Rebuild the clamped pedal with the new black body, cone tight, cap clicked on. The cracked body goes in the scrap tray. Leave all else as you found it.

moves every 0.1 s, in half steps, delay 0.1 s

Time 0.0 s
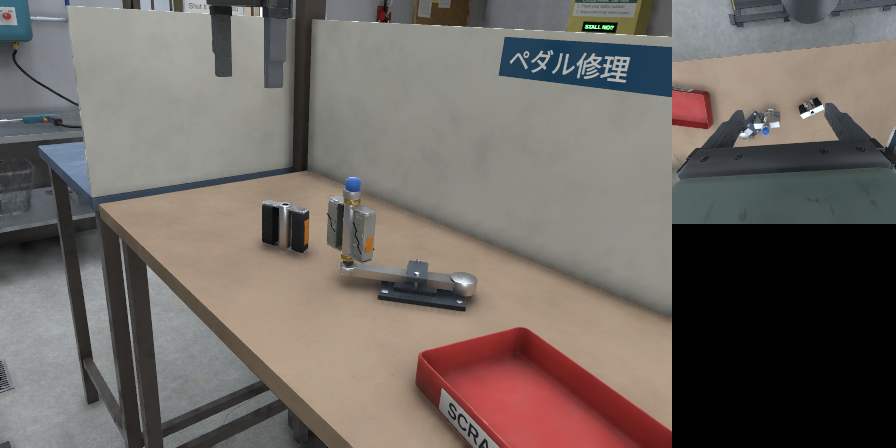C521 R473517413500600500436500577110e384450399

hold
B500495500
B500482500
B500466500
B500455500
B500453499
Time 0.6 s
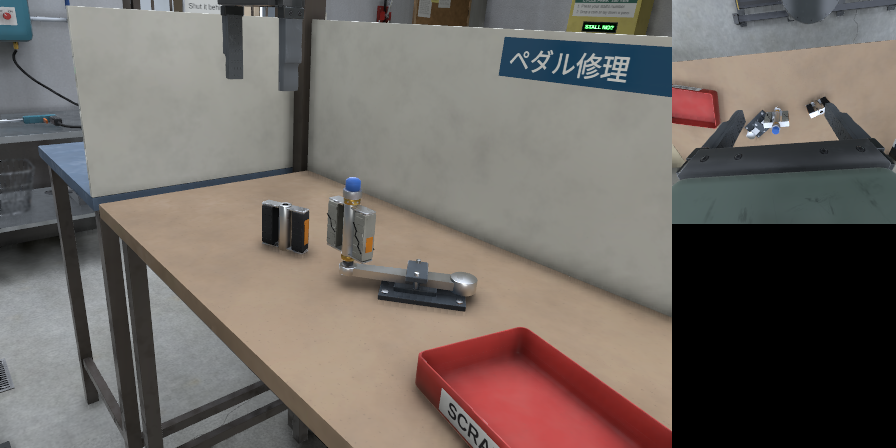C521 R479517405500600500436500577110e388450393

B500460499
B500474500
B500490500
hold
hold
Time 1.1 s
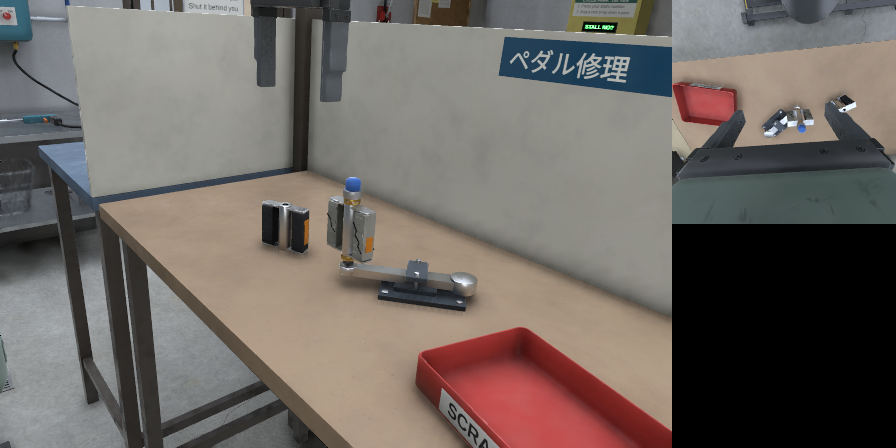C521 R489517392500600500436500577110e400450379

hold
hold
hold
R510512516500510500460
R524526534500524500460
R537538553500550500460
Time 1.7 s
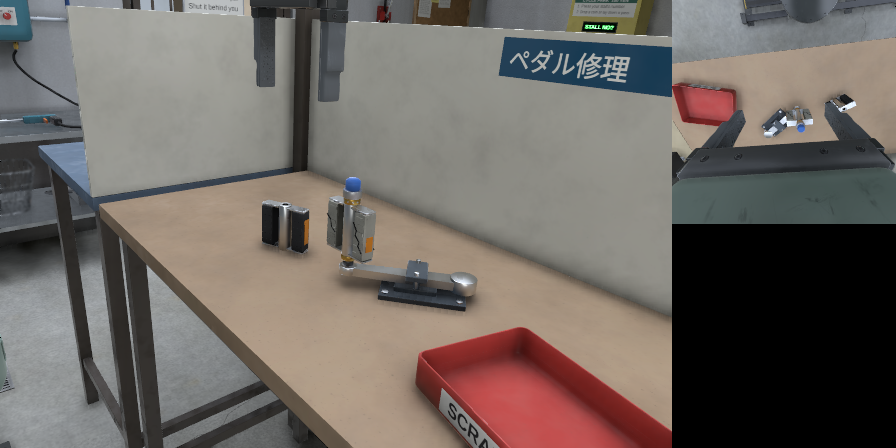C521 R489518394500600500439500579099e401450380

R543546562500572500480
R545552566500580500500
R547550566501580498500
R544546560501574498500
R537540553500564500500
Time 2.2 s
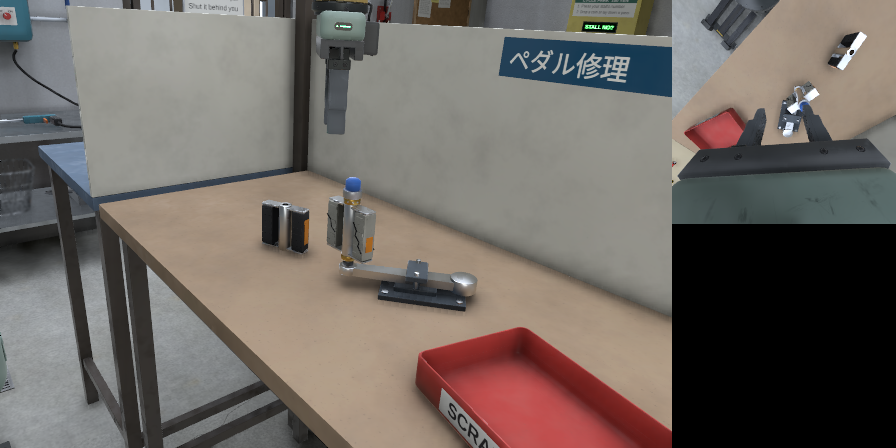C521 R501531411500600500499500600050e414456391

R526530538500540500500
R516518525501516498500
R507508511501506498500
hold
hold
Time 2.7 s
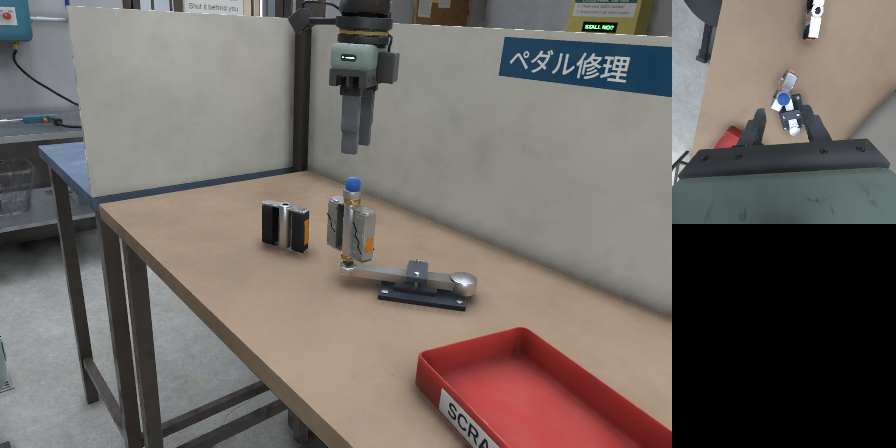C521 R507538420500600500531500595050e421462399

R500498500
R500502500500504500488
R500522500500524500500
R498542499500544500500
R498550499500536500500
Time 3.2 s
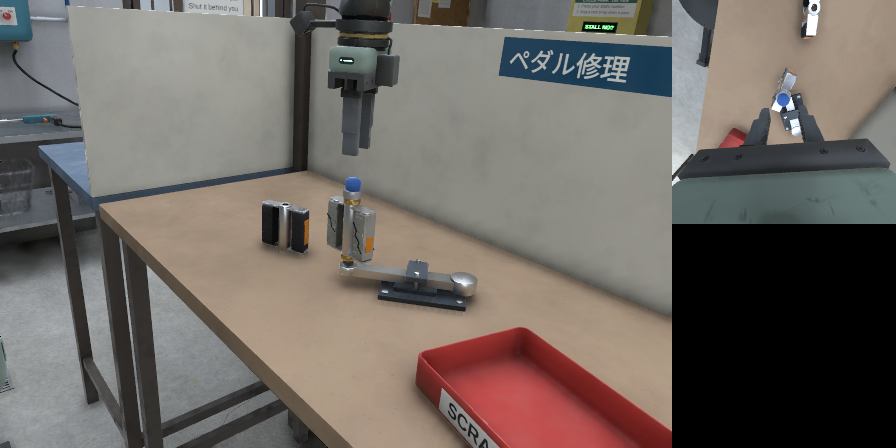C521 R508540420500600500539500592038e422462399

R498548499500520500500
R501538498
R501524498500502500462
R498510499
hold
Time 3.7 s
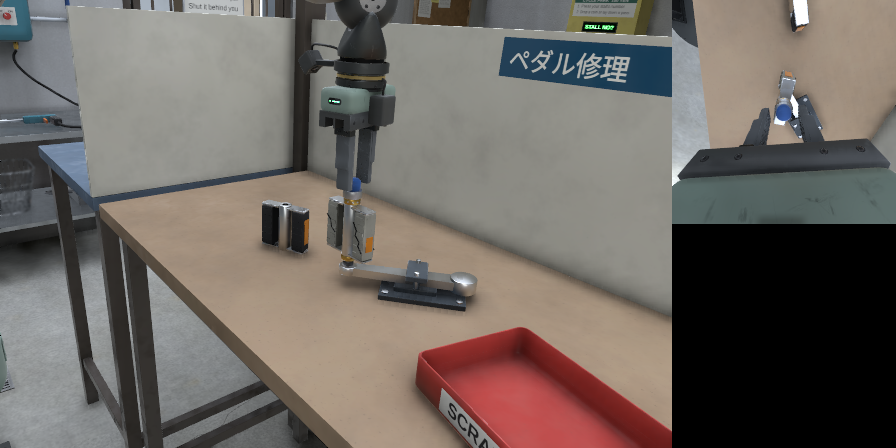C521 R507551420500600500556500583026e423464402

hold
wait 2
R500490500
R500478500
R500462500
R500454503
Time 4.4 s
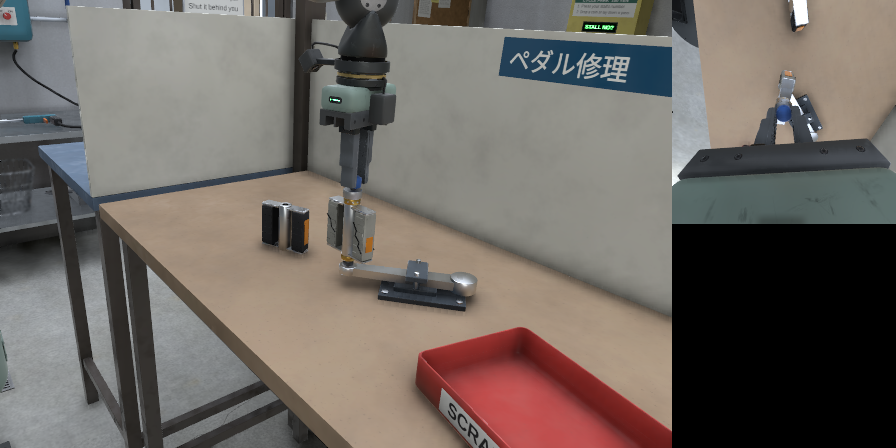C521 R507549420500600500556500583020e423464402

R514476524500510500500
R528494548500522500500
R537524565500542500500
R541550571500562500500
R539570567500568500500
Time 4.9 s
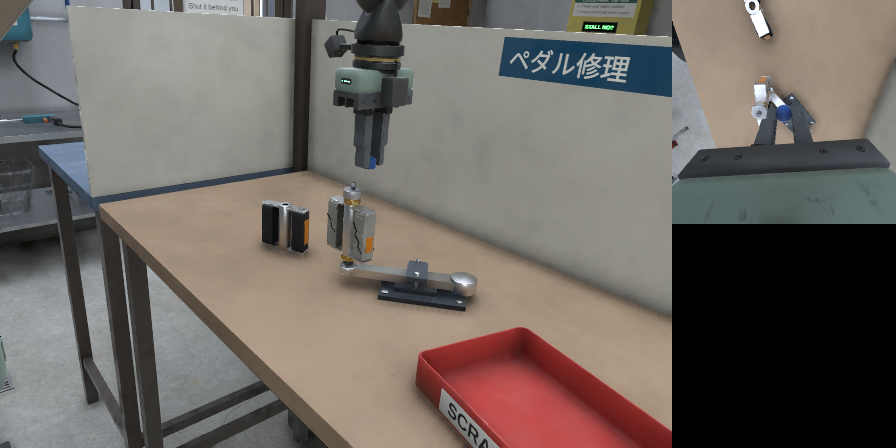C521 R514547431500600500575500566020e427468407

R533582555500568500500
R526592541501570498500
R518594529501568498500
R511588519501560498500
R507580511498550499500
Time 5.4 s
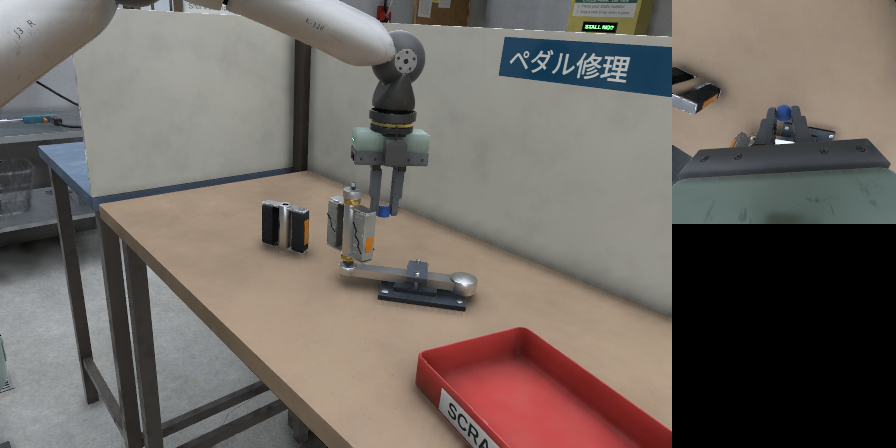C521 R521571444500600500600500507020e437485421

R503566505500532500500
R502552504501516498500
R500536500501508498500
R500524500500502500500
R500510500
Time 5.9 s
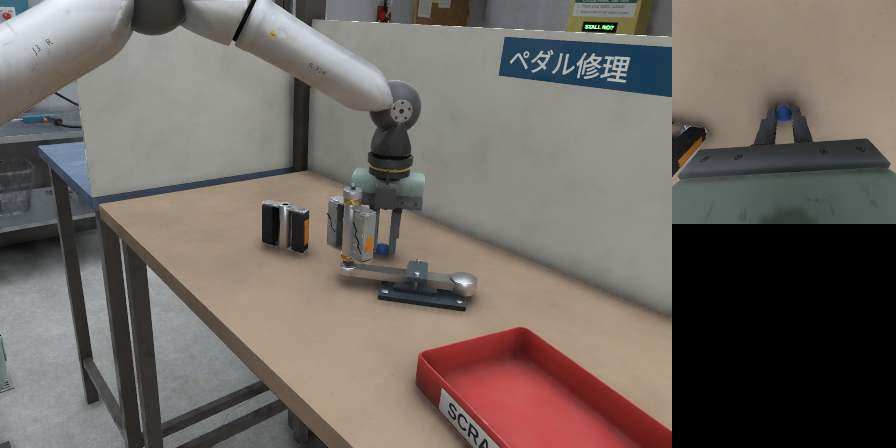C521 R522587445500600500599500484020e440493425

hold
hold
hold
R500500500500500500518
hold
hold
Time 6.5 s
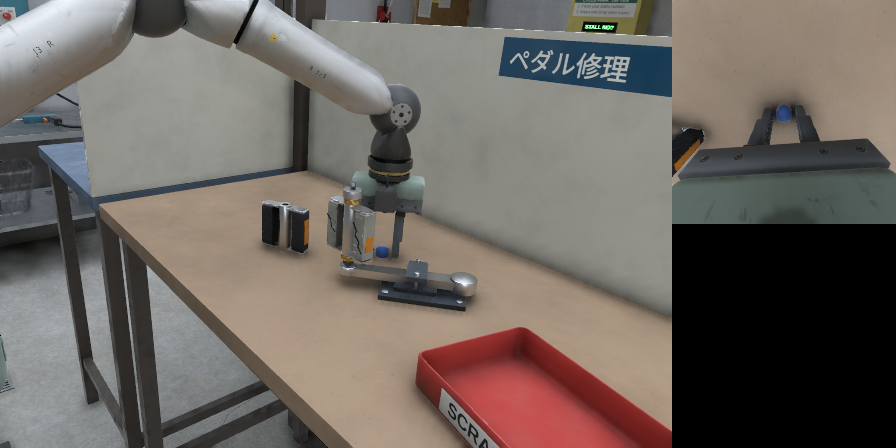C521 R522587445500600500599500485038e440494426

hold
R498496499500500500505
R498478496500502500500
R496452492500508500500
R488426480500528500500
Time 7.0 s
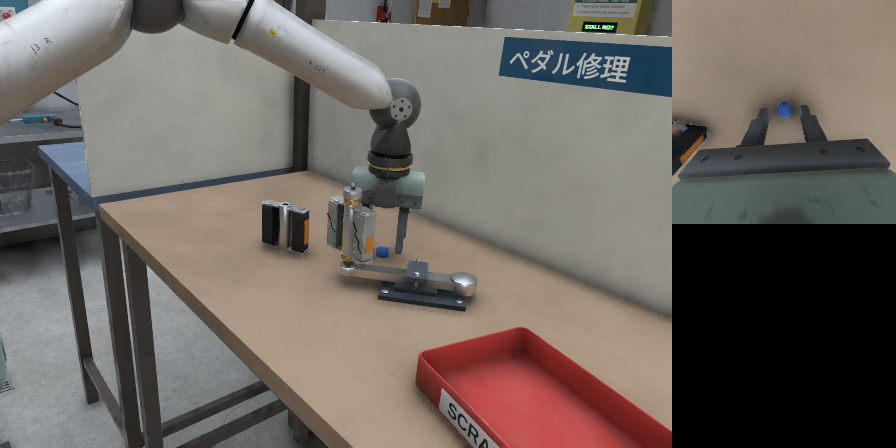C521 R522584444500600500599500483043e440493425

R481410467500550500500
R476404460500562500500e457450494
R475406457500566500500
R472408455499566502500
R470412451499566502500
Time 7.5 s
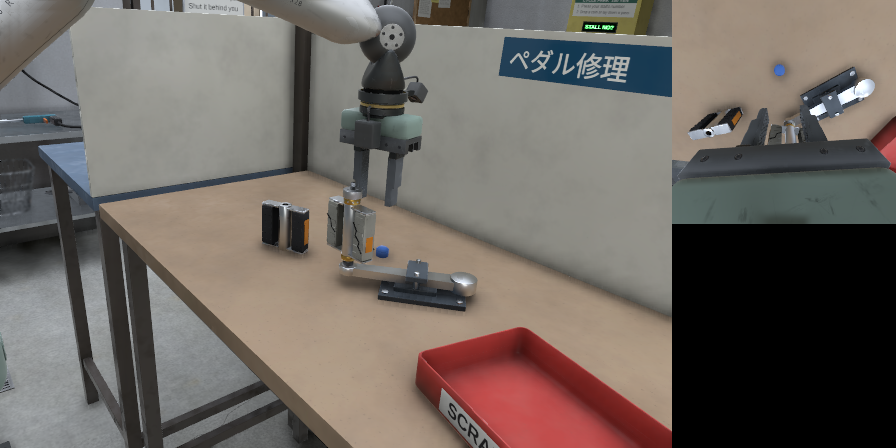C521 R516559434501600500577500436043e429480423

R470422448500566500500
R468438447500560500500
R474480456499546502500
R484520472499530502500
R493544487500516500500
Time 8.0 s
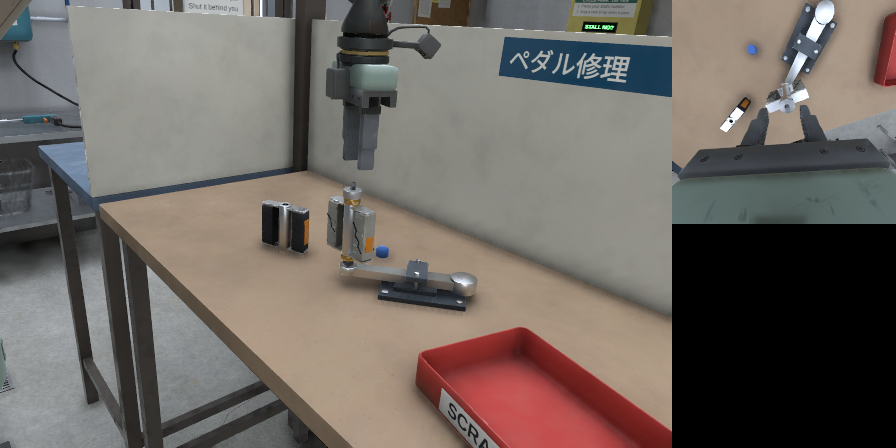C521 R508545421500600500534500406043e419470418

R497548495500508500500
R498538499
R500526500500500500460
R500512500500500500460
R502504501500500500472
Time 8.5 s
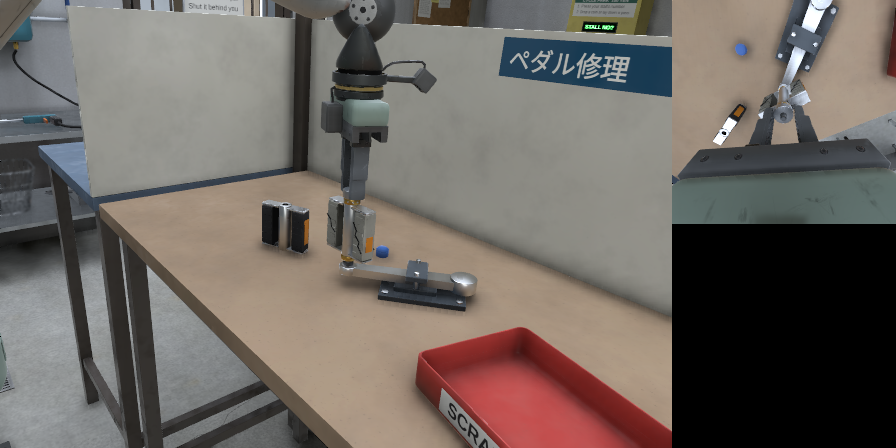C521 R507554420500600500528500404025e420471420

hold
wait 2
R503502500500466500500
R503502500500432500500
R501502498498408499500
R500502500498394499500
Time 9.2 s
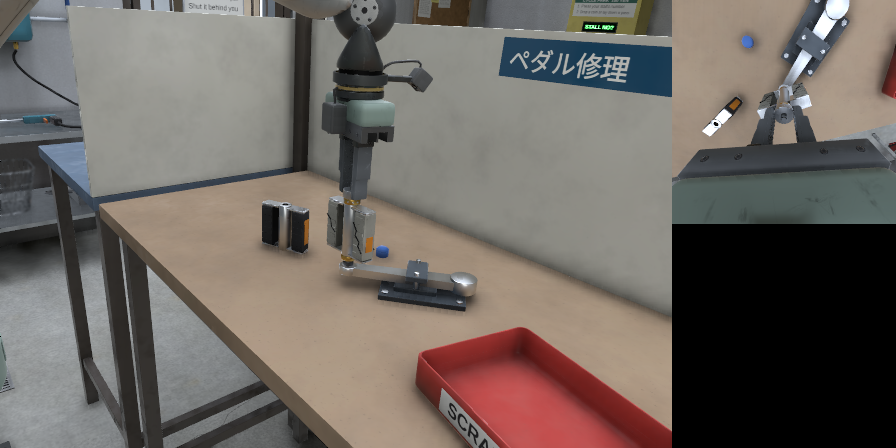C521 R507554420500600500551500414025e421470418

R500502500500390500500
R500502500500392500500
R501502498500390500500
R501500498500390500500
R501500498500392500500
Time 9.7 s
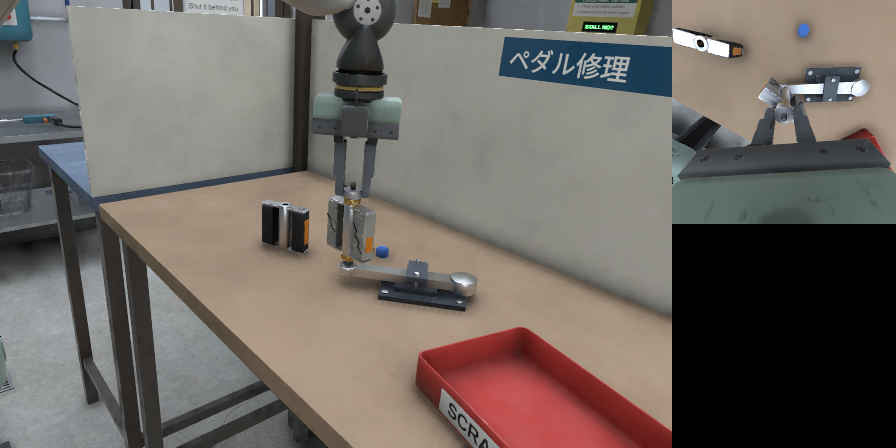C521 R507554420500600500600500499025e422466409

R500500500500392500500
R500500500500392500500
R500500500500392500500
R500500500500390500500
R500500500500392500500
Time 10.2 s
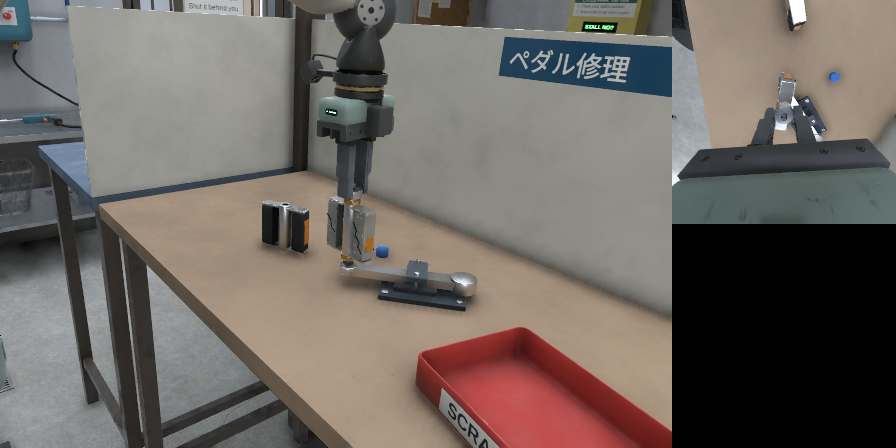C521 R507554420500600500551500586025e424464402

R500498500500392500500
R500498500500392500500
R500498500500392500500
R500498500500390500500
R500498500500392500500
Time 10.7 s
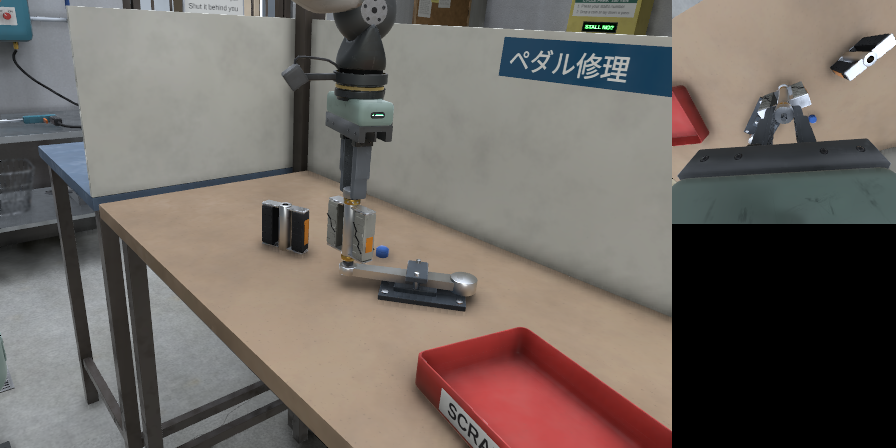C521 R507554420500600500451500587025e426463396

R500498500500392500500
R500498500500392500500
R500498500500392500500
R500498500500392500500
R500498500500392500500
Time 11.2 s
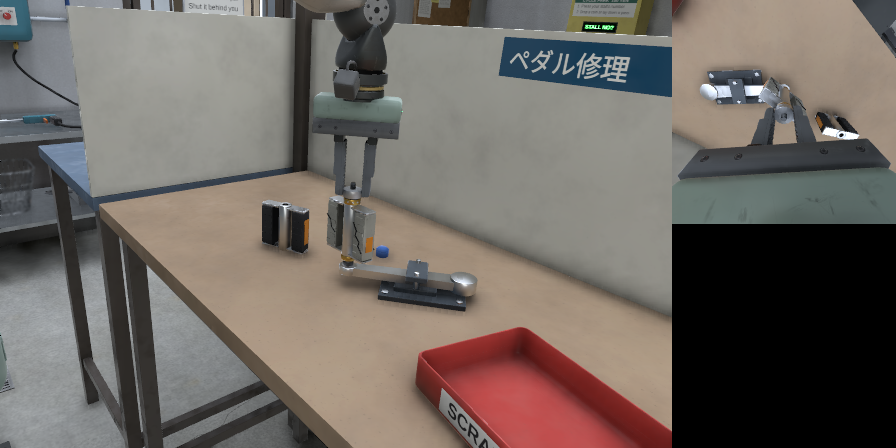C521 R507554420500600500400500502025e428463390

R500498500500392500500e504500485
R500498500500392500500
R500498500500390500500
R500498500500390500500
R500498500500392500500
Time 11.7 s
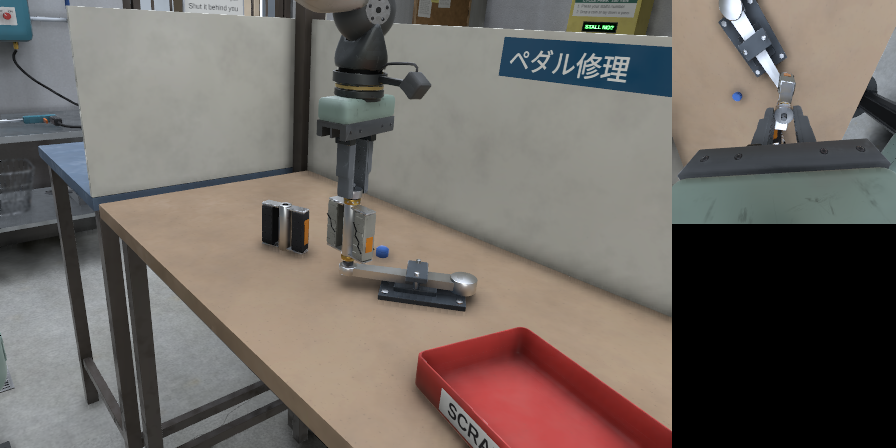C521 R507554420500600500449500414025e430463385

R500498500500398500500
R500498500500422500500
R500498500500448500500
R500498500500460500500
R500500500500464500500e512508472
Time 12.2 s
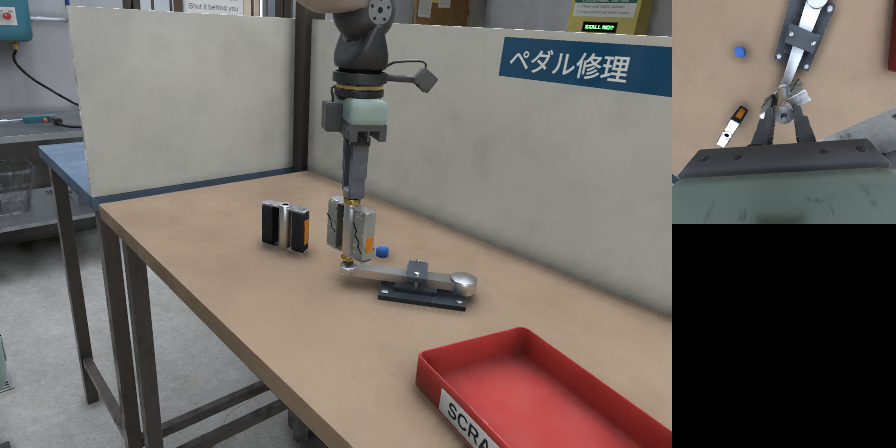C521 R507554420500600500527500404025e432464380

R500498500500478500500
hold
hold
R500498500500500500511
hold
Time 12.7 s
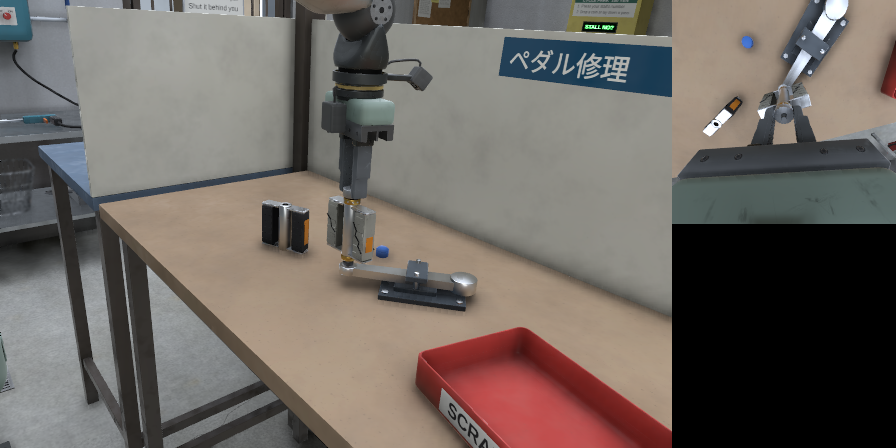C521 R507554420500600500544500410025e434465376

hold
hold
R500502500500506500500
R500502500500534500500
R500500500500564500500
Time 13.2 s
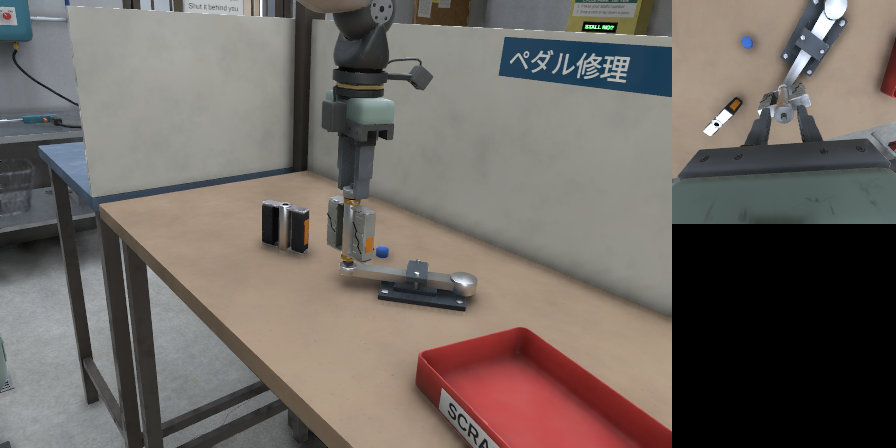C521 R507554420500600500542500409036e434465376

R500500500500588500500
R500502500500602500500
R500502500500606500500
R500500500500608500500
R500498500500608500500
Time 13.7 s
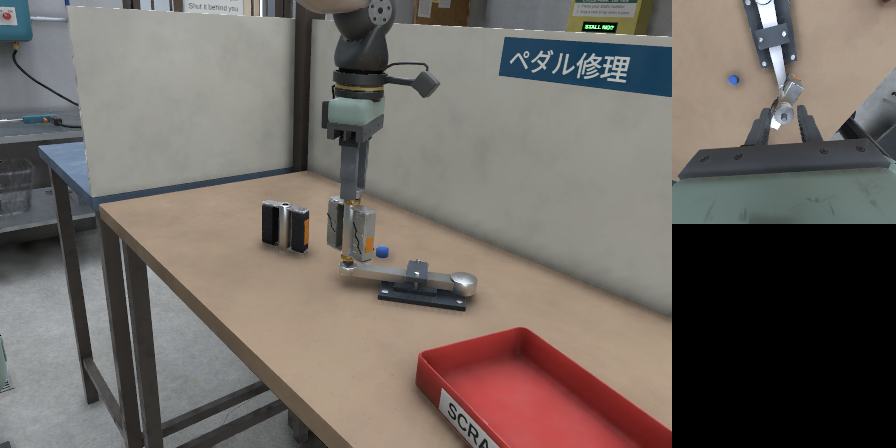C521 R507554420500600500461500408036e432464381

R500500500500608500500
R500500500500608500500
R500500500500608500500
R500500500500608500500
R500500500500608500500
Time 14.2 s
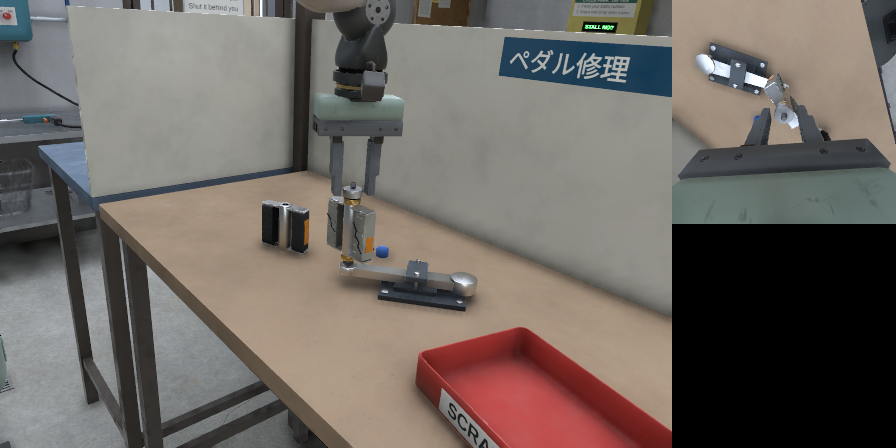C521 R507554420500600500401500488036e429463387

R501500498500608500500
R500500500500608500500
R500500500500608500500
R498500499500608500500
R498500499500608500500
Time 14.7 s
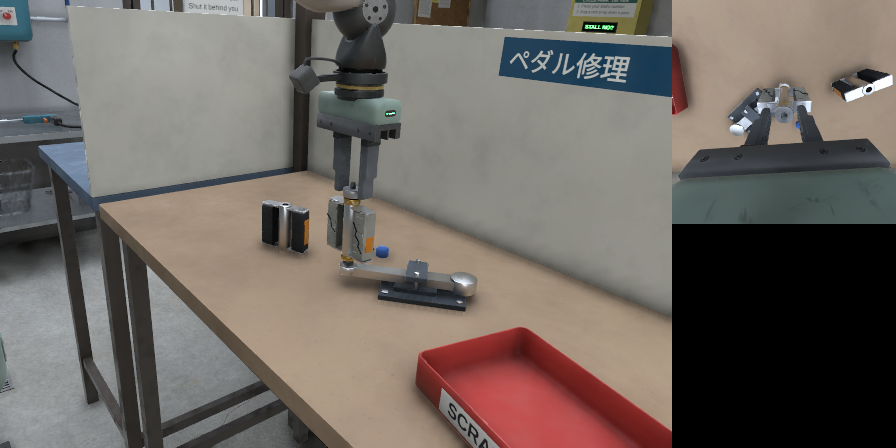C521 R507554420500600500440500580036e427463393

R500500500500608500500
R502500501500608500500
R500500500500608500500
R500500500500608500500
R500500500500608500500
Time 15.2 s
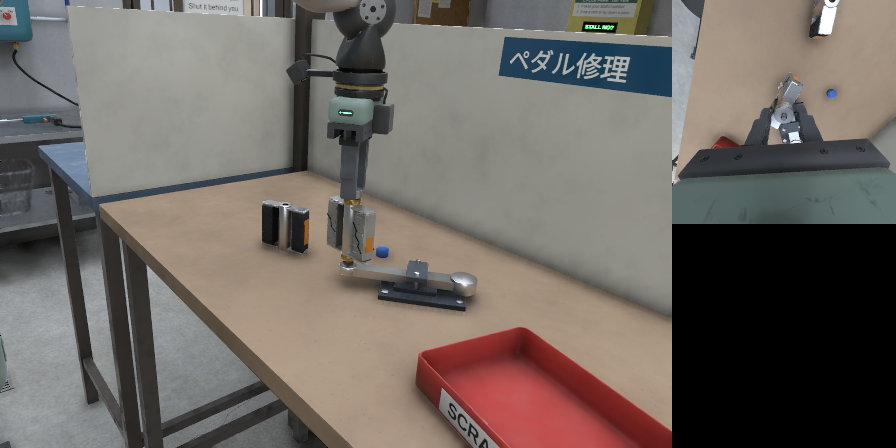C521 R507554420500600500539500592036e425464399

R500500500500608500500
R500500500500608500500
R500500500501608498500
R500500500501608498500
R500500500500608500500
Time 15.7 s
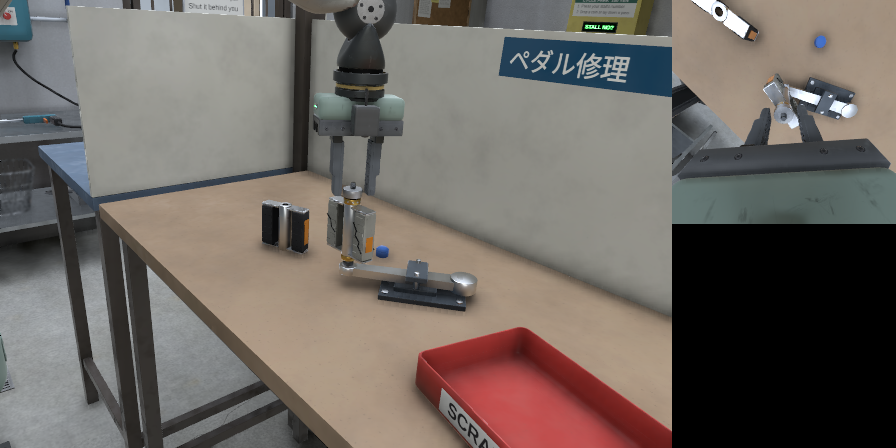C521 R507554420500600500599500512036e423465405

R500502500500608500500
R500500500500608500500
R500500500500604500500
R500500500500594500500
R500500500500578500500
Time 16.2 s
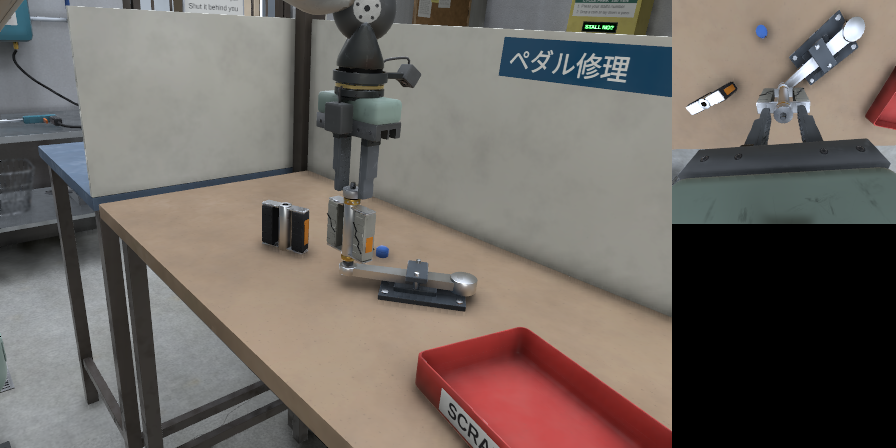C521 R507554420500600500561500421036e421468413

R500500500500546500500
hold
hold
R500500500500500500464
R500500500
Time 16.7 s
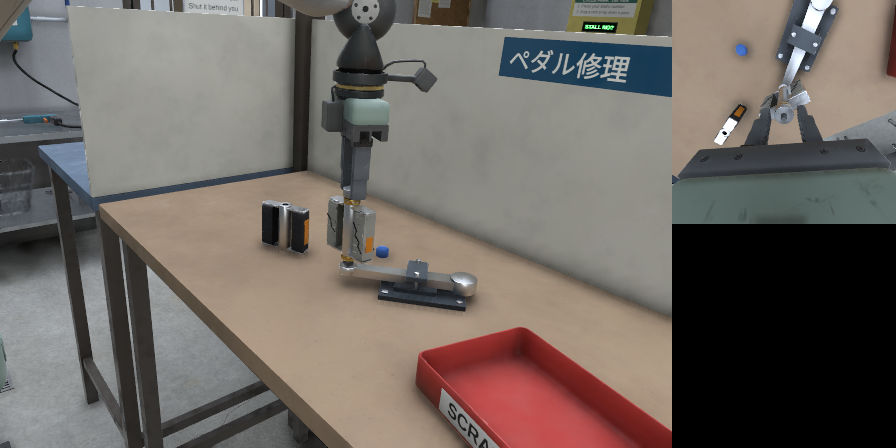C521 R507554420500600500528500404036e421469416

hold
hold
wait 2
R500500500500466500500
R500498500500430500500
R500498500500410500500
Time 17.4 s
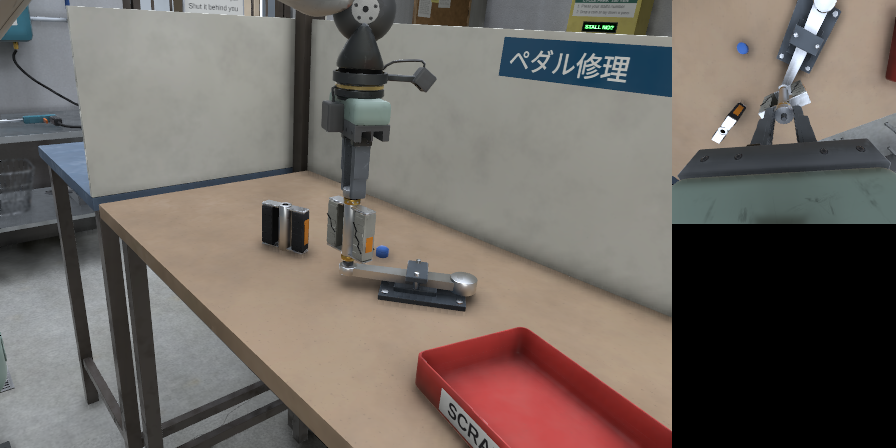C521 R507554420500600500538500408026e421469415

R500498500500398500500
R500498500500392500500
R500498500500392500500
R501498498500392500500
R501498498500392500500
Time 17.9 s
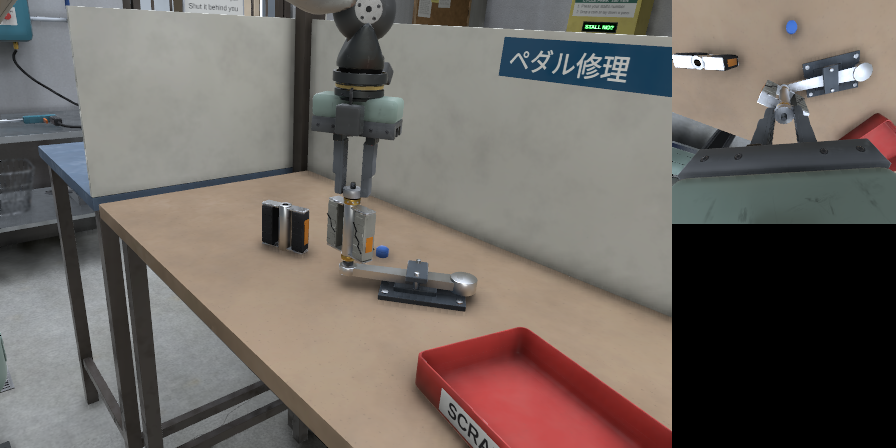C521 R507554420500600500598500478026e423466407

R501498498500392500500
R501498498500392500500
R501498498500392500500
R501498498500392500500
R501498498500392500500
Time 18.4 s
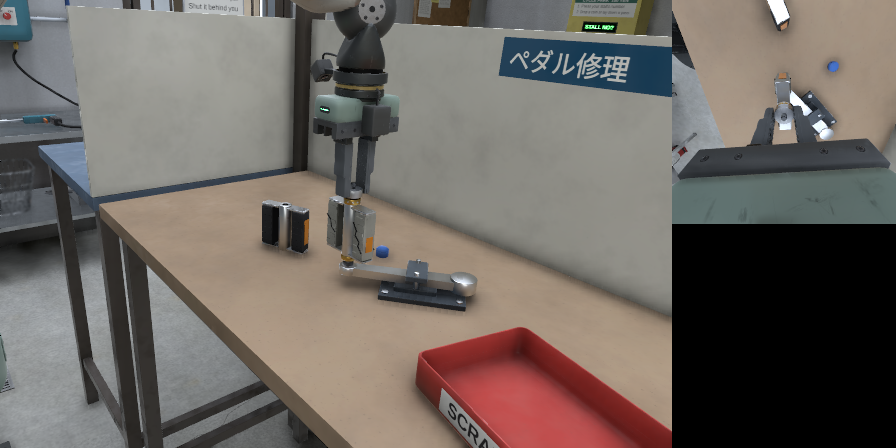C521 R507554420500600500568500574026e425464400

R501498498500392500500
R501498498500392500500
R501498498500392500500
R501498498500392500500
R500498500500392500500
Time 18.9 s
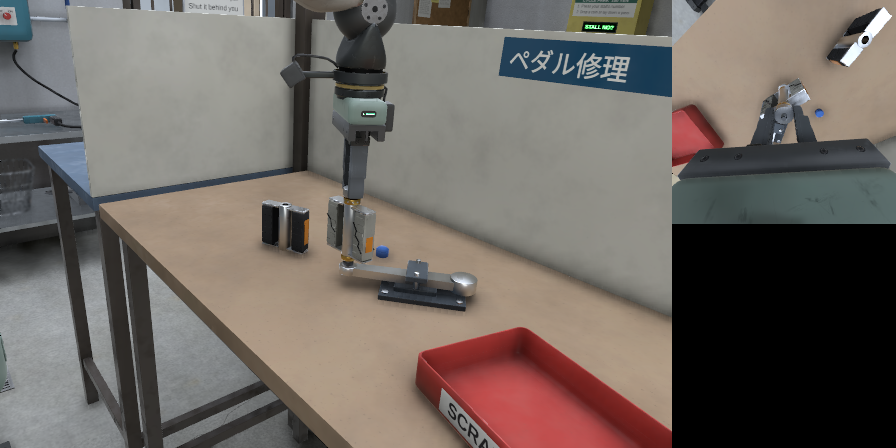C521 R507554420500600500470500595026e427463394

R500498500500392500500
R500498500500392500500
R500498500500392500500
R500498500500392500500
R500498500500392500500
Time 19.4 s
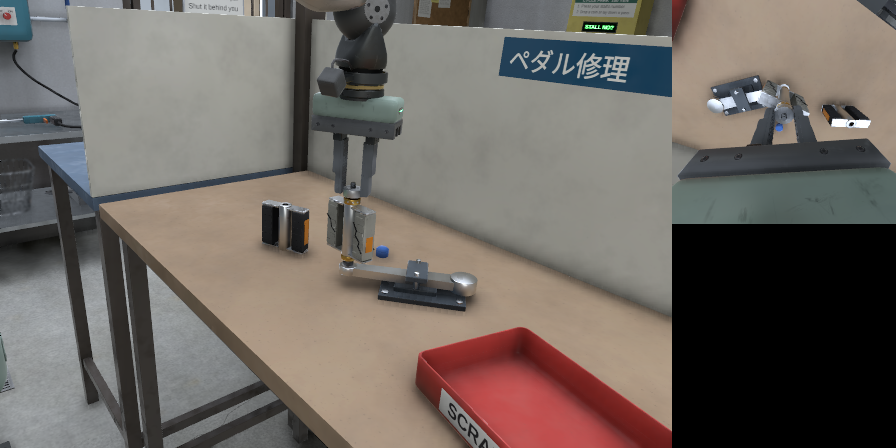C521 R507554420500600500403500522026e429463388

R500498500500392500500
R500498500500392500500
R500498500500392500500
R500498500500392500500
R500498500500392500500
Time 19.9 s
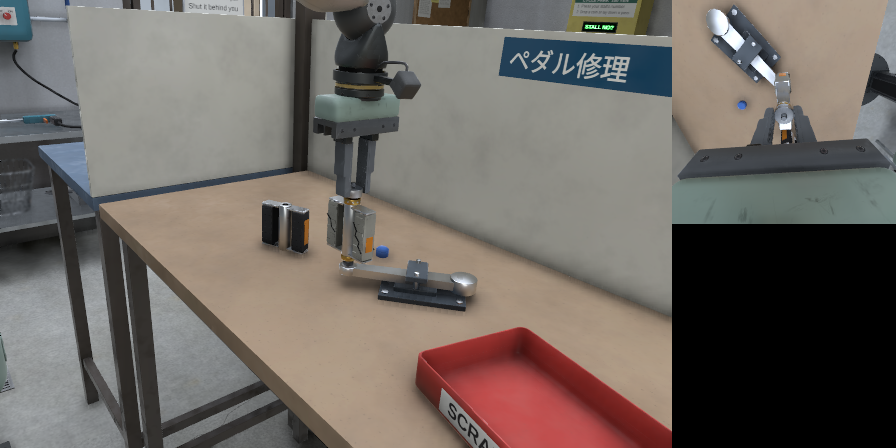C521 R507554420500600500432500427026e431464383

R500498500500392500500
R500498500500394500500
R500498500500404500500
R500498500500422500500
R500498500500454500500
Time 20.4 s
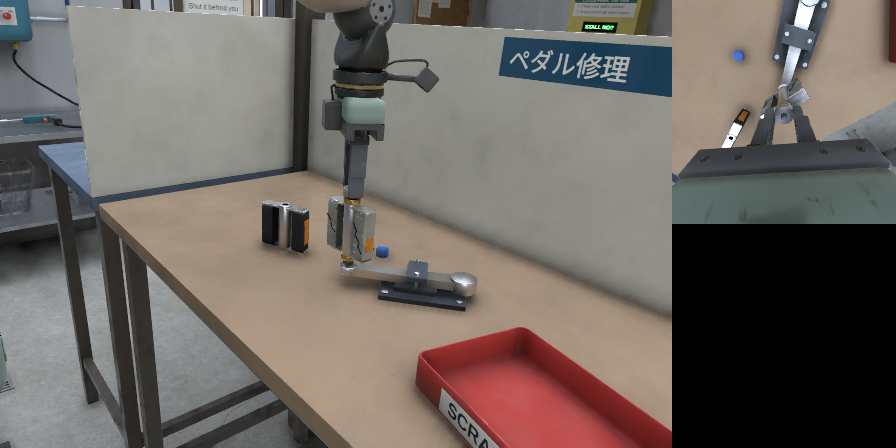C521 R507554420500600500525500403026e434465377

hold
hold
hold
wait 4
R500496500500500500510
hold
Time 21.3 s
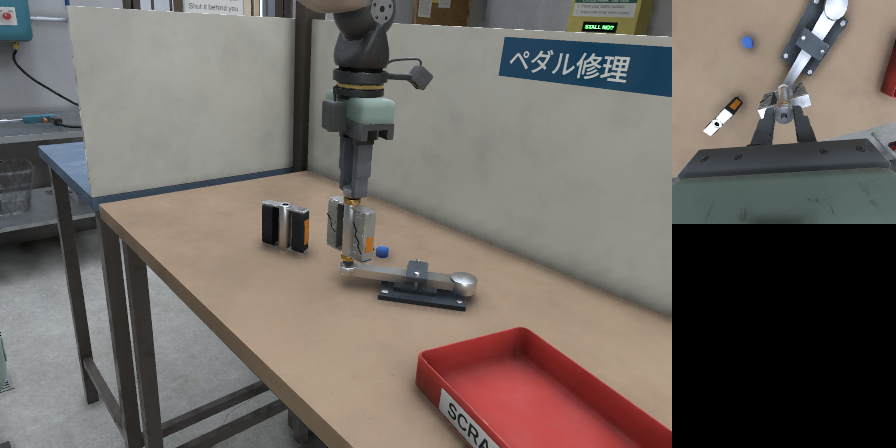C521 R507554420500600500544500410026e434465376

hold
hold
R500502500500518500500
R498502499500550500500
R499502502500578500500
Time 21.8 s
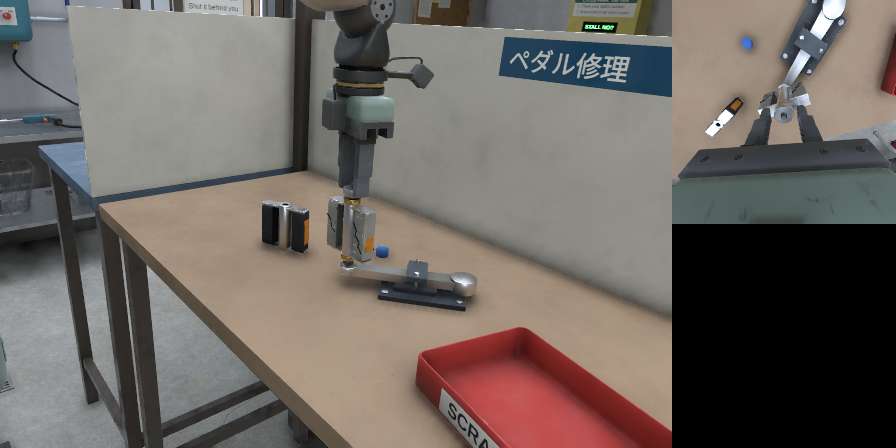C521 R507553420500600500539500408036e434465376

R500500500500596500500
R500500500500604500500
R500500500500608500500
R500500500500608500500
R500500500500608500500
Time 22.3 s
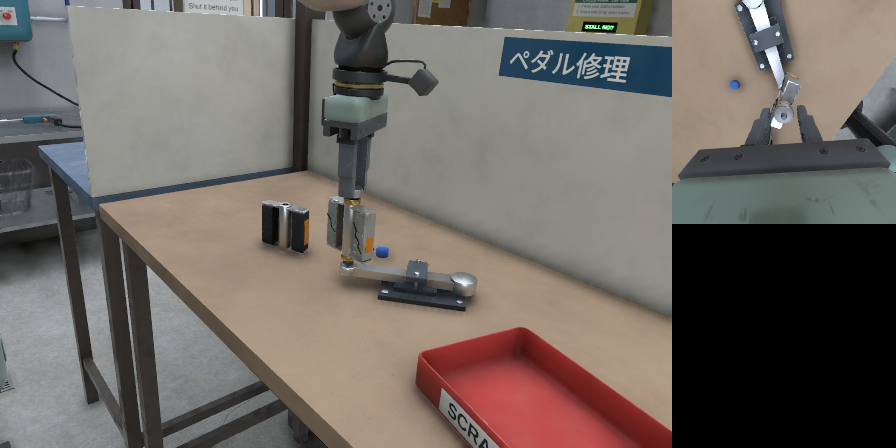C521 R507553420500600500451500413036e431464381

R500500500500608500500
R500500500500608500500
R500500500500608500500
R500500500500608500500
R500500500500608500500
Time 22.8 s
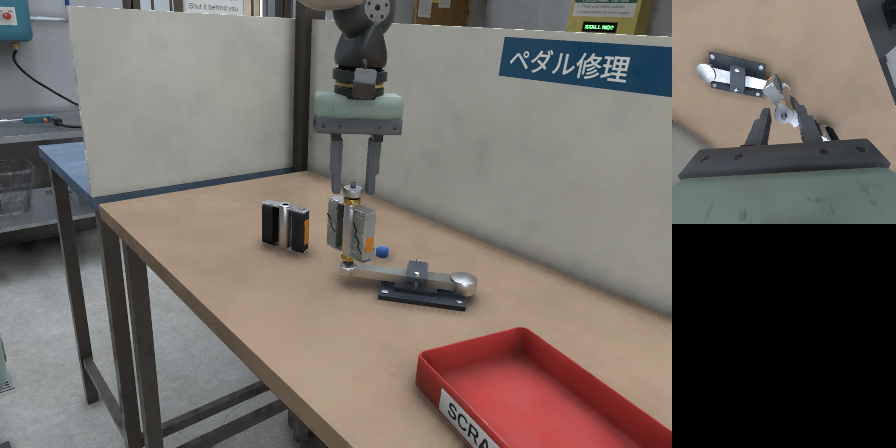C521 R507553420500600500400500499036e429463387

R500500500500608500500
R500500500500608500500
R500500500500608500500
R500500500500608500500
R500500500500608500500
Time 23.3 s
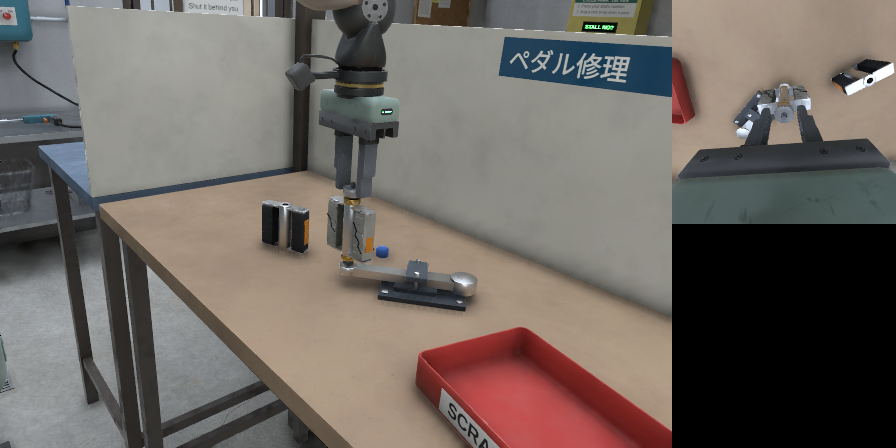C521 R507553420500600500449500586036e427463393

R500500500502608501500
R500500500500608500500
R500500500500608500500
R500500500500608500500
R498500499500608500500
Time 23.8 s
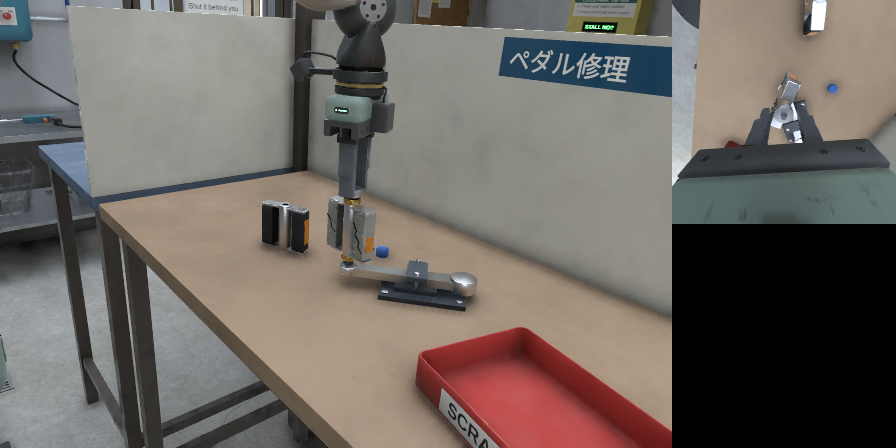C521 R507553420500600500548500587036e425464399

R500500500500608500500
R500500500500608500500
R500502500500608500500
R500500500500608500500
R500500500500608500500
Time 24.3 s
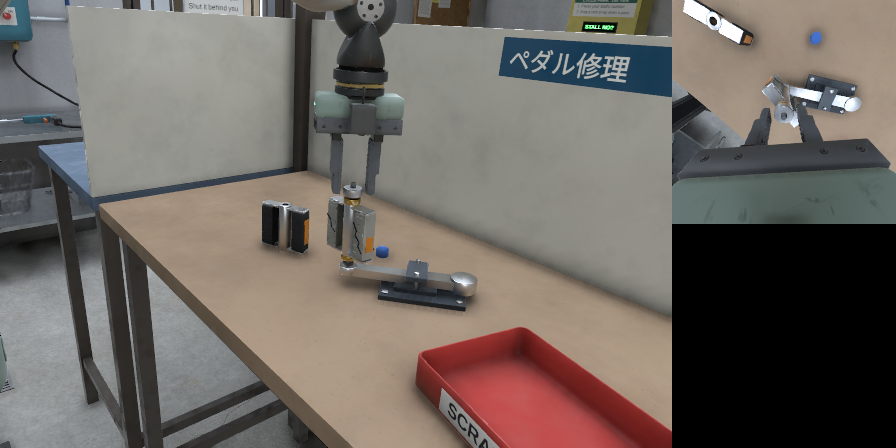C521 R507553420500600500600500502036e423465405

R500500500500608500500
R500500500500608500500
R500500500498600499500
R500500500498588499500
R500500500500562500500
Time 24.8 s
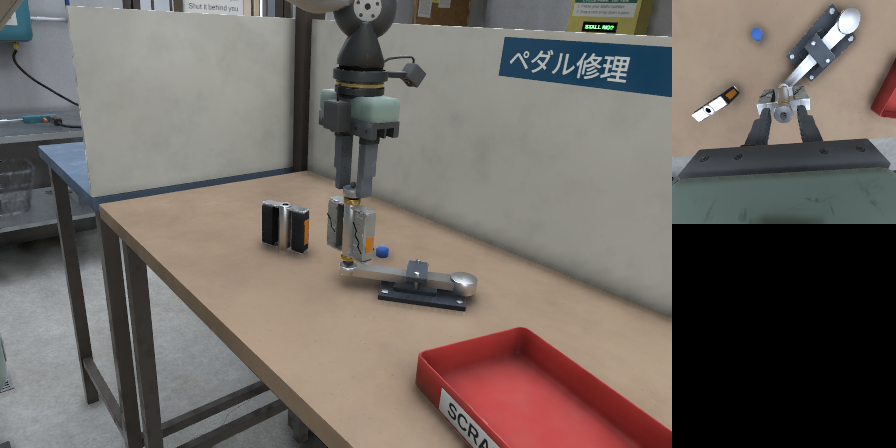C521 R507553420500600500554500416036e421468413

R500500500500528500500
R500500500500506500500
hold
R500500500500498500464
hold
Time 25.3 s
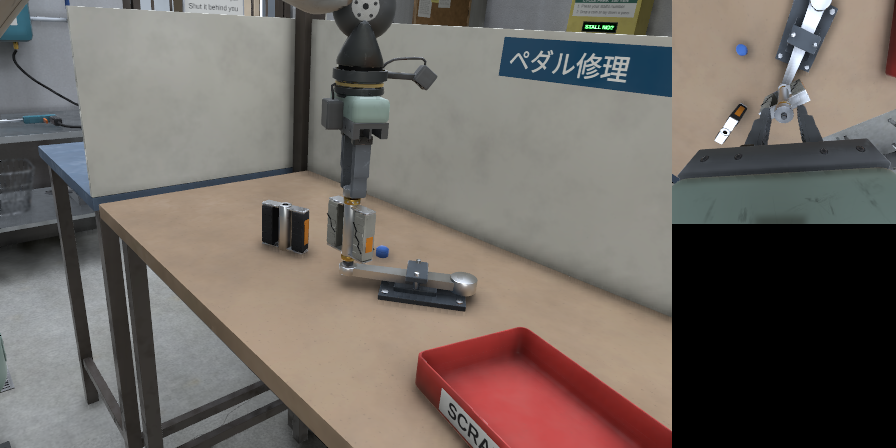C521 R507553420500600500528500404036e421469415

R500500500500500500500
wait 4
R500502500
hold
hold
R500502500500466500500
R500502500500432500500
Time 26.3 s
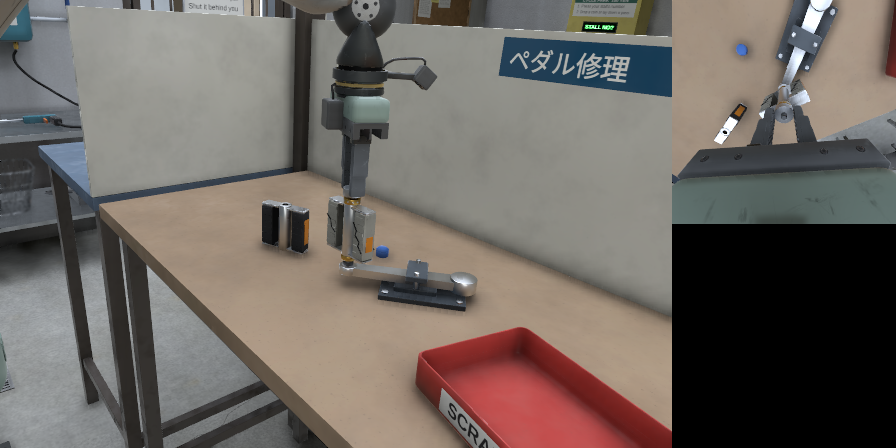C521 R507553420500600500532500405026e421469415

R500502500500410500500
R500502500500398500500
R500502500500394500500
R500502500500392500500
R500500500500390500500
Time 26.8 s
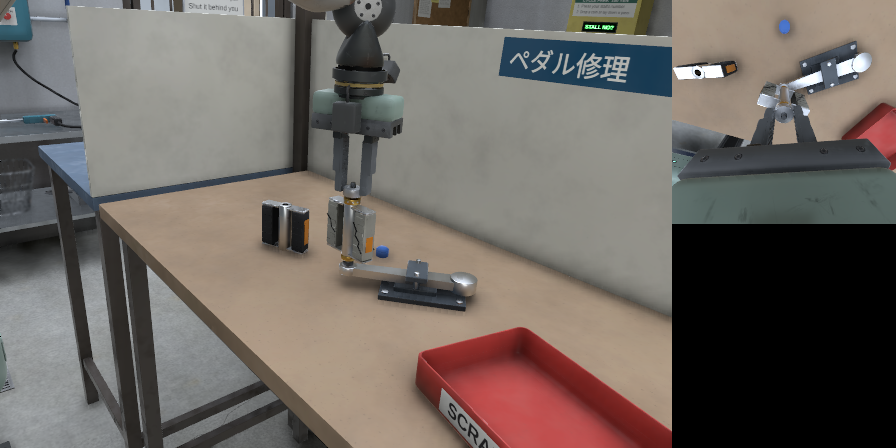C521 R507553420500600500595500468026e422466408

R500500500500390500500
R500500500500392500500
R500500500500392500500
R500500500500392500500
R500500500500392500500
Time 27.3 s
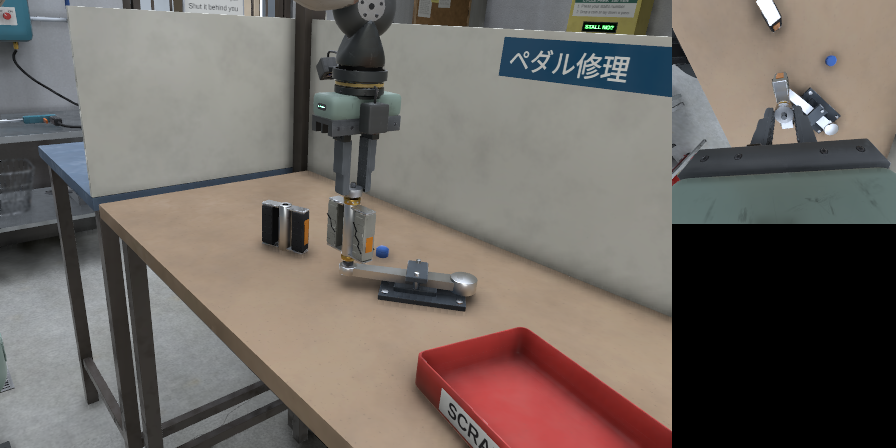C521 R507553420500600500575500566026e424464401

R500500500500392500500
R500498500500392500500
R500498500500392500500
R500498500500392500500
R500498500500392500500
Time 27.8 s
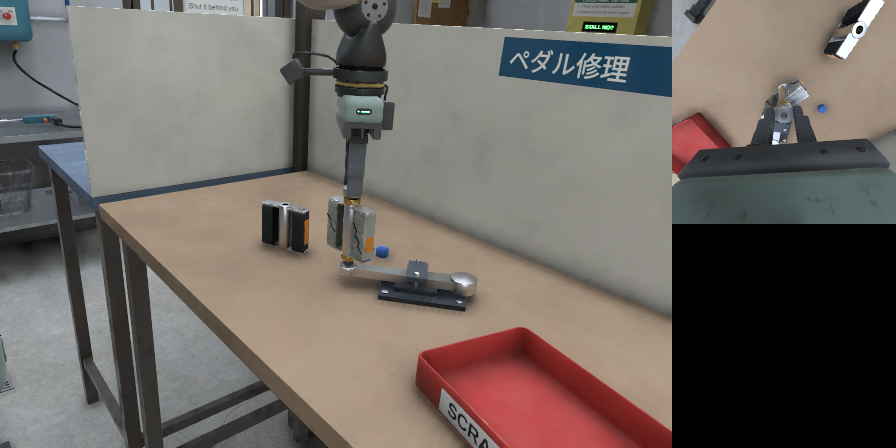C521 R507553420500600500480500598026e426463395

R500498500500392500500
R500498500500392500500
R500498500500392500500
R500498500500392500500
R500498500500392500500
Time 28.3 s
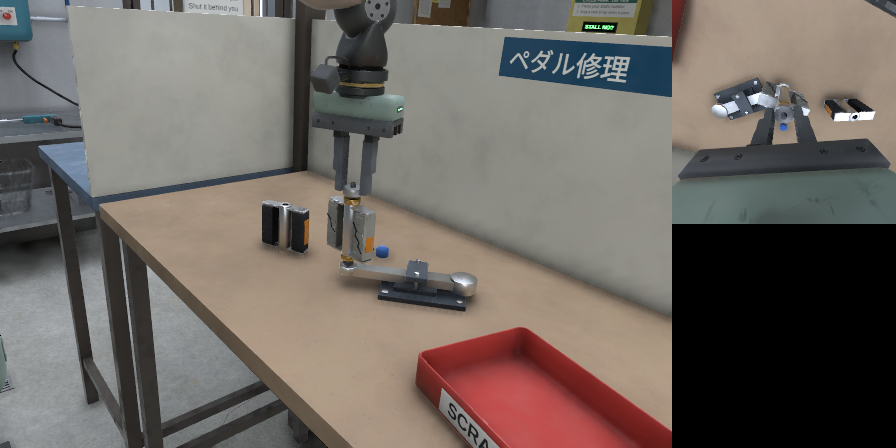C521 R507553420500600500405500532026e428463389

R500498500500392500500
R500498500500392500500
R500498500500392500500
R500498500500392500500
R500498500500392500500
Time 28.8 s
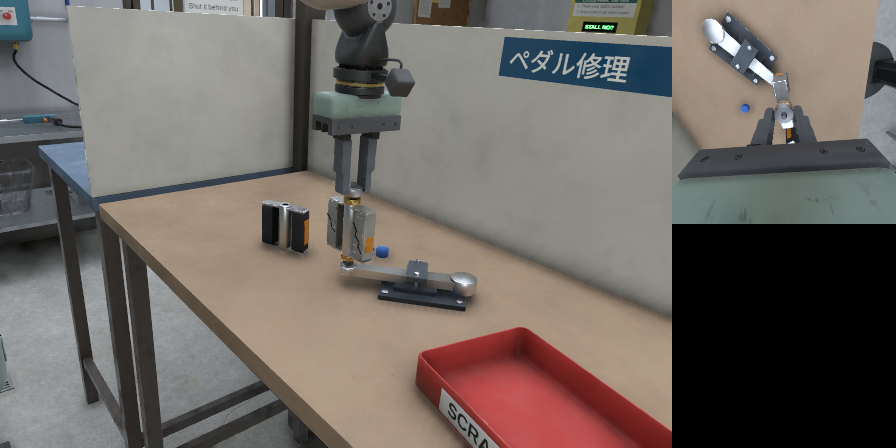C521 R507553420500600500424500435026e430463384

R500498500500390500500
R500498500500390500500
R500498500500394500500
R500498500500406500500
R500498500500422500500
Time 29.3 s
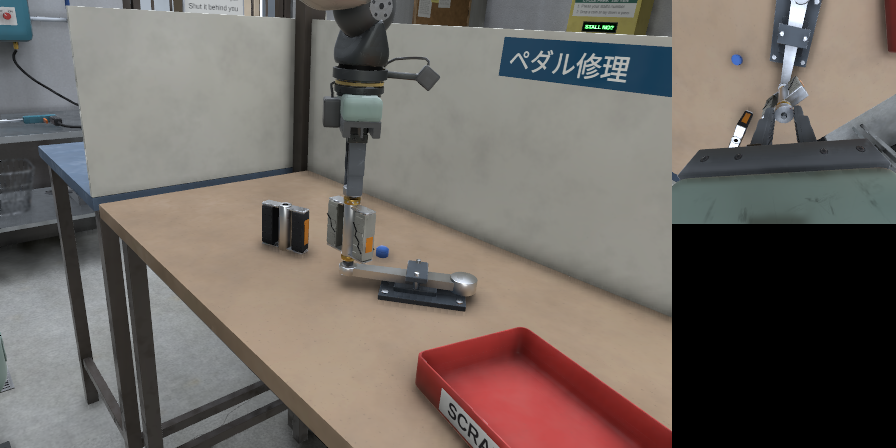C521 R507553420500600500517500401026e433464378

R500498500500456500500
R500498500500486500500
hold
hold
R500498500500500500510
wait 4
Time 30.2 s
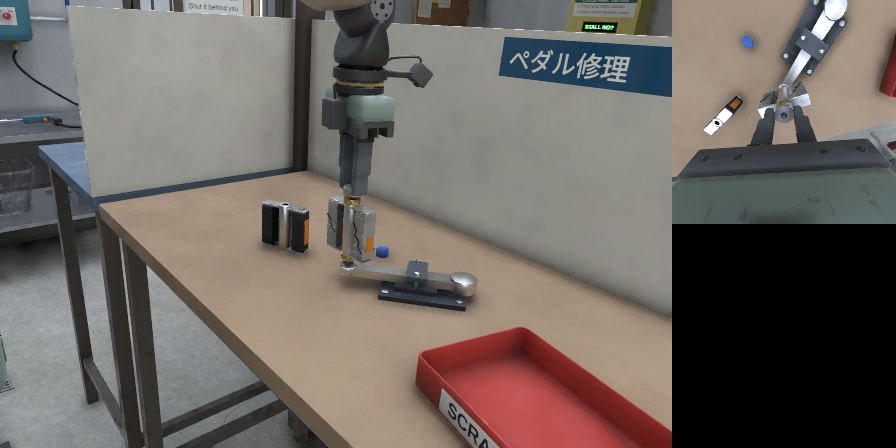C521 R507553420500600500544500410026e434465375

hold
hold
hold
R500502500500518500500
R500502500500550500500
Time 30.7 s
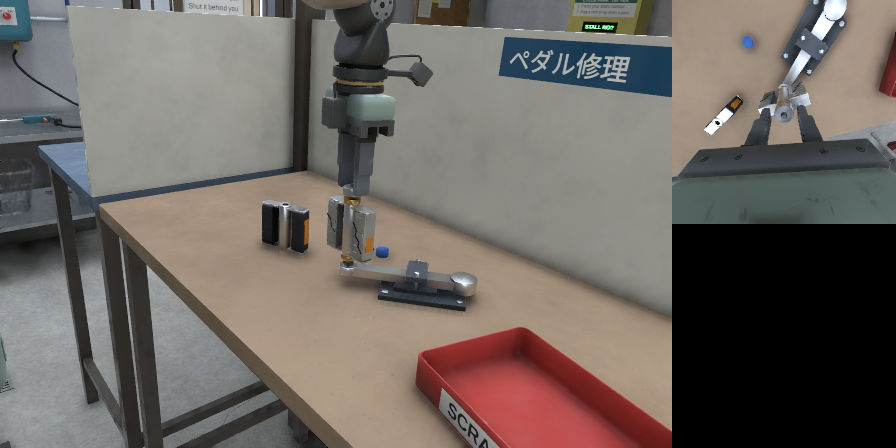C521 R507553420500600500542500409036e434465375

R500500500500578500500
R500500500500596500500
R500502500500606500500
R500502500500608500500
R500500500500608500500
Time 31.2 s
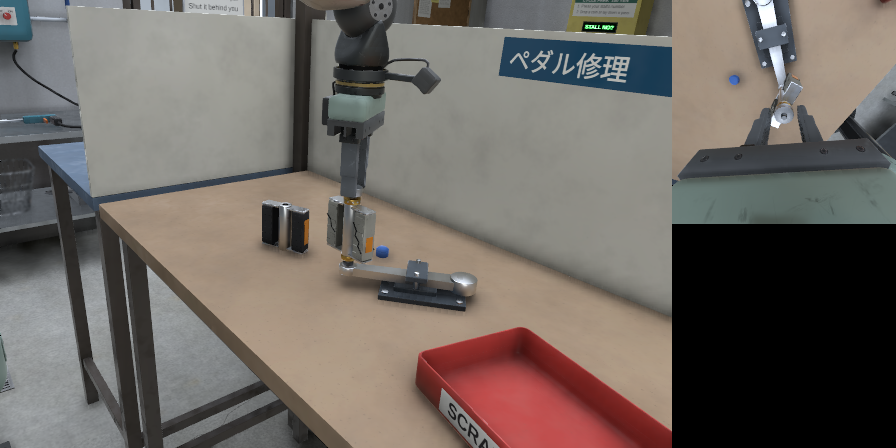C521 R507553420500600500460500408036e432464380

R498500499500608500500
R500500500500608500500
R500500500500608500500
R500502500500608500500
R500502500500608500500
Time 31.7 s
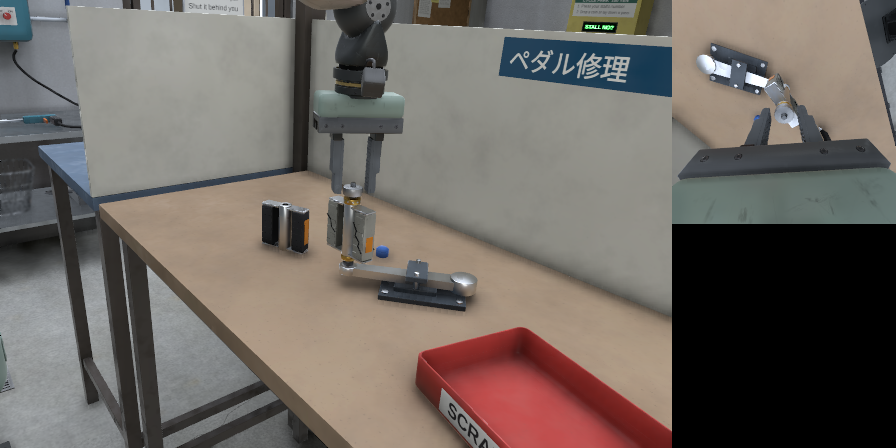C521 R507553420500600500401500488036e429463386

R500500500500608500500
R500500500500608500500
R500500500500608500500
R500502500500608500500
R500500500500608500500
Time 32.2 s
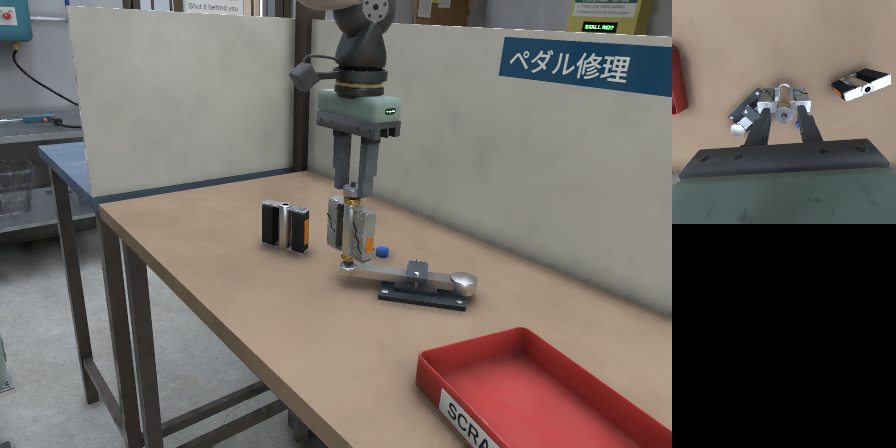C521 R507553420500600500440500580036e427463391

R500500500500608500500
R500500500500608500500
R500500500500608500500
R500500500500608500500
R500500500500608500500
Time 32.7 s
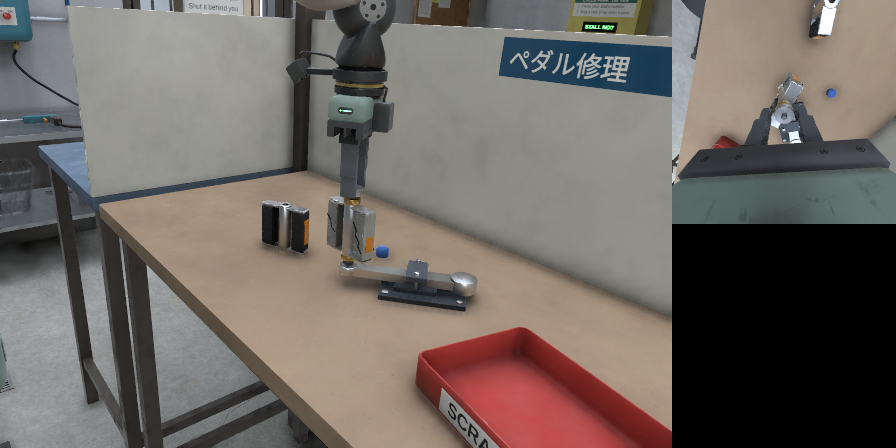C521 R507553420500600500539500592036e425463397

R500500500500608500500
R500500500500608500500
R500500500500608500500
R500500500501608498500
R500500500501608498500
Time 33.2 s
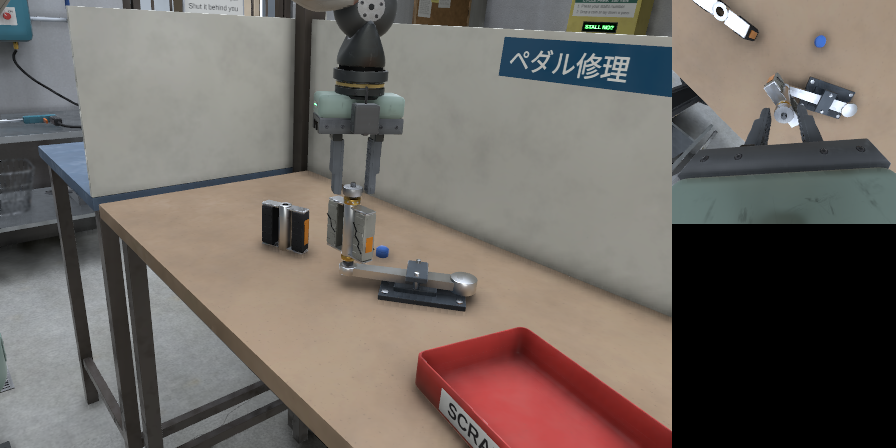C521 R507553420500600500599500512036e423465404

R500500500500608500500
R500500500500606500500
R500500500500608500500
R500500500500600500500
R500500500500588500500
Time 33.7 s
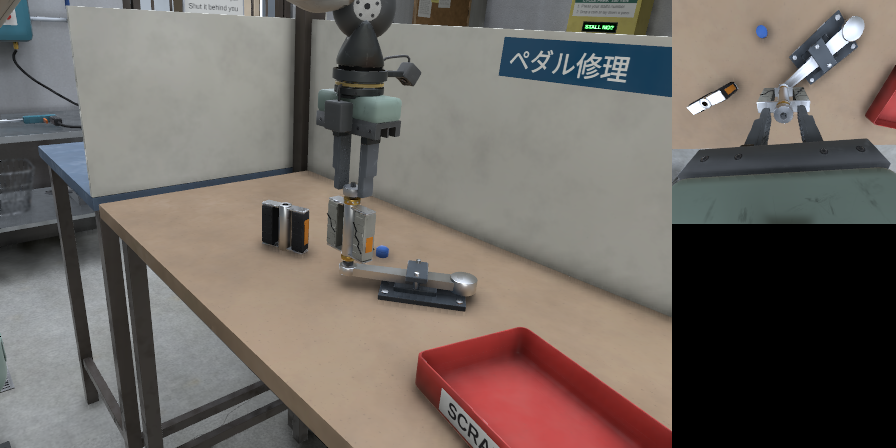C521 R507553420500600500561500421036e421467411

R500500500500562500500
R500500500500528500500
hold
hold
R499500502500498500464
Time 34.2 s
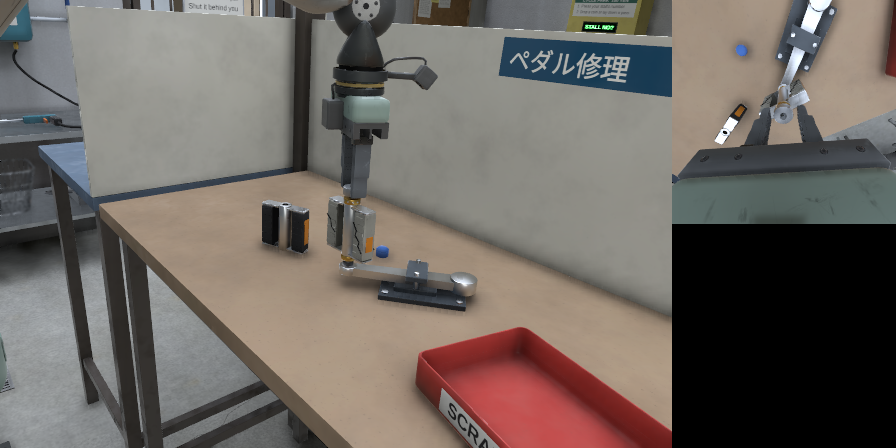C521 R507553420500600500528500404036e421468414

hold
R500500500
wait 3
R500500500500466500500
R500500500500432500500
R500500500500412500500
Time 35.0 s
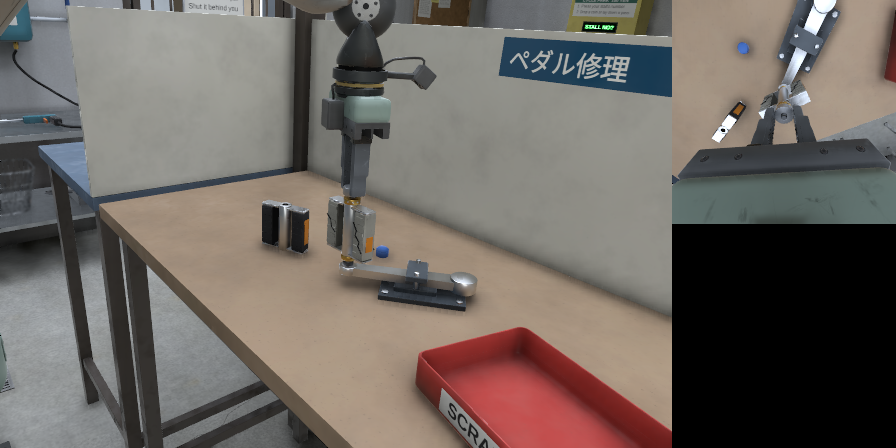C521 R507553420500600500538500408025e421468414

R500500500500398500500
R500500500500392500500
R500498500500392500500
R500498500500392500500
R500498500500392500500
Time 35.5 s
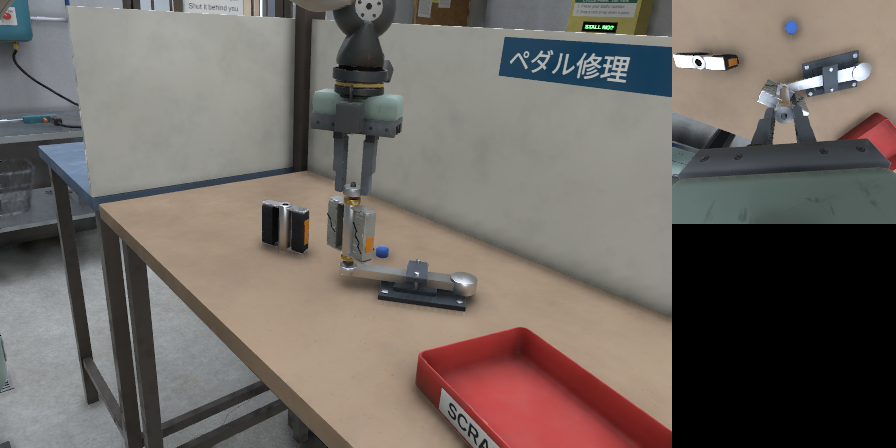C521 R507553420500600500598500479025e422465406

R500498500500392500500
R500498500500392500500
R500498500500392500500
R500498500500392500500
R500498500500392500500
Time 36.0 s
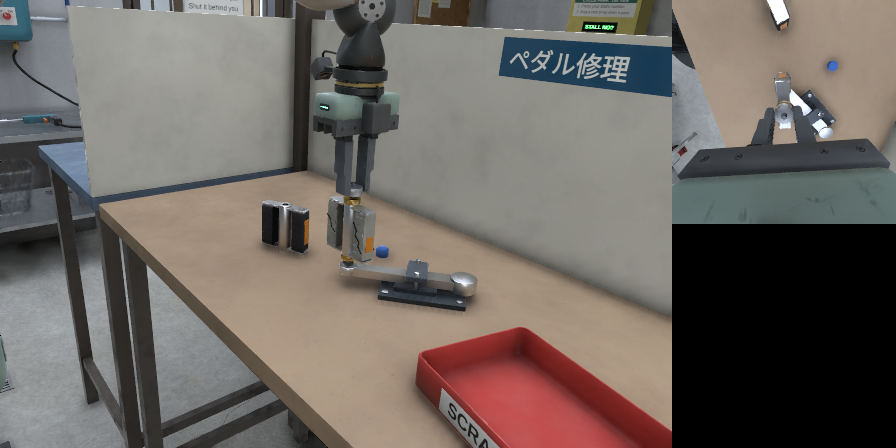C521 R507553420500600500568500573025e424464400

R500498500500392500500
R500498500500390500500
R500498500500390500500
R500498500500392500500
R500498500500392500500
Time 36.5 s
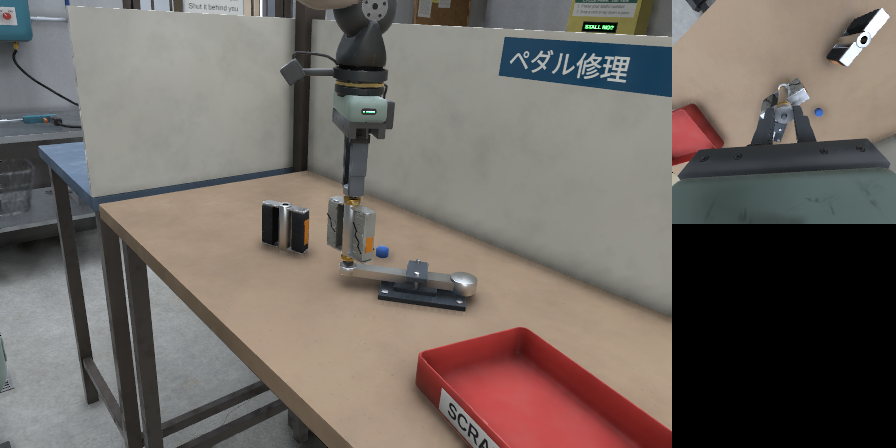C521 R507553420500600500470500595025e426463394

R500498500500392500500
R500498500500392500500
R500498500500392500500
R500498500500392500500
R500498500500392500500
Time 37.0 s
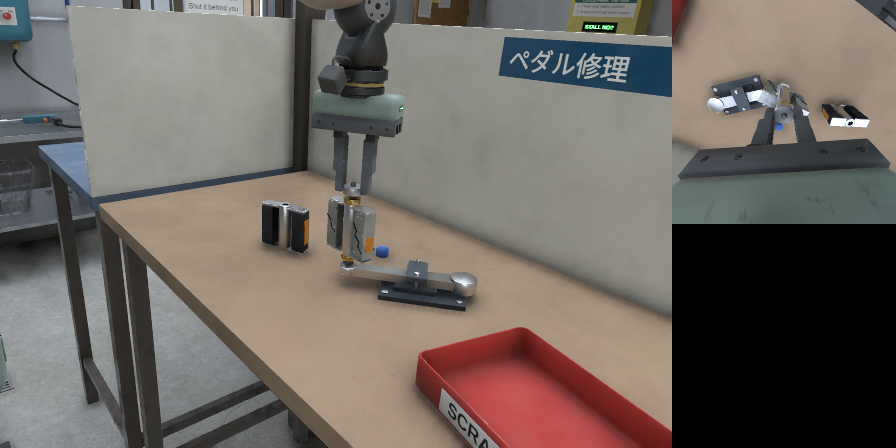C521 R507553420500600500402500522025e429463388

R500498500500392500500
R500498500500392500500
R500498500500392500500
R500498500500392500500
R500498500500392500500
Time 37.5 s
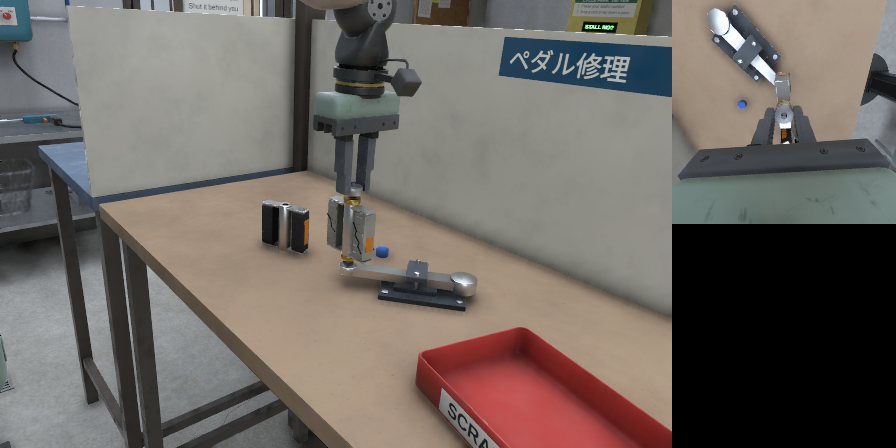C521 R507553420500600500432500427025e431464382

R500496500500392500500
R500496500500394500500
R500496500500406500500
R500500500500422500500
R500502500500454500500
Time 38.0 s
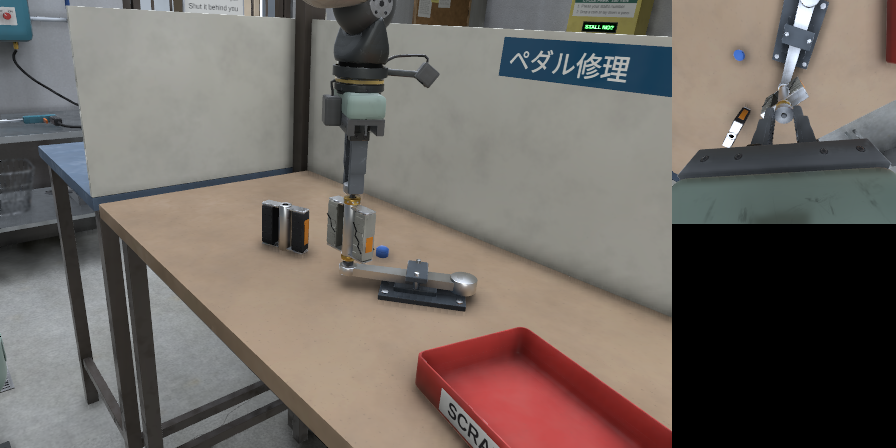C521 R507552420500600500525500403025e433465377

hold
R500500500
hold
R500496500
R500478500
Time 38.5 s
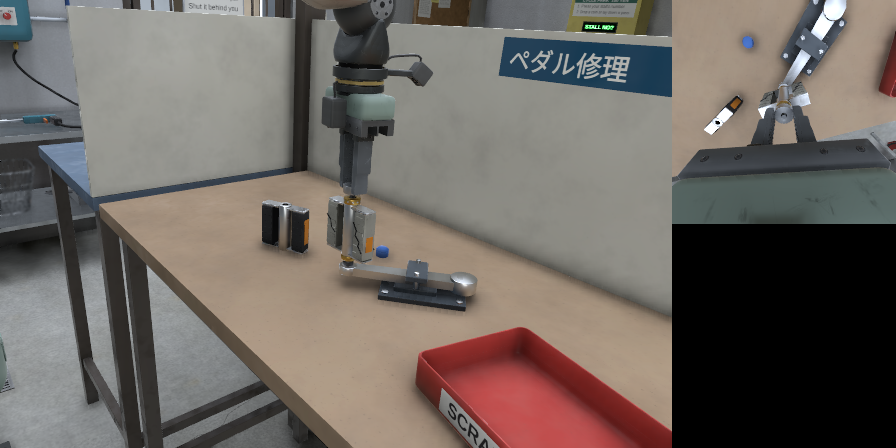C521 R507552420500600500544500410025e434465375

R497460498
R485458490500504500500
R467470481500510500500
R444492471500518500500
R429518461500526500500
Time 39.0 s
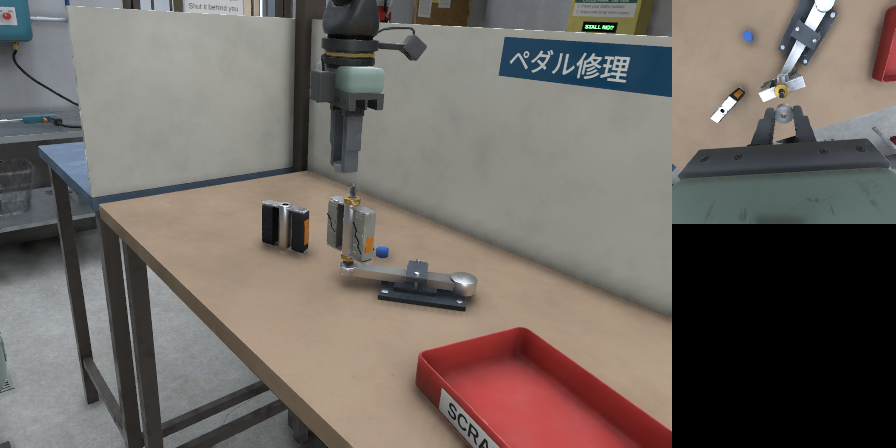C521 R502544417501600500539500408025e428461374

R428542458502530501500
R435558463500532503500
R445572469499532502500
R456580475500530500500
R467584481500528500500
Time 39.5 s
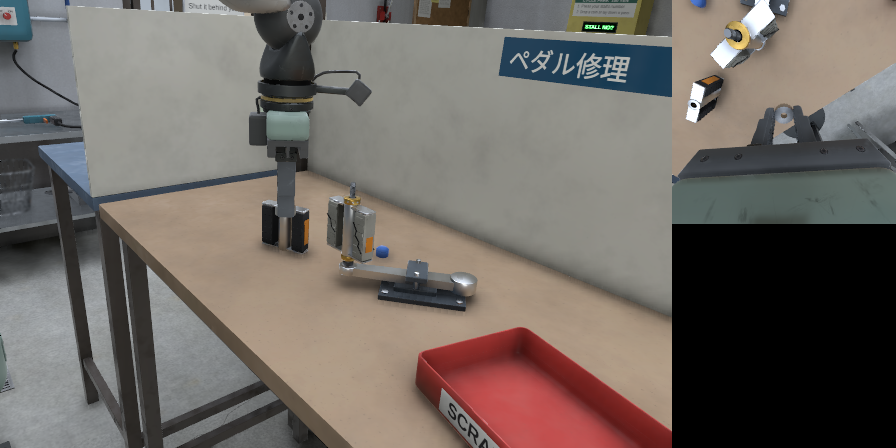C521 R484559407500600500510500401025e415454372

R476586486500526500500
R483580492500522500500
R491568495500518500500
R496556499500512500500
R498546499500506500500e531516499
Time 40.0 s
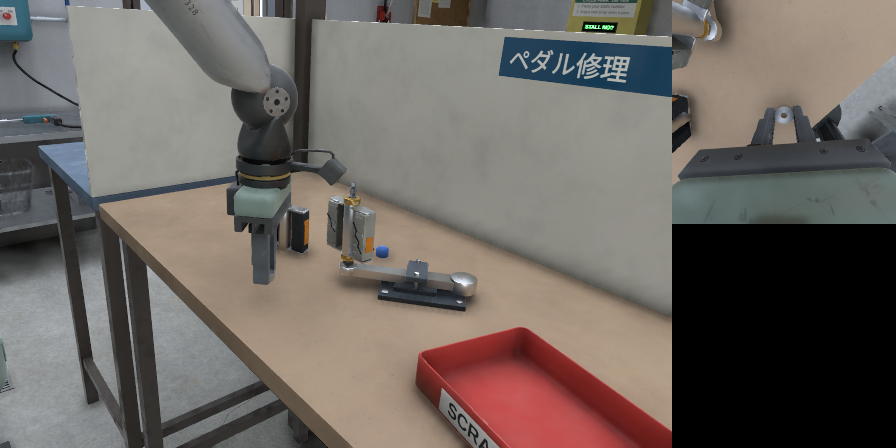C521 R479581404500600500489500401025e422458373

R498532499e522512497
R500520500e514508501
Re506504502
R500502500
hold
hold
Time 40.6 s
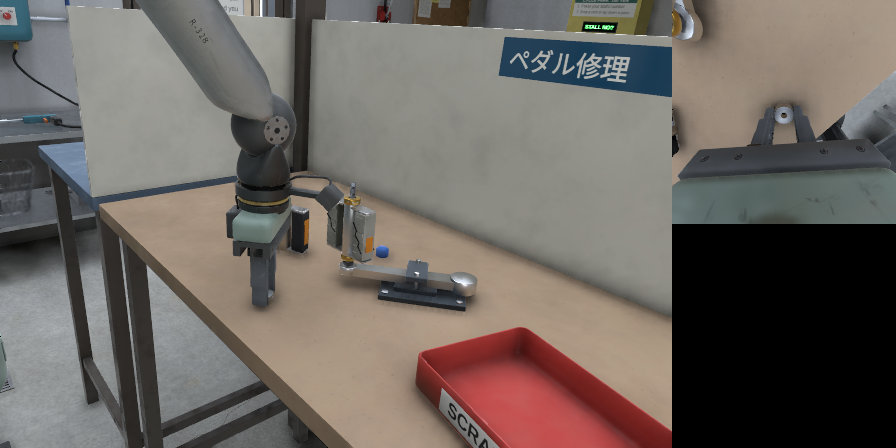C521 R479587404500600500487500401025e427461374

R501502498500500500518
hold
hold
hold
R500486500
R500464500
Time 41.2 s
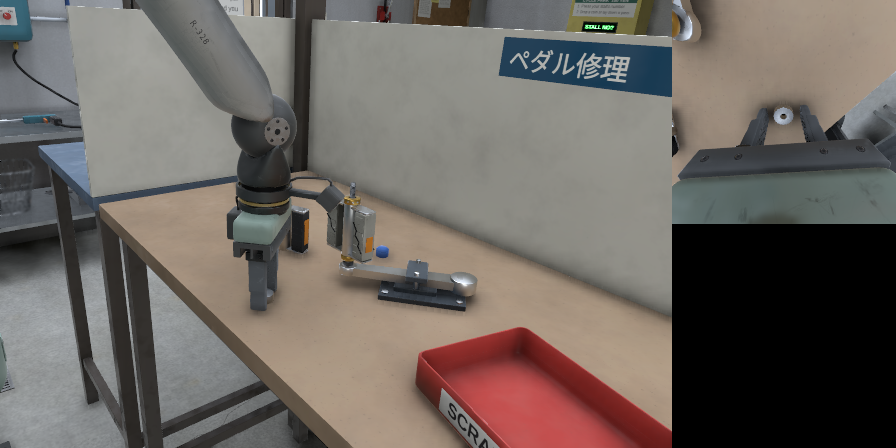C521 R479587404500600500487500401043e428461374

R505440504498508499500
R514418508500520500497
R524408514500534500500
R535408517500544500500
R543412524500548500500
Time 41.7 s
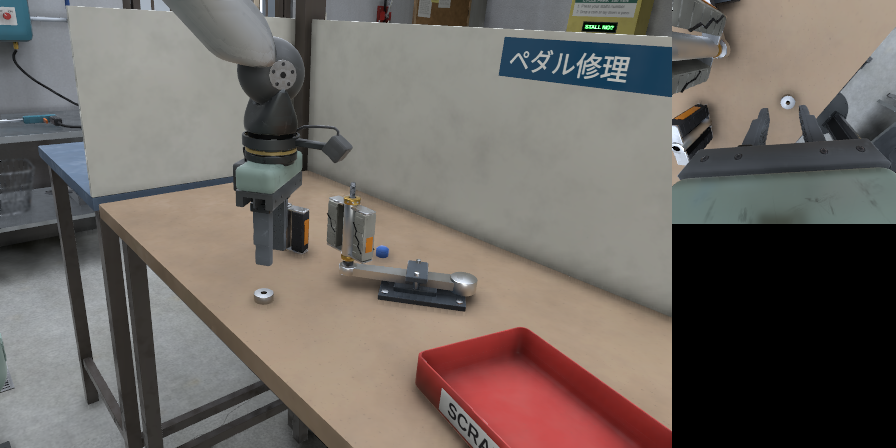C521 R482569406500600500472500404040e418456374

R547416527500548500500
R554420532500548500500
R561426536500548500500
R562446534500544500500
R559472532500538500500
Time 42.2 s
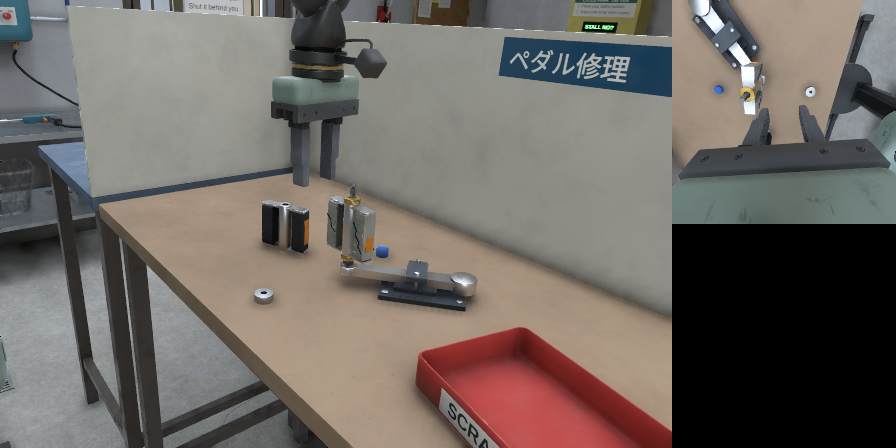C521 R496546414500600500432500427040e419456377

R548506526500532500500
R532540518500524500500
R515556510500514500500
R506554502500506500500
R502542501
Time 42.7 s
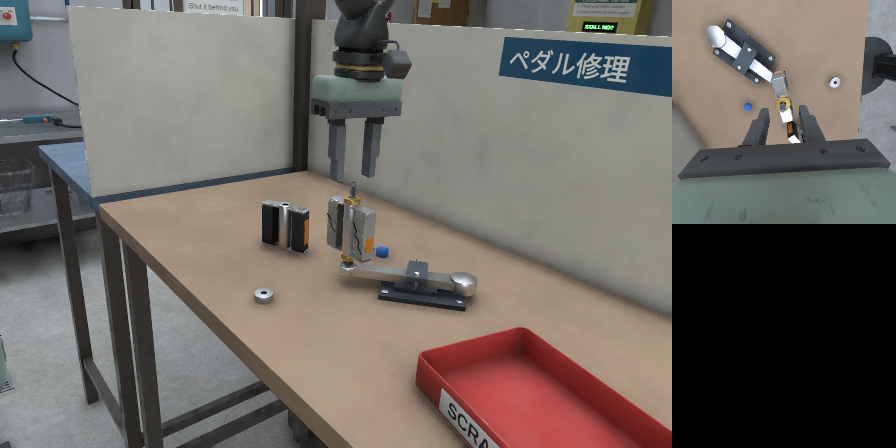C521 R507550420500600499415499448040e430463382

R500530500
R498518499500500500460
R500506500
hold
hold
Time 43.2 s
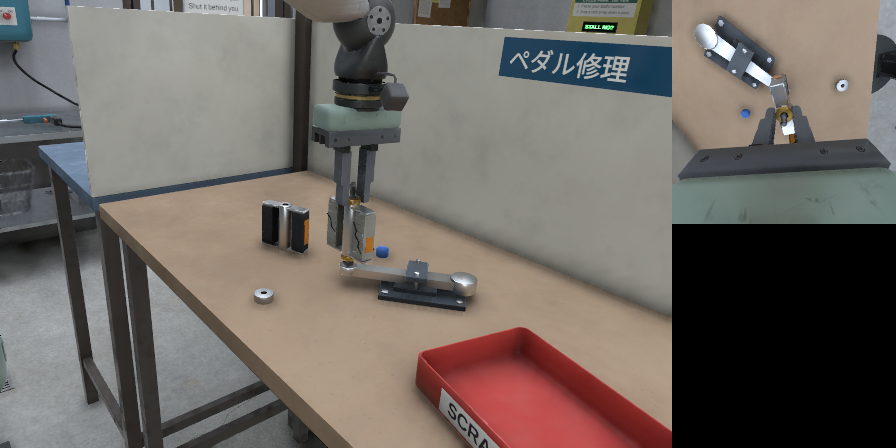C521 R507557420500600500414500449023e432464383

hold
hold
R500474500
R500448500
R498430499
R496430492500502500500
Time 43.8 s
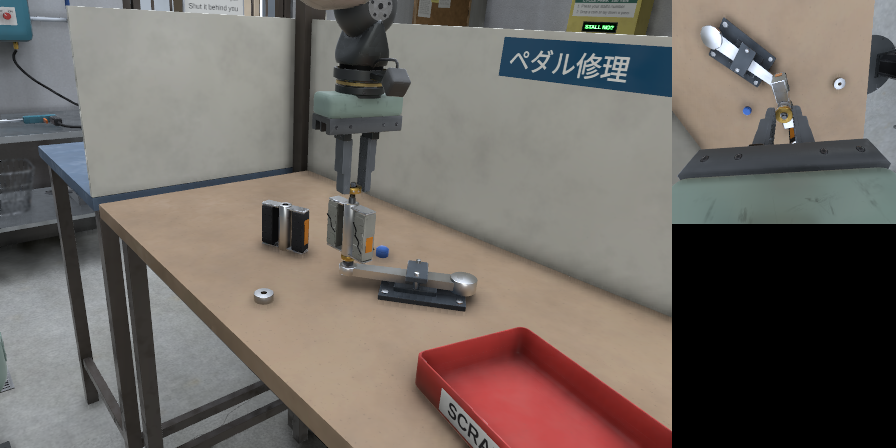C521 R507551420500600500414500448022e431463382

R481462469500510500500
R466500443500520500500
R461536430500530500500
R461560433500538500500
R465578441500542500500
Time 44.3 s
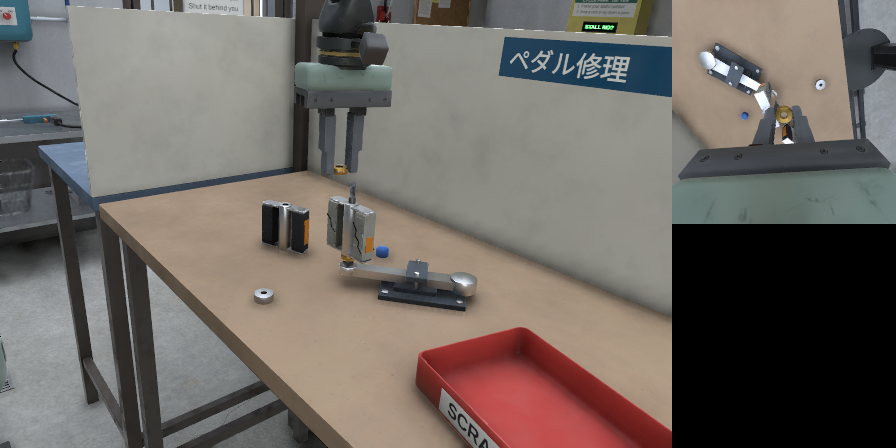C521 R501545409500600500408500461022e421458378

R470586451500542500500
R479592463500540500500
R484594472500540500500
R489588481500536500500
R493578489500530500500
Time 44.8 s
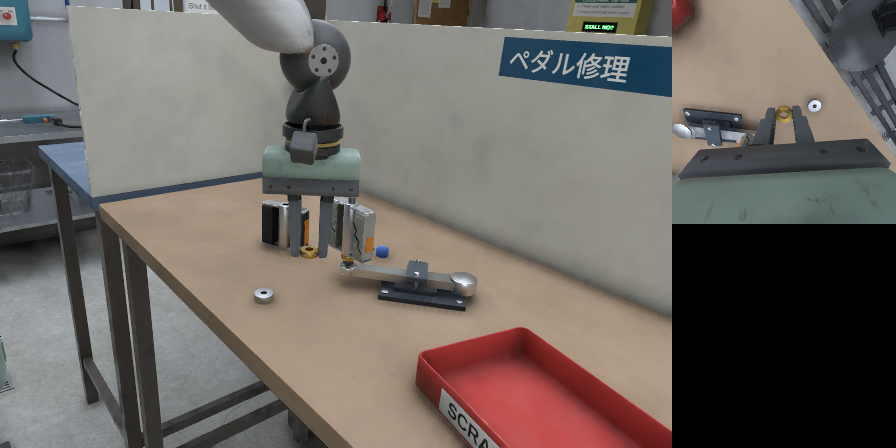C521 R494570397500600500400500501022e423458377

R497564495500518500500
R498552499500508500500
R500536500500504500500
R500522500
R500510500
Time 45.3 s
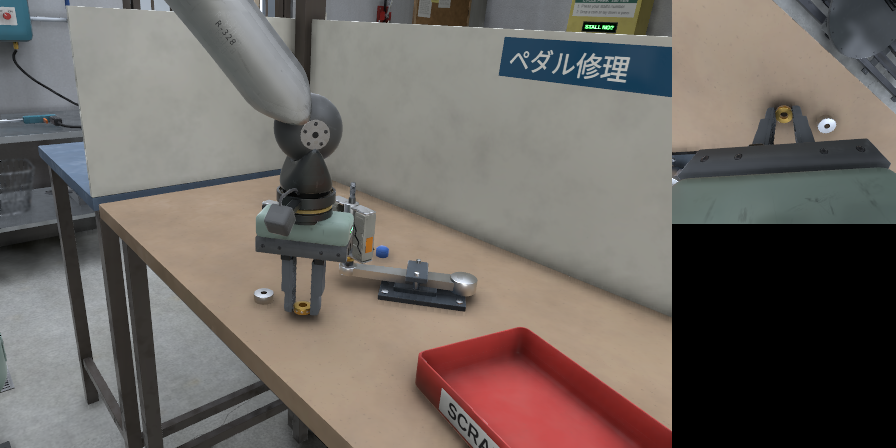C521 R493587395500600500401500517022e431463379

R500502500
hold
hold
R500500500500500500519
hold
hold
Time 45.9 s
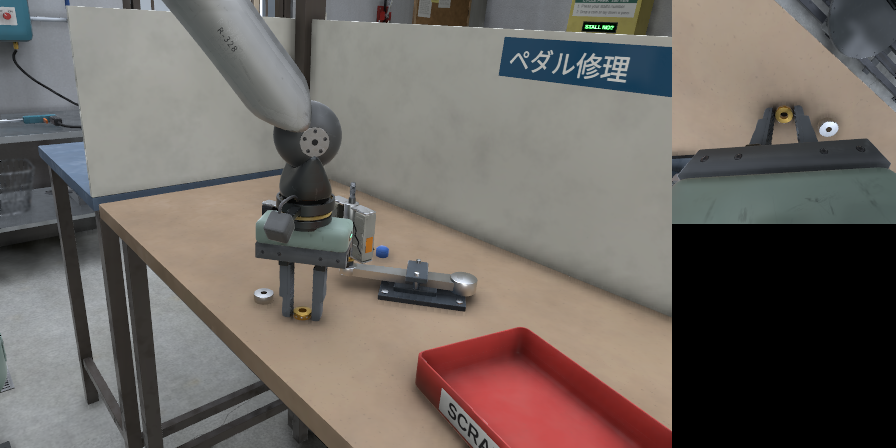C521 R493588395500600500401500517041e432464379

hold
R500486500
R500460500
R502432504500502500540
R507414511500506500540
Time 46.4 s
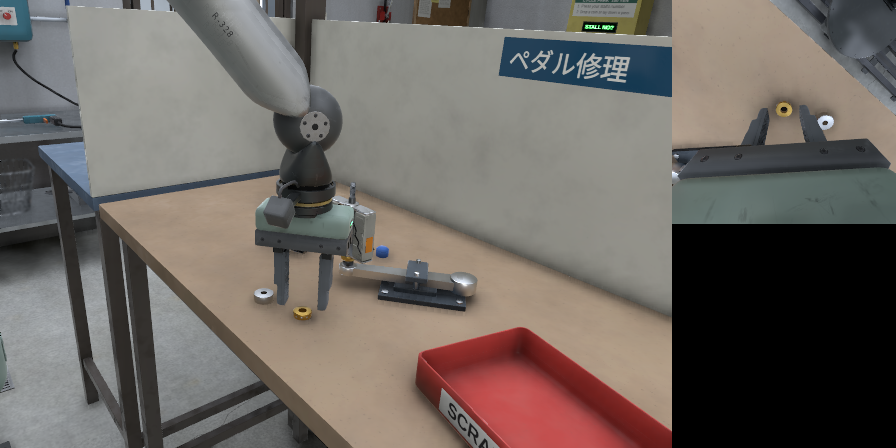C521 R493582395500600500401500517041e429462378

R514404521500516500540
R519404533500530500532
R525406546500540500500
R529408551500542500500
R533418555499542502500
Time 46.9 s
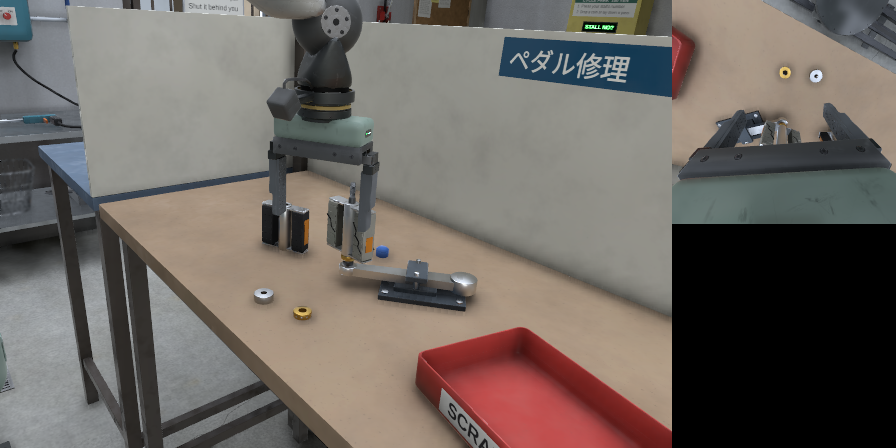C521 R498555404500600500409500541106e420457380

R537430560499542502500
R535464559500538500500
R527510547501532498500
R521550532502526501500
R512574517500522500500
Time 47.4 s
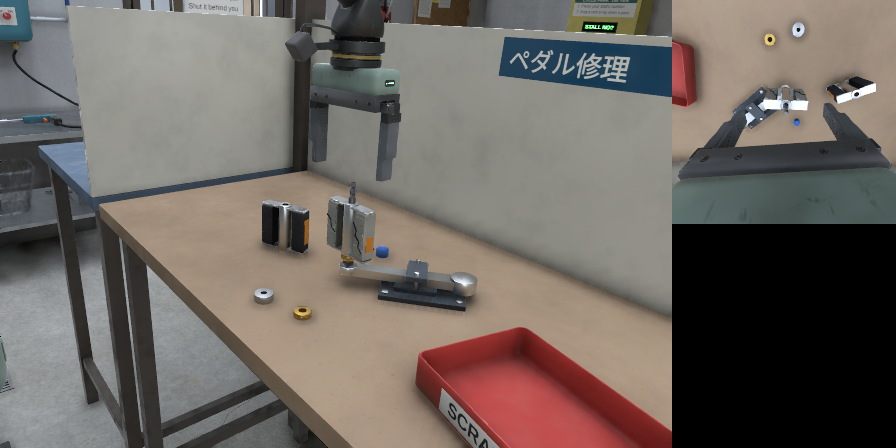C521 R506546419500600500429500571106e424460387

R505576507501516498500
R500564503
R501550498
R498534499
R498520499500500500468
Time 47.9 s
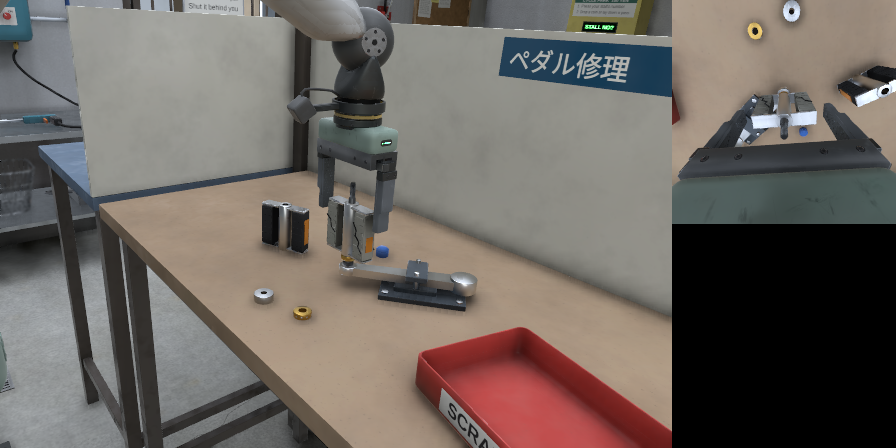C521 R507564420500600500436500577106e431465391

R500508500
hold
hold
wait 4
R500472500
R500442500
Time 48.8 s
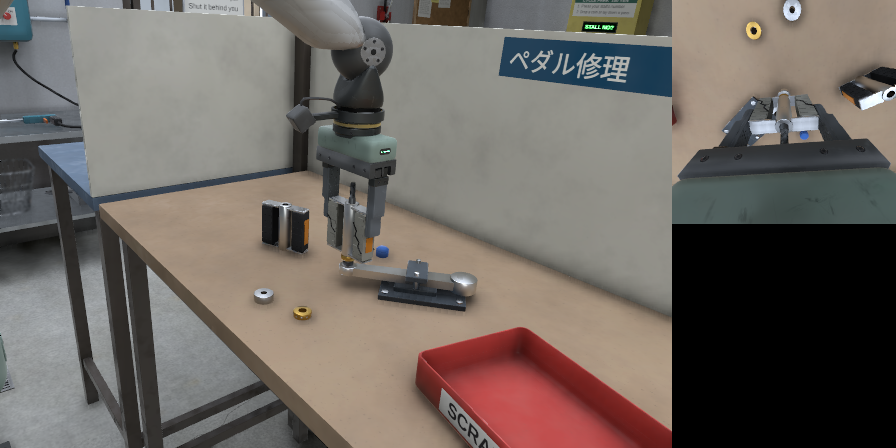C521 R507565420500600500436500577080e432466391

R500418500
R502406501
R500398500
R501400498
R505416491
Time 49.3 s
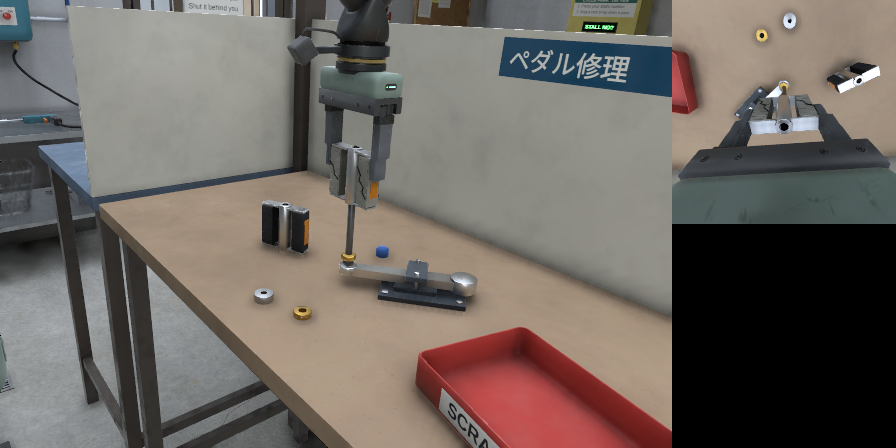C521 R507543420500600500436500577080e425461389

R513438480
R530468455500498500500
R545494431500494500500
R552512419500494500500
R550524417500494500500
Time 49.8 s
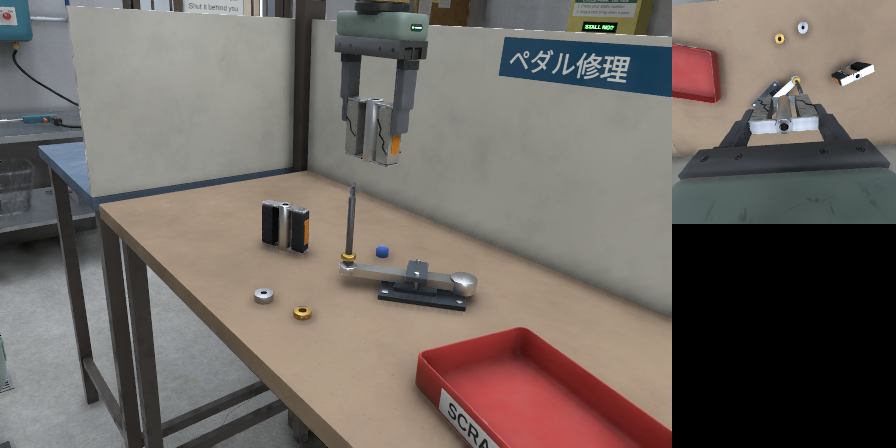C521 R513529410500600500434500576080e427462385

R550532417498492499500
R551538420498492499500
R549542422500492500500
R549544422500492500500
R548546423500494500500
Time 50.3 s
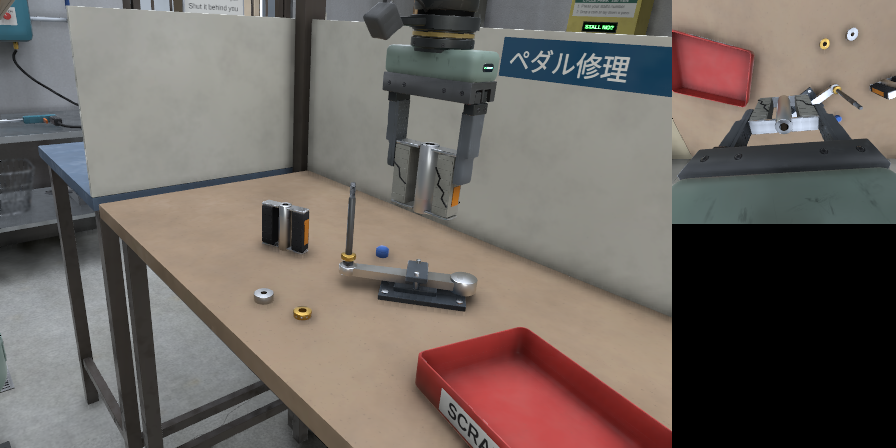C521 R528538388500600500429500571080e439469378

R546550426498494499500
R544554428498492499500
R543556430500492500500
R542562434500494500500
R539564439501494498500
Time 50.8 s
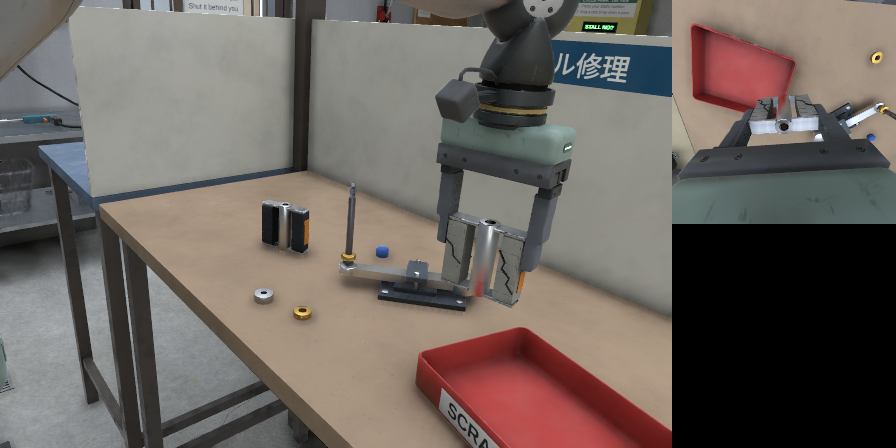C521 R541553367499600500424499565080e452481370

R530564452500494497500
R520562465
R511556483
R502546494500500500500
R500534500
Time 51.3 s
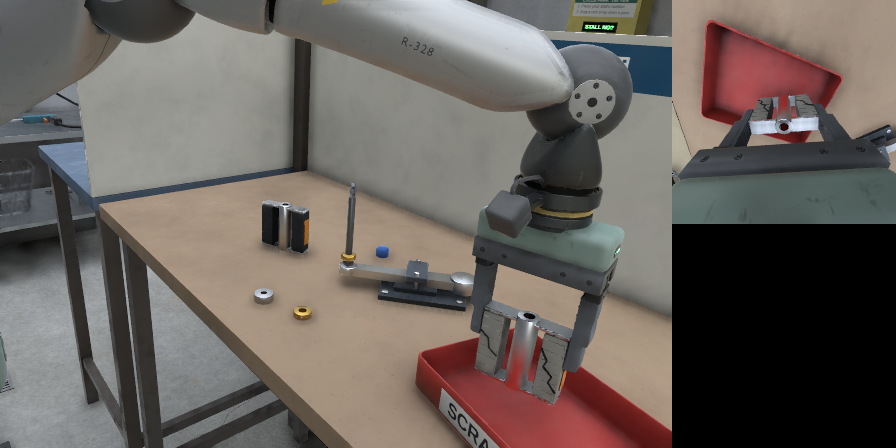C521 R548571355500600500422500562080e460493364

R500522500
R500510500
hold
hold
R499500502500500500526
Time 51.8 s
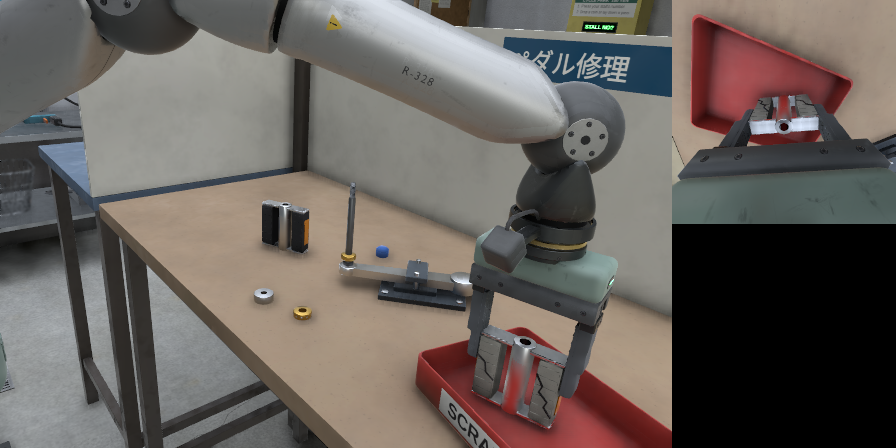C521 R548576355500600500422500562080e461495364

hold
R500500500
hold
R500488500
R500464500
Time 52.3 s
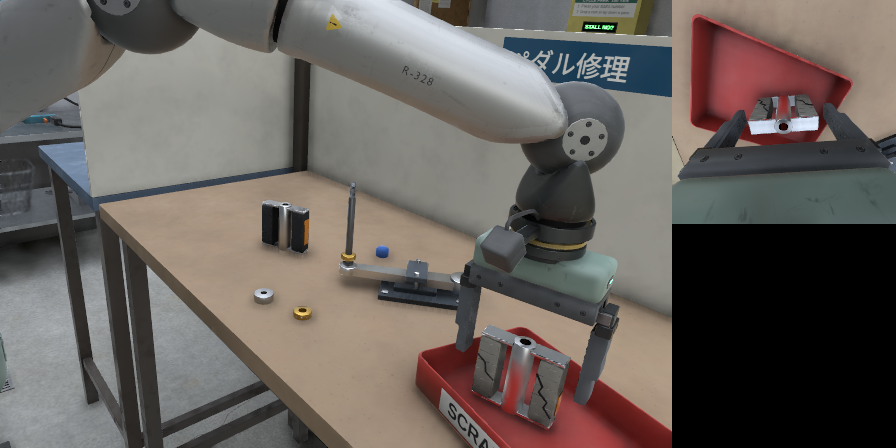C521 R548576355500600500422500562106e461495364

R499440502
R499426502
R488430518
R467444548500498500500
R451456568
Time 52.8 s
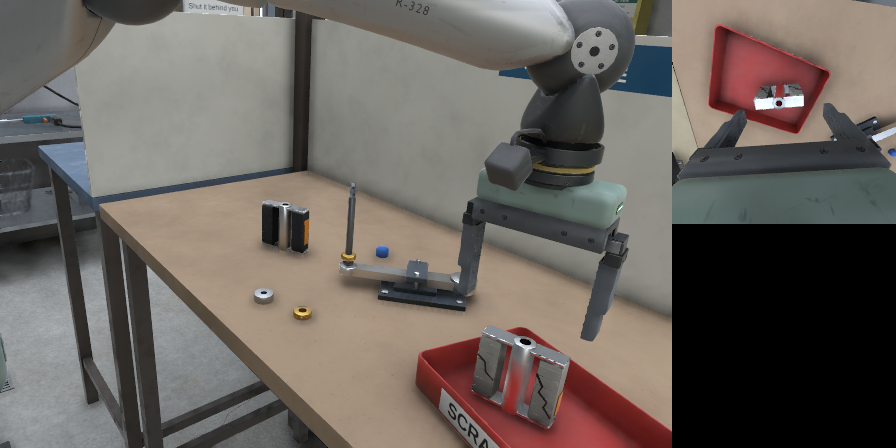C521 R546559359500600500422500562106e457489365

R445460576499496502500
R443466578499494502500
R444468580502494501500
R444470580502496501500
R444472580500496500500
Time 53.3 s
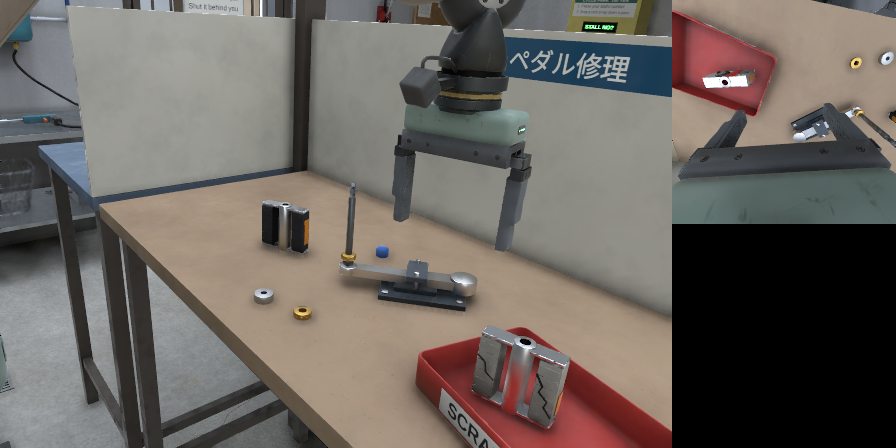C521 R530549380500600500419500559106e443473374

R442474582500494500500
R441476581500494500500
R442480579500494500500
R441482581502494501500
R442486582500494503500
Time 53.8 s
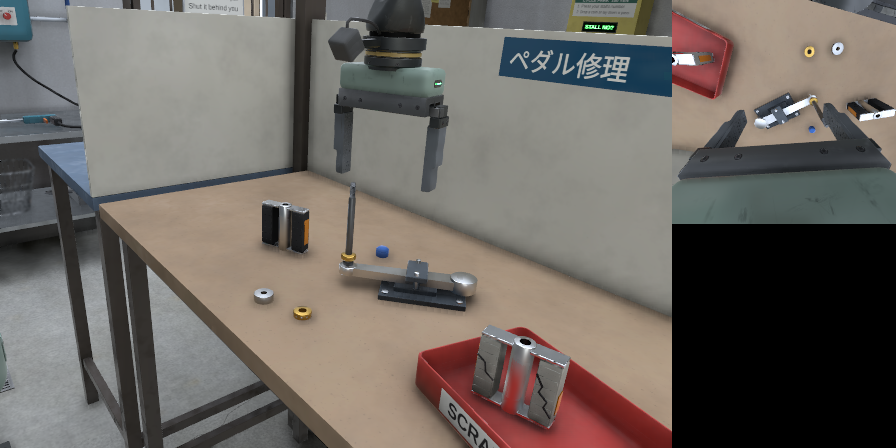C521 R514542403501600500416501554106e429462381

R442490582499494502500
R441494584500496500500
R440498582502496501500
R442504582502494501500
R442514582500494500500
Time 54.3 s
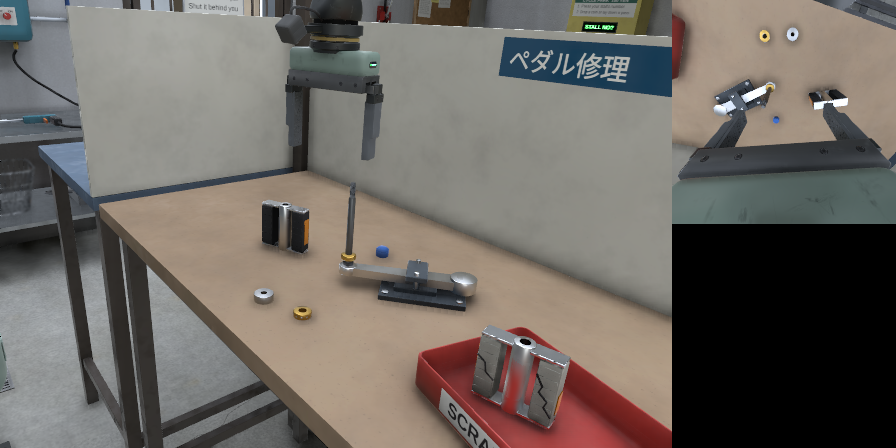C521 R497540426500600500413500550106e420458387

R442526579500494500500
R447542573500494500500
R458556559e508508519
R471568543500498500500
R483564525502498501500
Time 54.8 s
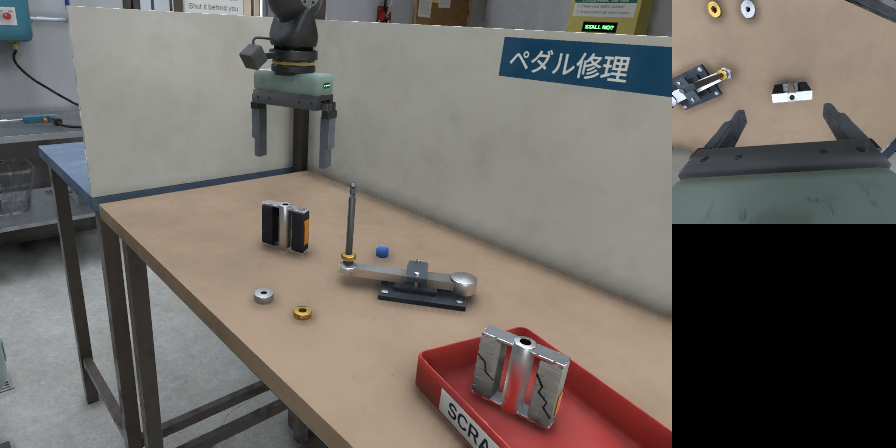C521 R483552445500600500411500546106e417458393

R491550511502498501500
R498530503
R500512500
R500502500
hold
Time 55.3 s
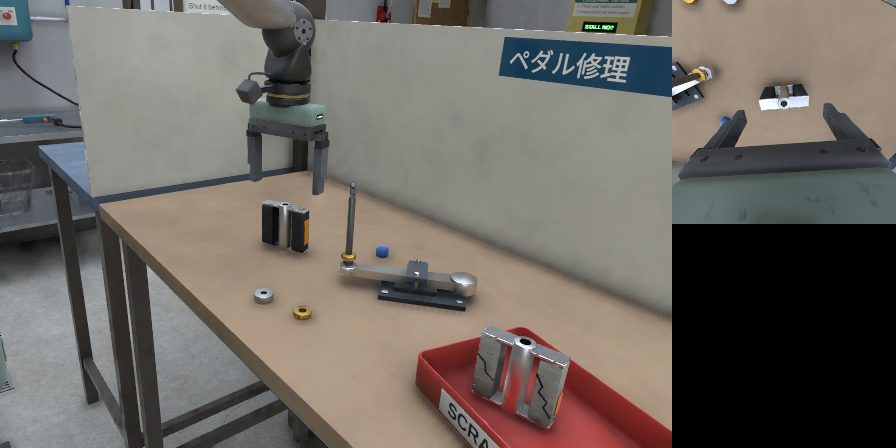C521 R481561448500600500411500545106e420460396

hold
R500516500
R498534499
R498546499
R500550500
R500546500
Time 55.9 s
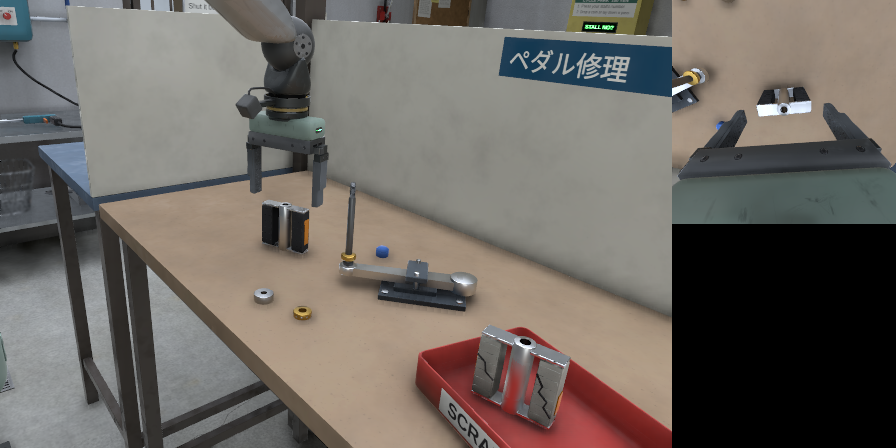C521 R481567447500600500411500545106e422462397

R500536500
R500524500
R500516500
R500508500
hold
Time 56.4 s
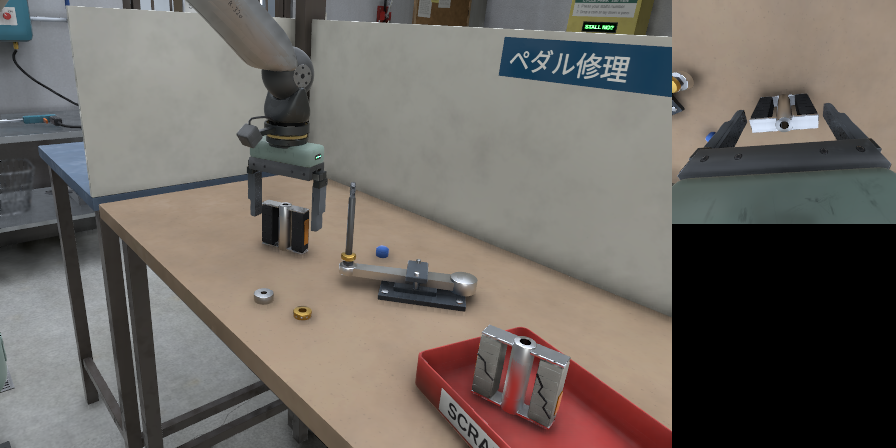C521 R481577447500600500411500545106e426465399

R500500500
R500500500500500500468
R500500500
hold
hold
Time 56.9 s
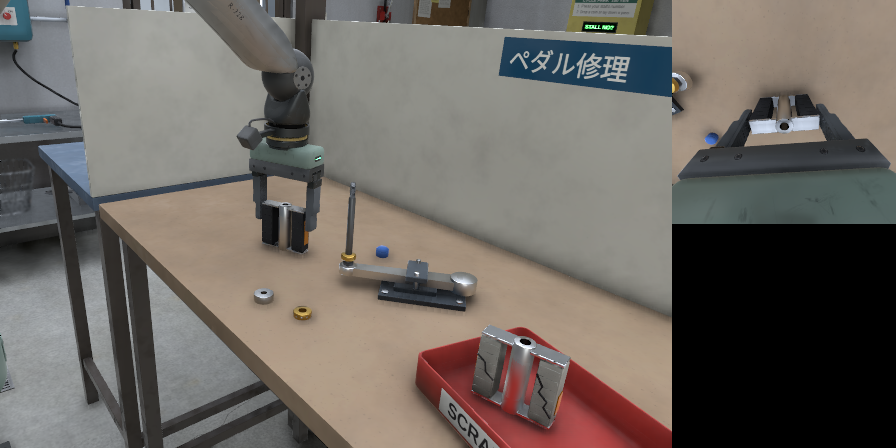C521 R481577448500600500411500545079e426465400

hold
hold
R500478500
R500454500
R502428497
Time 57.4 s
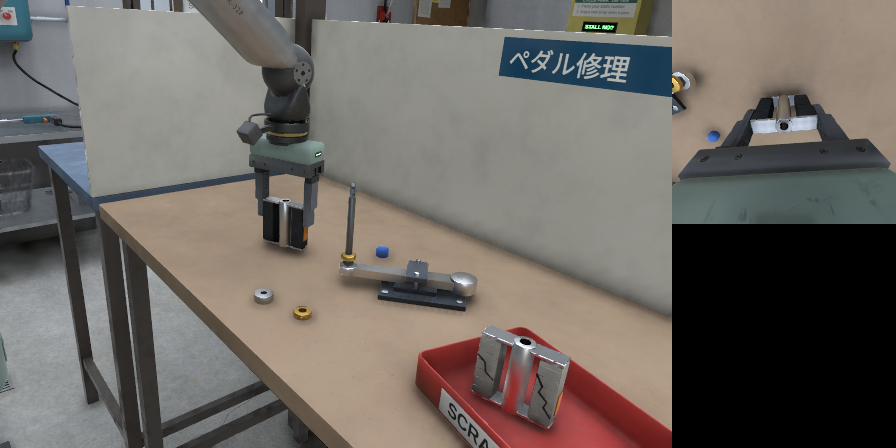C521 R481574447500600500411500545076e425464399

R508412493
R514408486
R523410475
R534418463
R540424456
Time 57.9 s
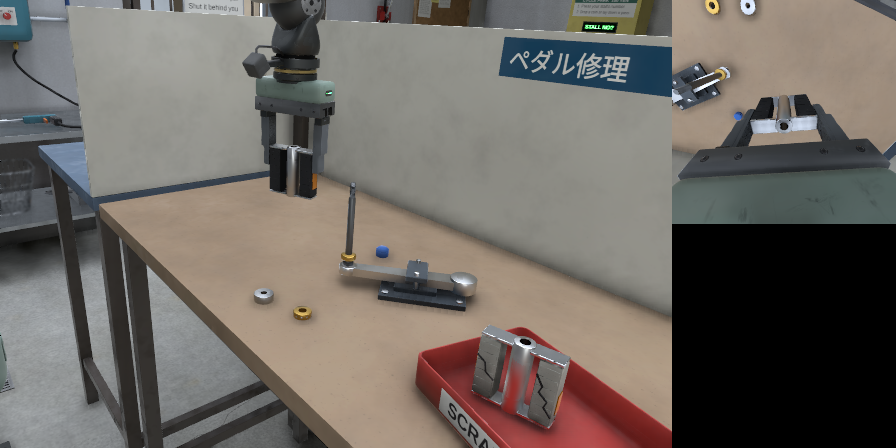C521 R486550443500600500411500545076e418459393

R548434449
R551442446
R556454442
R557468441
R551490446
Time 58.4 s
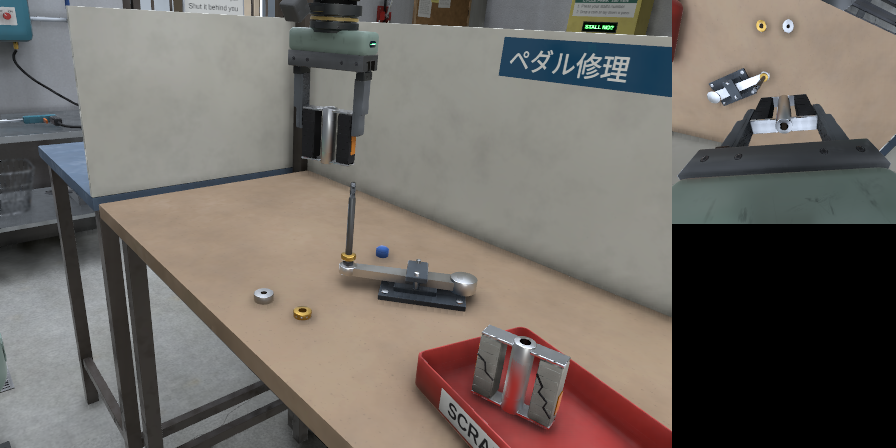C521 R500534428500600500411500545076e420458388

R539508457
R524516476
R510520490
R501512498
hold
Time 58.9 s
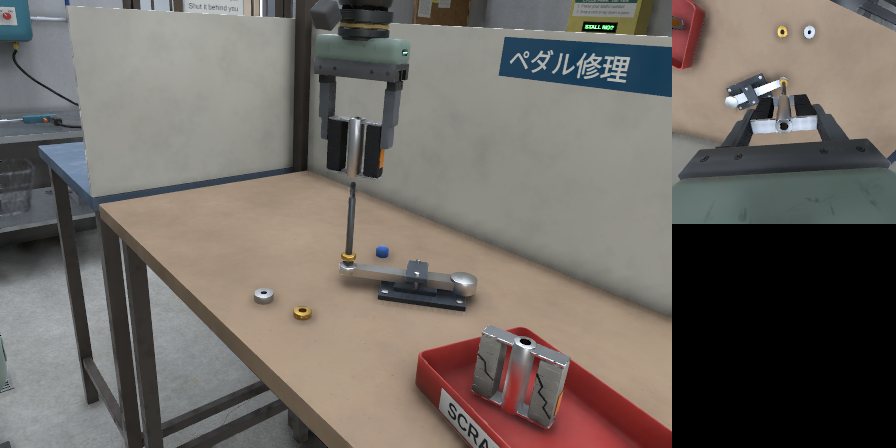C521 R507536420500600500411499545076e425461386

R500500500
R500500500
R500500500
R500506500
R500514500
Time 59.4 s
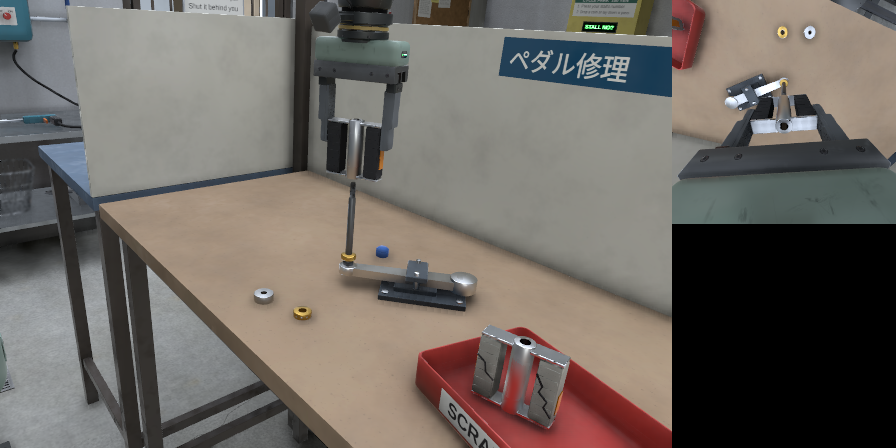C521 R507537420500600500411500545076e425461386

R500520500
R500524500
R500534500
R500544500
R500554500
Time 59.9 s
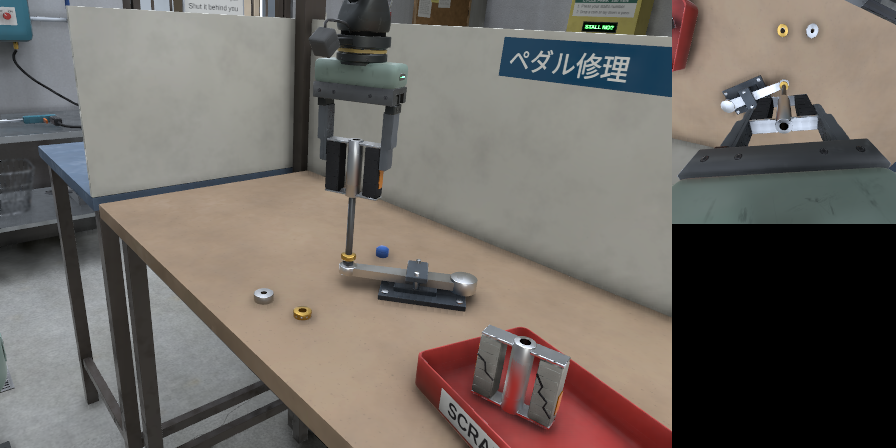C521 R507544420500600500411500545078e427461386

R500558500
R500556500
R500552500
R500546500
R500536500
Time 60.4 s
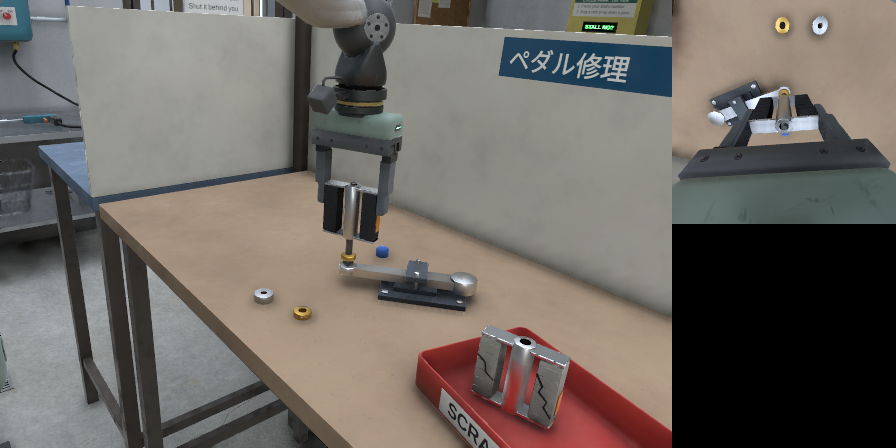C521 R507560420500600500411500545079e431464388

R500526500
R500516500
R500508500
hold
hold
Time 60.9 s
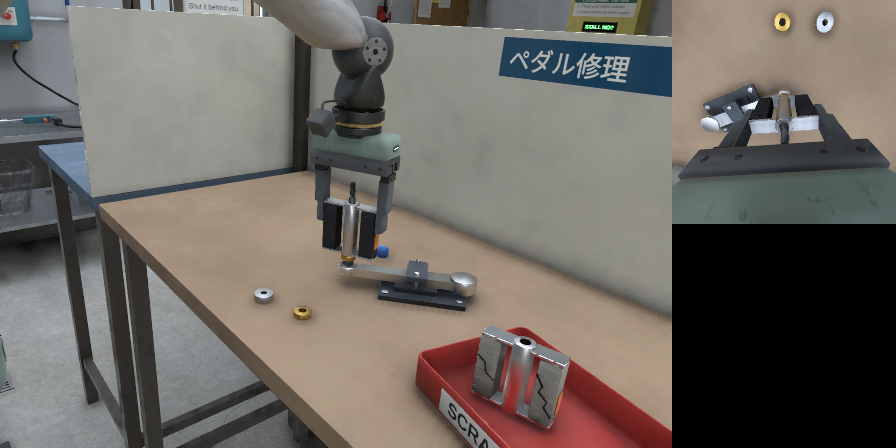C521 R507565420500600500411500545080e433466388

R500500500500500500526
hold
hold
hold
R500486500
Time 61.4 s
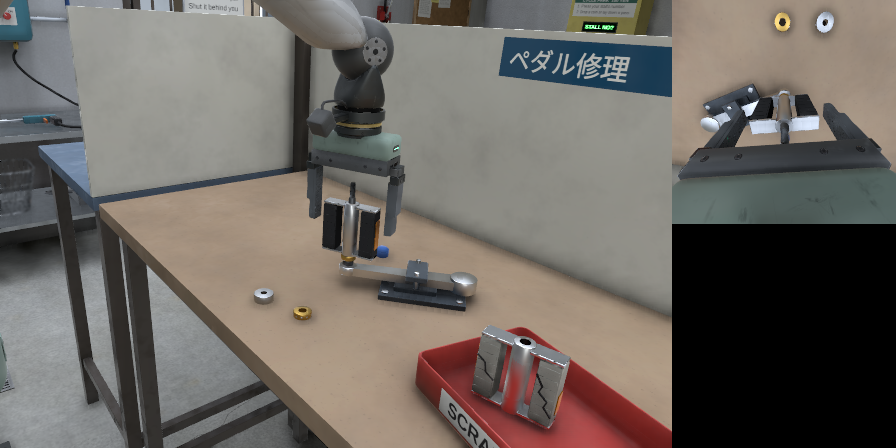C521 R507565420500600500411500545106e433466388

R500464500
R498440499500500500460
R498422499500500500460
R492438488500500500460
R482478468500500500465
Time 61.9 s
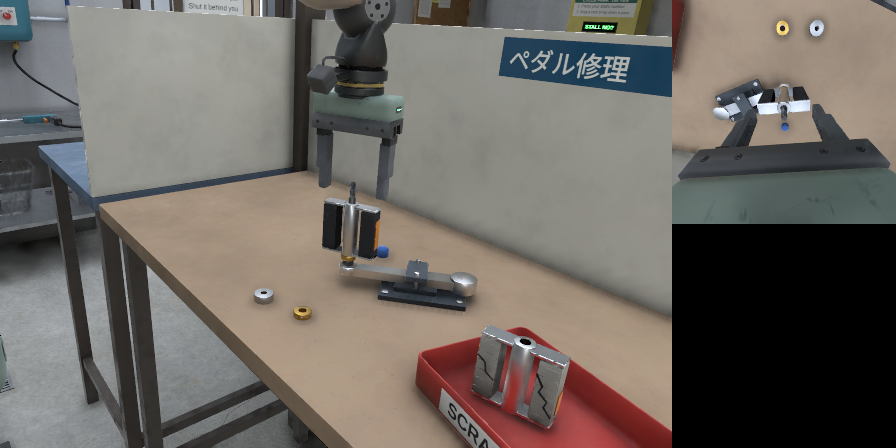C521 R507551420500600500411500545066e429463387

R471520449
R465548439
R461564436
R463574437
R467572445
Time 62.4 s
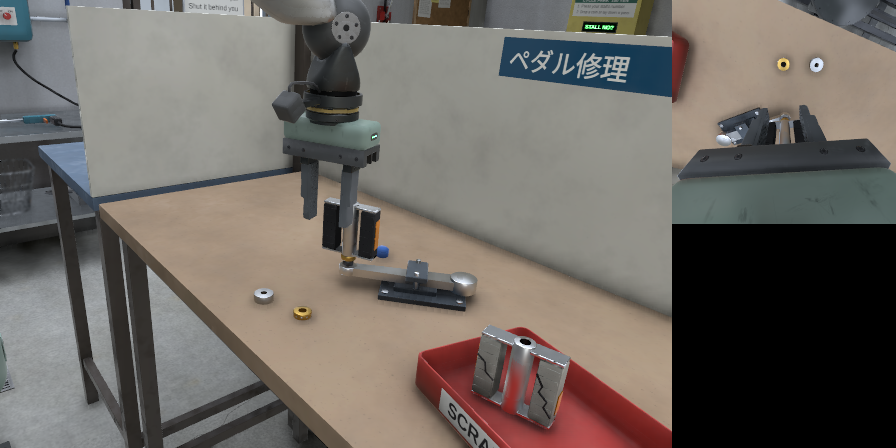C521 R498561405500600500411500545041e423459382

R474568456
R482556468
R489542481
R495524493
hold
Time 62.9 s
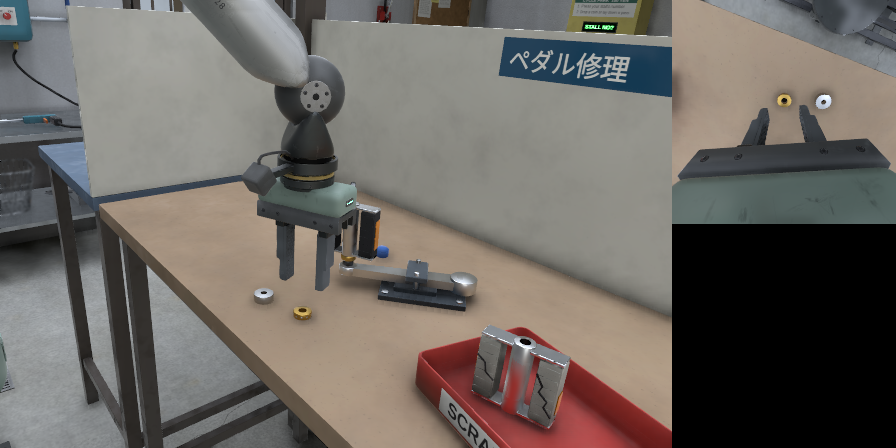C521 R493577395500600500411500545041e425460379

hold
R500500500
hold
R500510500
R500526500
R500536500
R500538500
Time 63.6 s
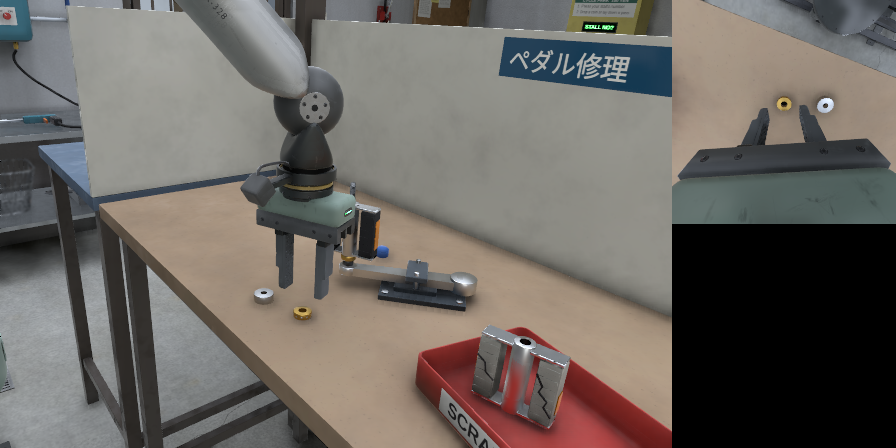C521 R493580395500600500411500545041e427461379

R500534500
R500524500
R500514500
R500506500
hold
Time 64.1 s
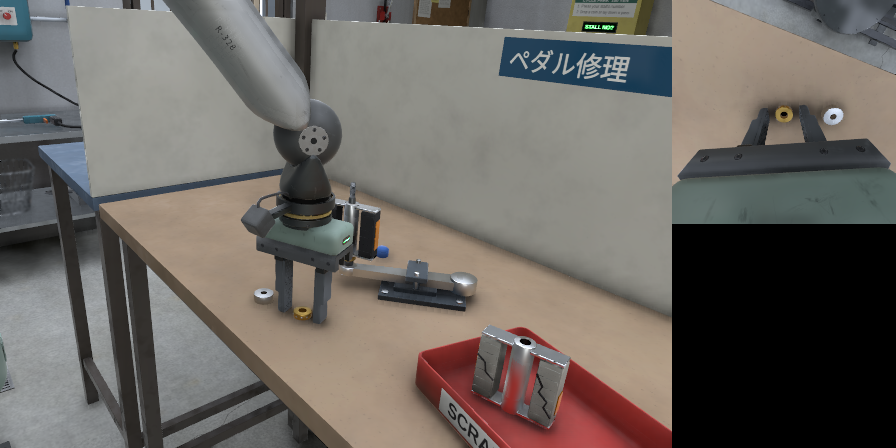C521 R493588395500600500411500545041e432464380

hold
R500500500500500500460
hold
hold
hold
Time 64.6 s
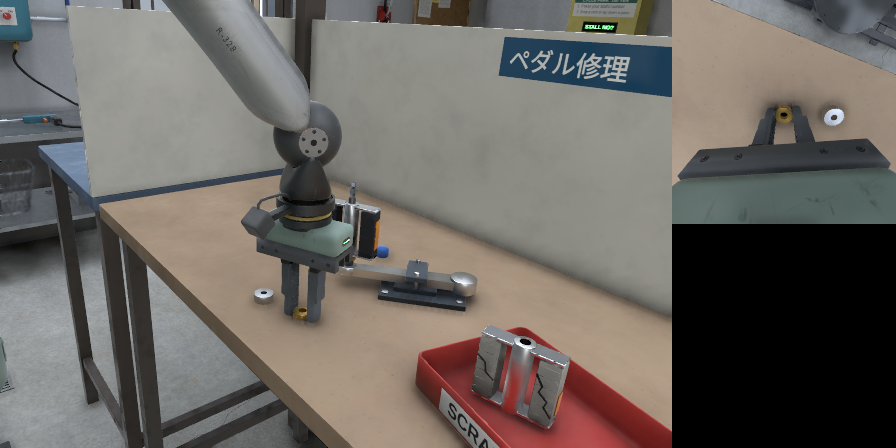C521 R493588395500600500411500545023e432464380

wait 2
R500476500
R500448500
R500424503500496500500
R505410507500490500500
R512404520500472500500
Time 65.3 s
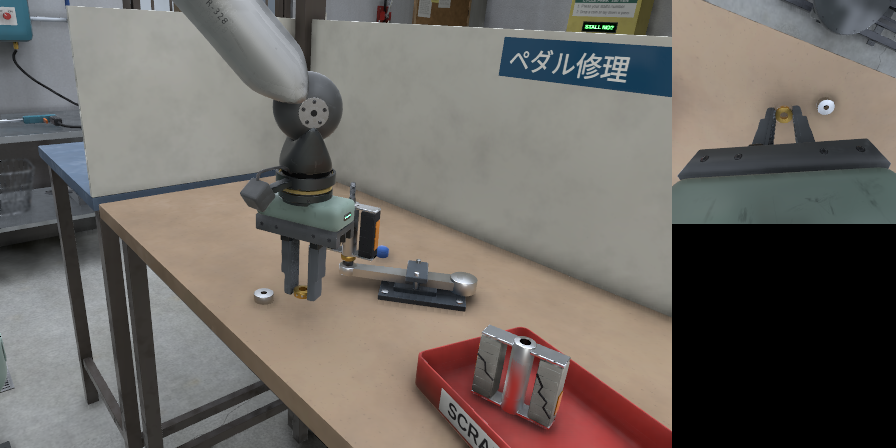C521 R493578396500600500410500544023e426460379

R519408533500454500500
R528416545499446502500
R533424552499444502500
R537434560500444500500
R539446564501448498500
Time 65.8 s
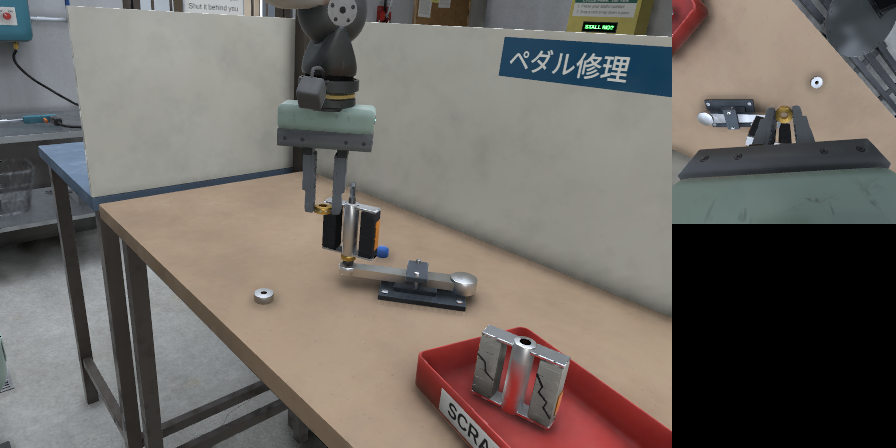C521 R499553405499600500400499504023e421457379

R535468559500458500500
R530492549500470500500
R518510532501482498500
R507518513
R502514504500498500500
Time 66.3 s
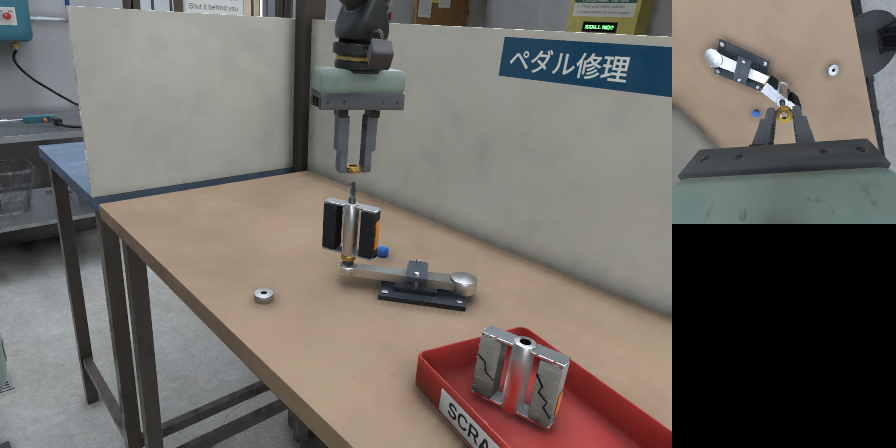C521 R507546420500600500405500469023e428462383

hold
R500500500
hold
hold
R500508500
R500516500
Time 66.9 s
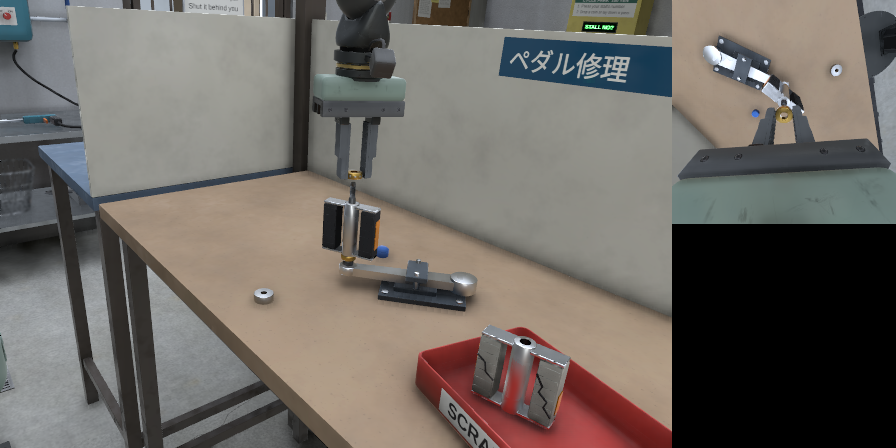C521 R507548420500600500405500468023e429462383

R500520500
R500522500
R500524500
R500526500
R500522500
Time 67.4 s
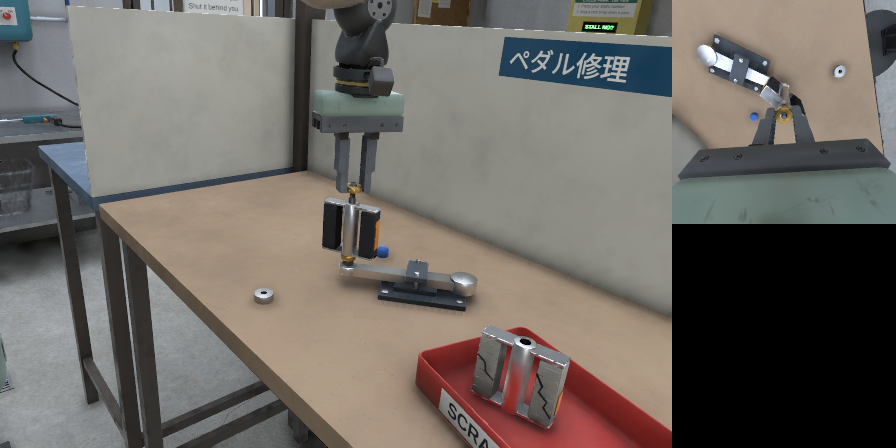C521 R507553420500600500405500468023e431464383

R500516500
hold
hold
hold
R500500500500500500518
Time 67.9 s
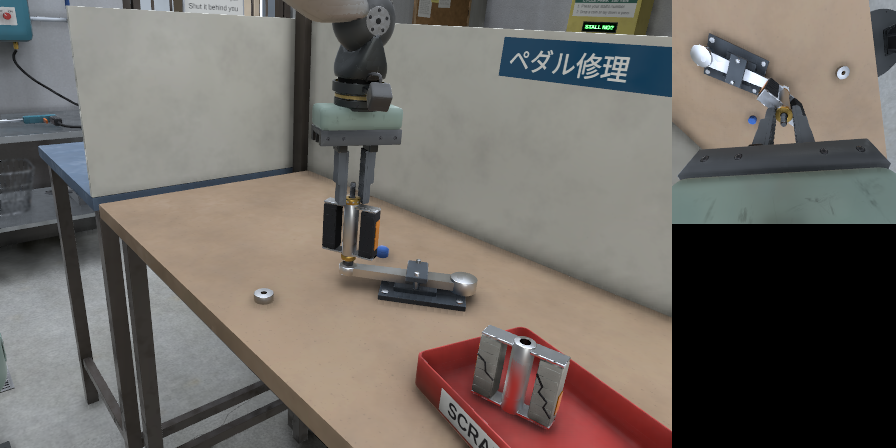C521 R507557420500600500405500468023e432464384

hold
hold
hold
R500486500
R500462500
R495442496500498500503
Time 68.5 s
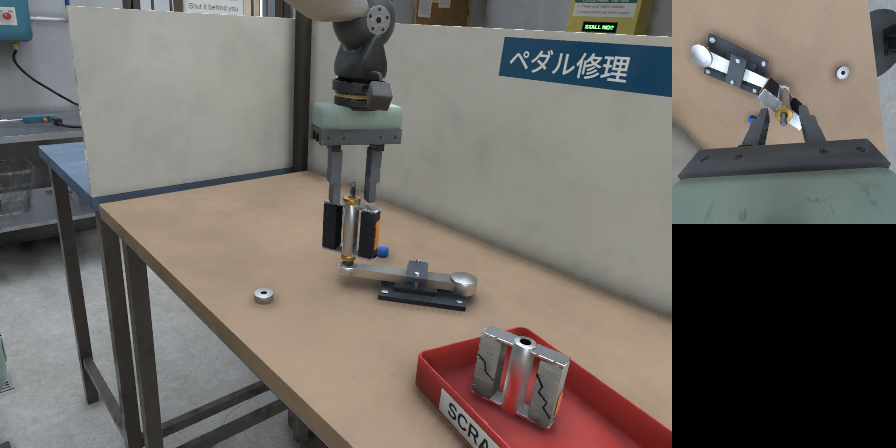C521 R507556420500600500405500468041e431464384

R488436493500496500500
R468456482500486500500
R438488466500468500500
R420522457500452500500
R420548457500446500500
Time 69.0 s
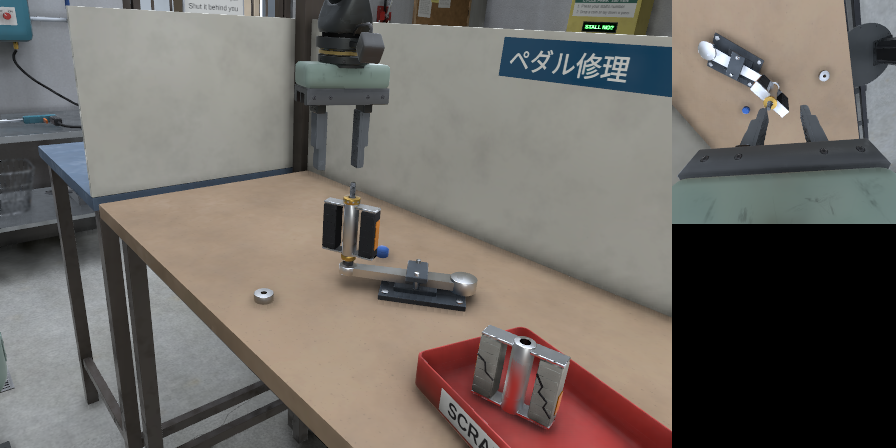C521 R499544416500600500410500456044e421458380

R430568462499444502500
R441580466499444502500
R454586474500446500500
R468588482500452500500
R482576491500464500500
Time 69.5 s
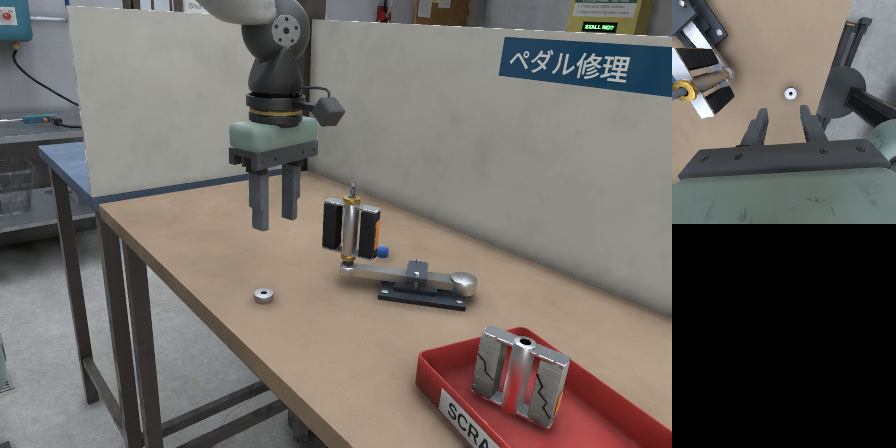C521 R481563406500600500445500416044e413454375

R492556497500480500500
R498532499
R500512500500498500500
hold
hold
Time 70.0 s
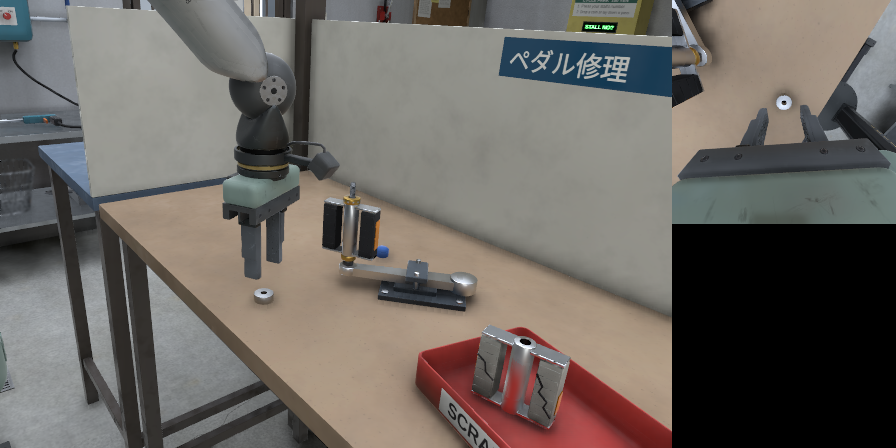C521 R479576404500600500462500408044e419456375

hold
R500518500
R501538498
R503544500
R500540500
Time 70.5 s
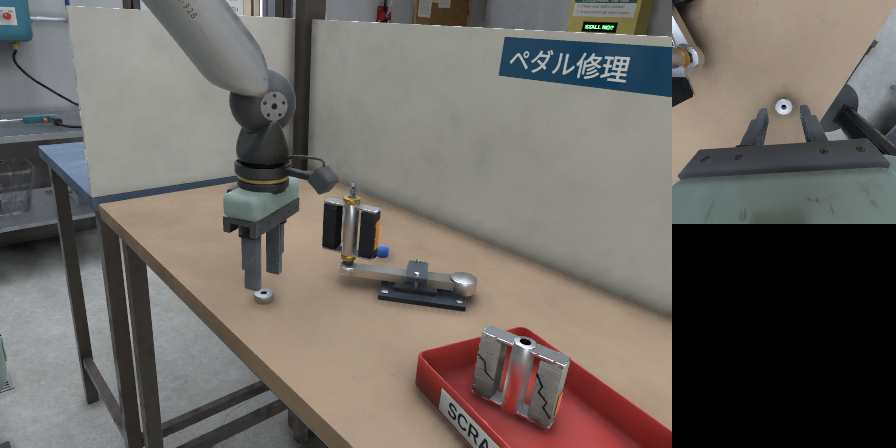C521 R479582404500600500462500408044e422458375

R499530502
R500520500500500500500
R500510500
hold
hold
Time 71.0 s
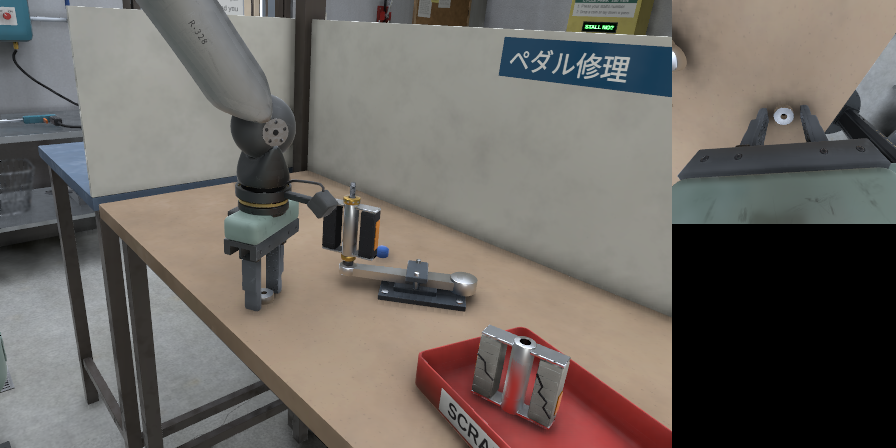C521 R479588404500600500462500408044e427460376

R500500500500500500460
R500500500500500500460
R500500500500500500460
R500500500500500500490
R500500500500500500490
R500500500500500500490
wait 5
R500476500
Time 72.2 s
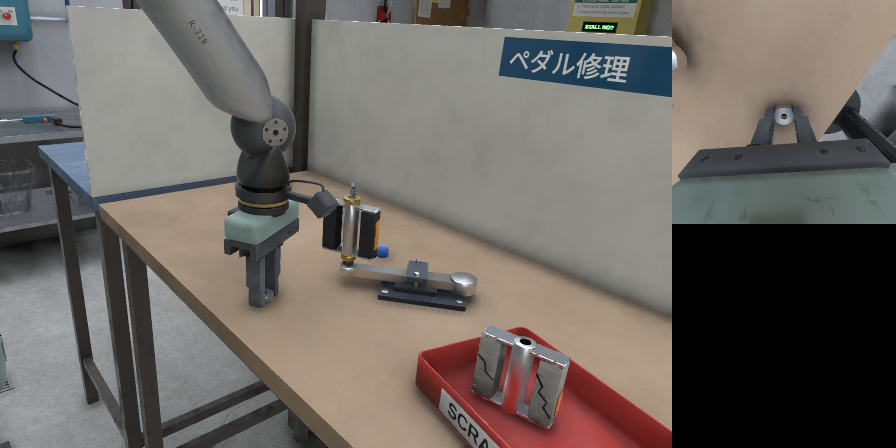C521 R479588404500600500462500408025e427460376

R503450502500494500500
R509426505500478500500
R520412511500464500500
R530406516500456500500
R539408521499452502500
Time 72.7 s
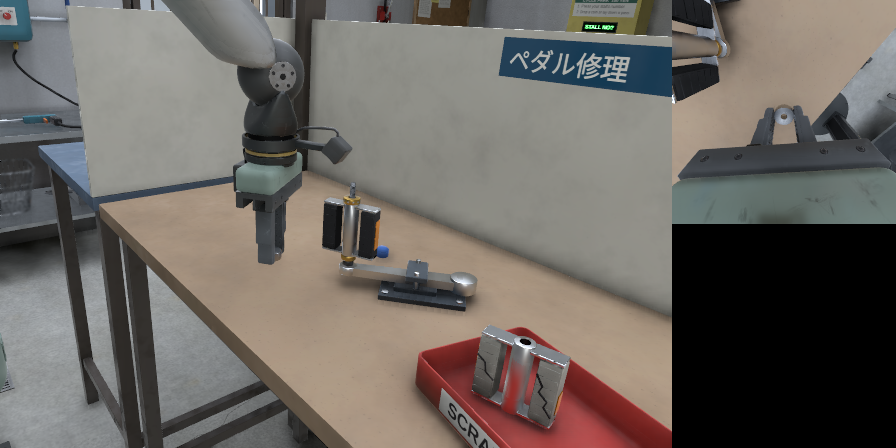C521 R482570406501600500481500402025e419456374

R550416527499452502500
R556422532502452501500
R564432535502452501500
R567444535500454500500
R562468534500464500500
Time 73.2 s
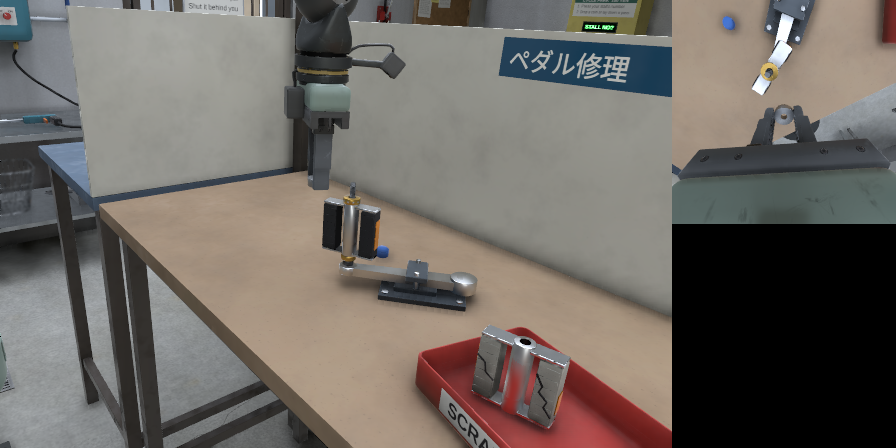C521 R497548414499600500527500404025e422458373

R552490531501474498500
R533508519501486498500e536522500
R517518508500494497500
R506514502
R500506500500500500500
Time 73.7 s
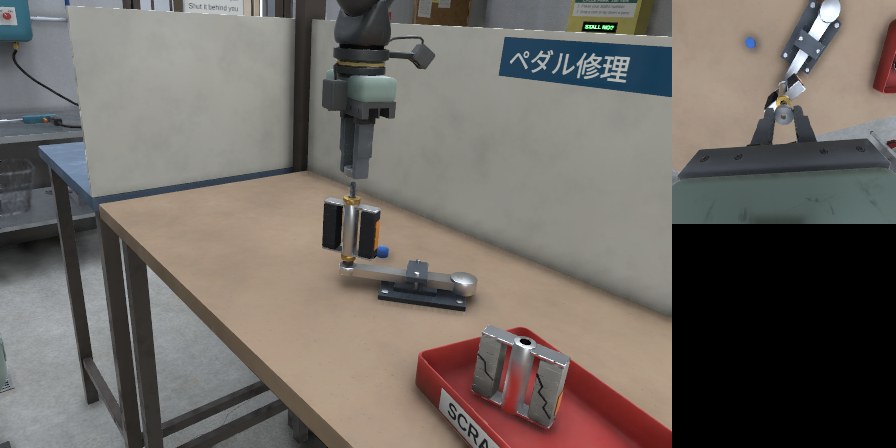C521 R507547420500600500544500410025e433464374

hold
hold
R499508502
R500516500
R500520500
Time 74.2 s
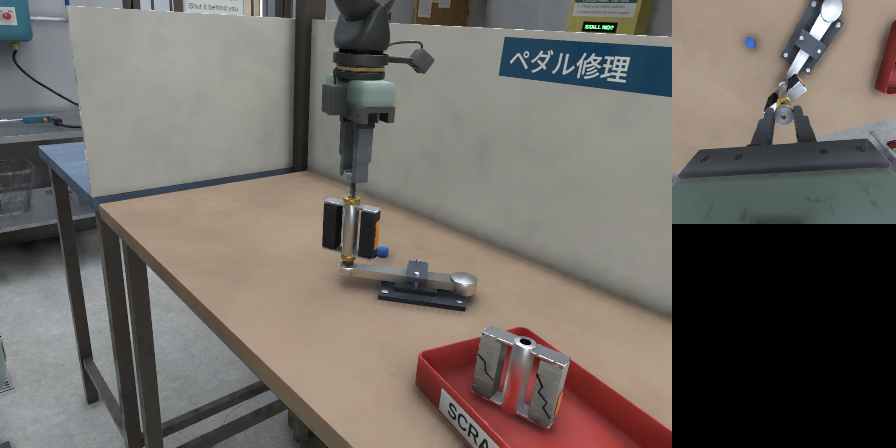C521 R507549420500600500544500410025e433464374

R500520500
R500518500
R500514500
R500508500
hold
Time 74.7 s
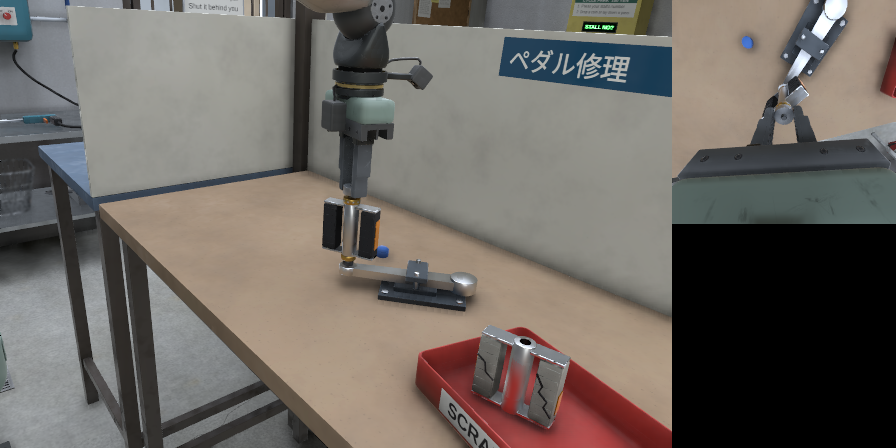C521 R507553420500600500544500410025e435465374

hold
R500502500500532500500
R500502500500568500500
R500502500500590500500
R500502500500604500500
R500502500500608500500
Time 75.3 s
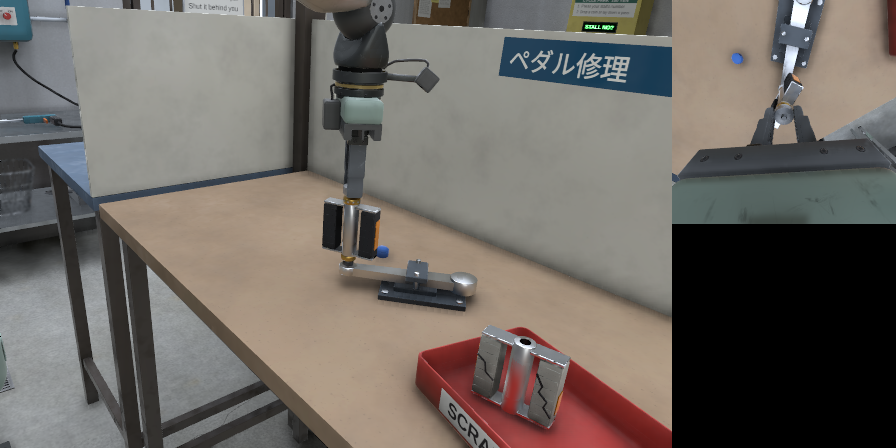C521 R507553420500600500501500400025e433465377

R500502500500608500500
R500502500500608500500
R500502500500608500500
R500502500500608500500
R500502500500608500500
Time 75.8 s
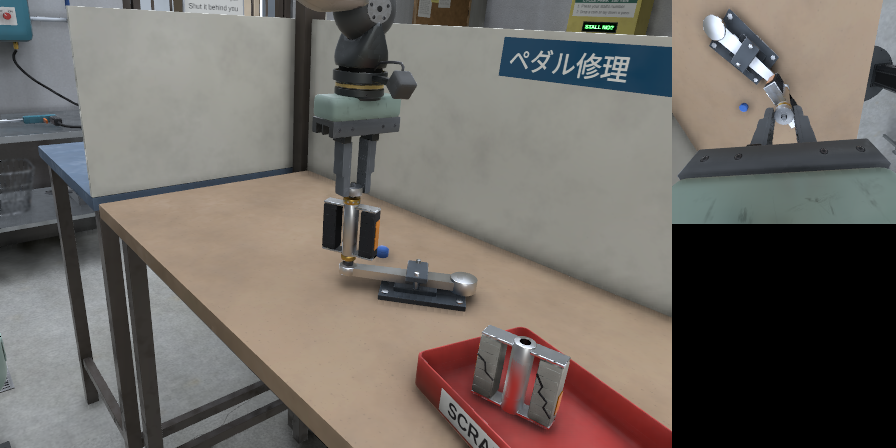C521 R507554420500600500414500449025e431464383

R500502500500610500500
R500502500500608500500
R500502500500608500500
R500502500500608500500
R500502500500608500500
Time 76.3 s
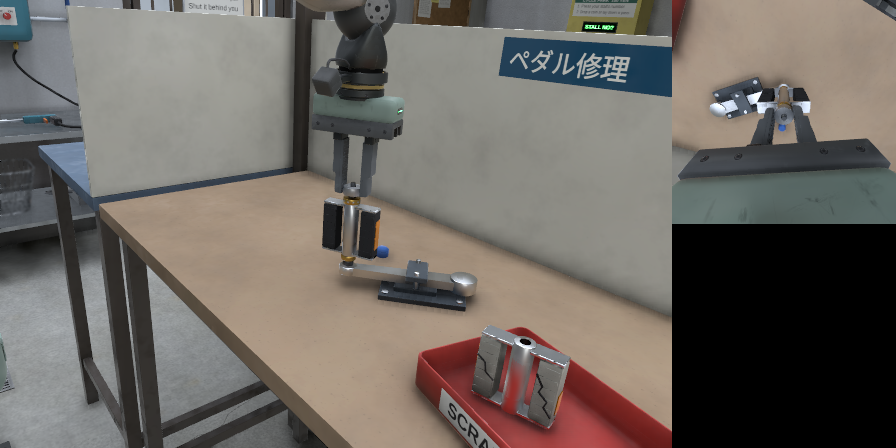C521 R507554420500600500413500549025e429463389

R500502500500608500500
R500502500500608500500
R500502500500608500500
R500502500500608500500
R500502500500608500500
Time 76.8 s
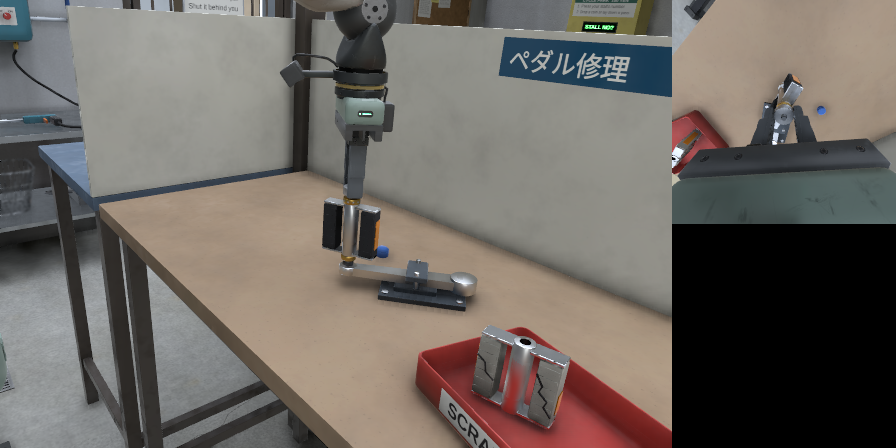C521 R507554420500600500498500600025e426463395

R500502500500608500500
R500502500500608500500
R500502500500608500500
R500502500500608500500
R500502500500608500500
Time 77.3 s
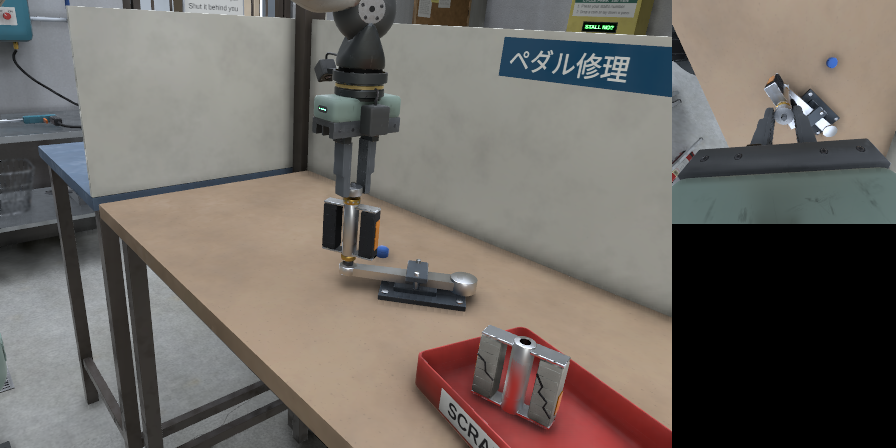C521 R507554420500600500585500552025e424464401

R500502500500608500500
R500502500500610500500
R500502500500610500500
R500502500500608500500
R500502500500606500500
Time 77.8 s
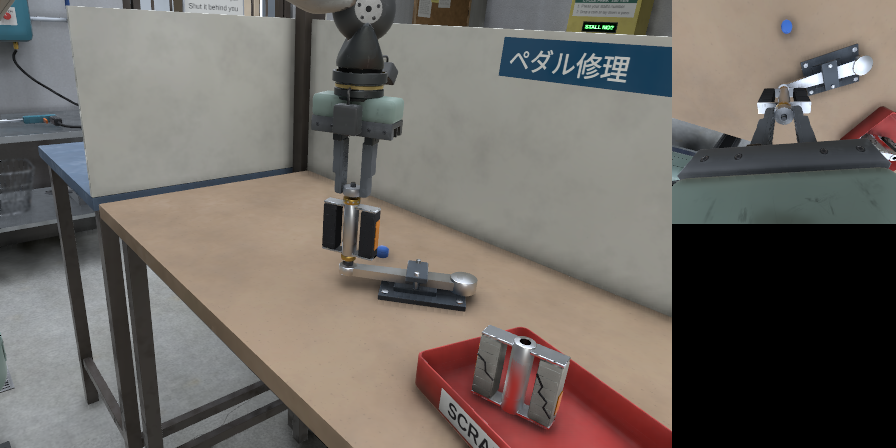C521 R507554420500600500588500452025e422466408

R500502500500594500500
R500502500500576500500
R500502500500546500500
hold
hold
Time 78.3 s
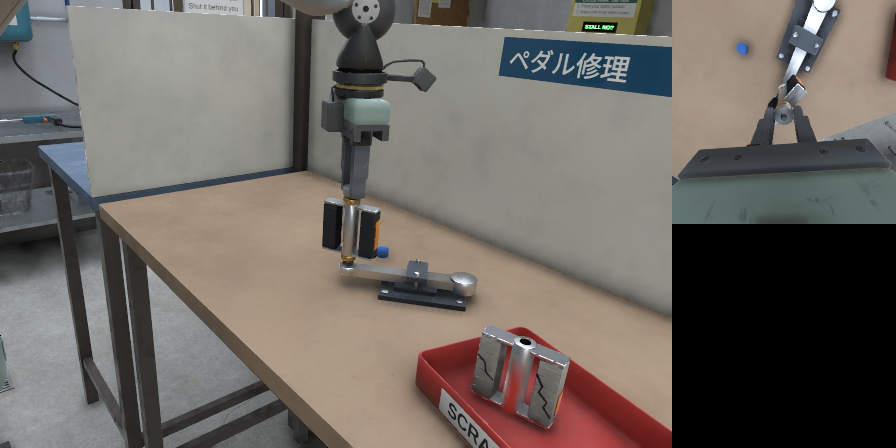C521 R507554420500600500529500404025e421468414

hold
R500502500500500500511
hold
hold
hold
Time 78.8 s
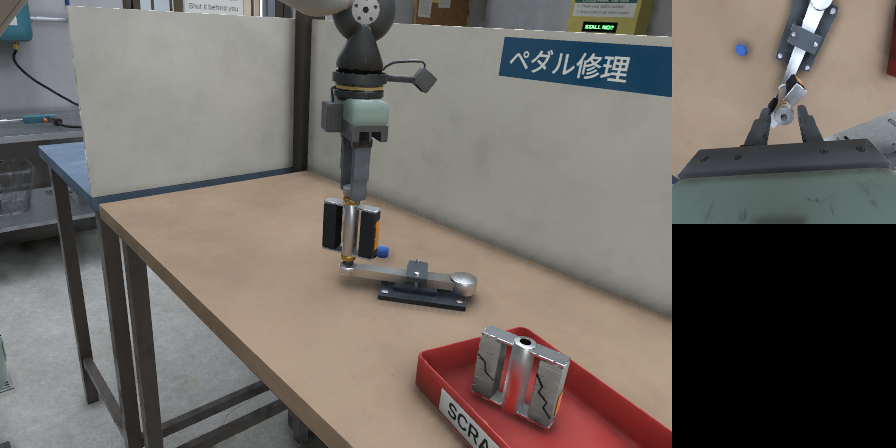C521 R507554420500600500528500404036e421468414

R500500500500482500500
R500498500500450500500
R500498500500422500500
R500498500500404500500
R500500500500394500500
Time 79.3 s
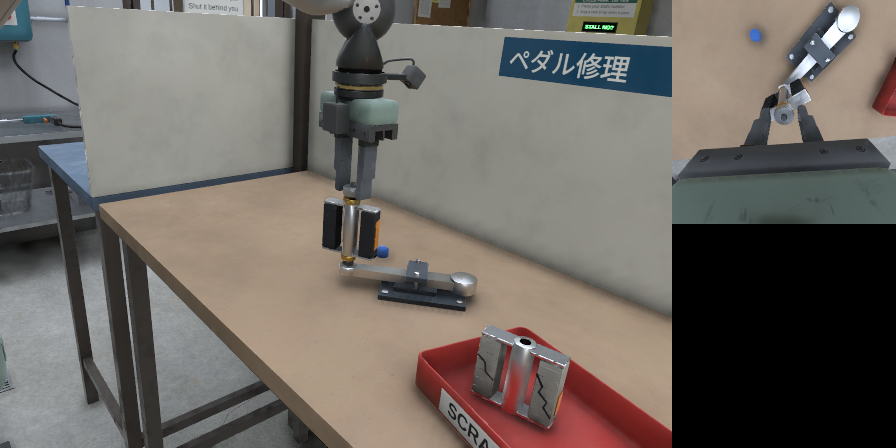C521 R507554420500600500567500425036e421467411

R500500500500392500500
R500498500500392500500
R500500500500392500500
R500500500500392500500
R500500500500392500500
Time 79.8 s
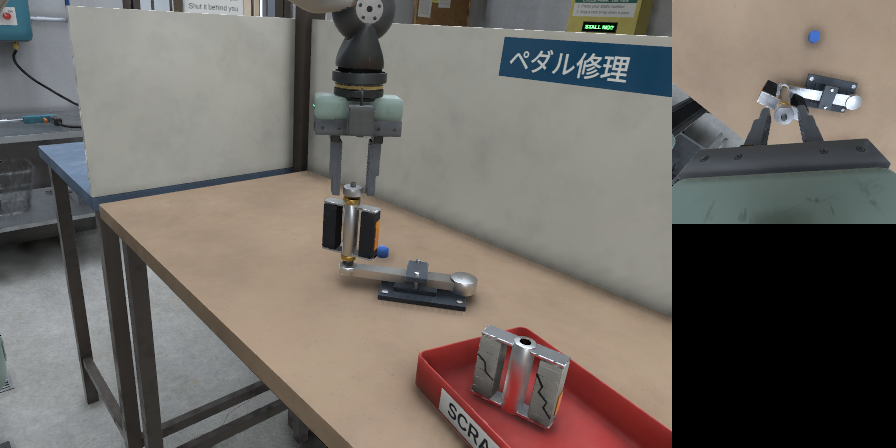C521 R507554420500600500598500520036e423465404

R500500500500392500500
R500500500499392502500
R500500500499392502500
R500500500500392500500
R500500500500392500500
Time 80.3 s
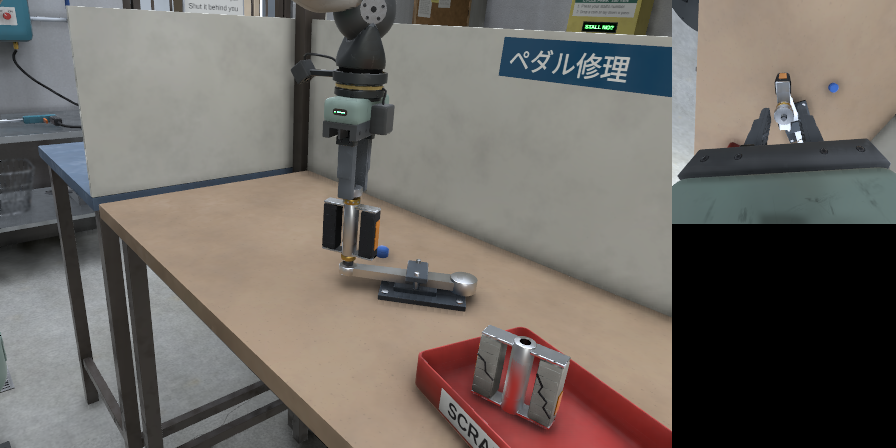C521 R507554420500600500532500595036e426464397

R500500500500392500500
R500500500500392500500
R500500500500392500500
R500500500500392500500
R500500500500392500500
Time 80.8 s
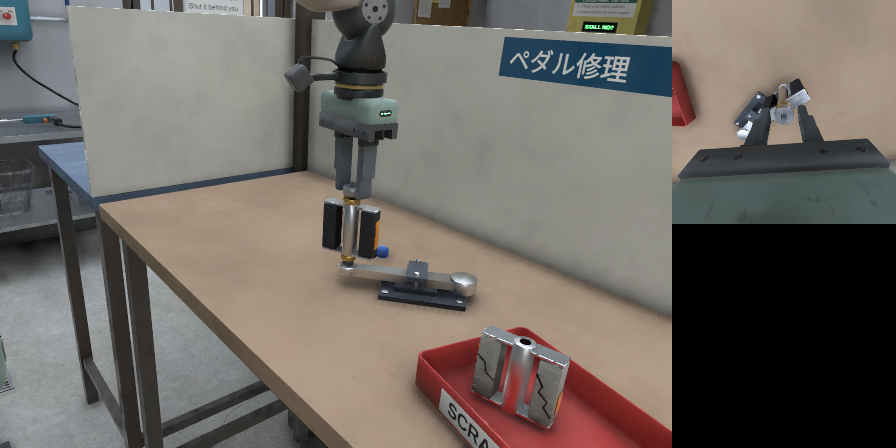C521 R507554420500600500434500575036e427463391

R500500500499392502500
R500502500499392502500
R500502500500392500500
R500500500500392500500
R500500500500392500500
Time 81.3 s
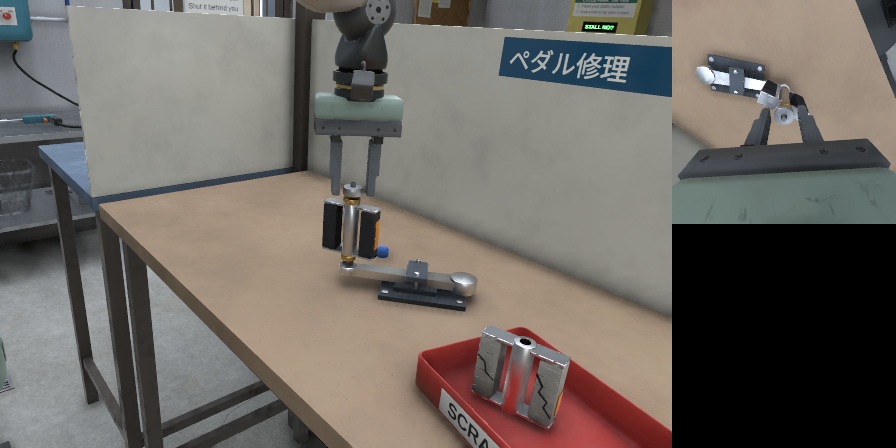C521 R507554420500600500402500480036e430463386

R500500500500392500500
R500498500500392500500
R500500500500392500500
R500500500500392500500
R500500500500392500500
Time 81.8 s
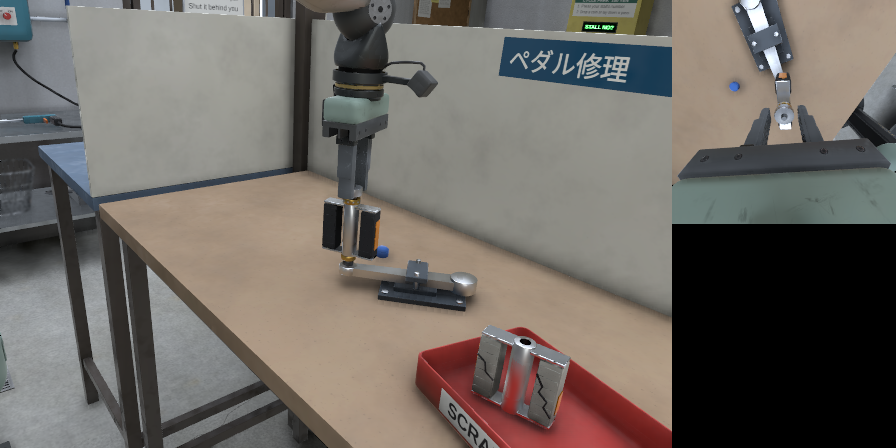C521 R507554420500600500468500405036e432464380

R500500500500400500500
R498502499500412500500
R500500500500438500500
R500500500500472500500
R500500500
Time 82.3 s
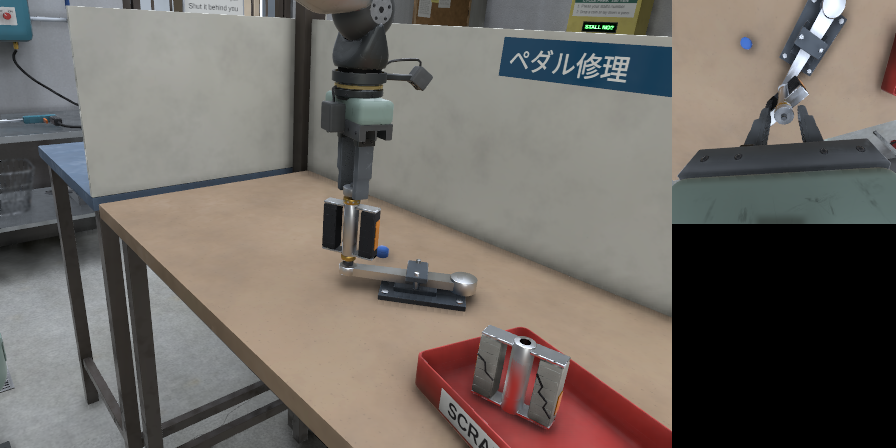C521 R507554420501600500543500410036e434465375

hold
R502500501500502500464
hold
R500500500
hold
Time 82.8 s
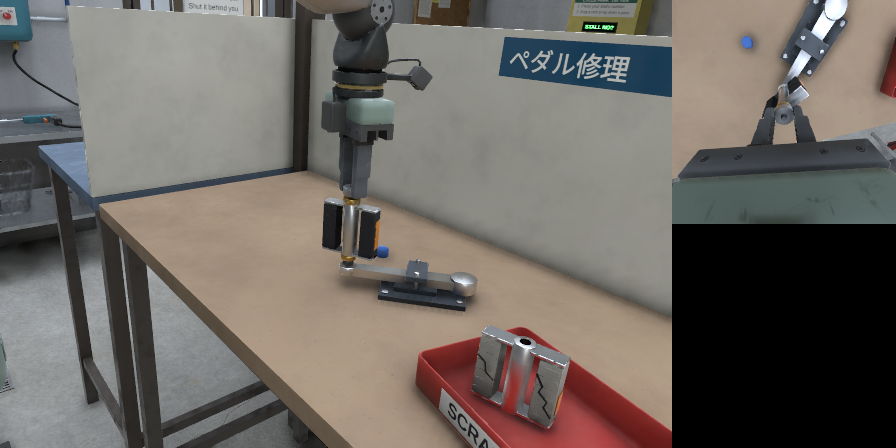C521 R507554420500600500544500410025e435465375

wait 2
R500500500502532501500
R500500500502568501500
R500502500500590500500
R500502500500602500500
R500500500500608500500
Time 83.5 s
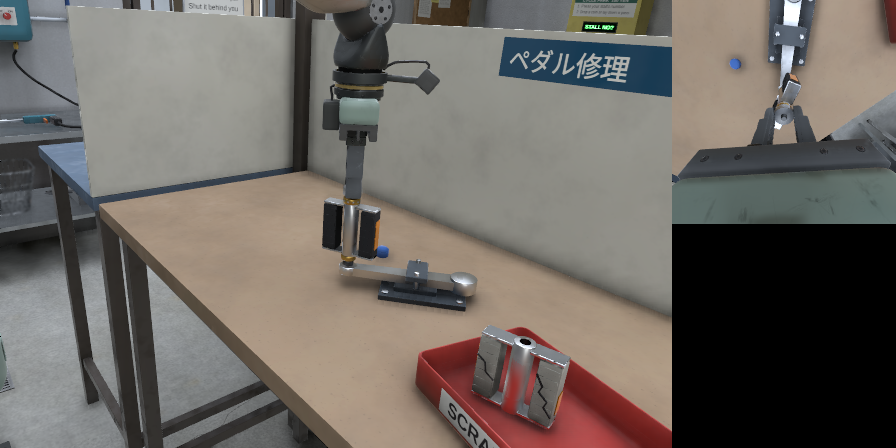C521 R507554420500600500491500400025e433465377

R500500500500608500500
R500500500500608500500
R500500500500608500500
R500500500500608500500
R500500500500608500500
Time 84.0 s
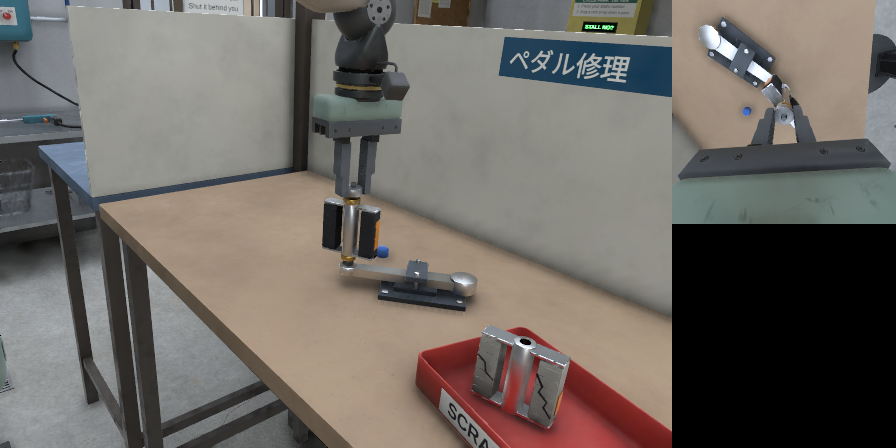C521 R507554420500600500409500458025e431464384

R500500500500608500500
R500500500500608500500
R500500500500608500500
R500500500500608500500
R500500500500608500500
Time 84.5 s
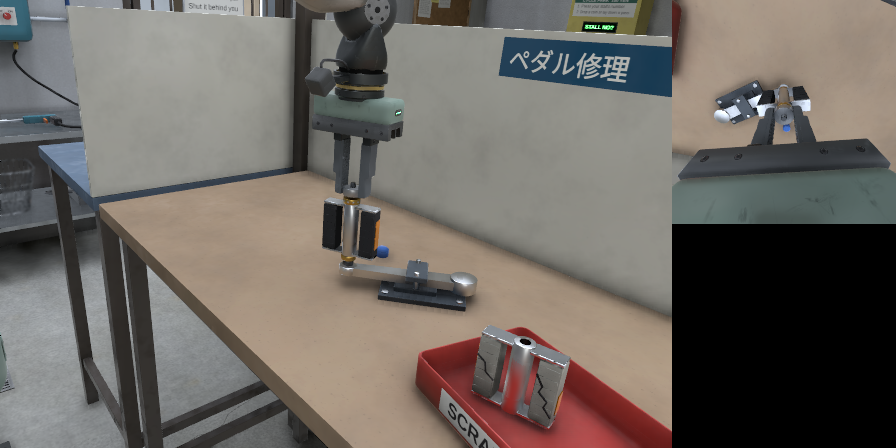C521 R507554420500600500418500558025e429463389

R500500500500608500500
R500500500500608500500
R500500500500608500500
R500500500500608500500
R500500500500608500500
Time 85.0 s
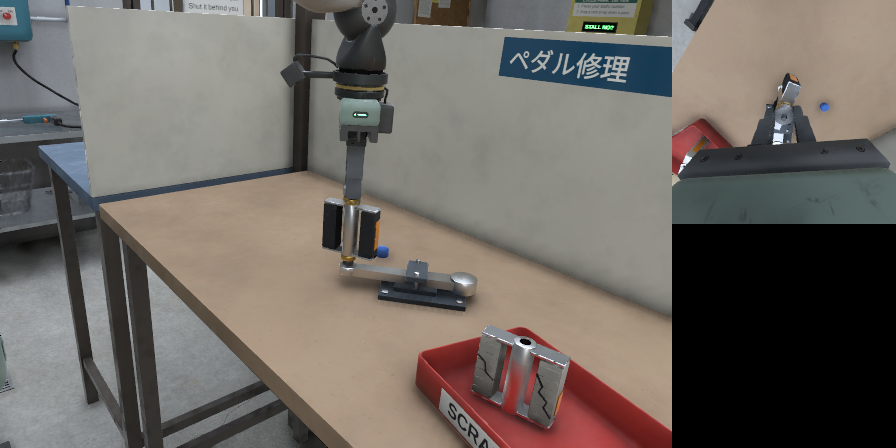C521 R507554420500600500508500600025e426463395

R500500500500610500500
R500500500500608500500
R500500500500608500500
R500500500500608500500
R500500500500608500500
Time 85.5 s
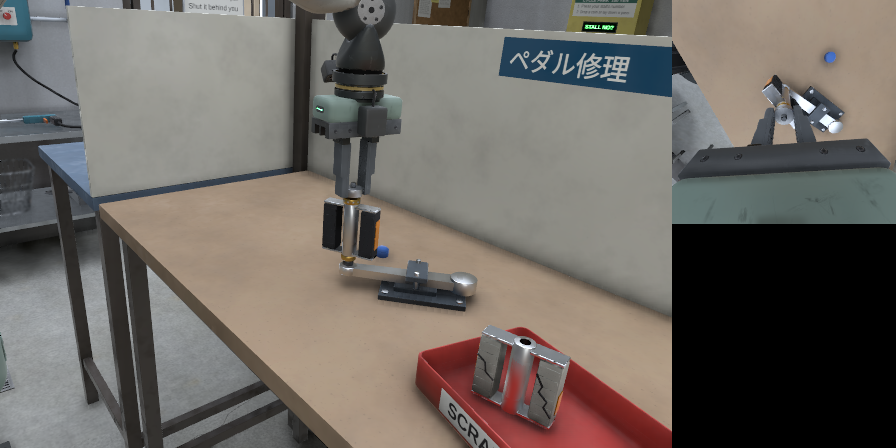C521 R507554420500600500591500542025e424464401

R500500500500608500500
R500500500500608500500
R500500500500608500500
R500500500500608500500
R500500500500606500500
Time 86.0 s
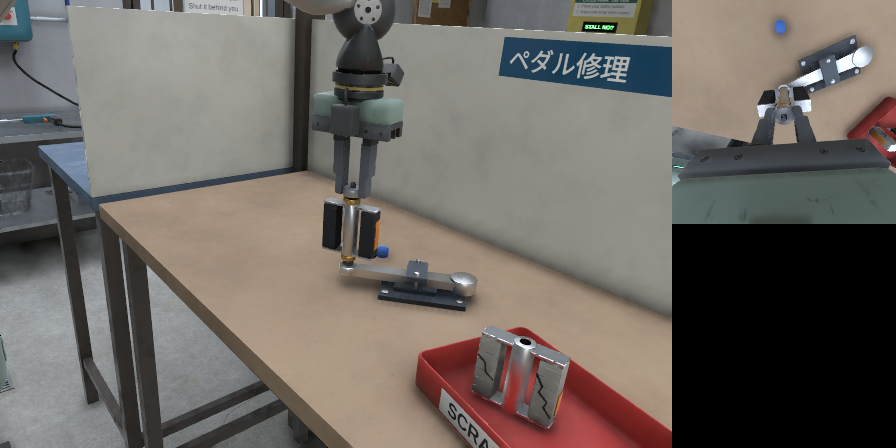C521 R507554420500600500582500443025e422466408

R500500500500594500500
R500500500500578500500
R500500500500546500500
hold
hold
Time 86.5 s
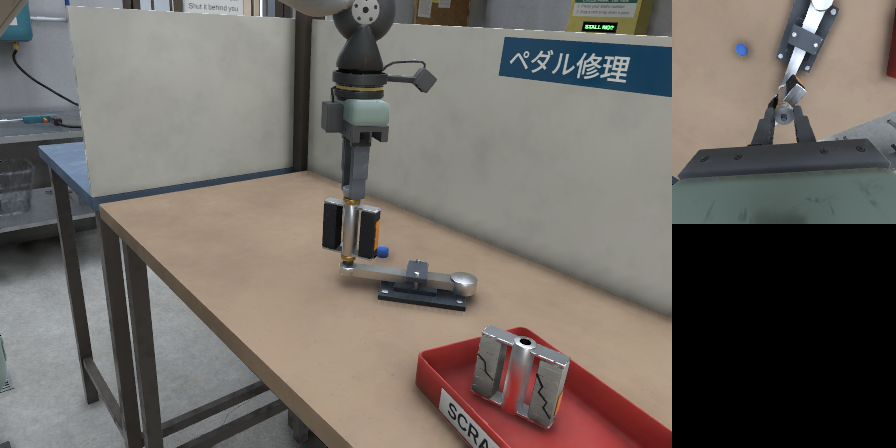C521 R507554420500600500528500404025e421468414

R500500500500500500511
hold
hold
hold
R500500500500494500500
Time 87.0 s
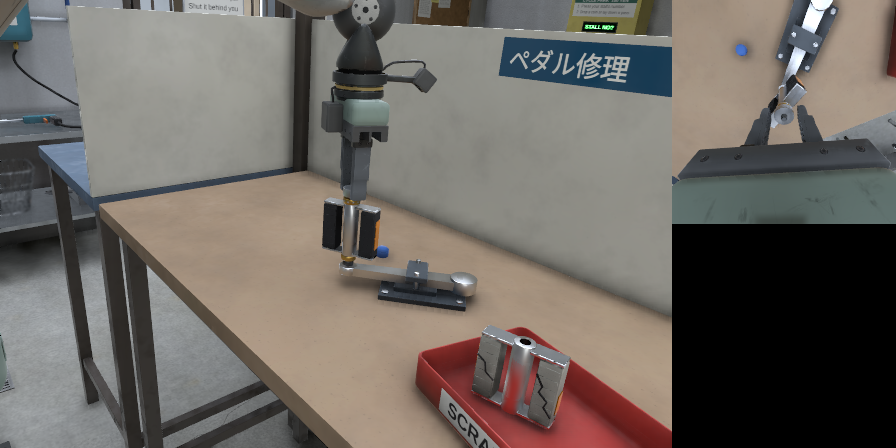C521 R507554420500600500528500404036e421468414

R500500500500466500500
R500500500500434500500
R500500500500412500500
R500500500500398500500
R500500500500394500500
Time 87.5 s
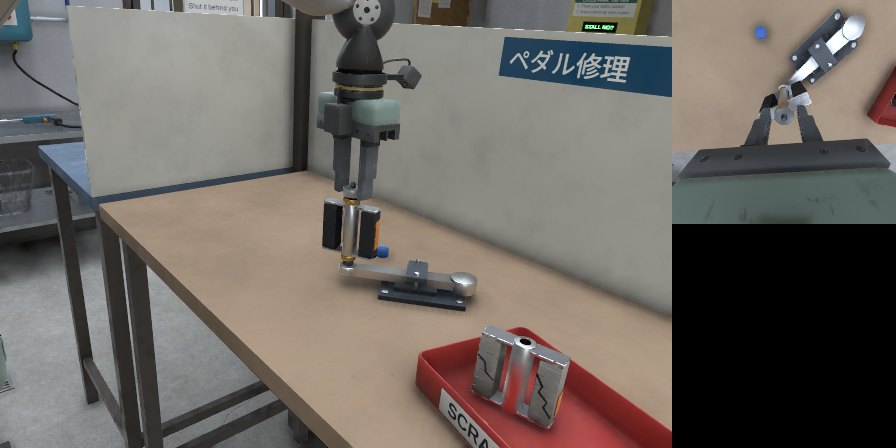C521 R507554420500600500574500433036e422467411

R500500500500392500500
R498500499500392500500
R500500500500392500500
R500498500500392500500
R500500500500392500500
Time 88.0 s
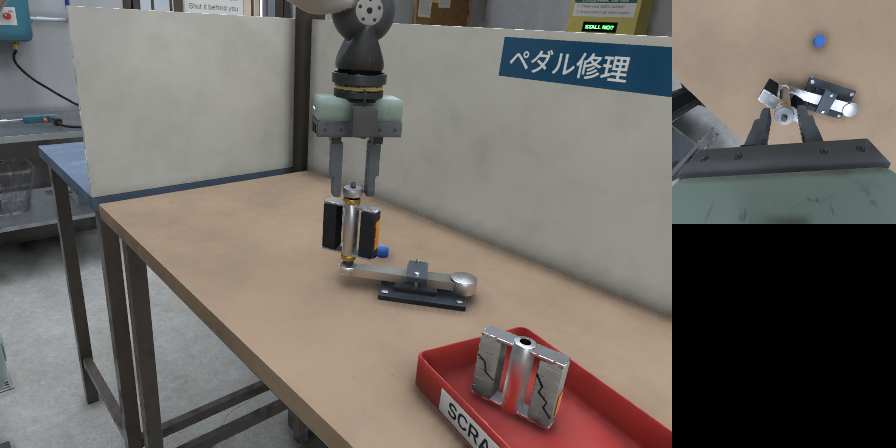C521 R507554420500600500595500530036e424465403

R500500500500392500500
R500500500499392502500
R500500500500392500500
R500500500500392500500
R501500498500392500500
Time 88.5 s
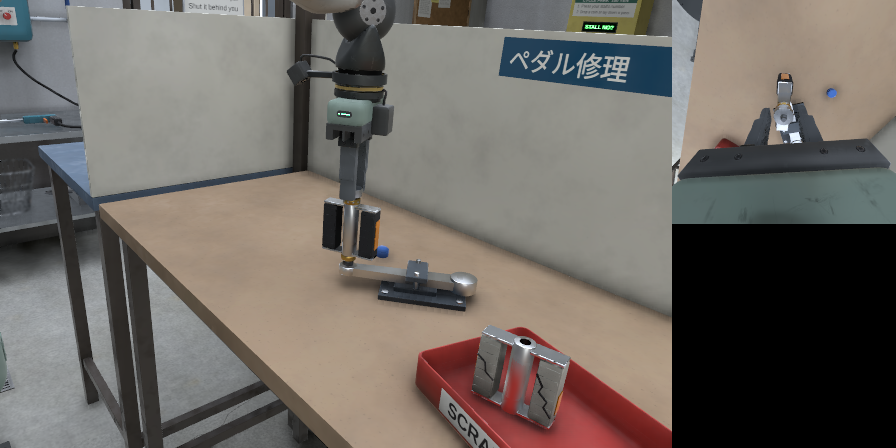C521 R507554420500600500522500598036e426463397

R500500500500392500500
R500500500500394500500
R500500500500392500500
R500500500500392500500
R500500500500392500500
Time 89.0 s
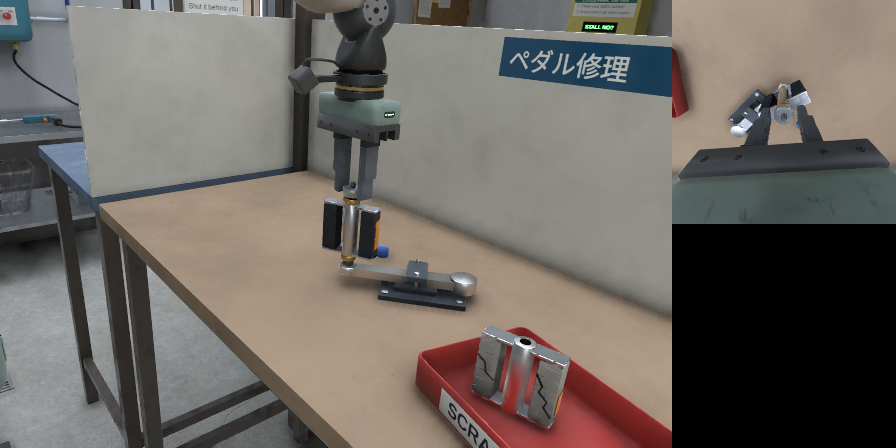C521 R507554420500600500426500568036e428463391

R500500500500392500500
R500502500500392500500
R498500499500394500500
R500500500500392500500
R500500500500392500500
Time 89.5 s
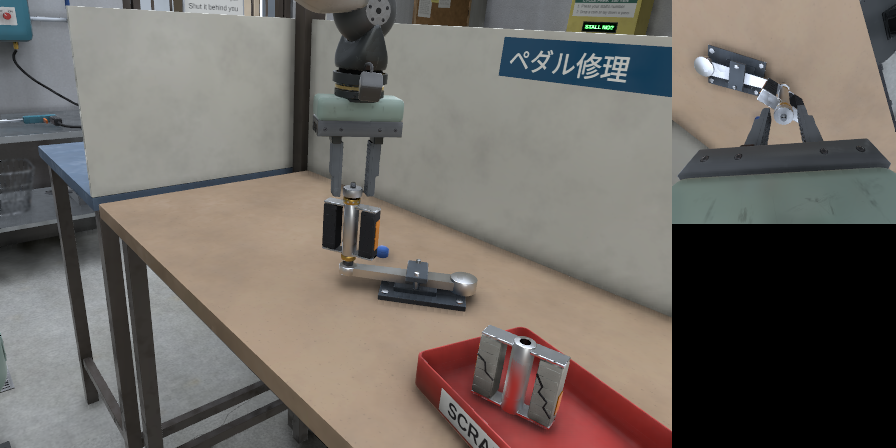C521 R507554420500600500404500471036e430463385

R500500500500392500500
R500500500500392500500
R500500500500392500500
R500500500500392500500
R500500500500394500500
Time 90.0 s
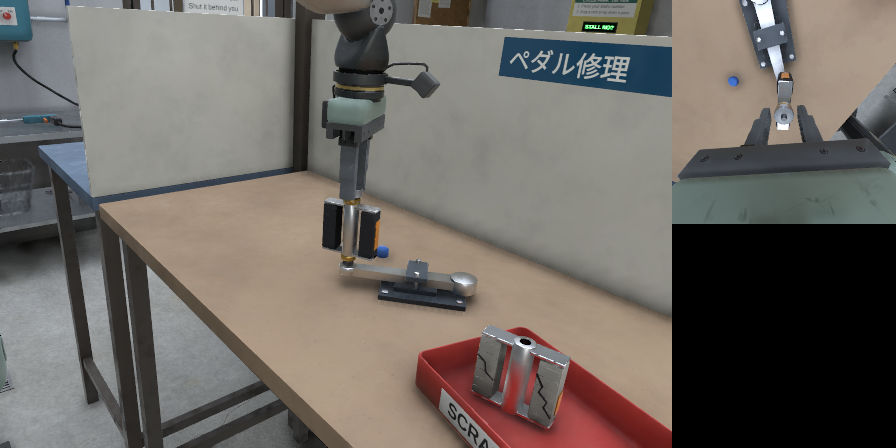C521 R507554420500600500478500402036e433464379

R500500500500406500500
R500500500500424500500
R500500500500456500500
hold
R500502500500498500500
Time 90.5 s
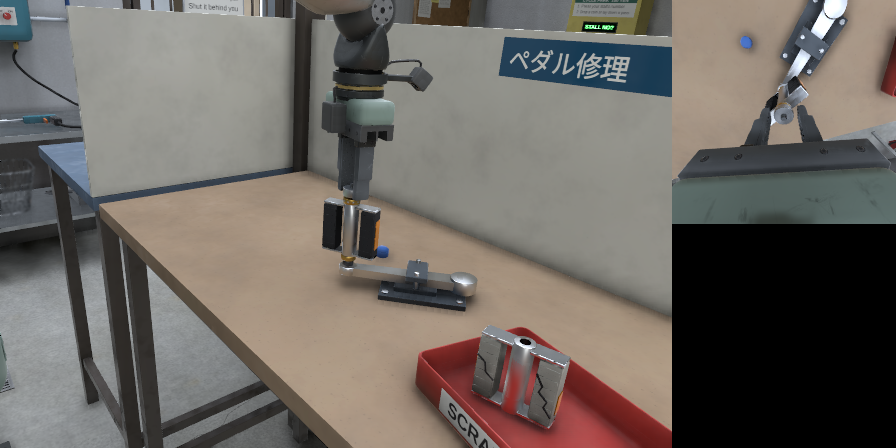C521 R507554420500600499544499410036e435466375

R500502500500500500464
R500500500
hold
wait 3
R500500500500534500500
R500500500500568500500
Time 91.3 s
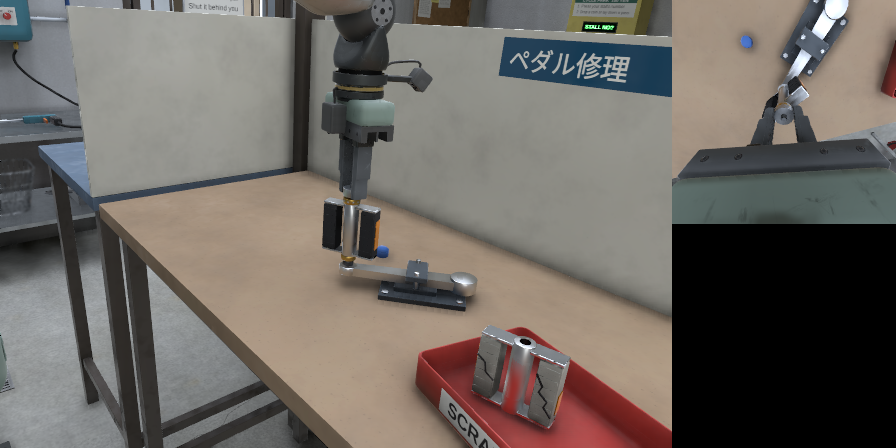C521 R507554420500600499544499410025e435466375

R500500500501588498500
R500500500501602498500
R500500500500608500500
R500500500500608500500
R500500500500608500500
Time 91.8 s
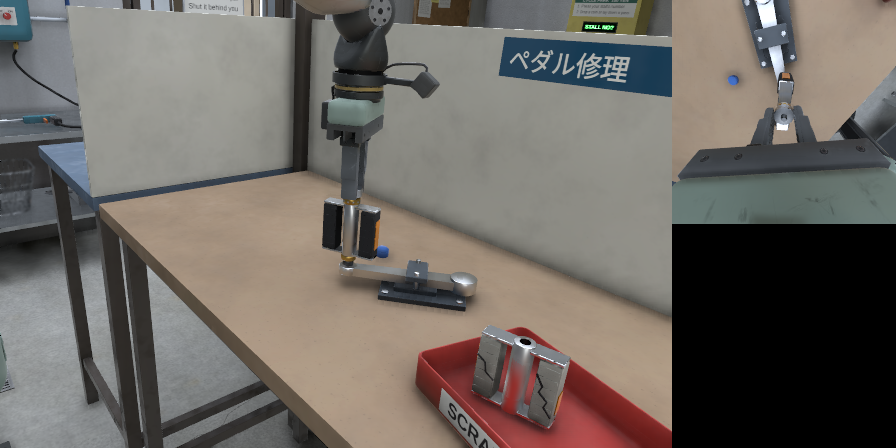C521 R507554420500600500461500408025e432464380

R500500500500608500500
R500500500500608500500
R500500500500608500500
R500500500500608500500
R500500500500608500500
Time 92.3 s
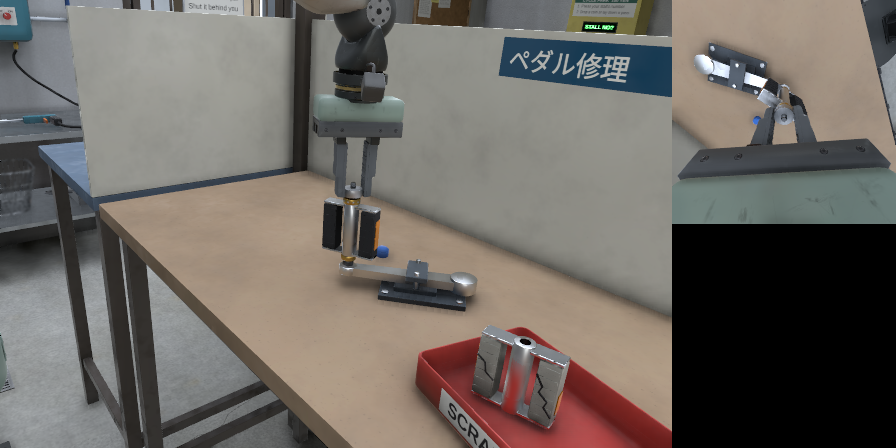C521 R507554420500600500401500488025e430463386

R500500500500608500500
R500500500500608500500
R500500500500608500500
R500500500500608500500
R500500500500608500500
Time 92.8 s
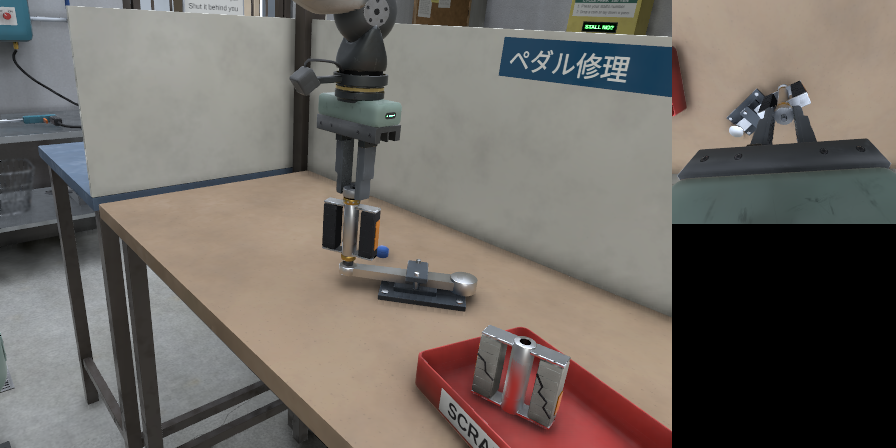C521 R507554420500600500440500580025e428463392

R500500500500608500500
R500500500500608500500
R500500500500608500500
R500500500500608500500
R500500500500608500500
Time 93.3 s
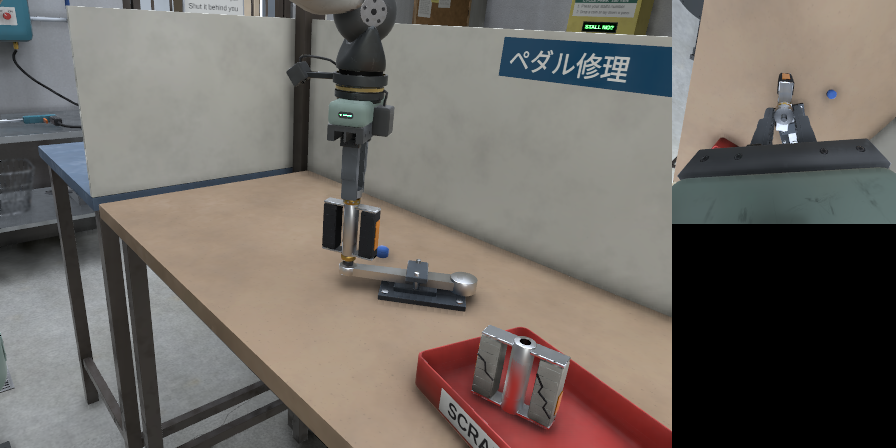C521 R507554420500600500539500592025e426464398

R500500500500608500500
R500500500500608500500
R500500500500608500500
R500500500500608500500
R500500500500608500500
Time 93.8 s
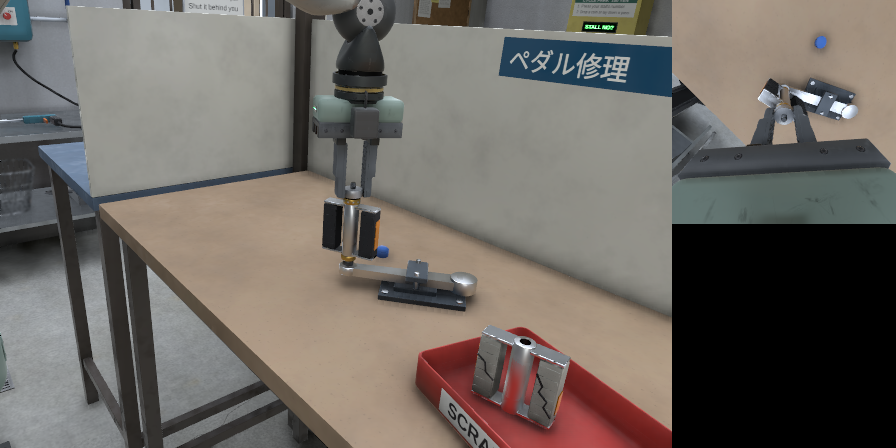C521 R507554420500600500599500513025e424465404

R500500500500608500500
R500500500500608500500
R500500500500606500500
R500500500500596500500
R500500500500578500500
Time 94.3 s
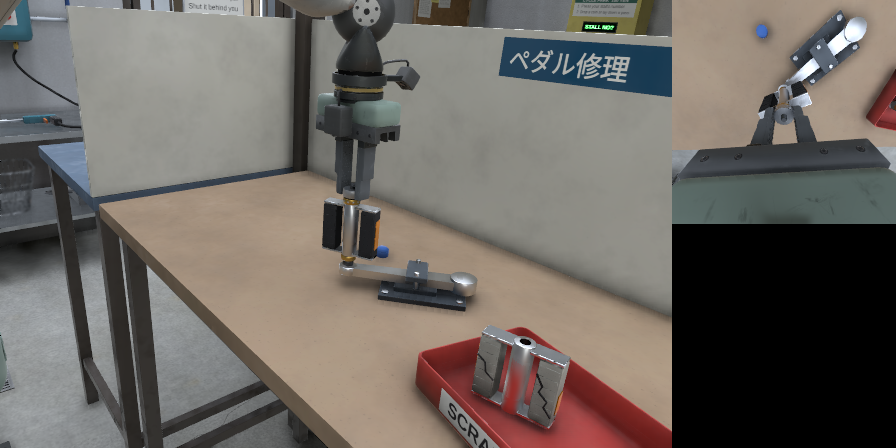C521 R507555420500600500561500421025e422467412

R500500500500544500500
R500500500500514500500
hold
hold
R500500500500500500510
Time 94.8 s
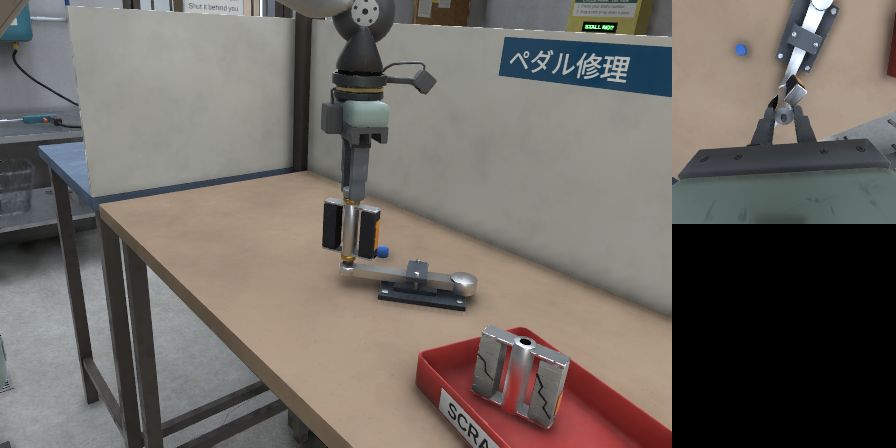C521 R507555420500600500528500404025e421469415

hold
hold
hold
R500500500500482500500
R500500500500450500500
R500500500500422500500
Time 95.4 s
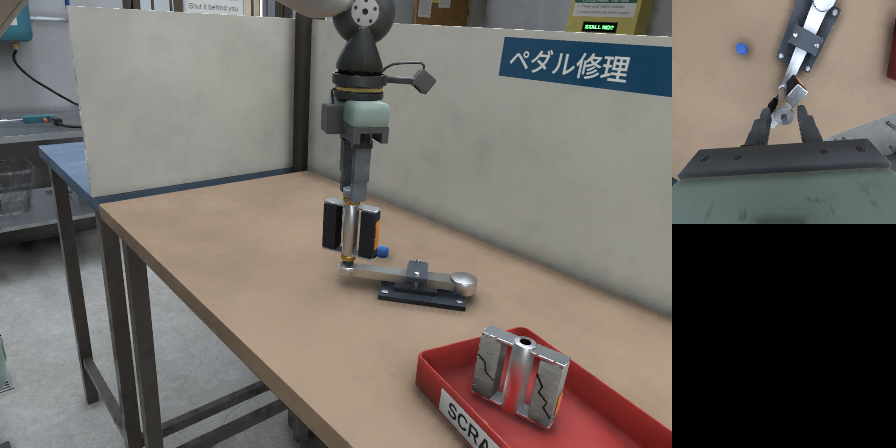C521 R507555420500600500534500406035e421468414

R500498500500404500500
R500498500500396500500
R500500500500392500500
R500500500500392500500
R500500500500392500500
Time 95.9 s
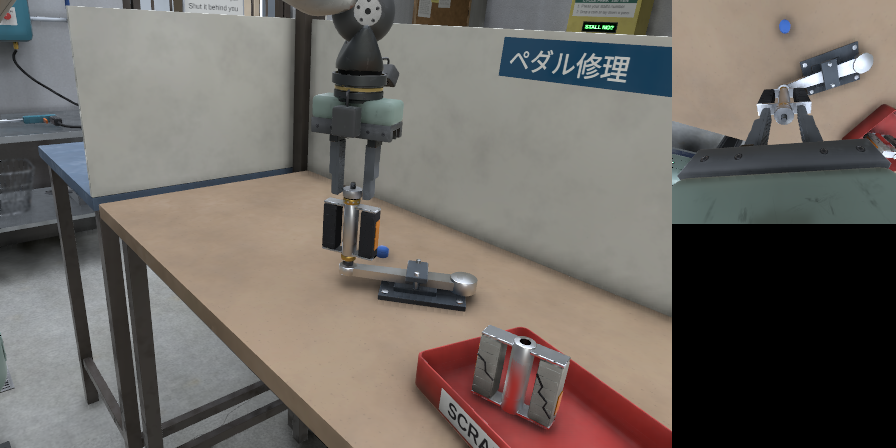C521 R507554420500600500595500469035e423466407

R500500500500392500500
R500500500500392500500
R500500500499392502500
R500500500499392502500
R500500500500392500500
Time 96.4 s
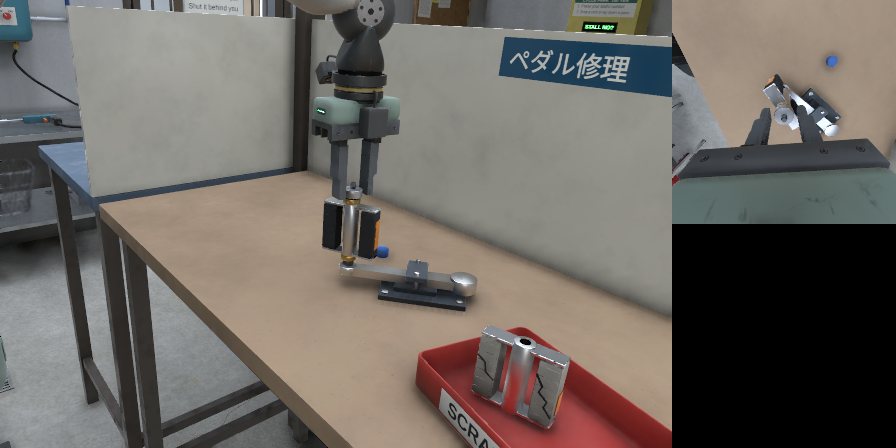C521 R507554420500600500575500566035e425464400

R500500500500392500500
R500500500500394500500
R500500500500392500500
R498500499500392500500
R500500500500392500500
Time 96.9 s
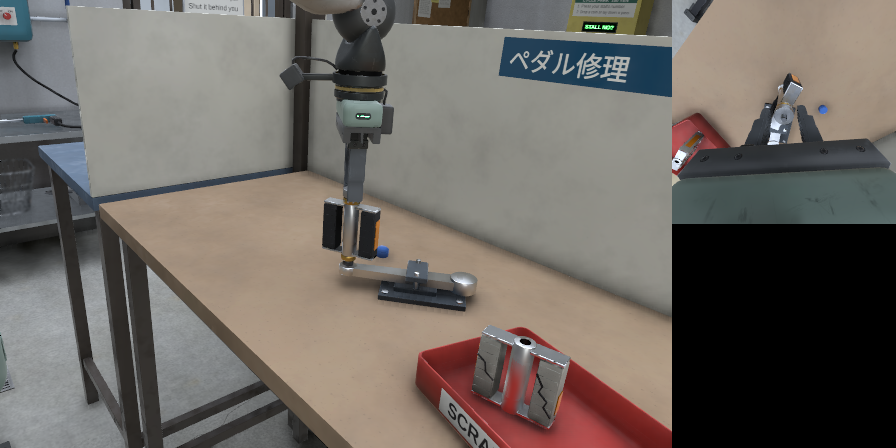C521 R507554420500600500480500598035e427463394

R500500500500392500500
R500500500499392502500
R500500500499392502500
R500500500500392500500
R500500500500392500500
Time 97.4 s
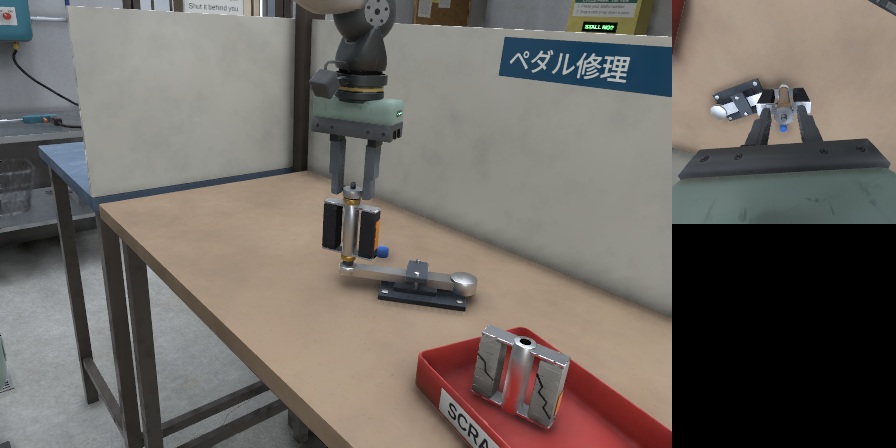C521 R507554420500600500405500532035e429463388

R500500500500392500500
R500500500500392500500
R500500500500392500500
R500500500500392500500
R501500498500392500500
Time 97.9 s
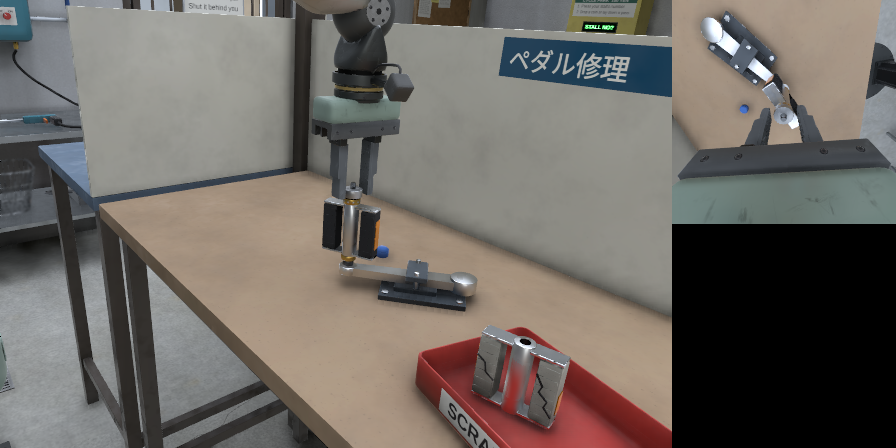C521 R507554420500600500425500434035e431464383

R500500500500392500500
R500502500500392500500
R500502500500400500500
R500500500500412500500
R500498500500438500500
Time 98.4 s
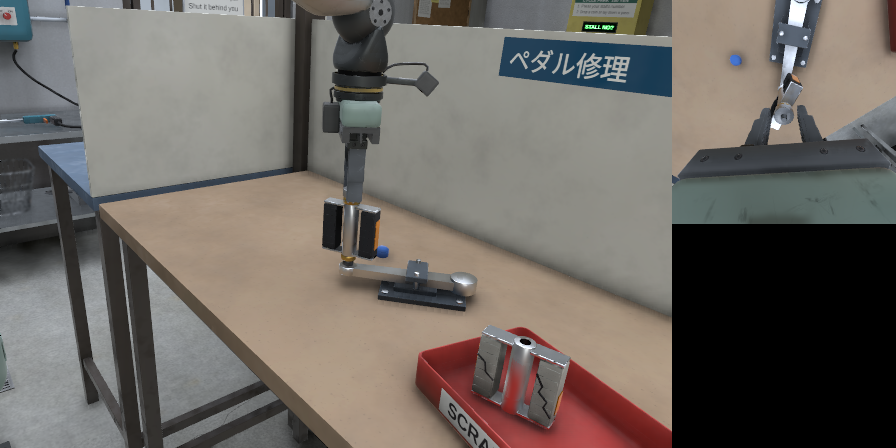C521 R507555420500600500517500401035e434465377

R500500500500472500500
hold
R500500500
R500500500502500501465
R500500500
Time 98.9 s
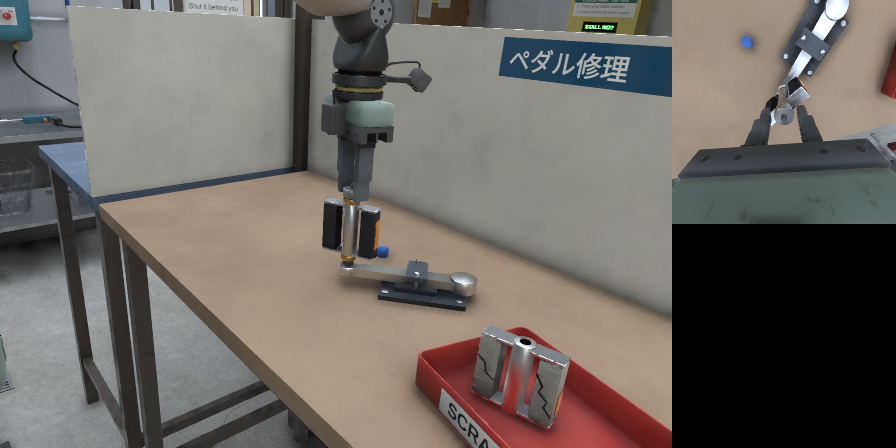C521 R507554420501600500544500410035e435465375

hold
hold
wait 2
R500500500500528500500
R500500500500558500500
R500502500500580500500
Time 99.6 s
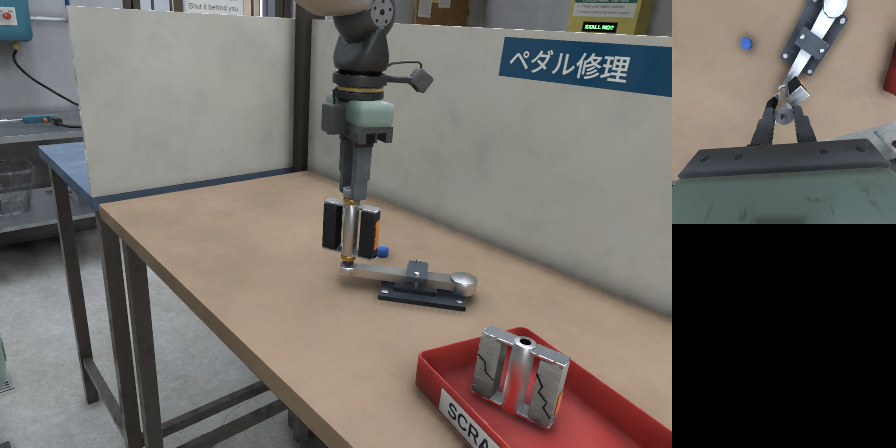C521 R507554420500600500536500407026e435465375

R500502500500596500500
R500502500500602500500
R500502500500604500500
R500500500500606500500
R500500500500606500500
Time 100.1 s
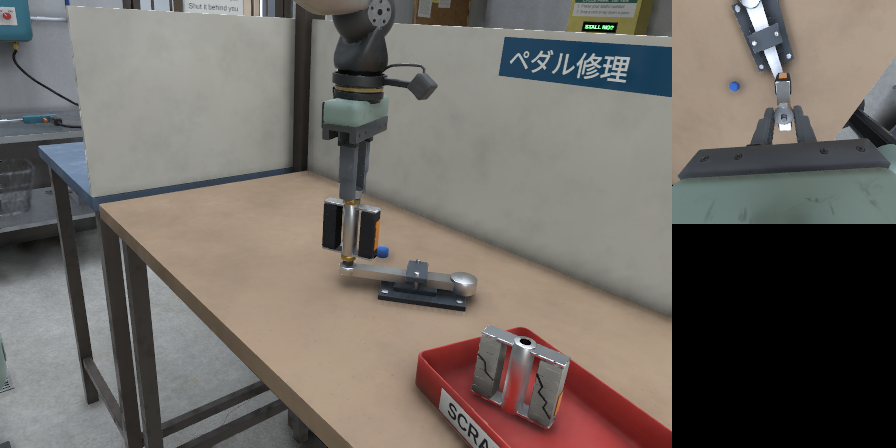C521 R507554420500600500450500414026e432464381

R500500500500604500500
R500500500500604500500
R500500500500604500500
R500500500500604500500
R500500500500604500500
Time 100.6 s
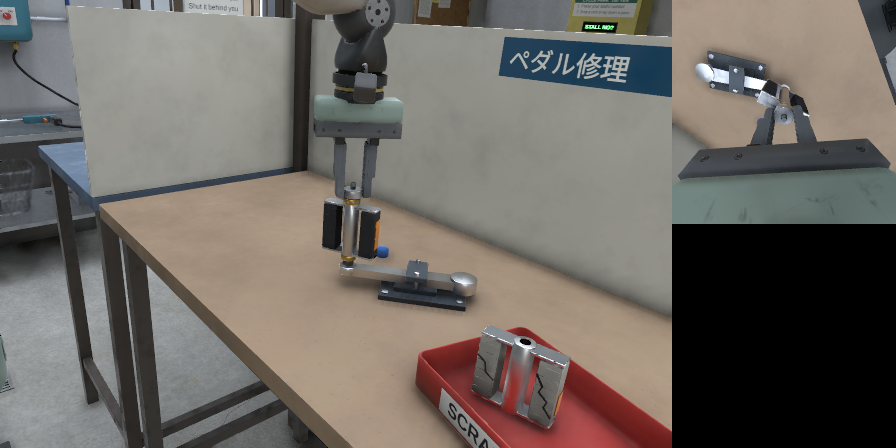C521 R507555420500600500400500497026e430463387

R500500500500604500500
R500500500500604500500
R500500500500606500500
R500500500500606500500
R500500500500604500500
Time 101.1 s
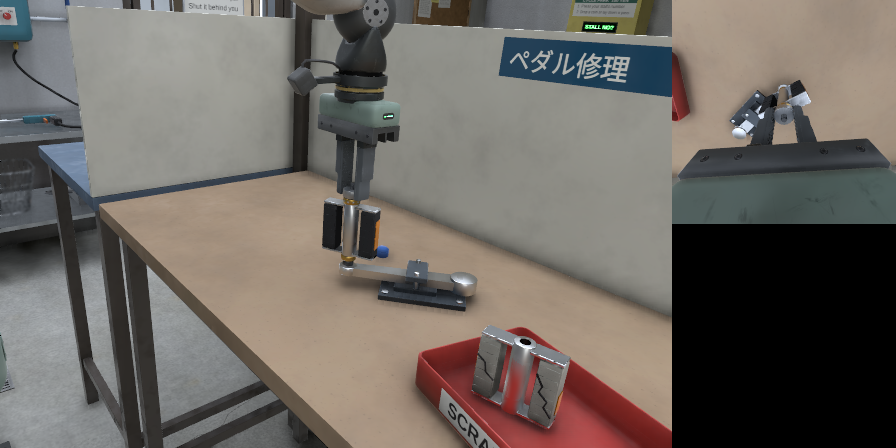C521 R507555420500600500444500583026e428463392

R500500500500604500500
R500500500500604500500
R500500500500604500500
R500500500500606500500
R500500500500604500500
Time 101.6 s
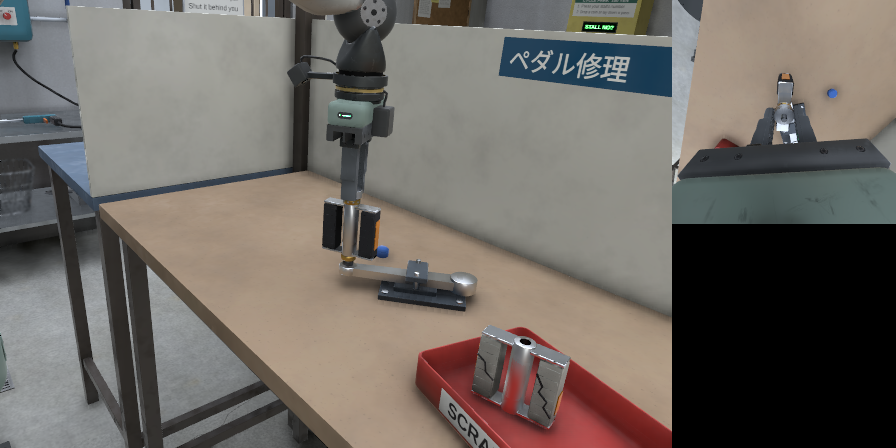C521 R507555420500600500541500591026e426464398

R500500500500604500500
R500500500500606500500
R500500500500604500500
R500500500498604499500
R500500500498604499500
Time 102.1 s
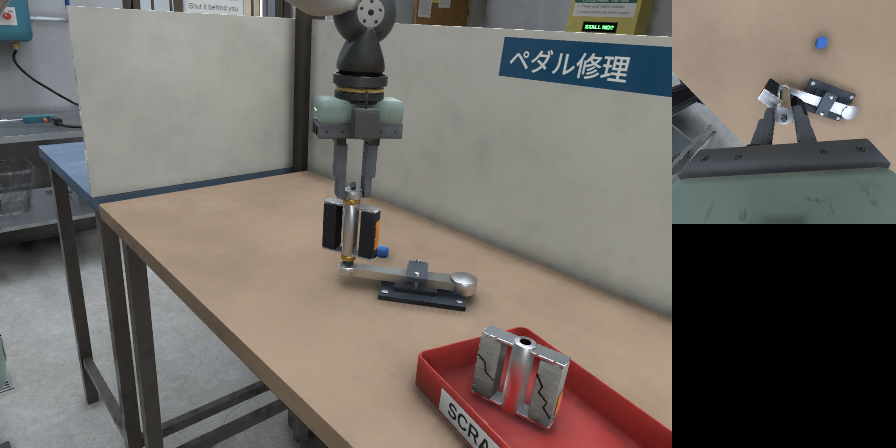C521 R507555420500600500599500514026e424465404

R500500500500604500500
R500500500500602500500
R500500500500588500500
R500500500500568500500
R500500500500538500500
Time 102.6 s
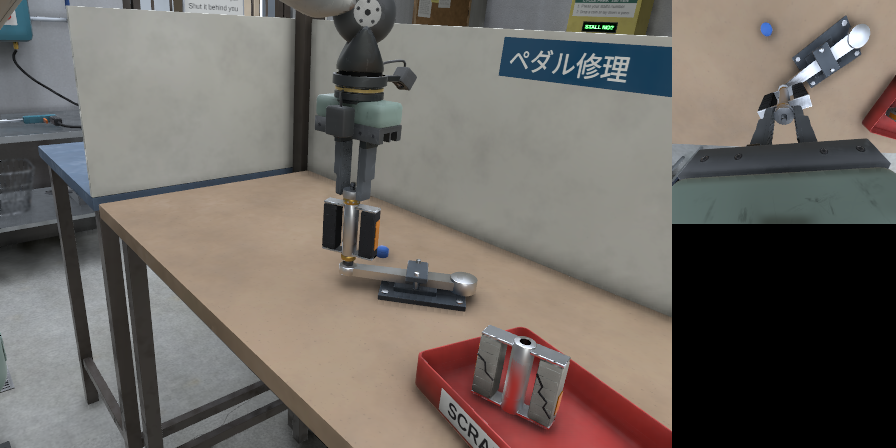C521 R507555420500600500569500428026e422467411

hold
hold
R500500500500536500500
R500500500500566500500
R500500500500548500500
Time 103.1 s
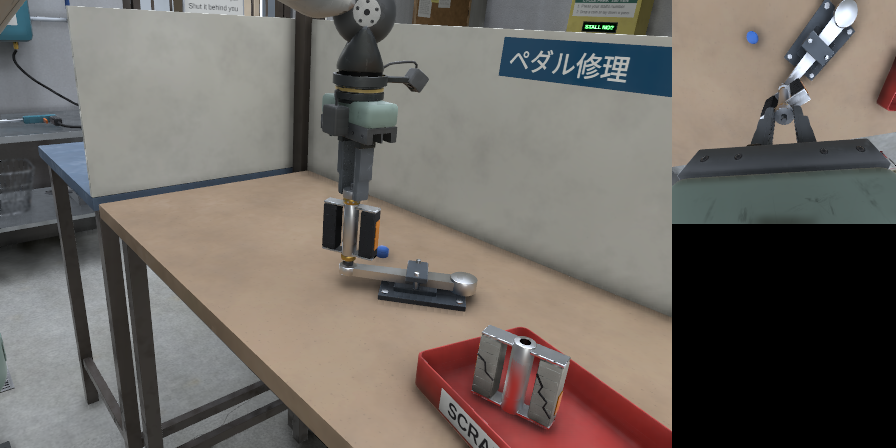C521 R507555420500600500548500412026e422468413

R500500500500518500500
hold
hold
R500500500500502500517
hold
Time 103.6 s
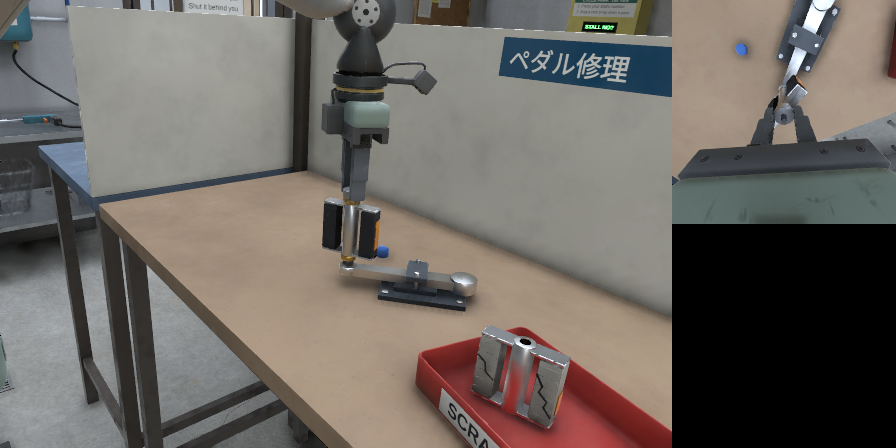C521 R507555420500600500529500404026e421469414

hold
hold
R500490500500500500495
R500468500
R503452505500496500500
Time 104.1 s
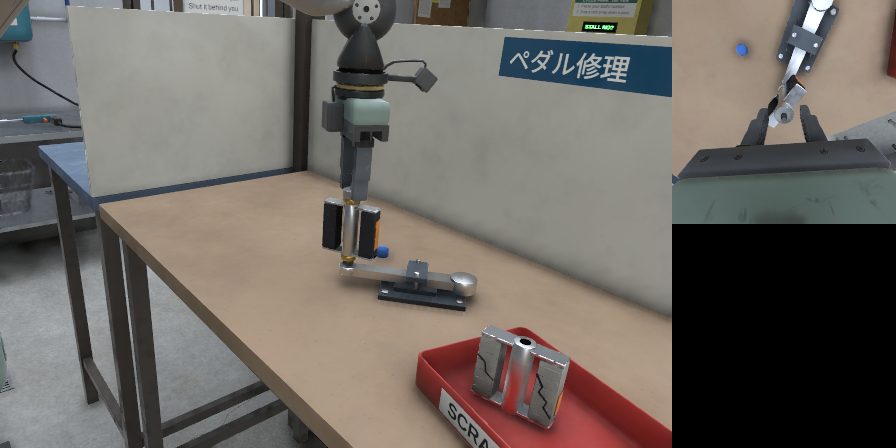C521 R507553420500600500528500404043e421468414

R508448516500488500500
R519466533500476500500
R532500553500464500500
R539534564499456502500
R539556564500450500500
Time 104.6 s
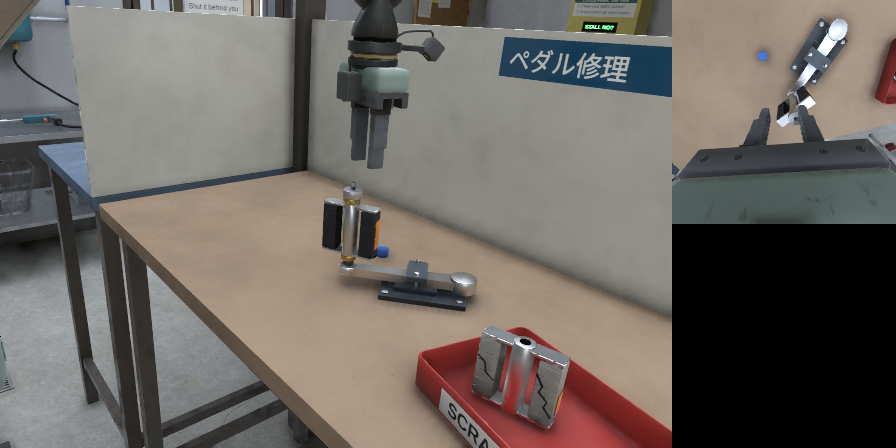C521 R513546429500600500549500413038e423470415

R535570559501450498500
R530580552501452498500
R524582540500456500500
R517576526500462500500
R510562516501474498500
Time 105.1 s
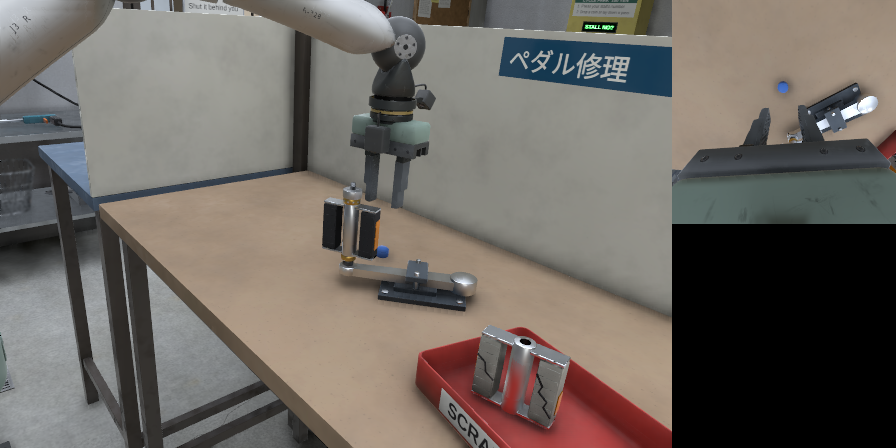C521 R521567443500600499582500443038e435484421

R504546508501486498500
R500528503
hold
R500500500500500500500
hold
hold
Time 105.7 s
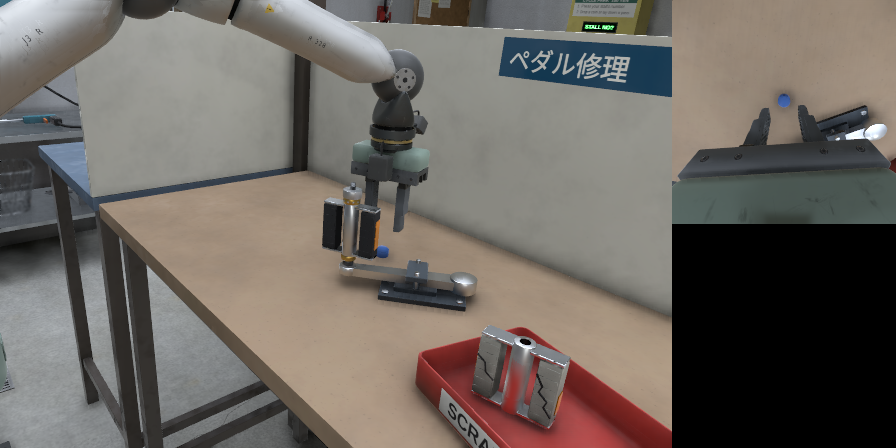C521 R522575445500600500588500452038e439489423

R500520500
R500540500
R500548500
R500542500
R500532500
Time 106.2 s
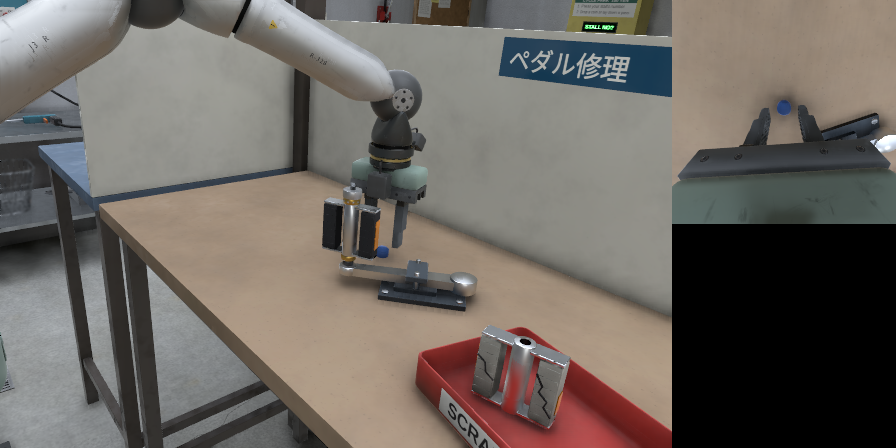C521 R522583445500600500587500452038e440491424

R500522500
R500510500
hold
hold
R500500500500500500462
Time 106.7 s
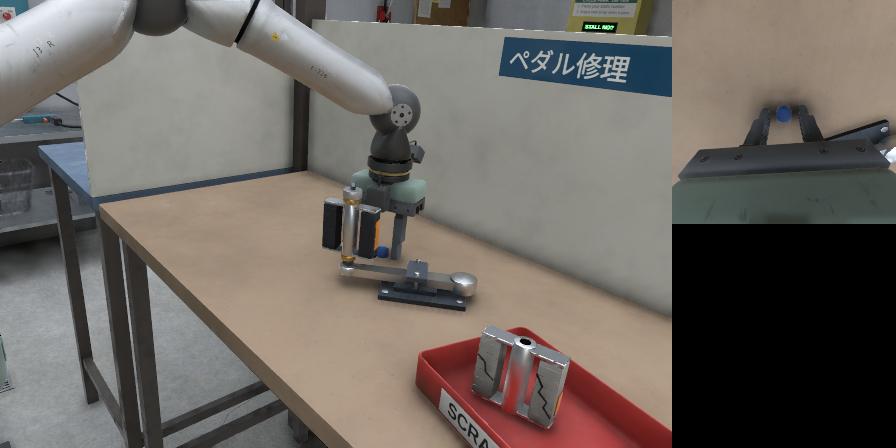C521 R522588445500600500587500452038e441493425

hold
hold
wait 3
R500478500
R498452499
R495426493
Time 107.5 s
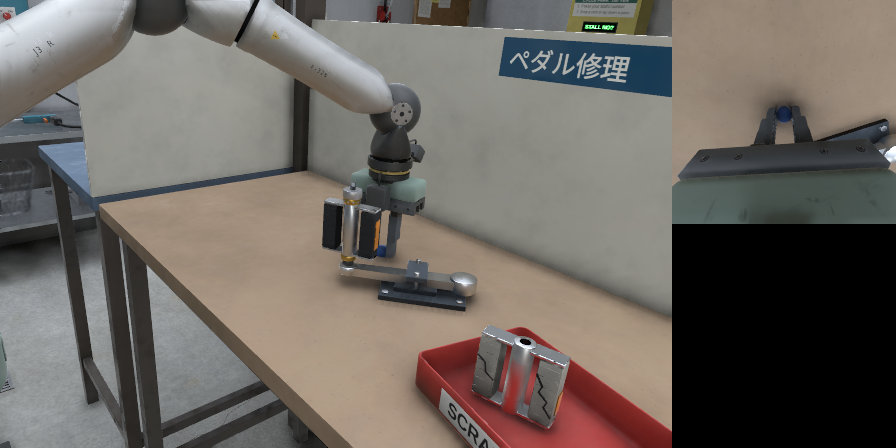C521 R522586445500600500587500452020e441493424

R490412484
R484406472
R479410465
R475416457
R471420449
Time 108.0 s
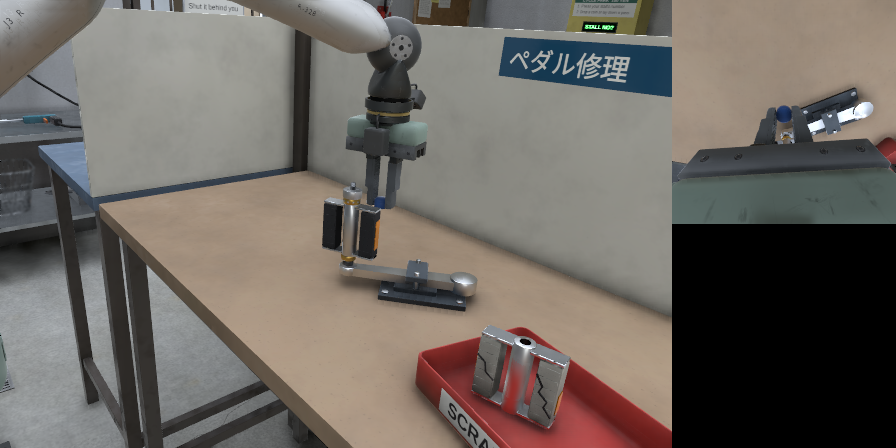C521 R519562440500600500587500451020e433480419

R466428443
R463442440
R465464444
R472488452
R484508472
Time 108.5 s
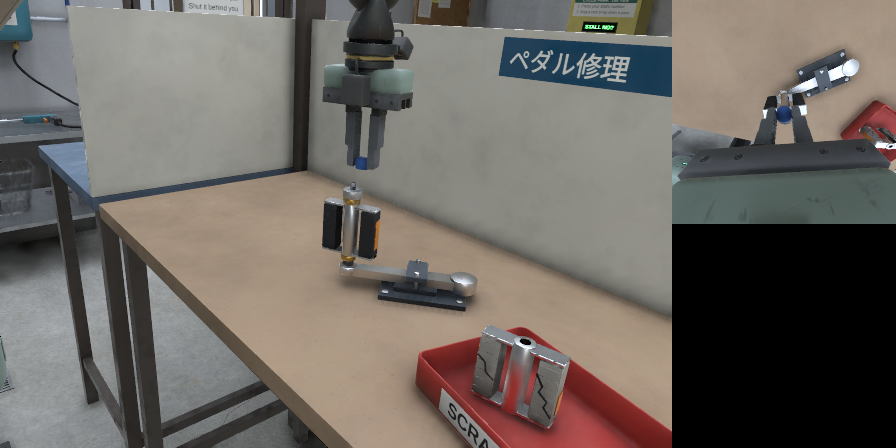C521 R509545424500600500587500452020e422466409

R494518488
R498514496
hold
hold
hold
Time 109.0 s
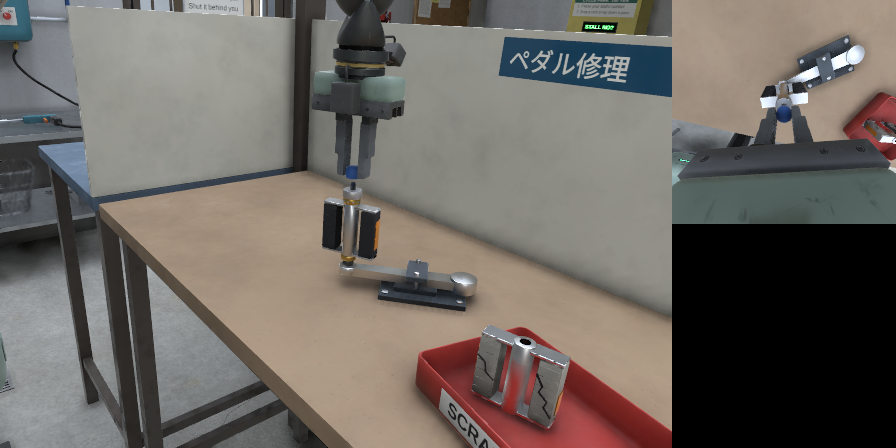C521 R507547420500600500588500452020e421465407

R500510500
R500518500
R502520501
R500516500
hold
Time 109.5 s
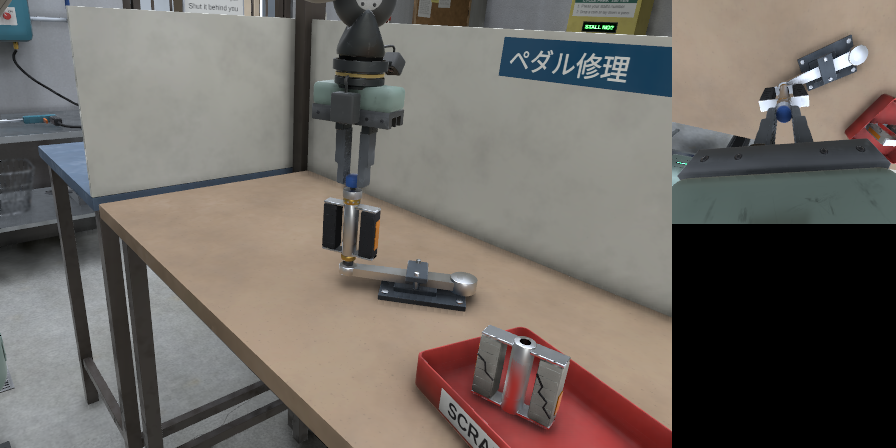C521 R507551420500600500587500452020e421465408

R500502500
hold
hold
R500502500500500500510
hold
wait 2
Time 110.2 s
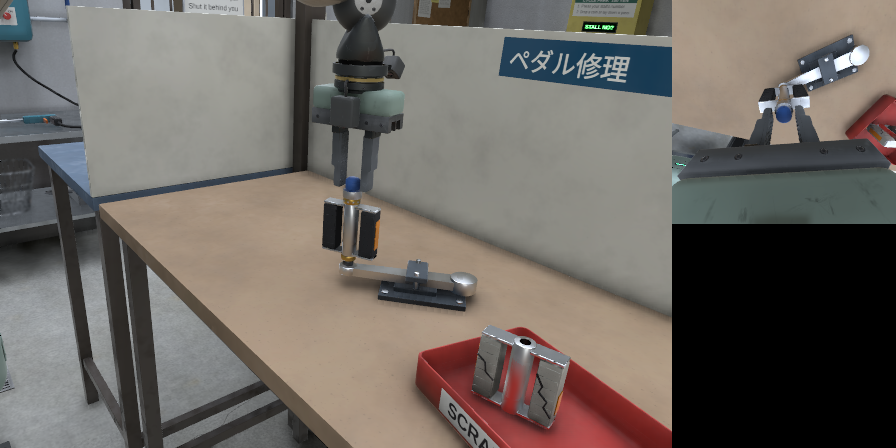C521 R507552420500600500587500452030e422465408

R500490500
R502476501
R502472501
R500482500
hold
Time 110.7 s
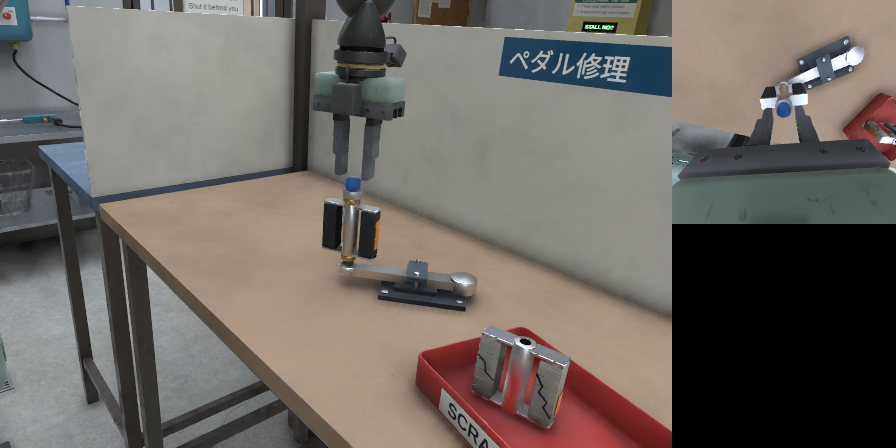C521 R507547420500600500587500452030e421465407

R500498500
R500498500500500500470
hold
R500500500
hold
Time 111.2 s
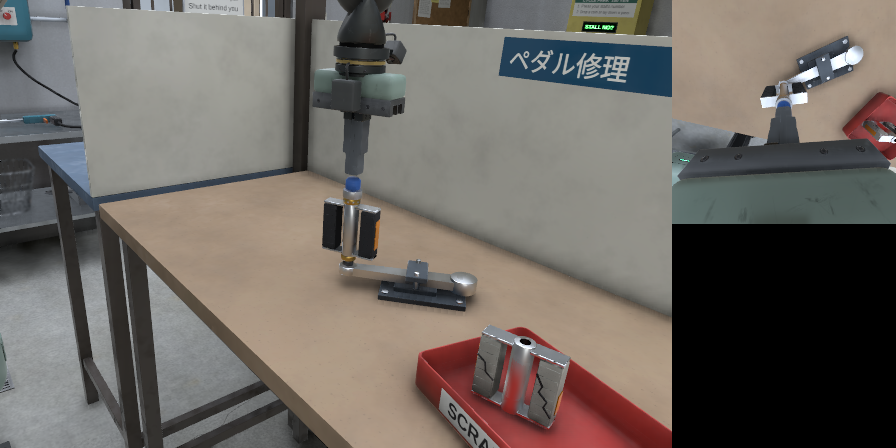C521 R507547420500600500587500452000e421465407

R500502500
R500506500
R500512500
R500516500
R500518500
R500524500
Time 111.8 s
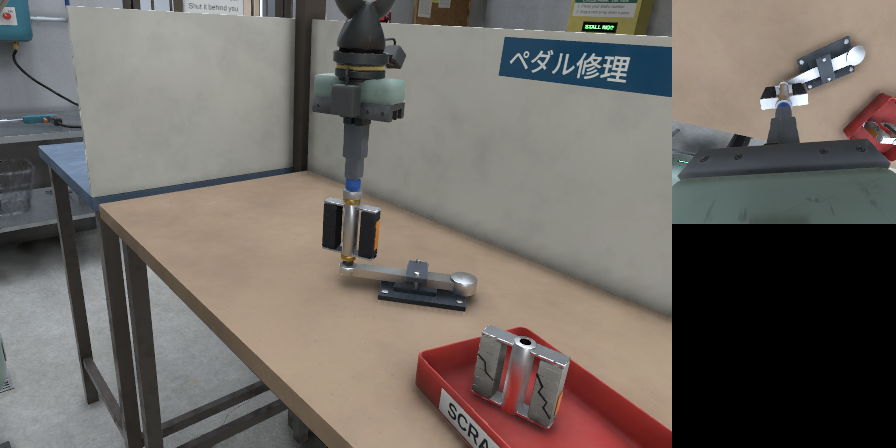C521 R507548420500600500587500452000e421465407

R500530500
R500530500
hold
hold
R500514500
R500500500499500502532
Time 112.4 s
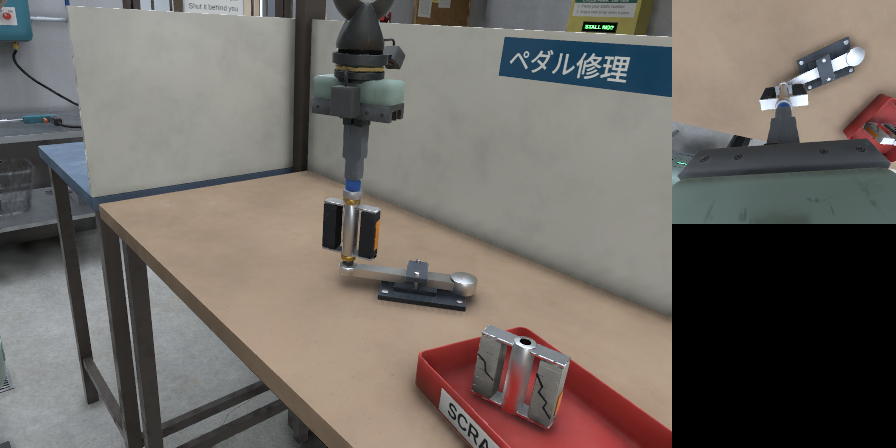C521 R507548420501600500588499452000e421465407

R500496500
R500496500
R500496500
R500500500
R500508500
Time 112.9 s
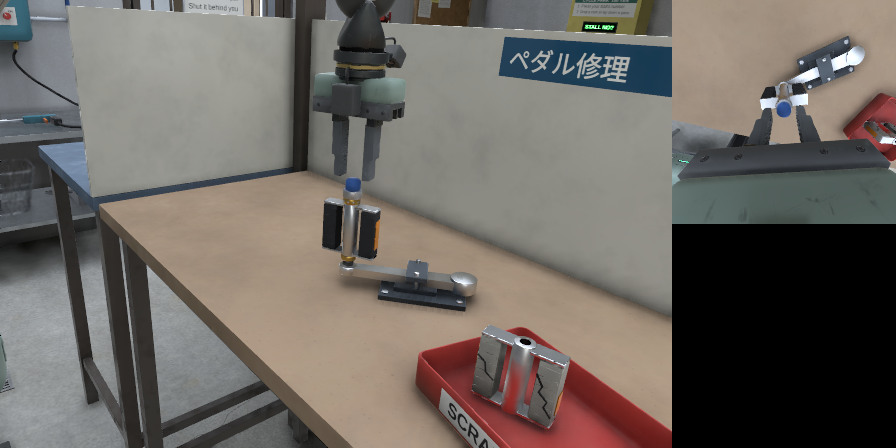C521 R507548420500600500587500452032e421465407

R500518500
R500516500
R500510500
hold
R500502500
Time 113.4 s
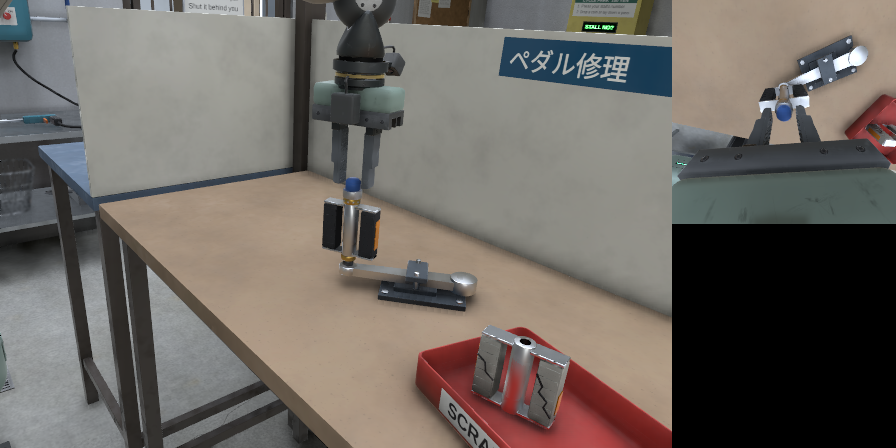C521 R507551420500600500587500452032e421465408

R500500500500500500468
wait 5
R500498500
R500496500
R500494500
hold
hold
R500494500500500500518
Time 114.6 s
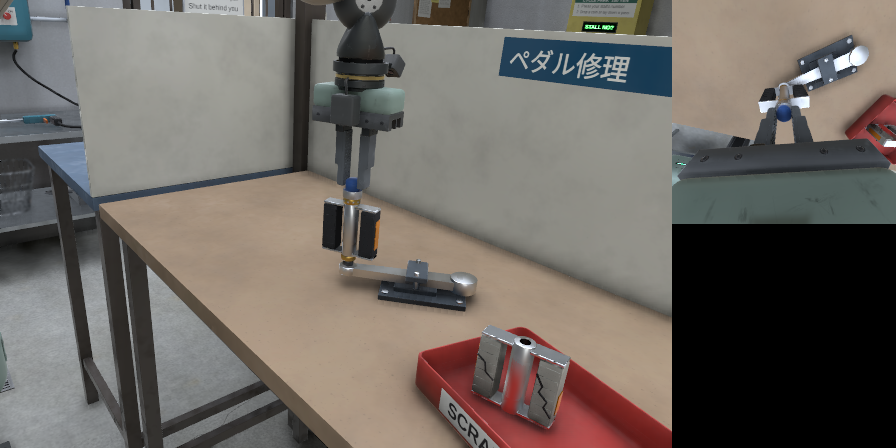C521 R507551420500600500587500452020e421465408

hold
hold
hold
R500492500500500500540
R498472499500500500540
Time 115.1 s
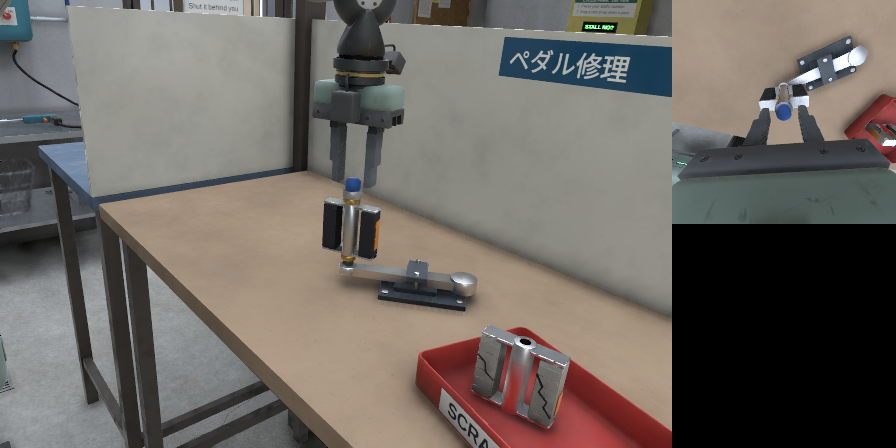C521 R507550420500600500587500452038e421465408

R490448497500500500540
R476428491500500500532
R466424488
R464432487
R470450489
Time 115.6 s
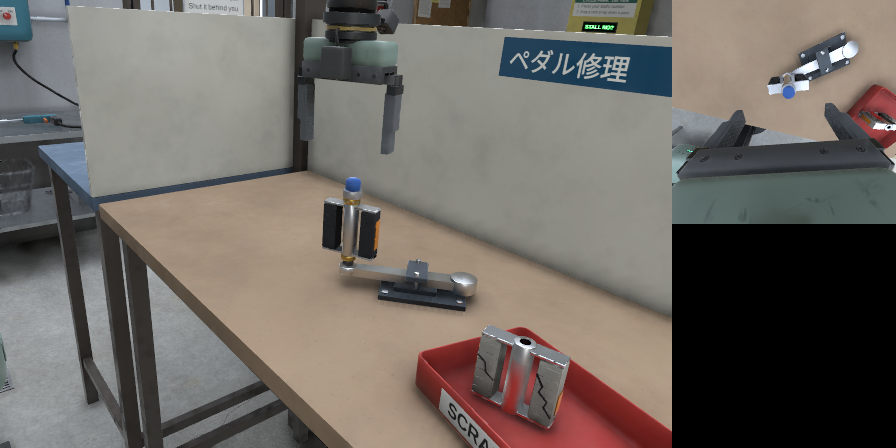C521 R503535419501600500588499452110e415460403

R481466492
R491482495
R497494498
hold
R499500502
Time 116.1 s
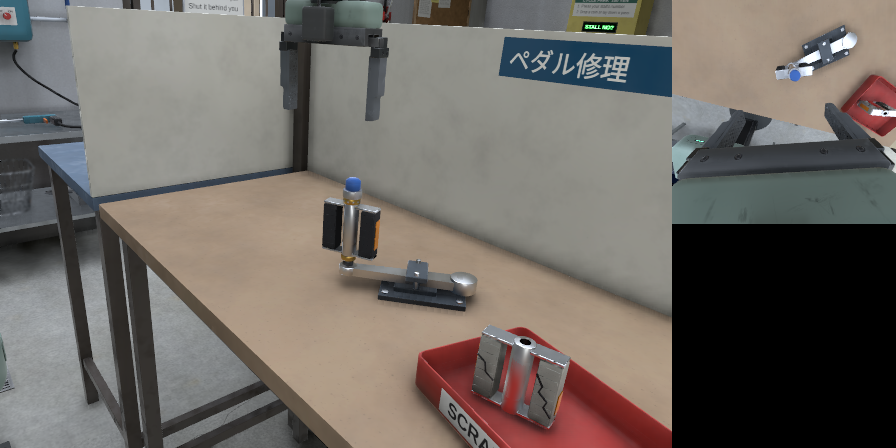C521 R498526416500600500587500452110e410457399

hold
hold
hold
hold
hold
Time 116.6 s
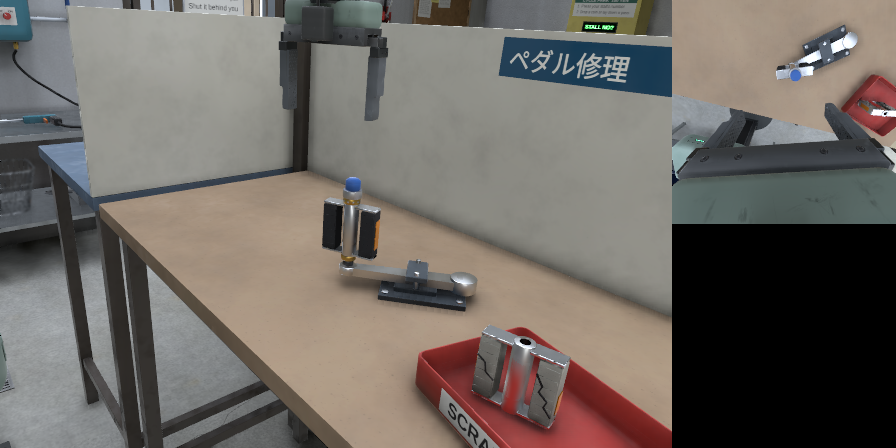C521 R498526417500600500588500452110e410457399

hold
hold
hold
hold
hold
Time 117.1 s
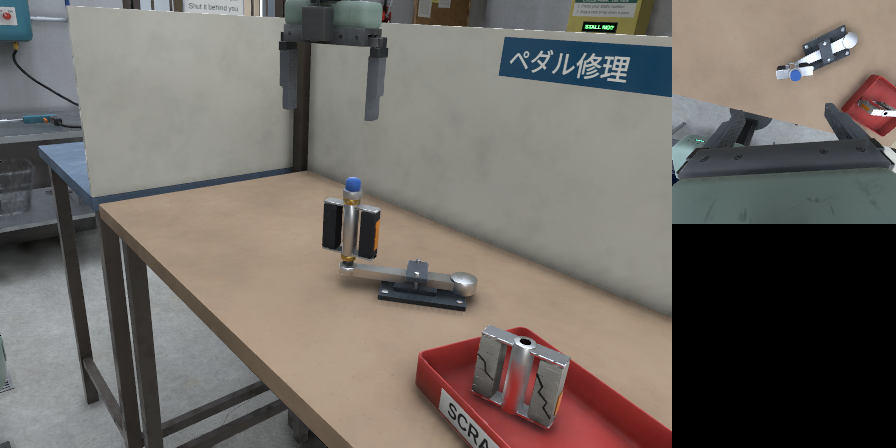C521 R498526417500600500588500452110e410457399

done
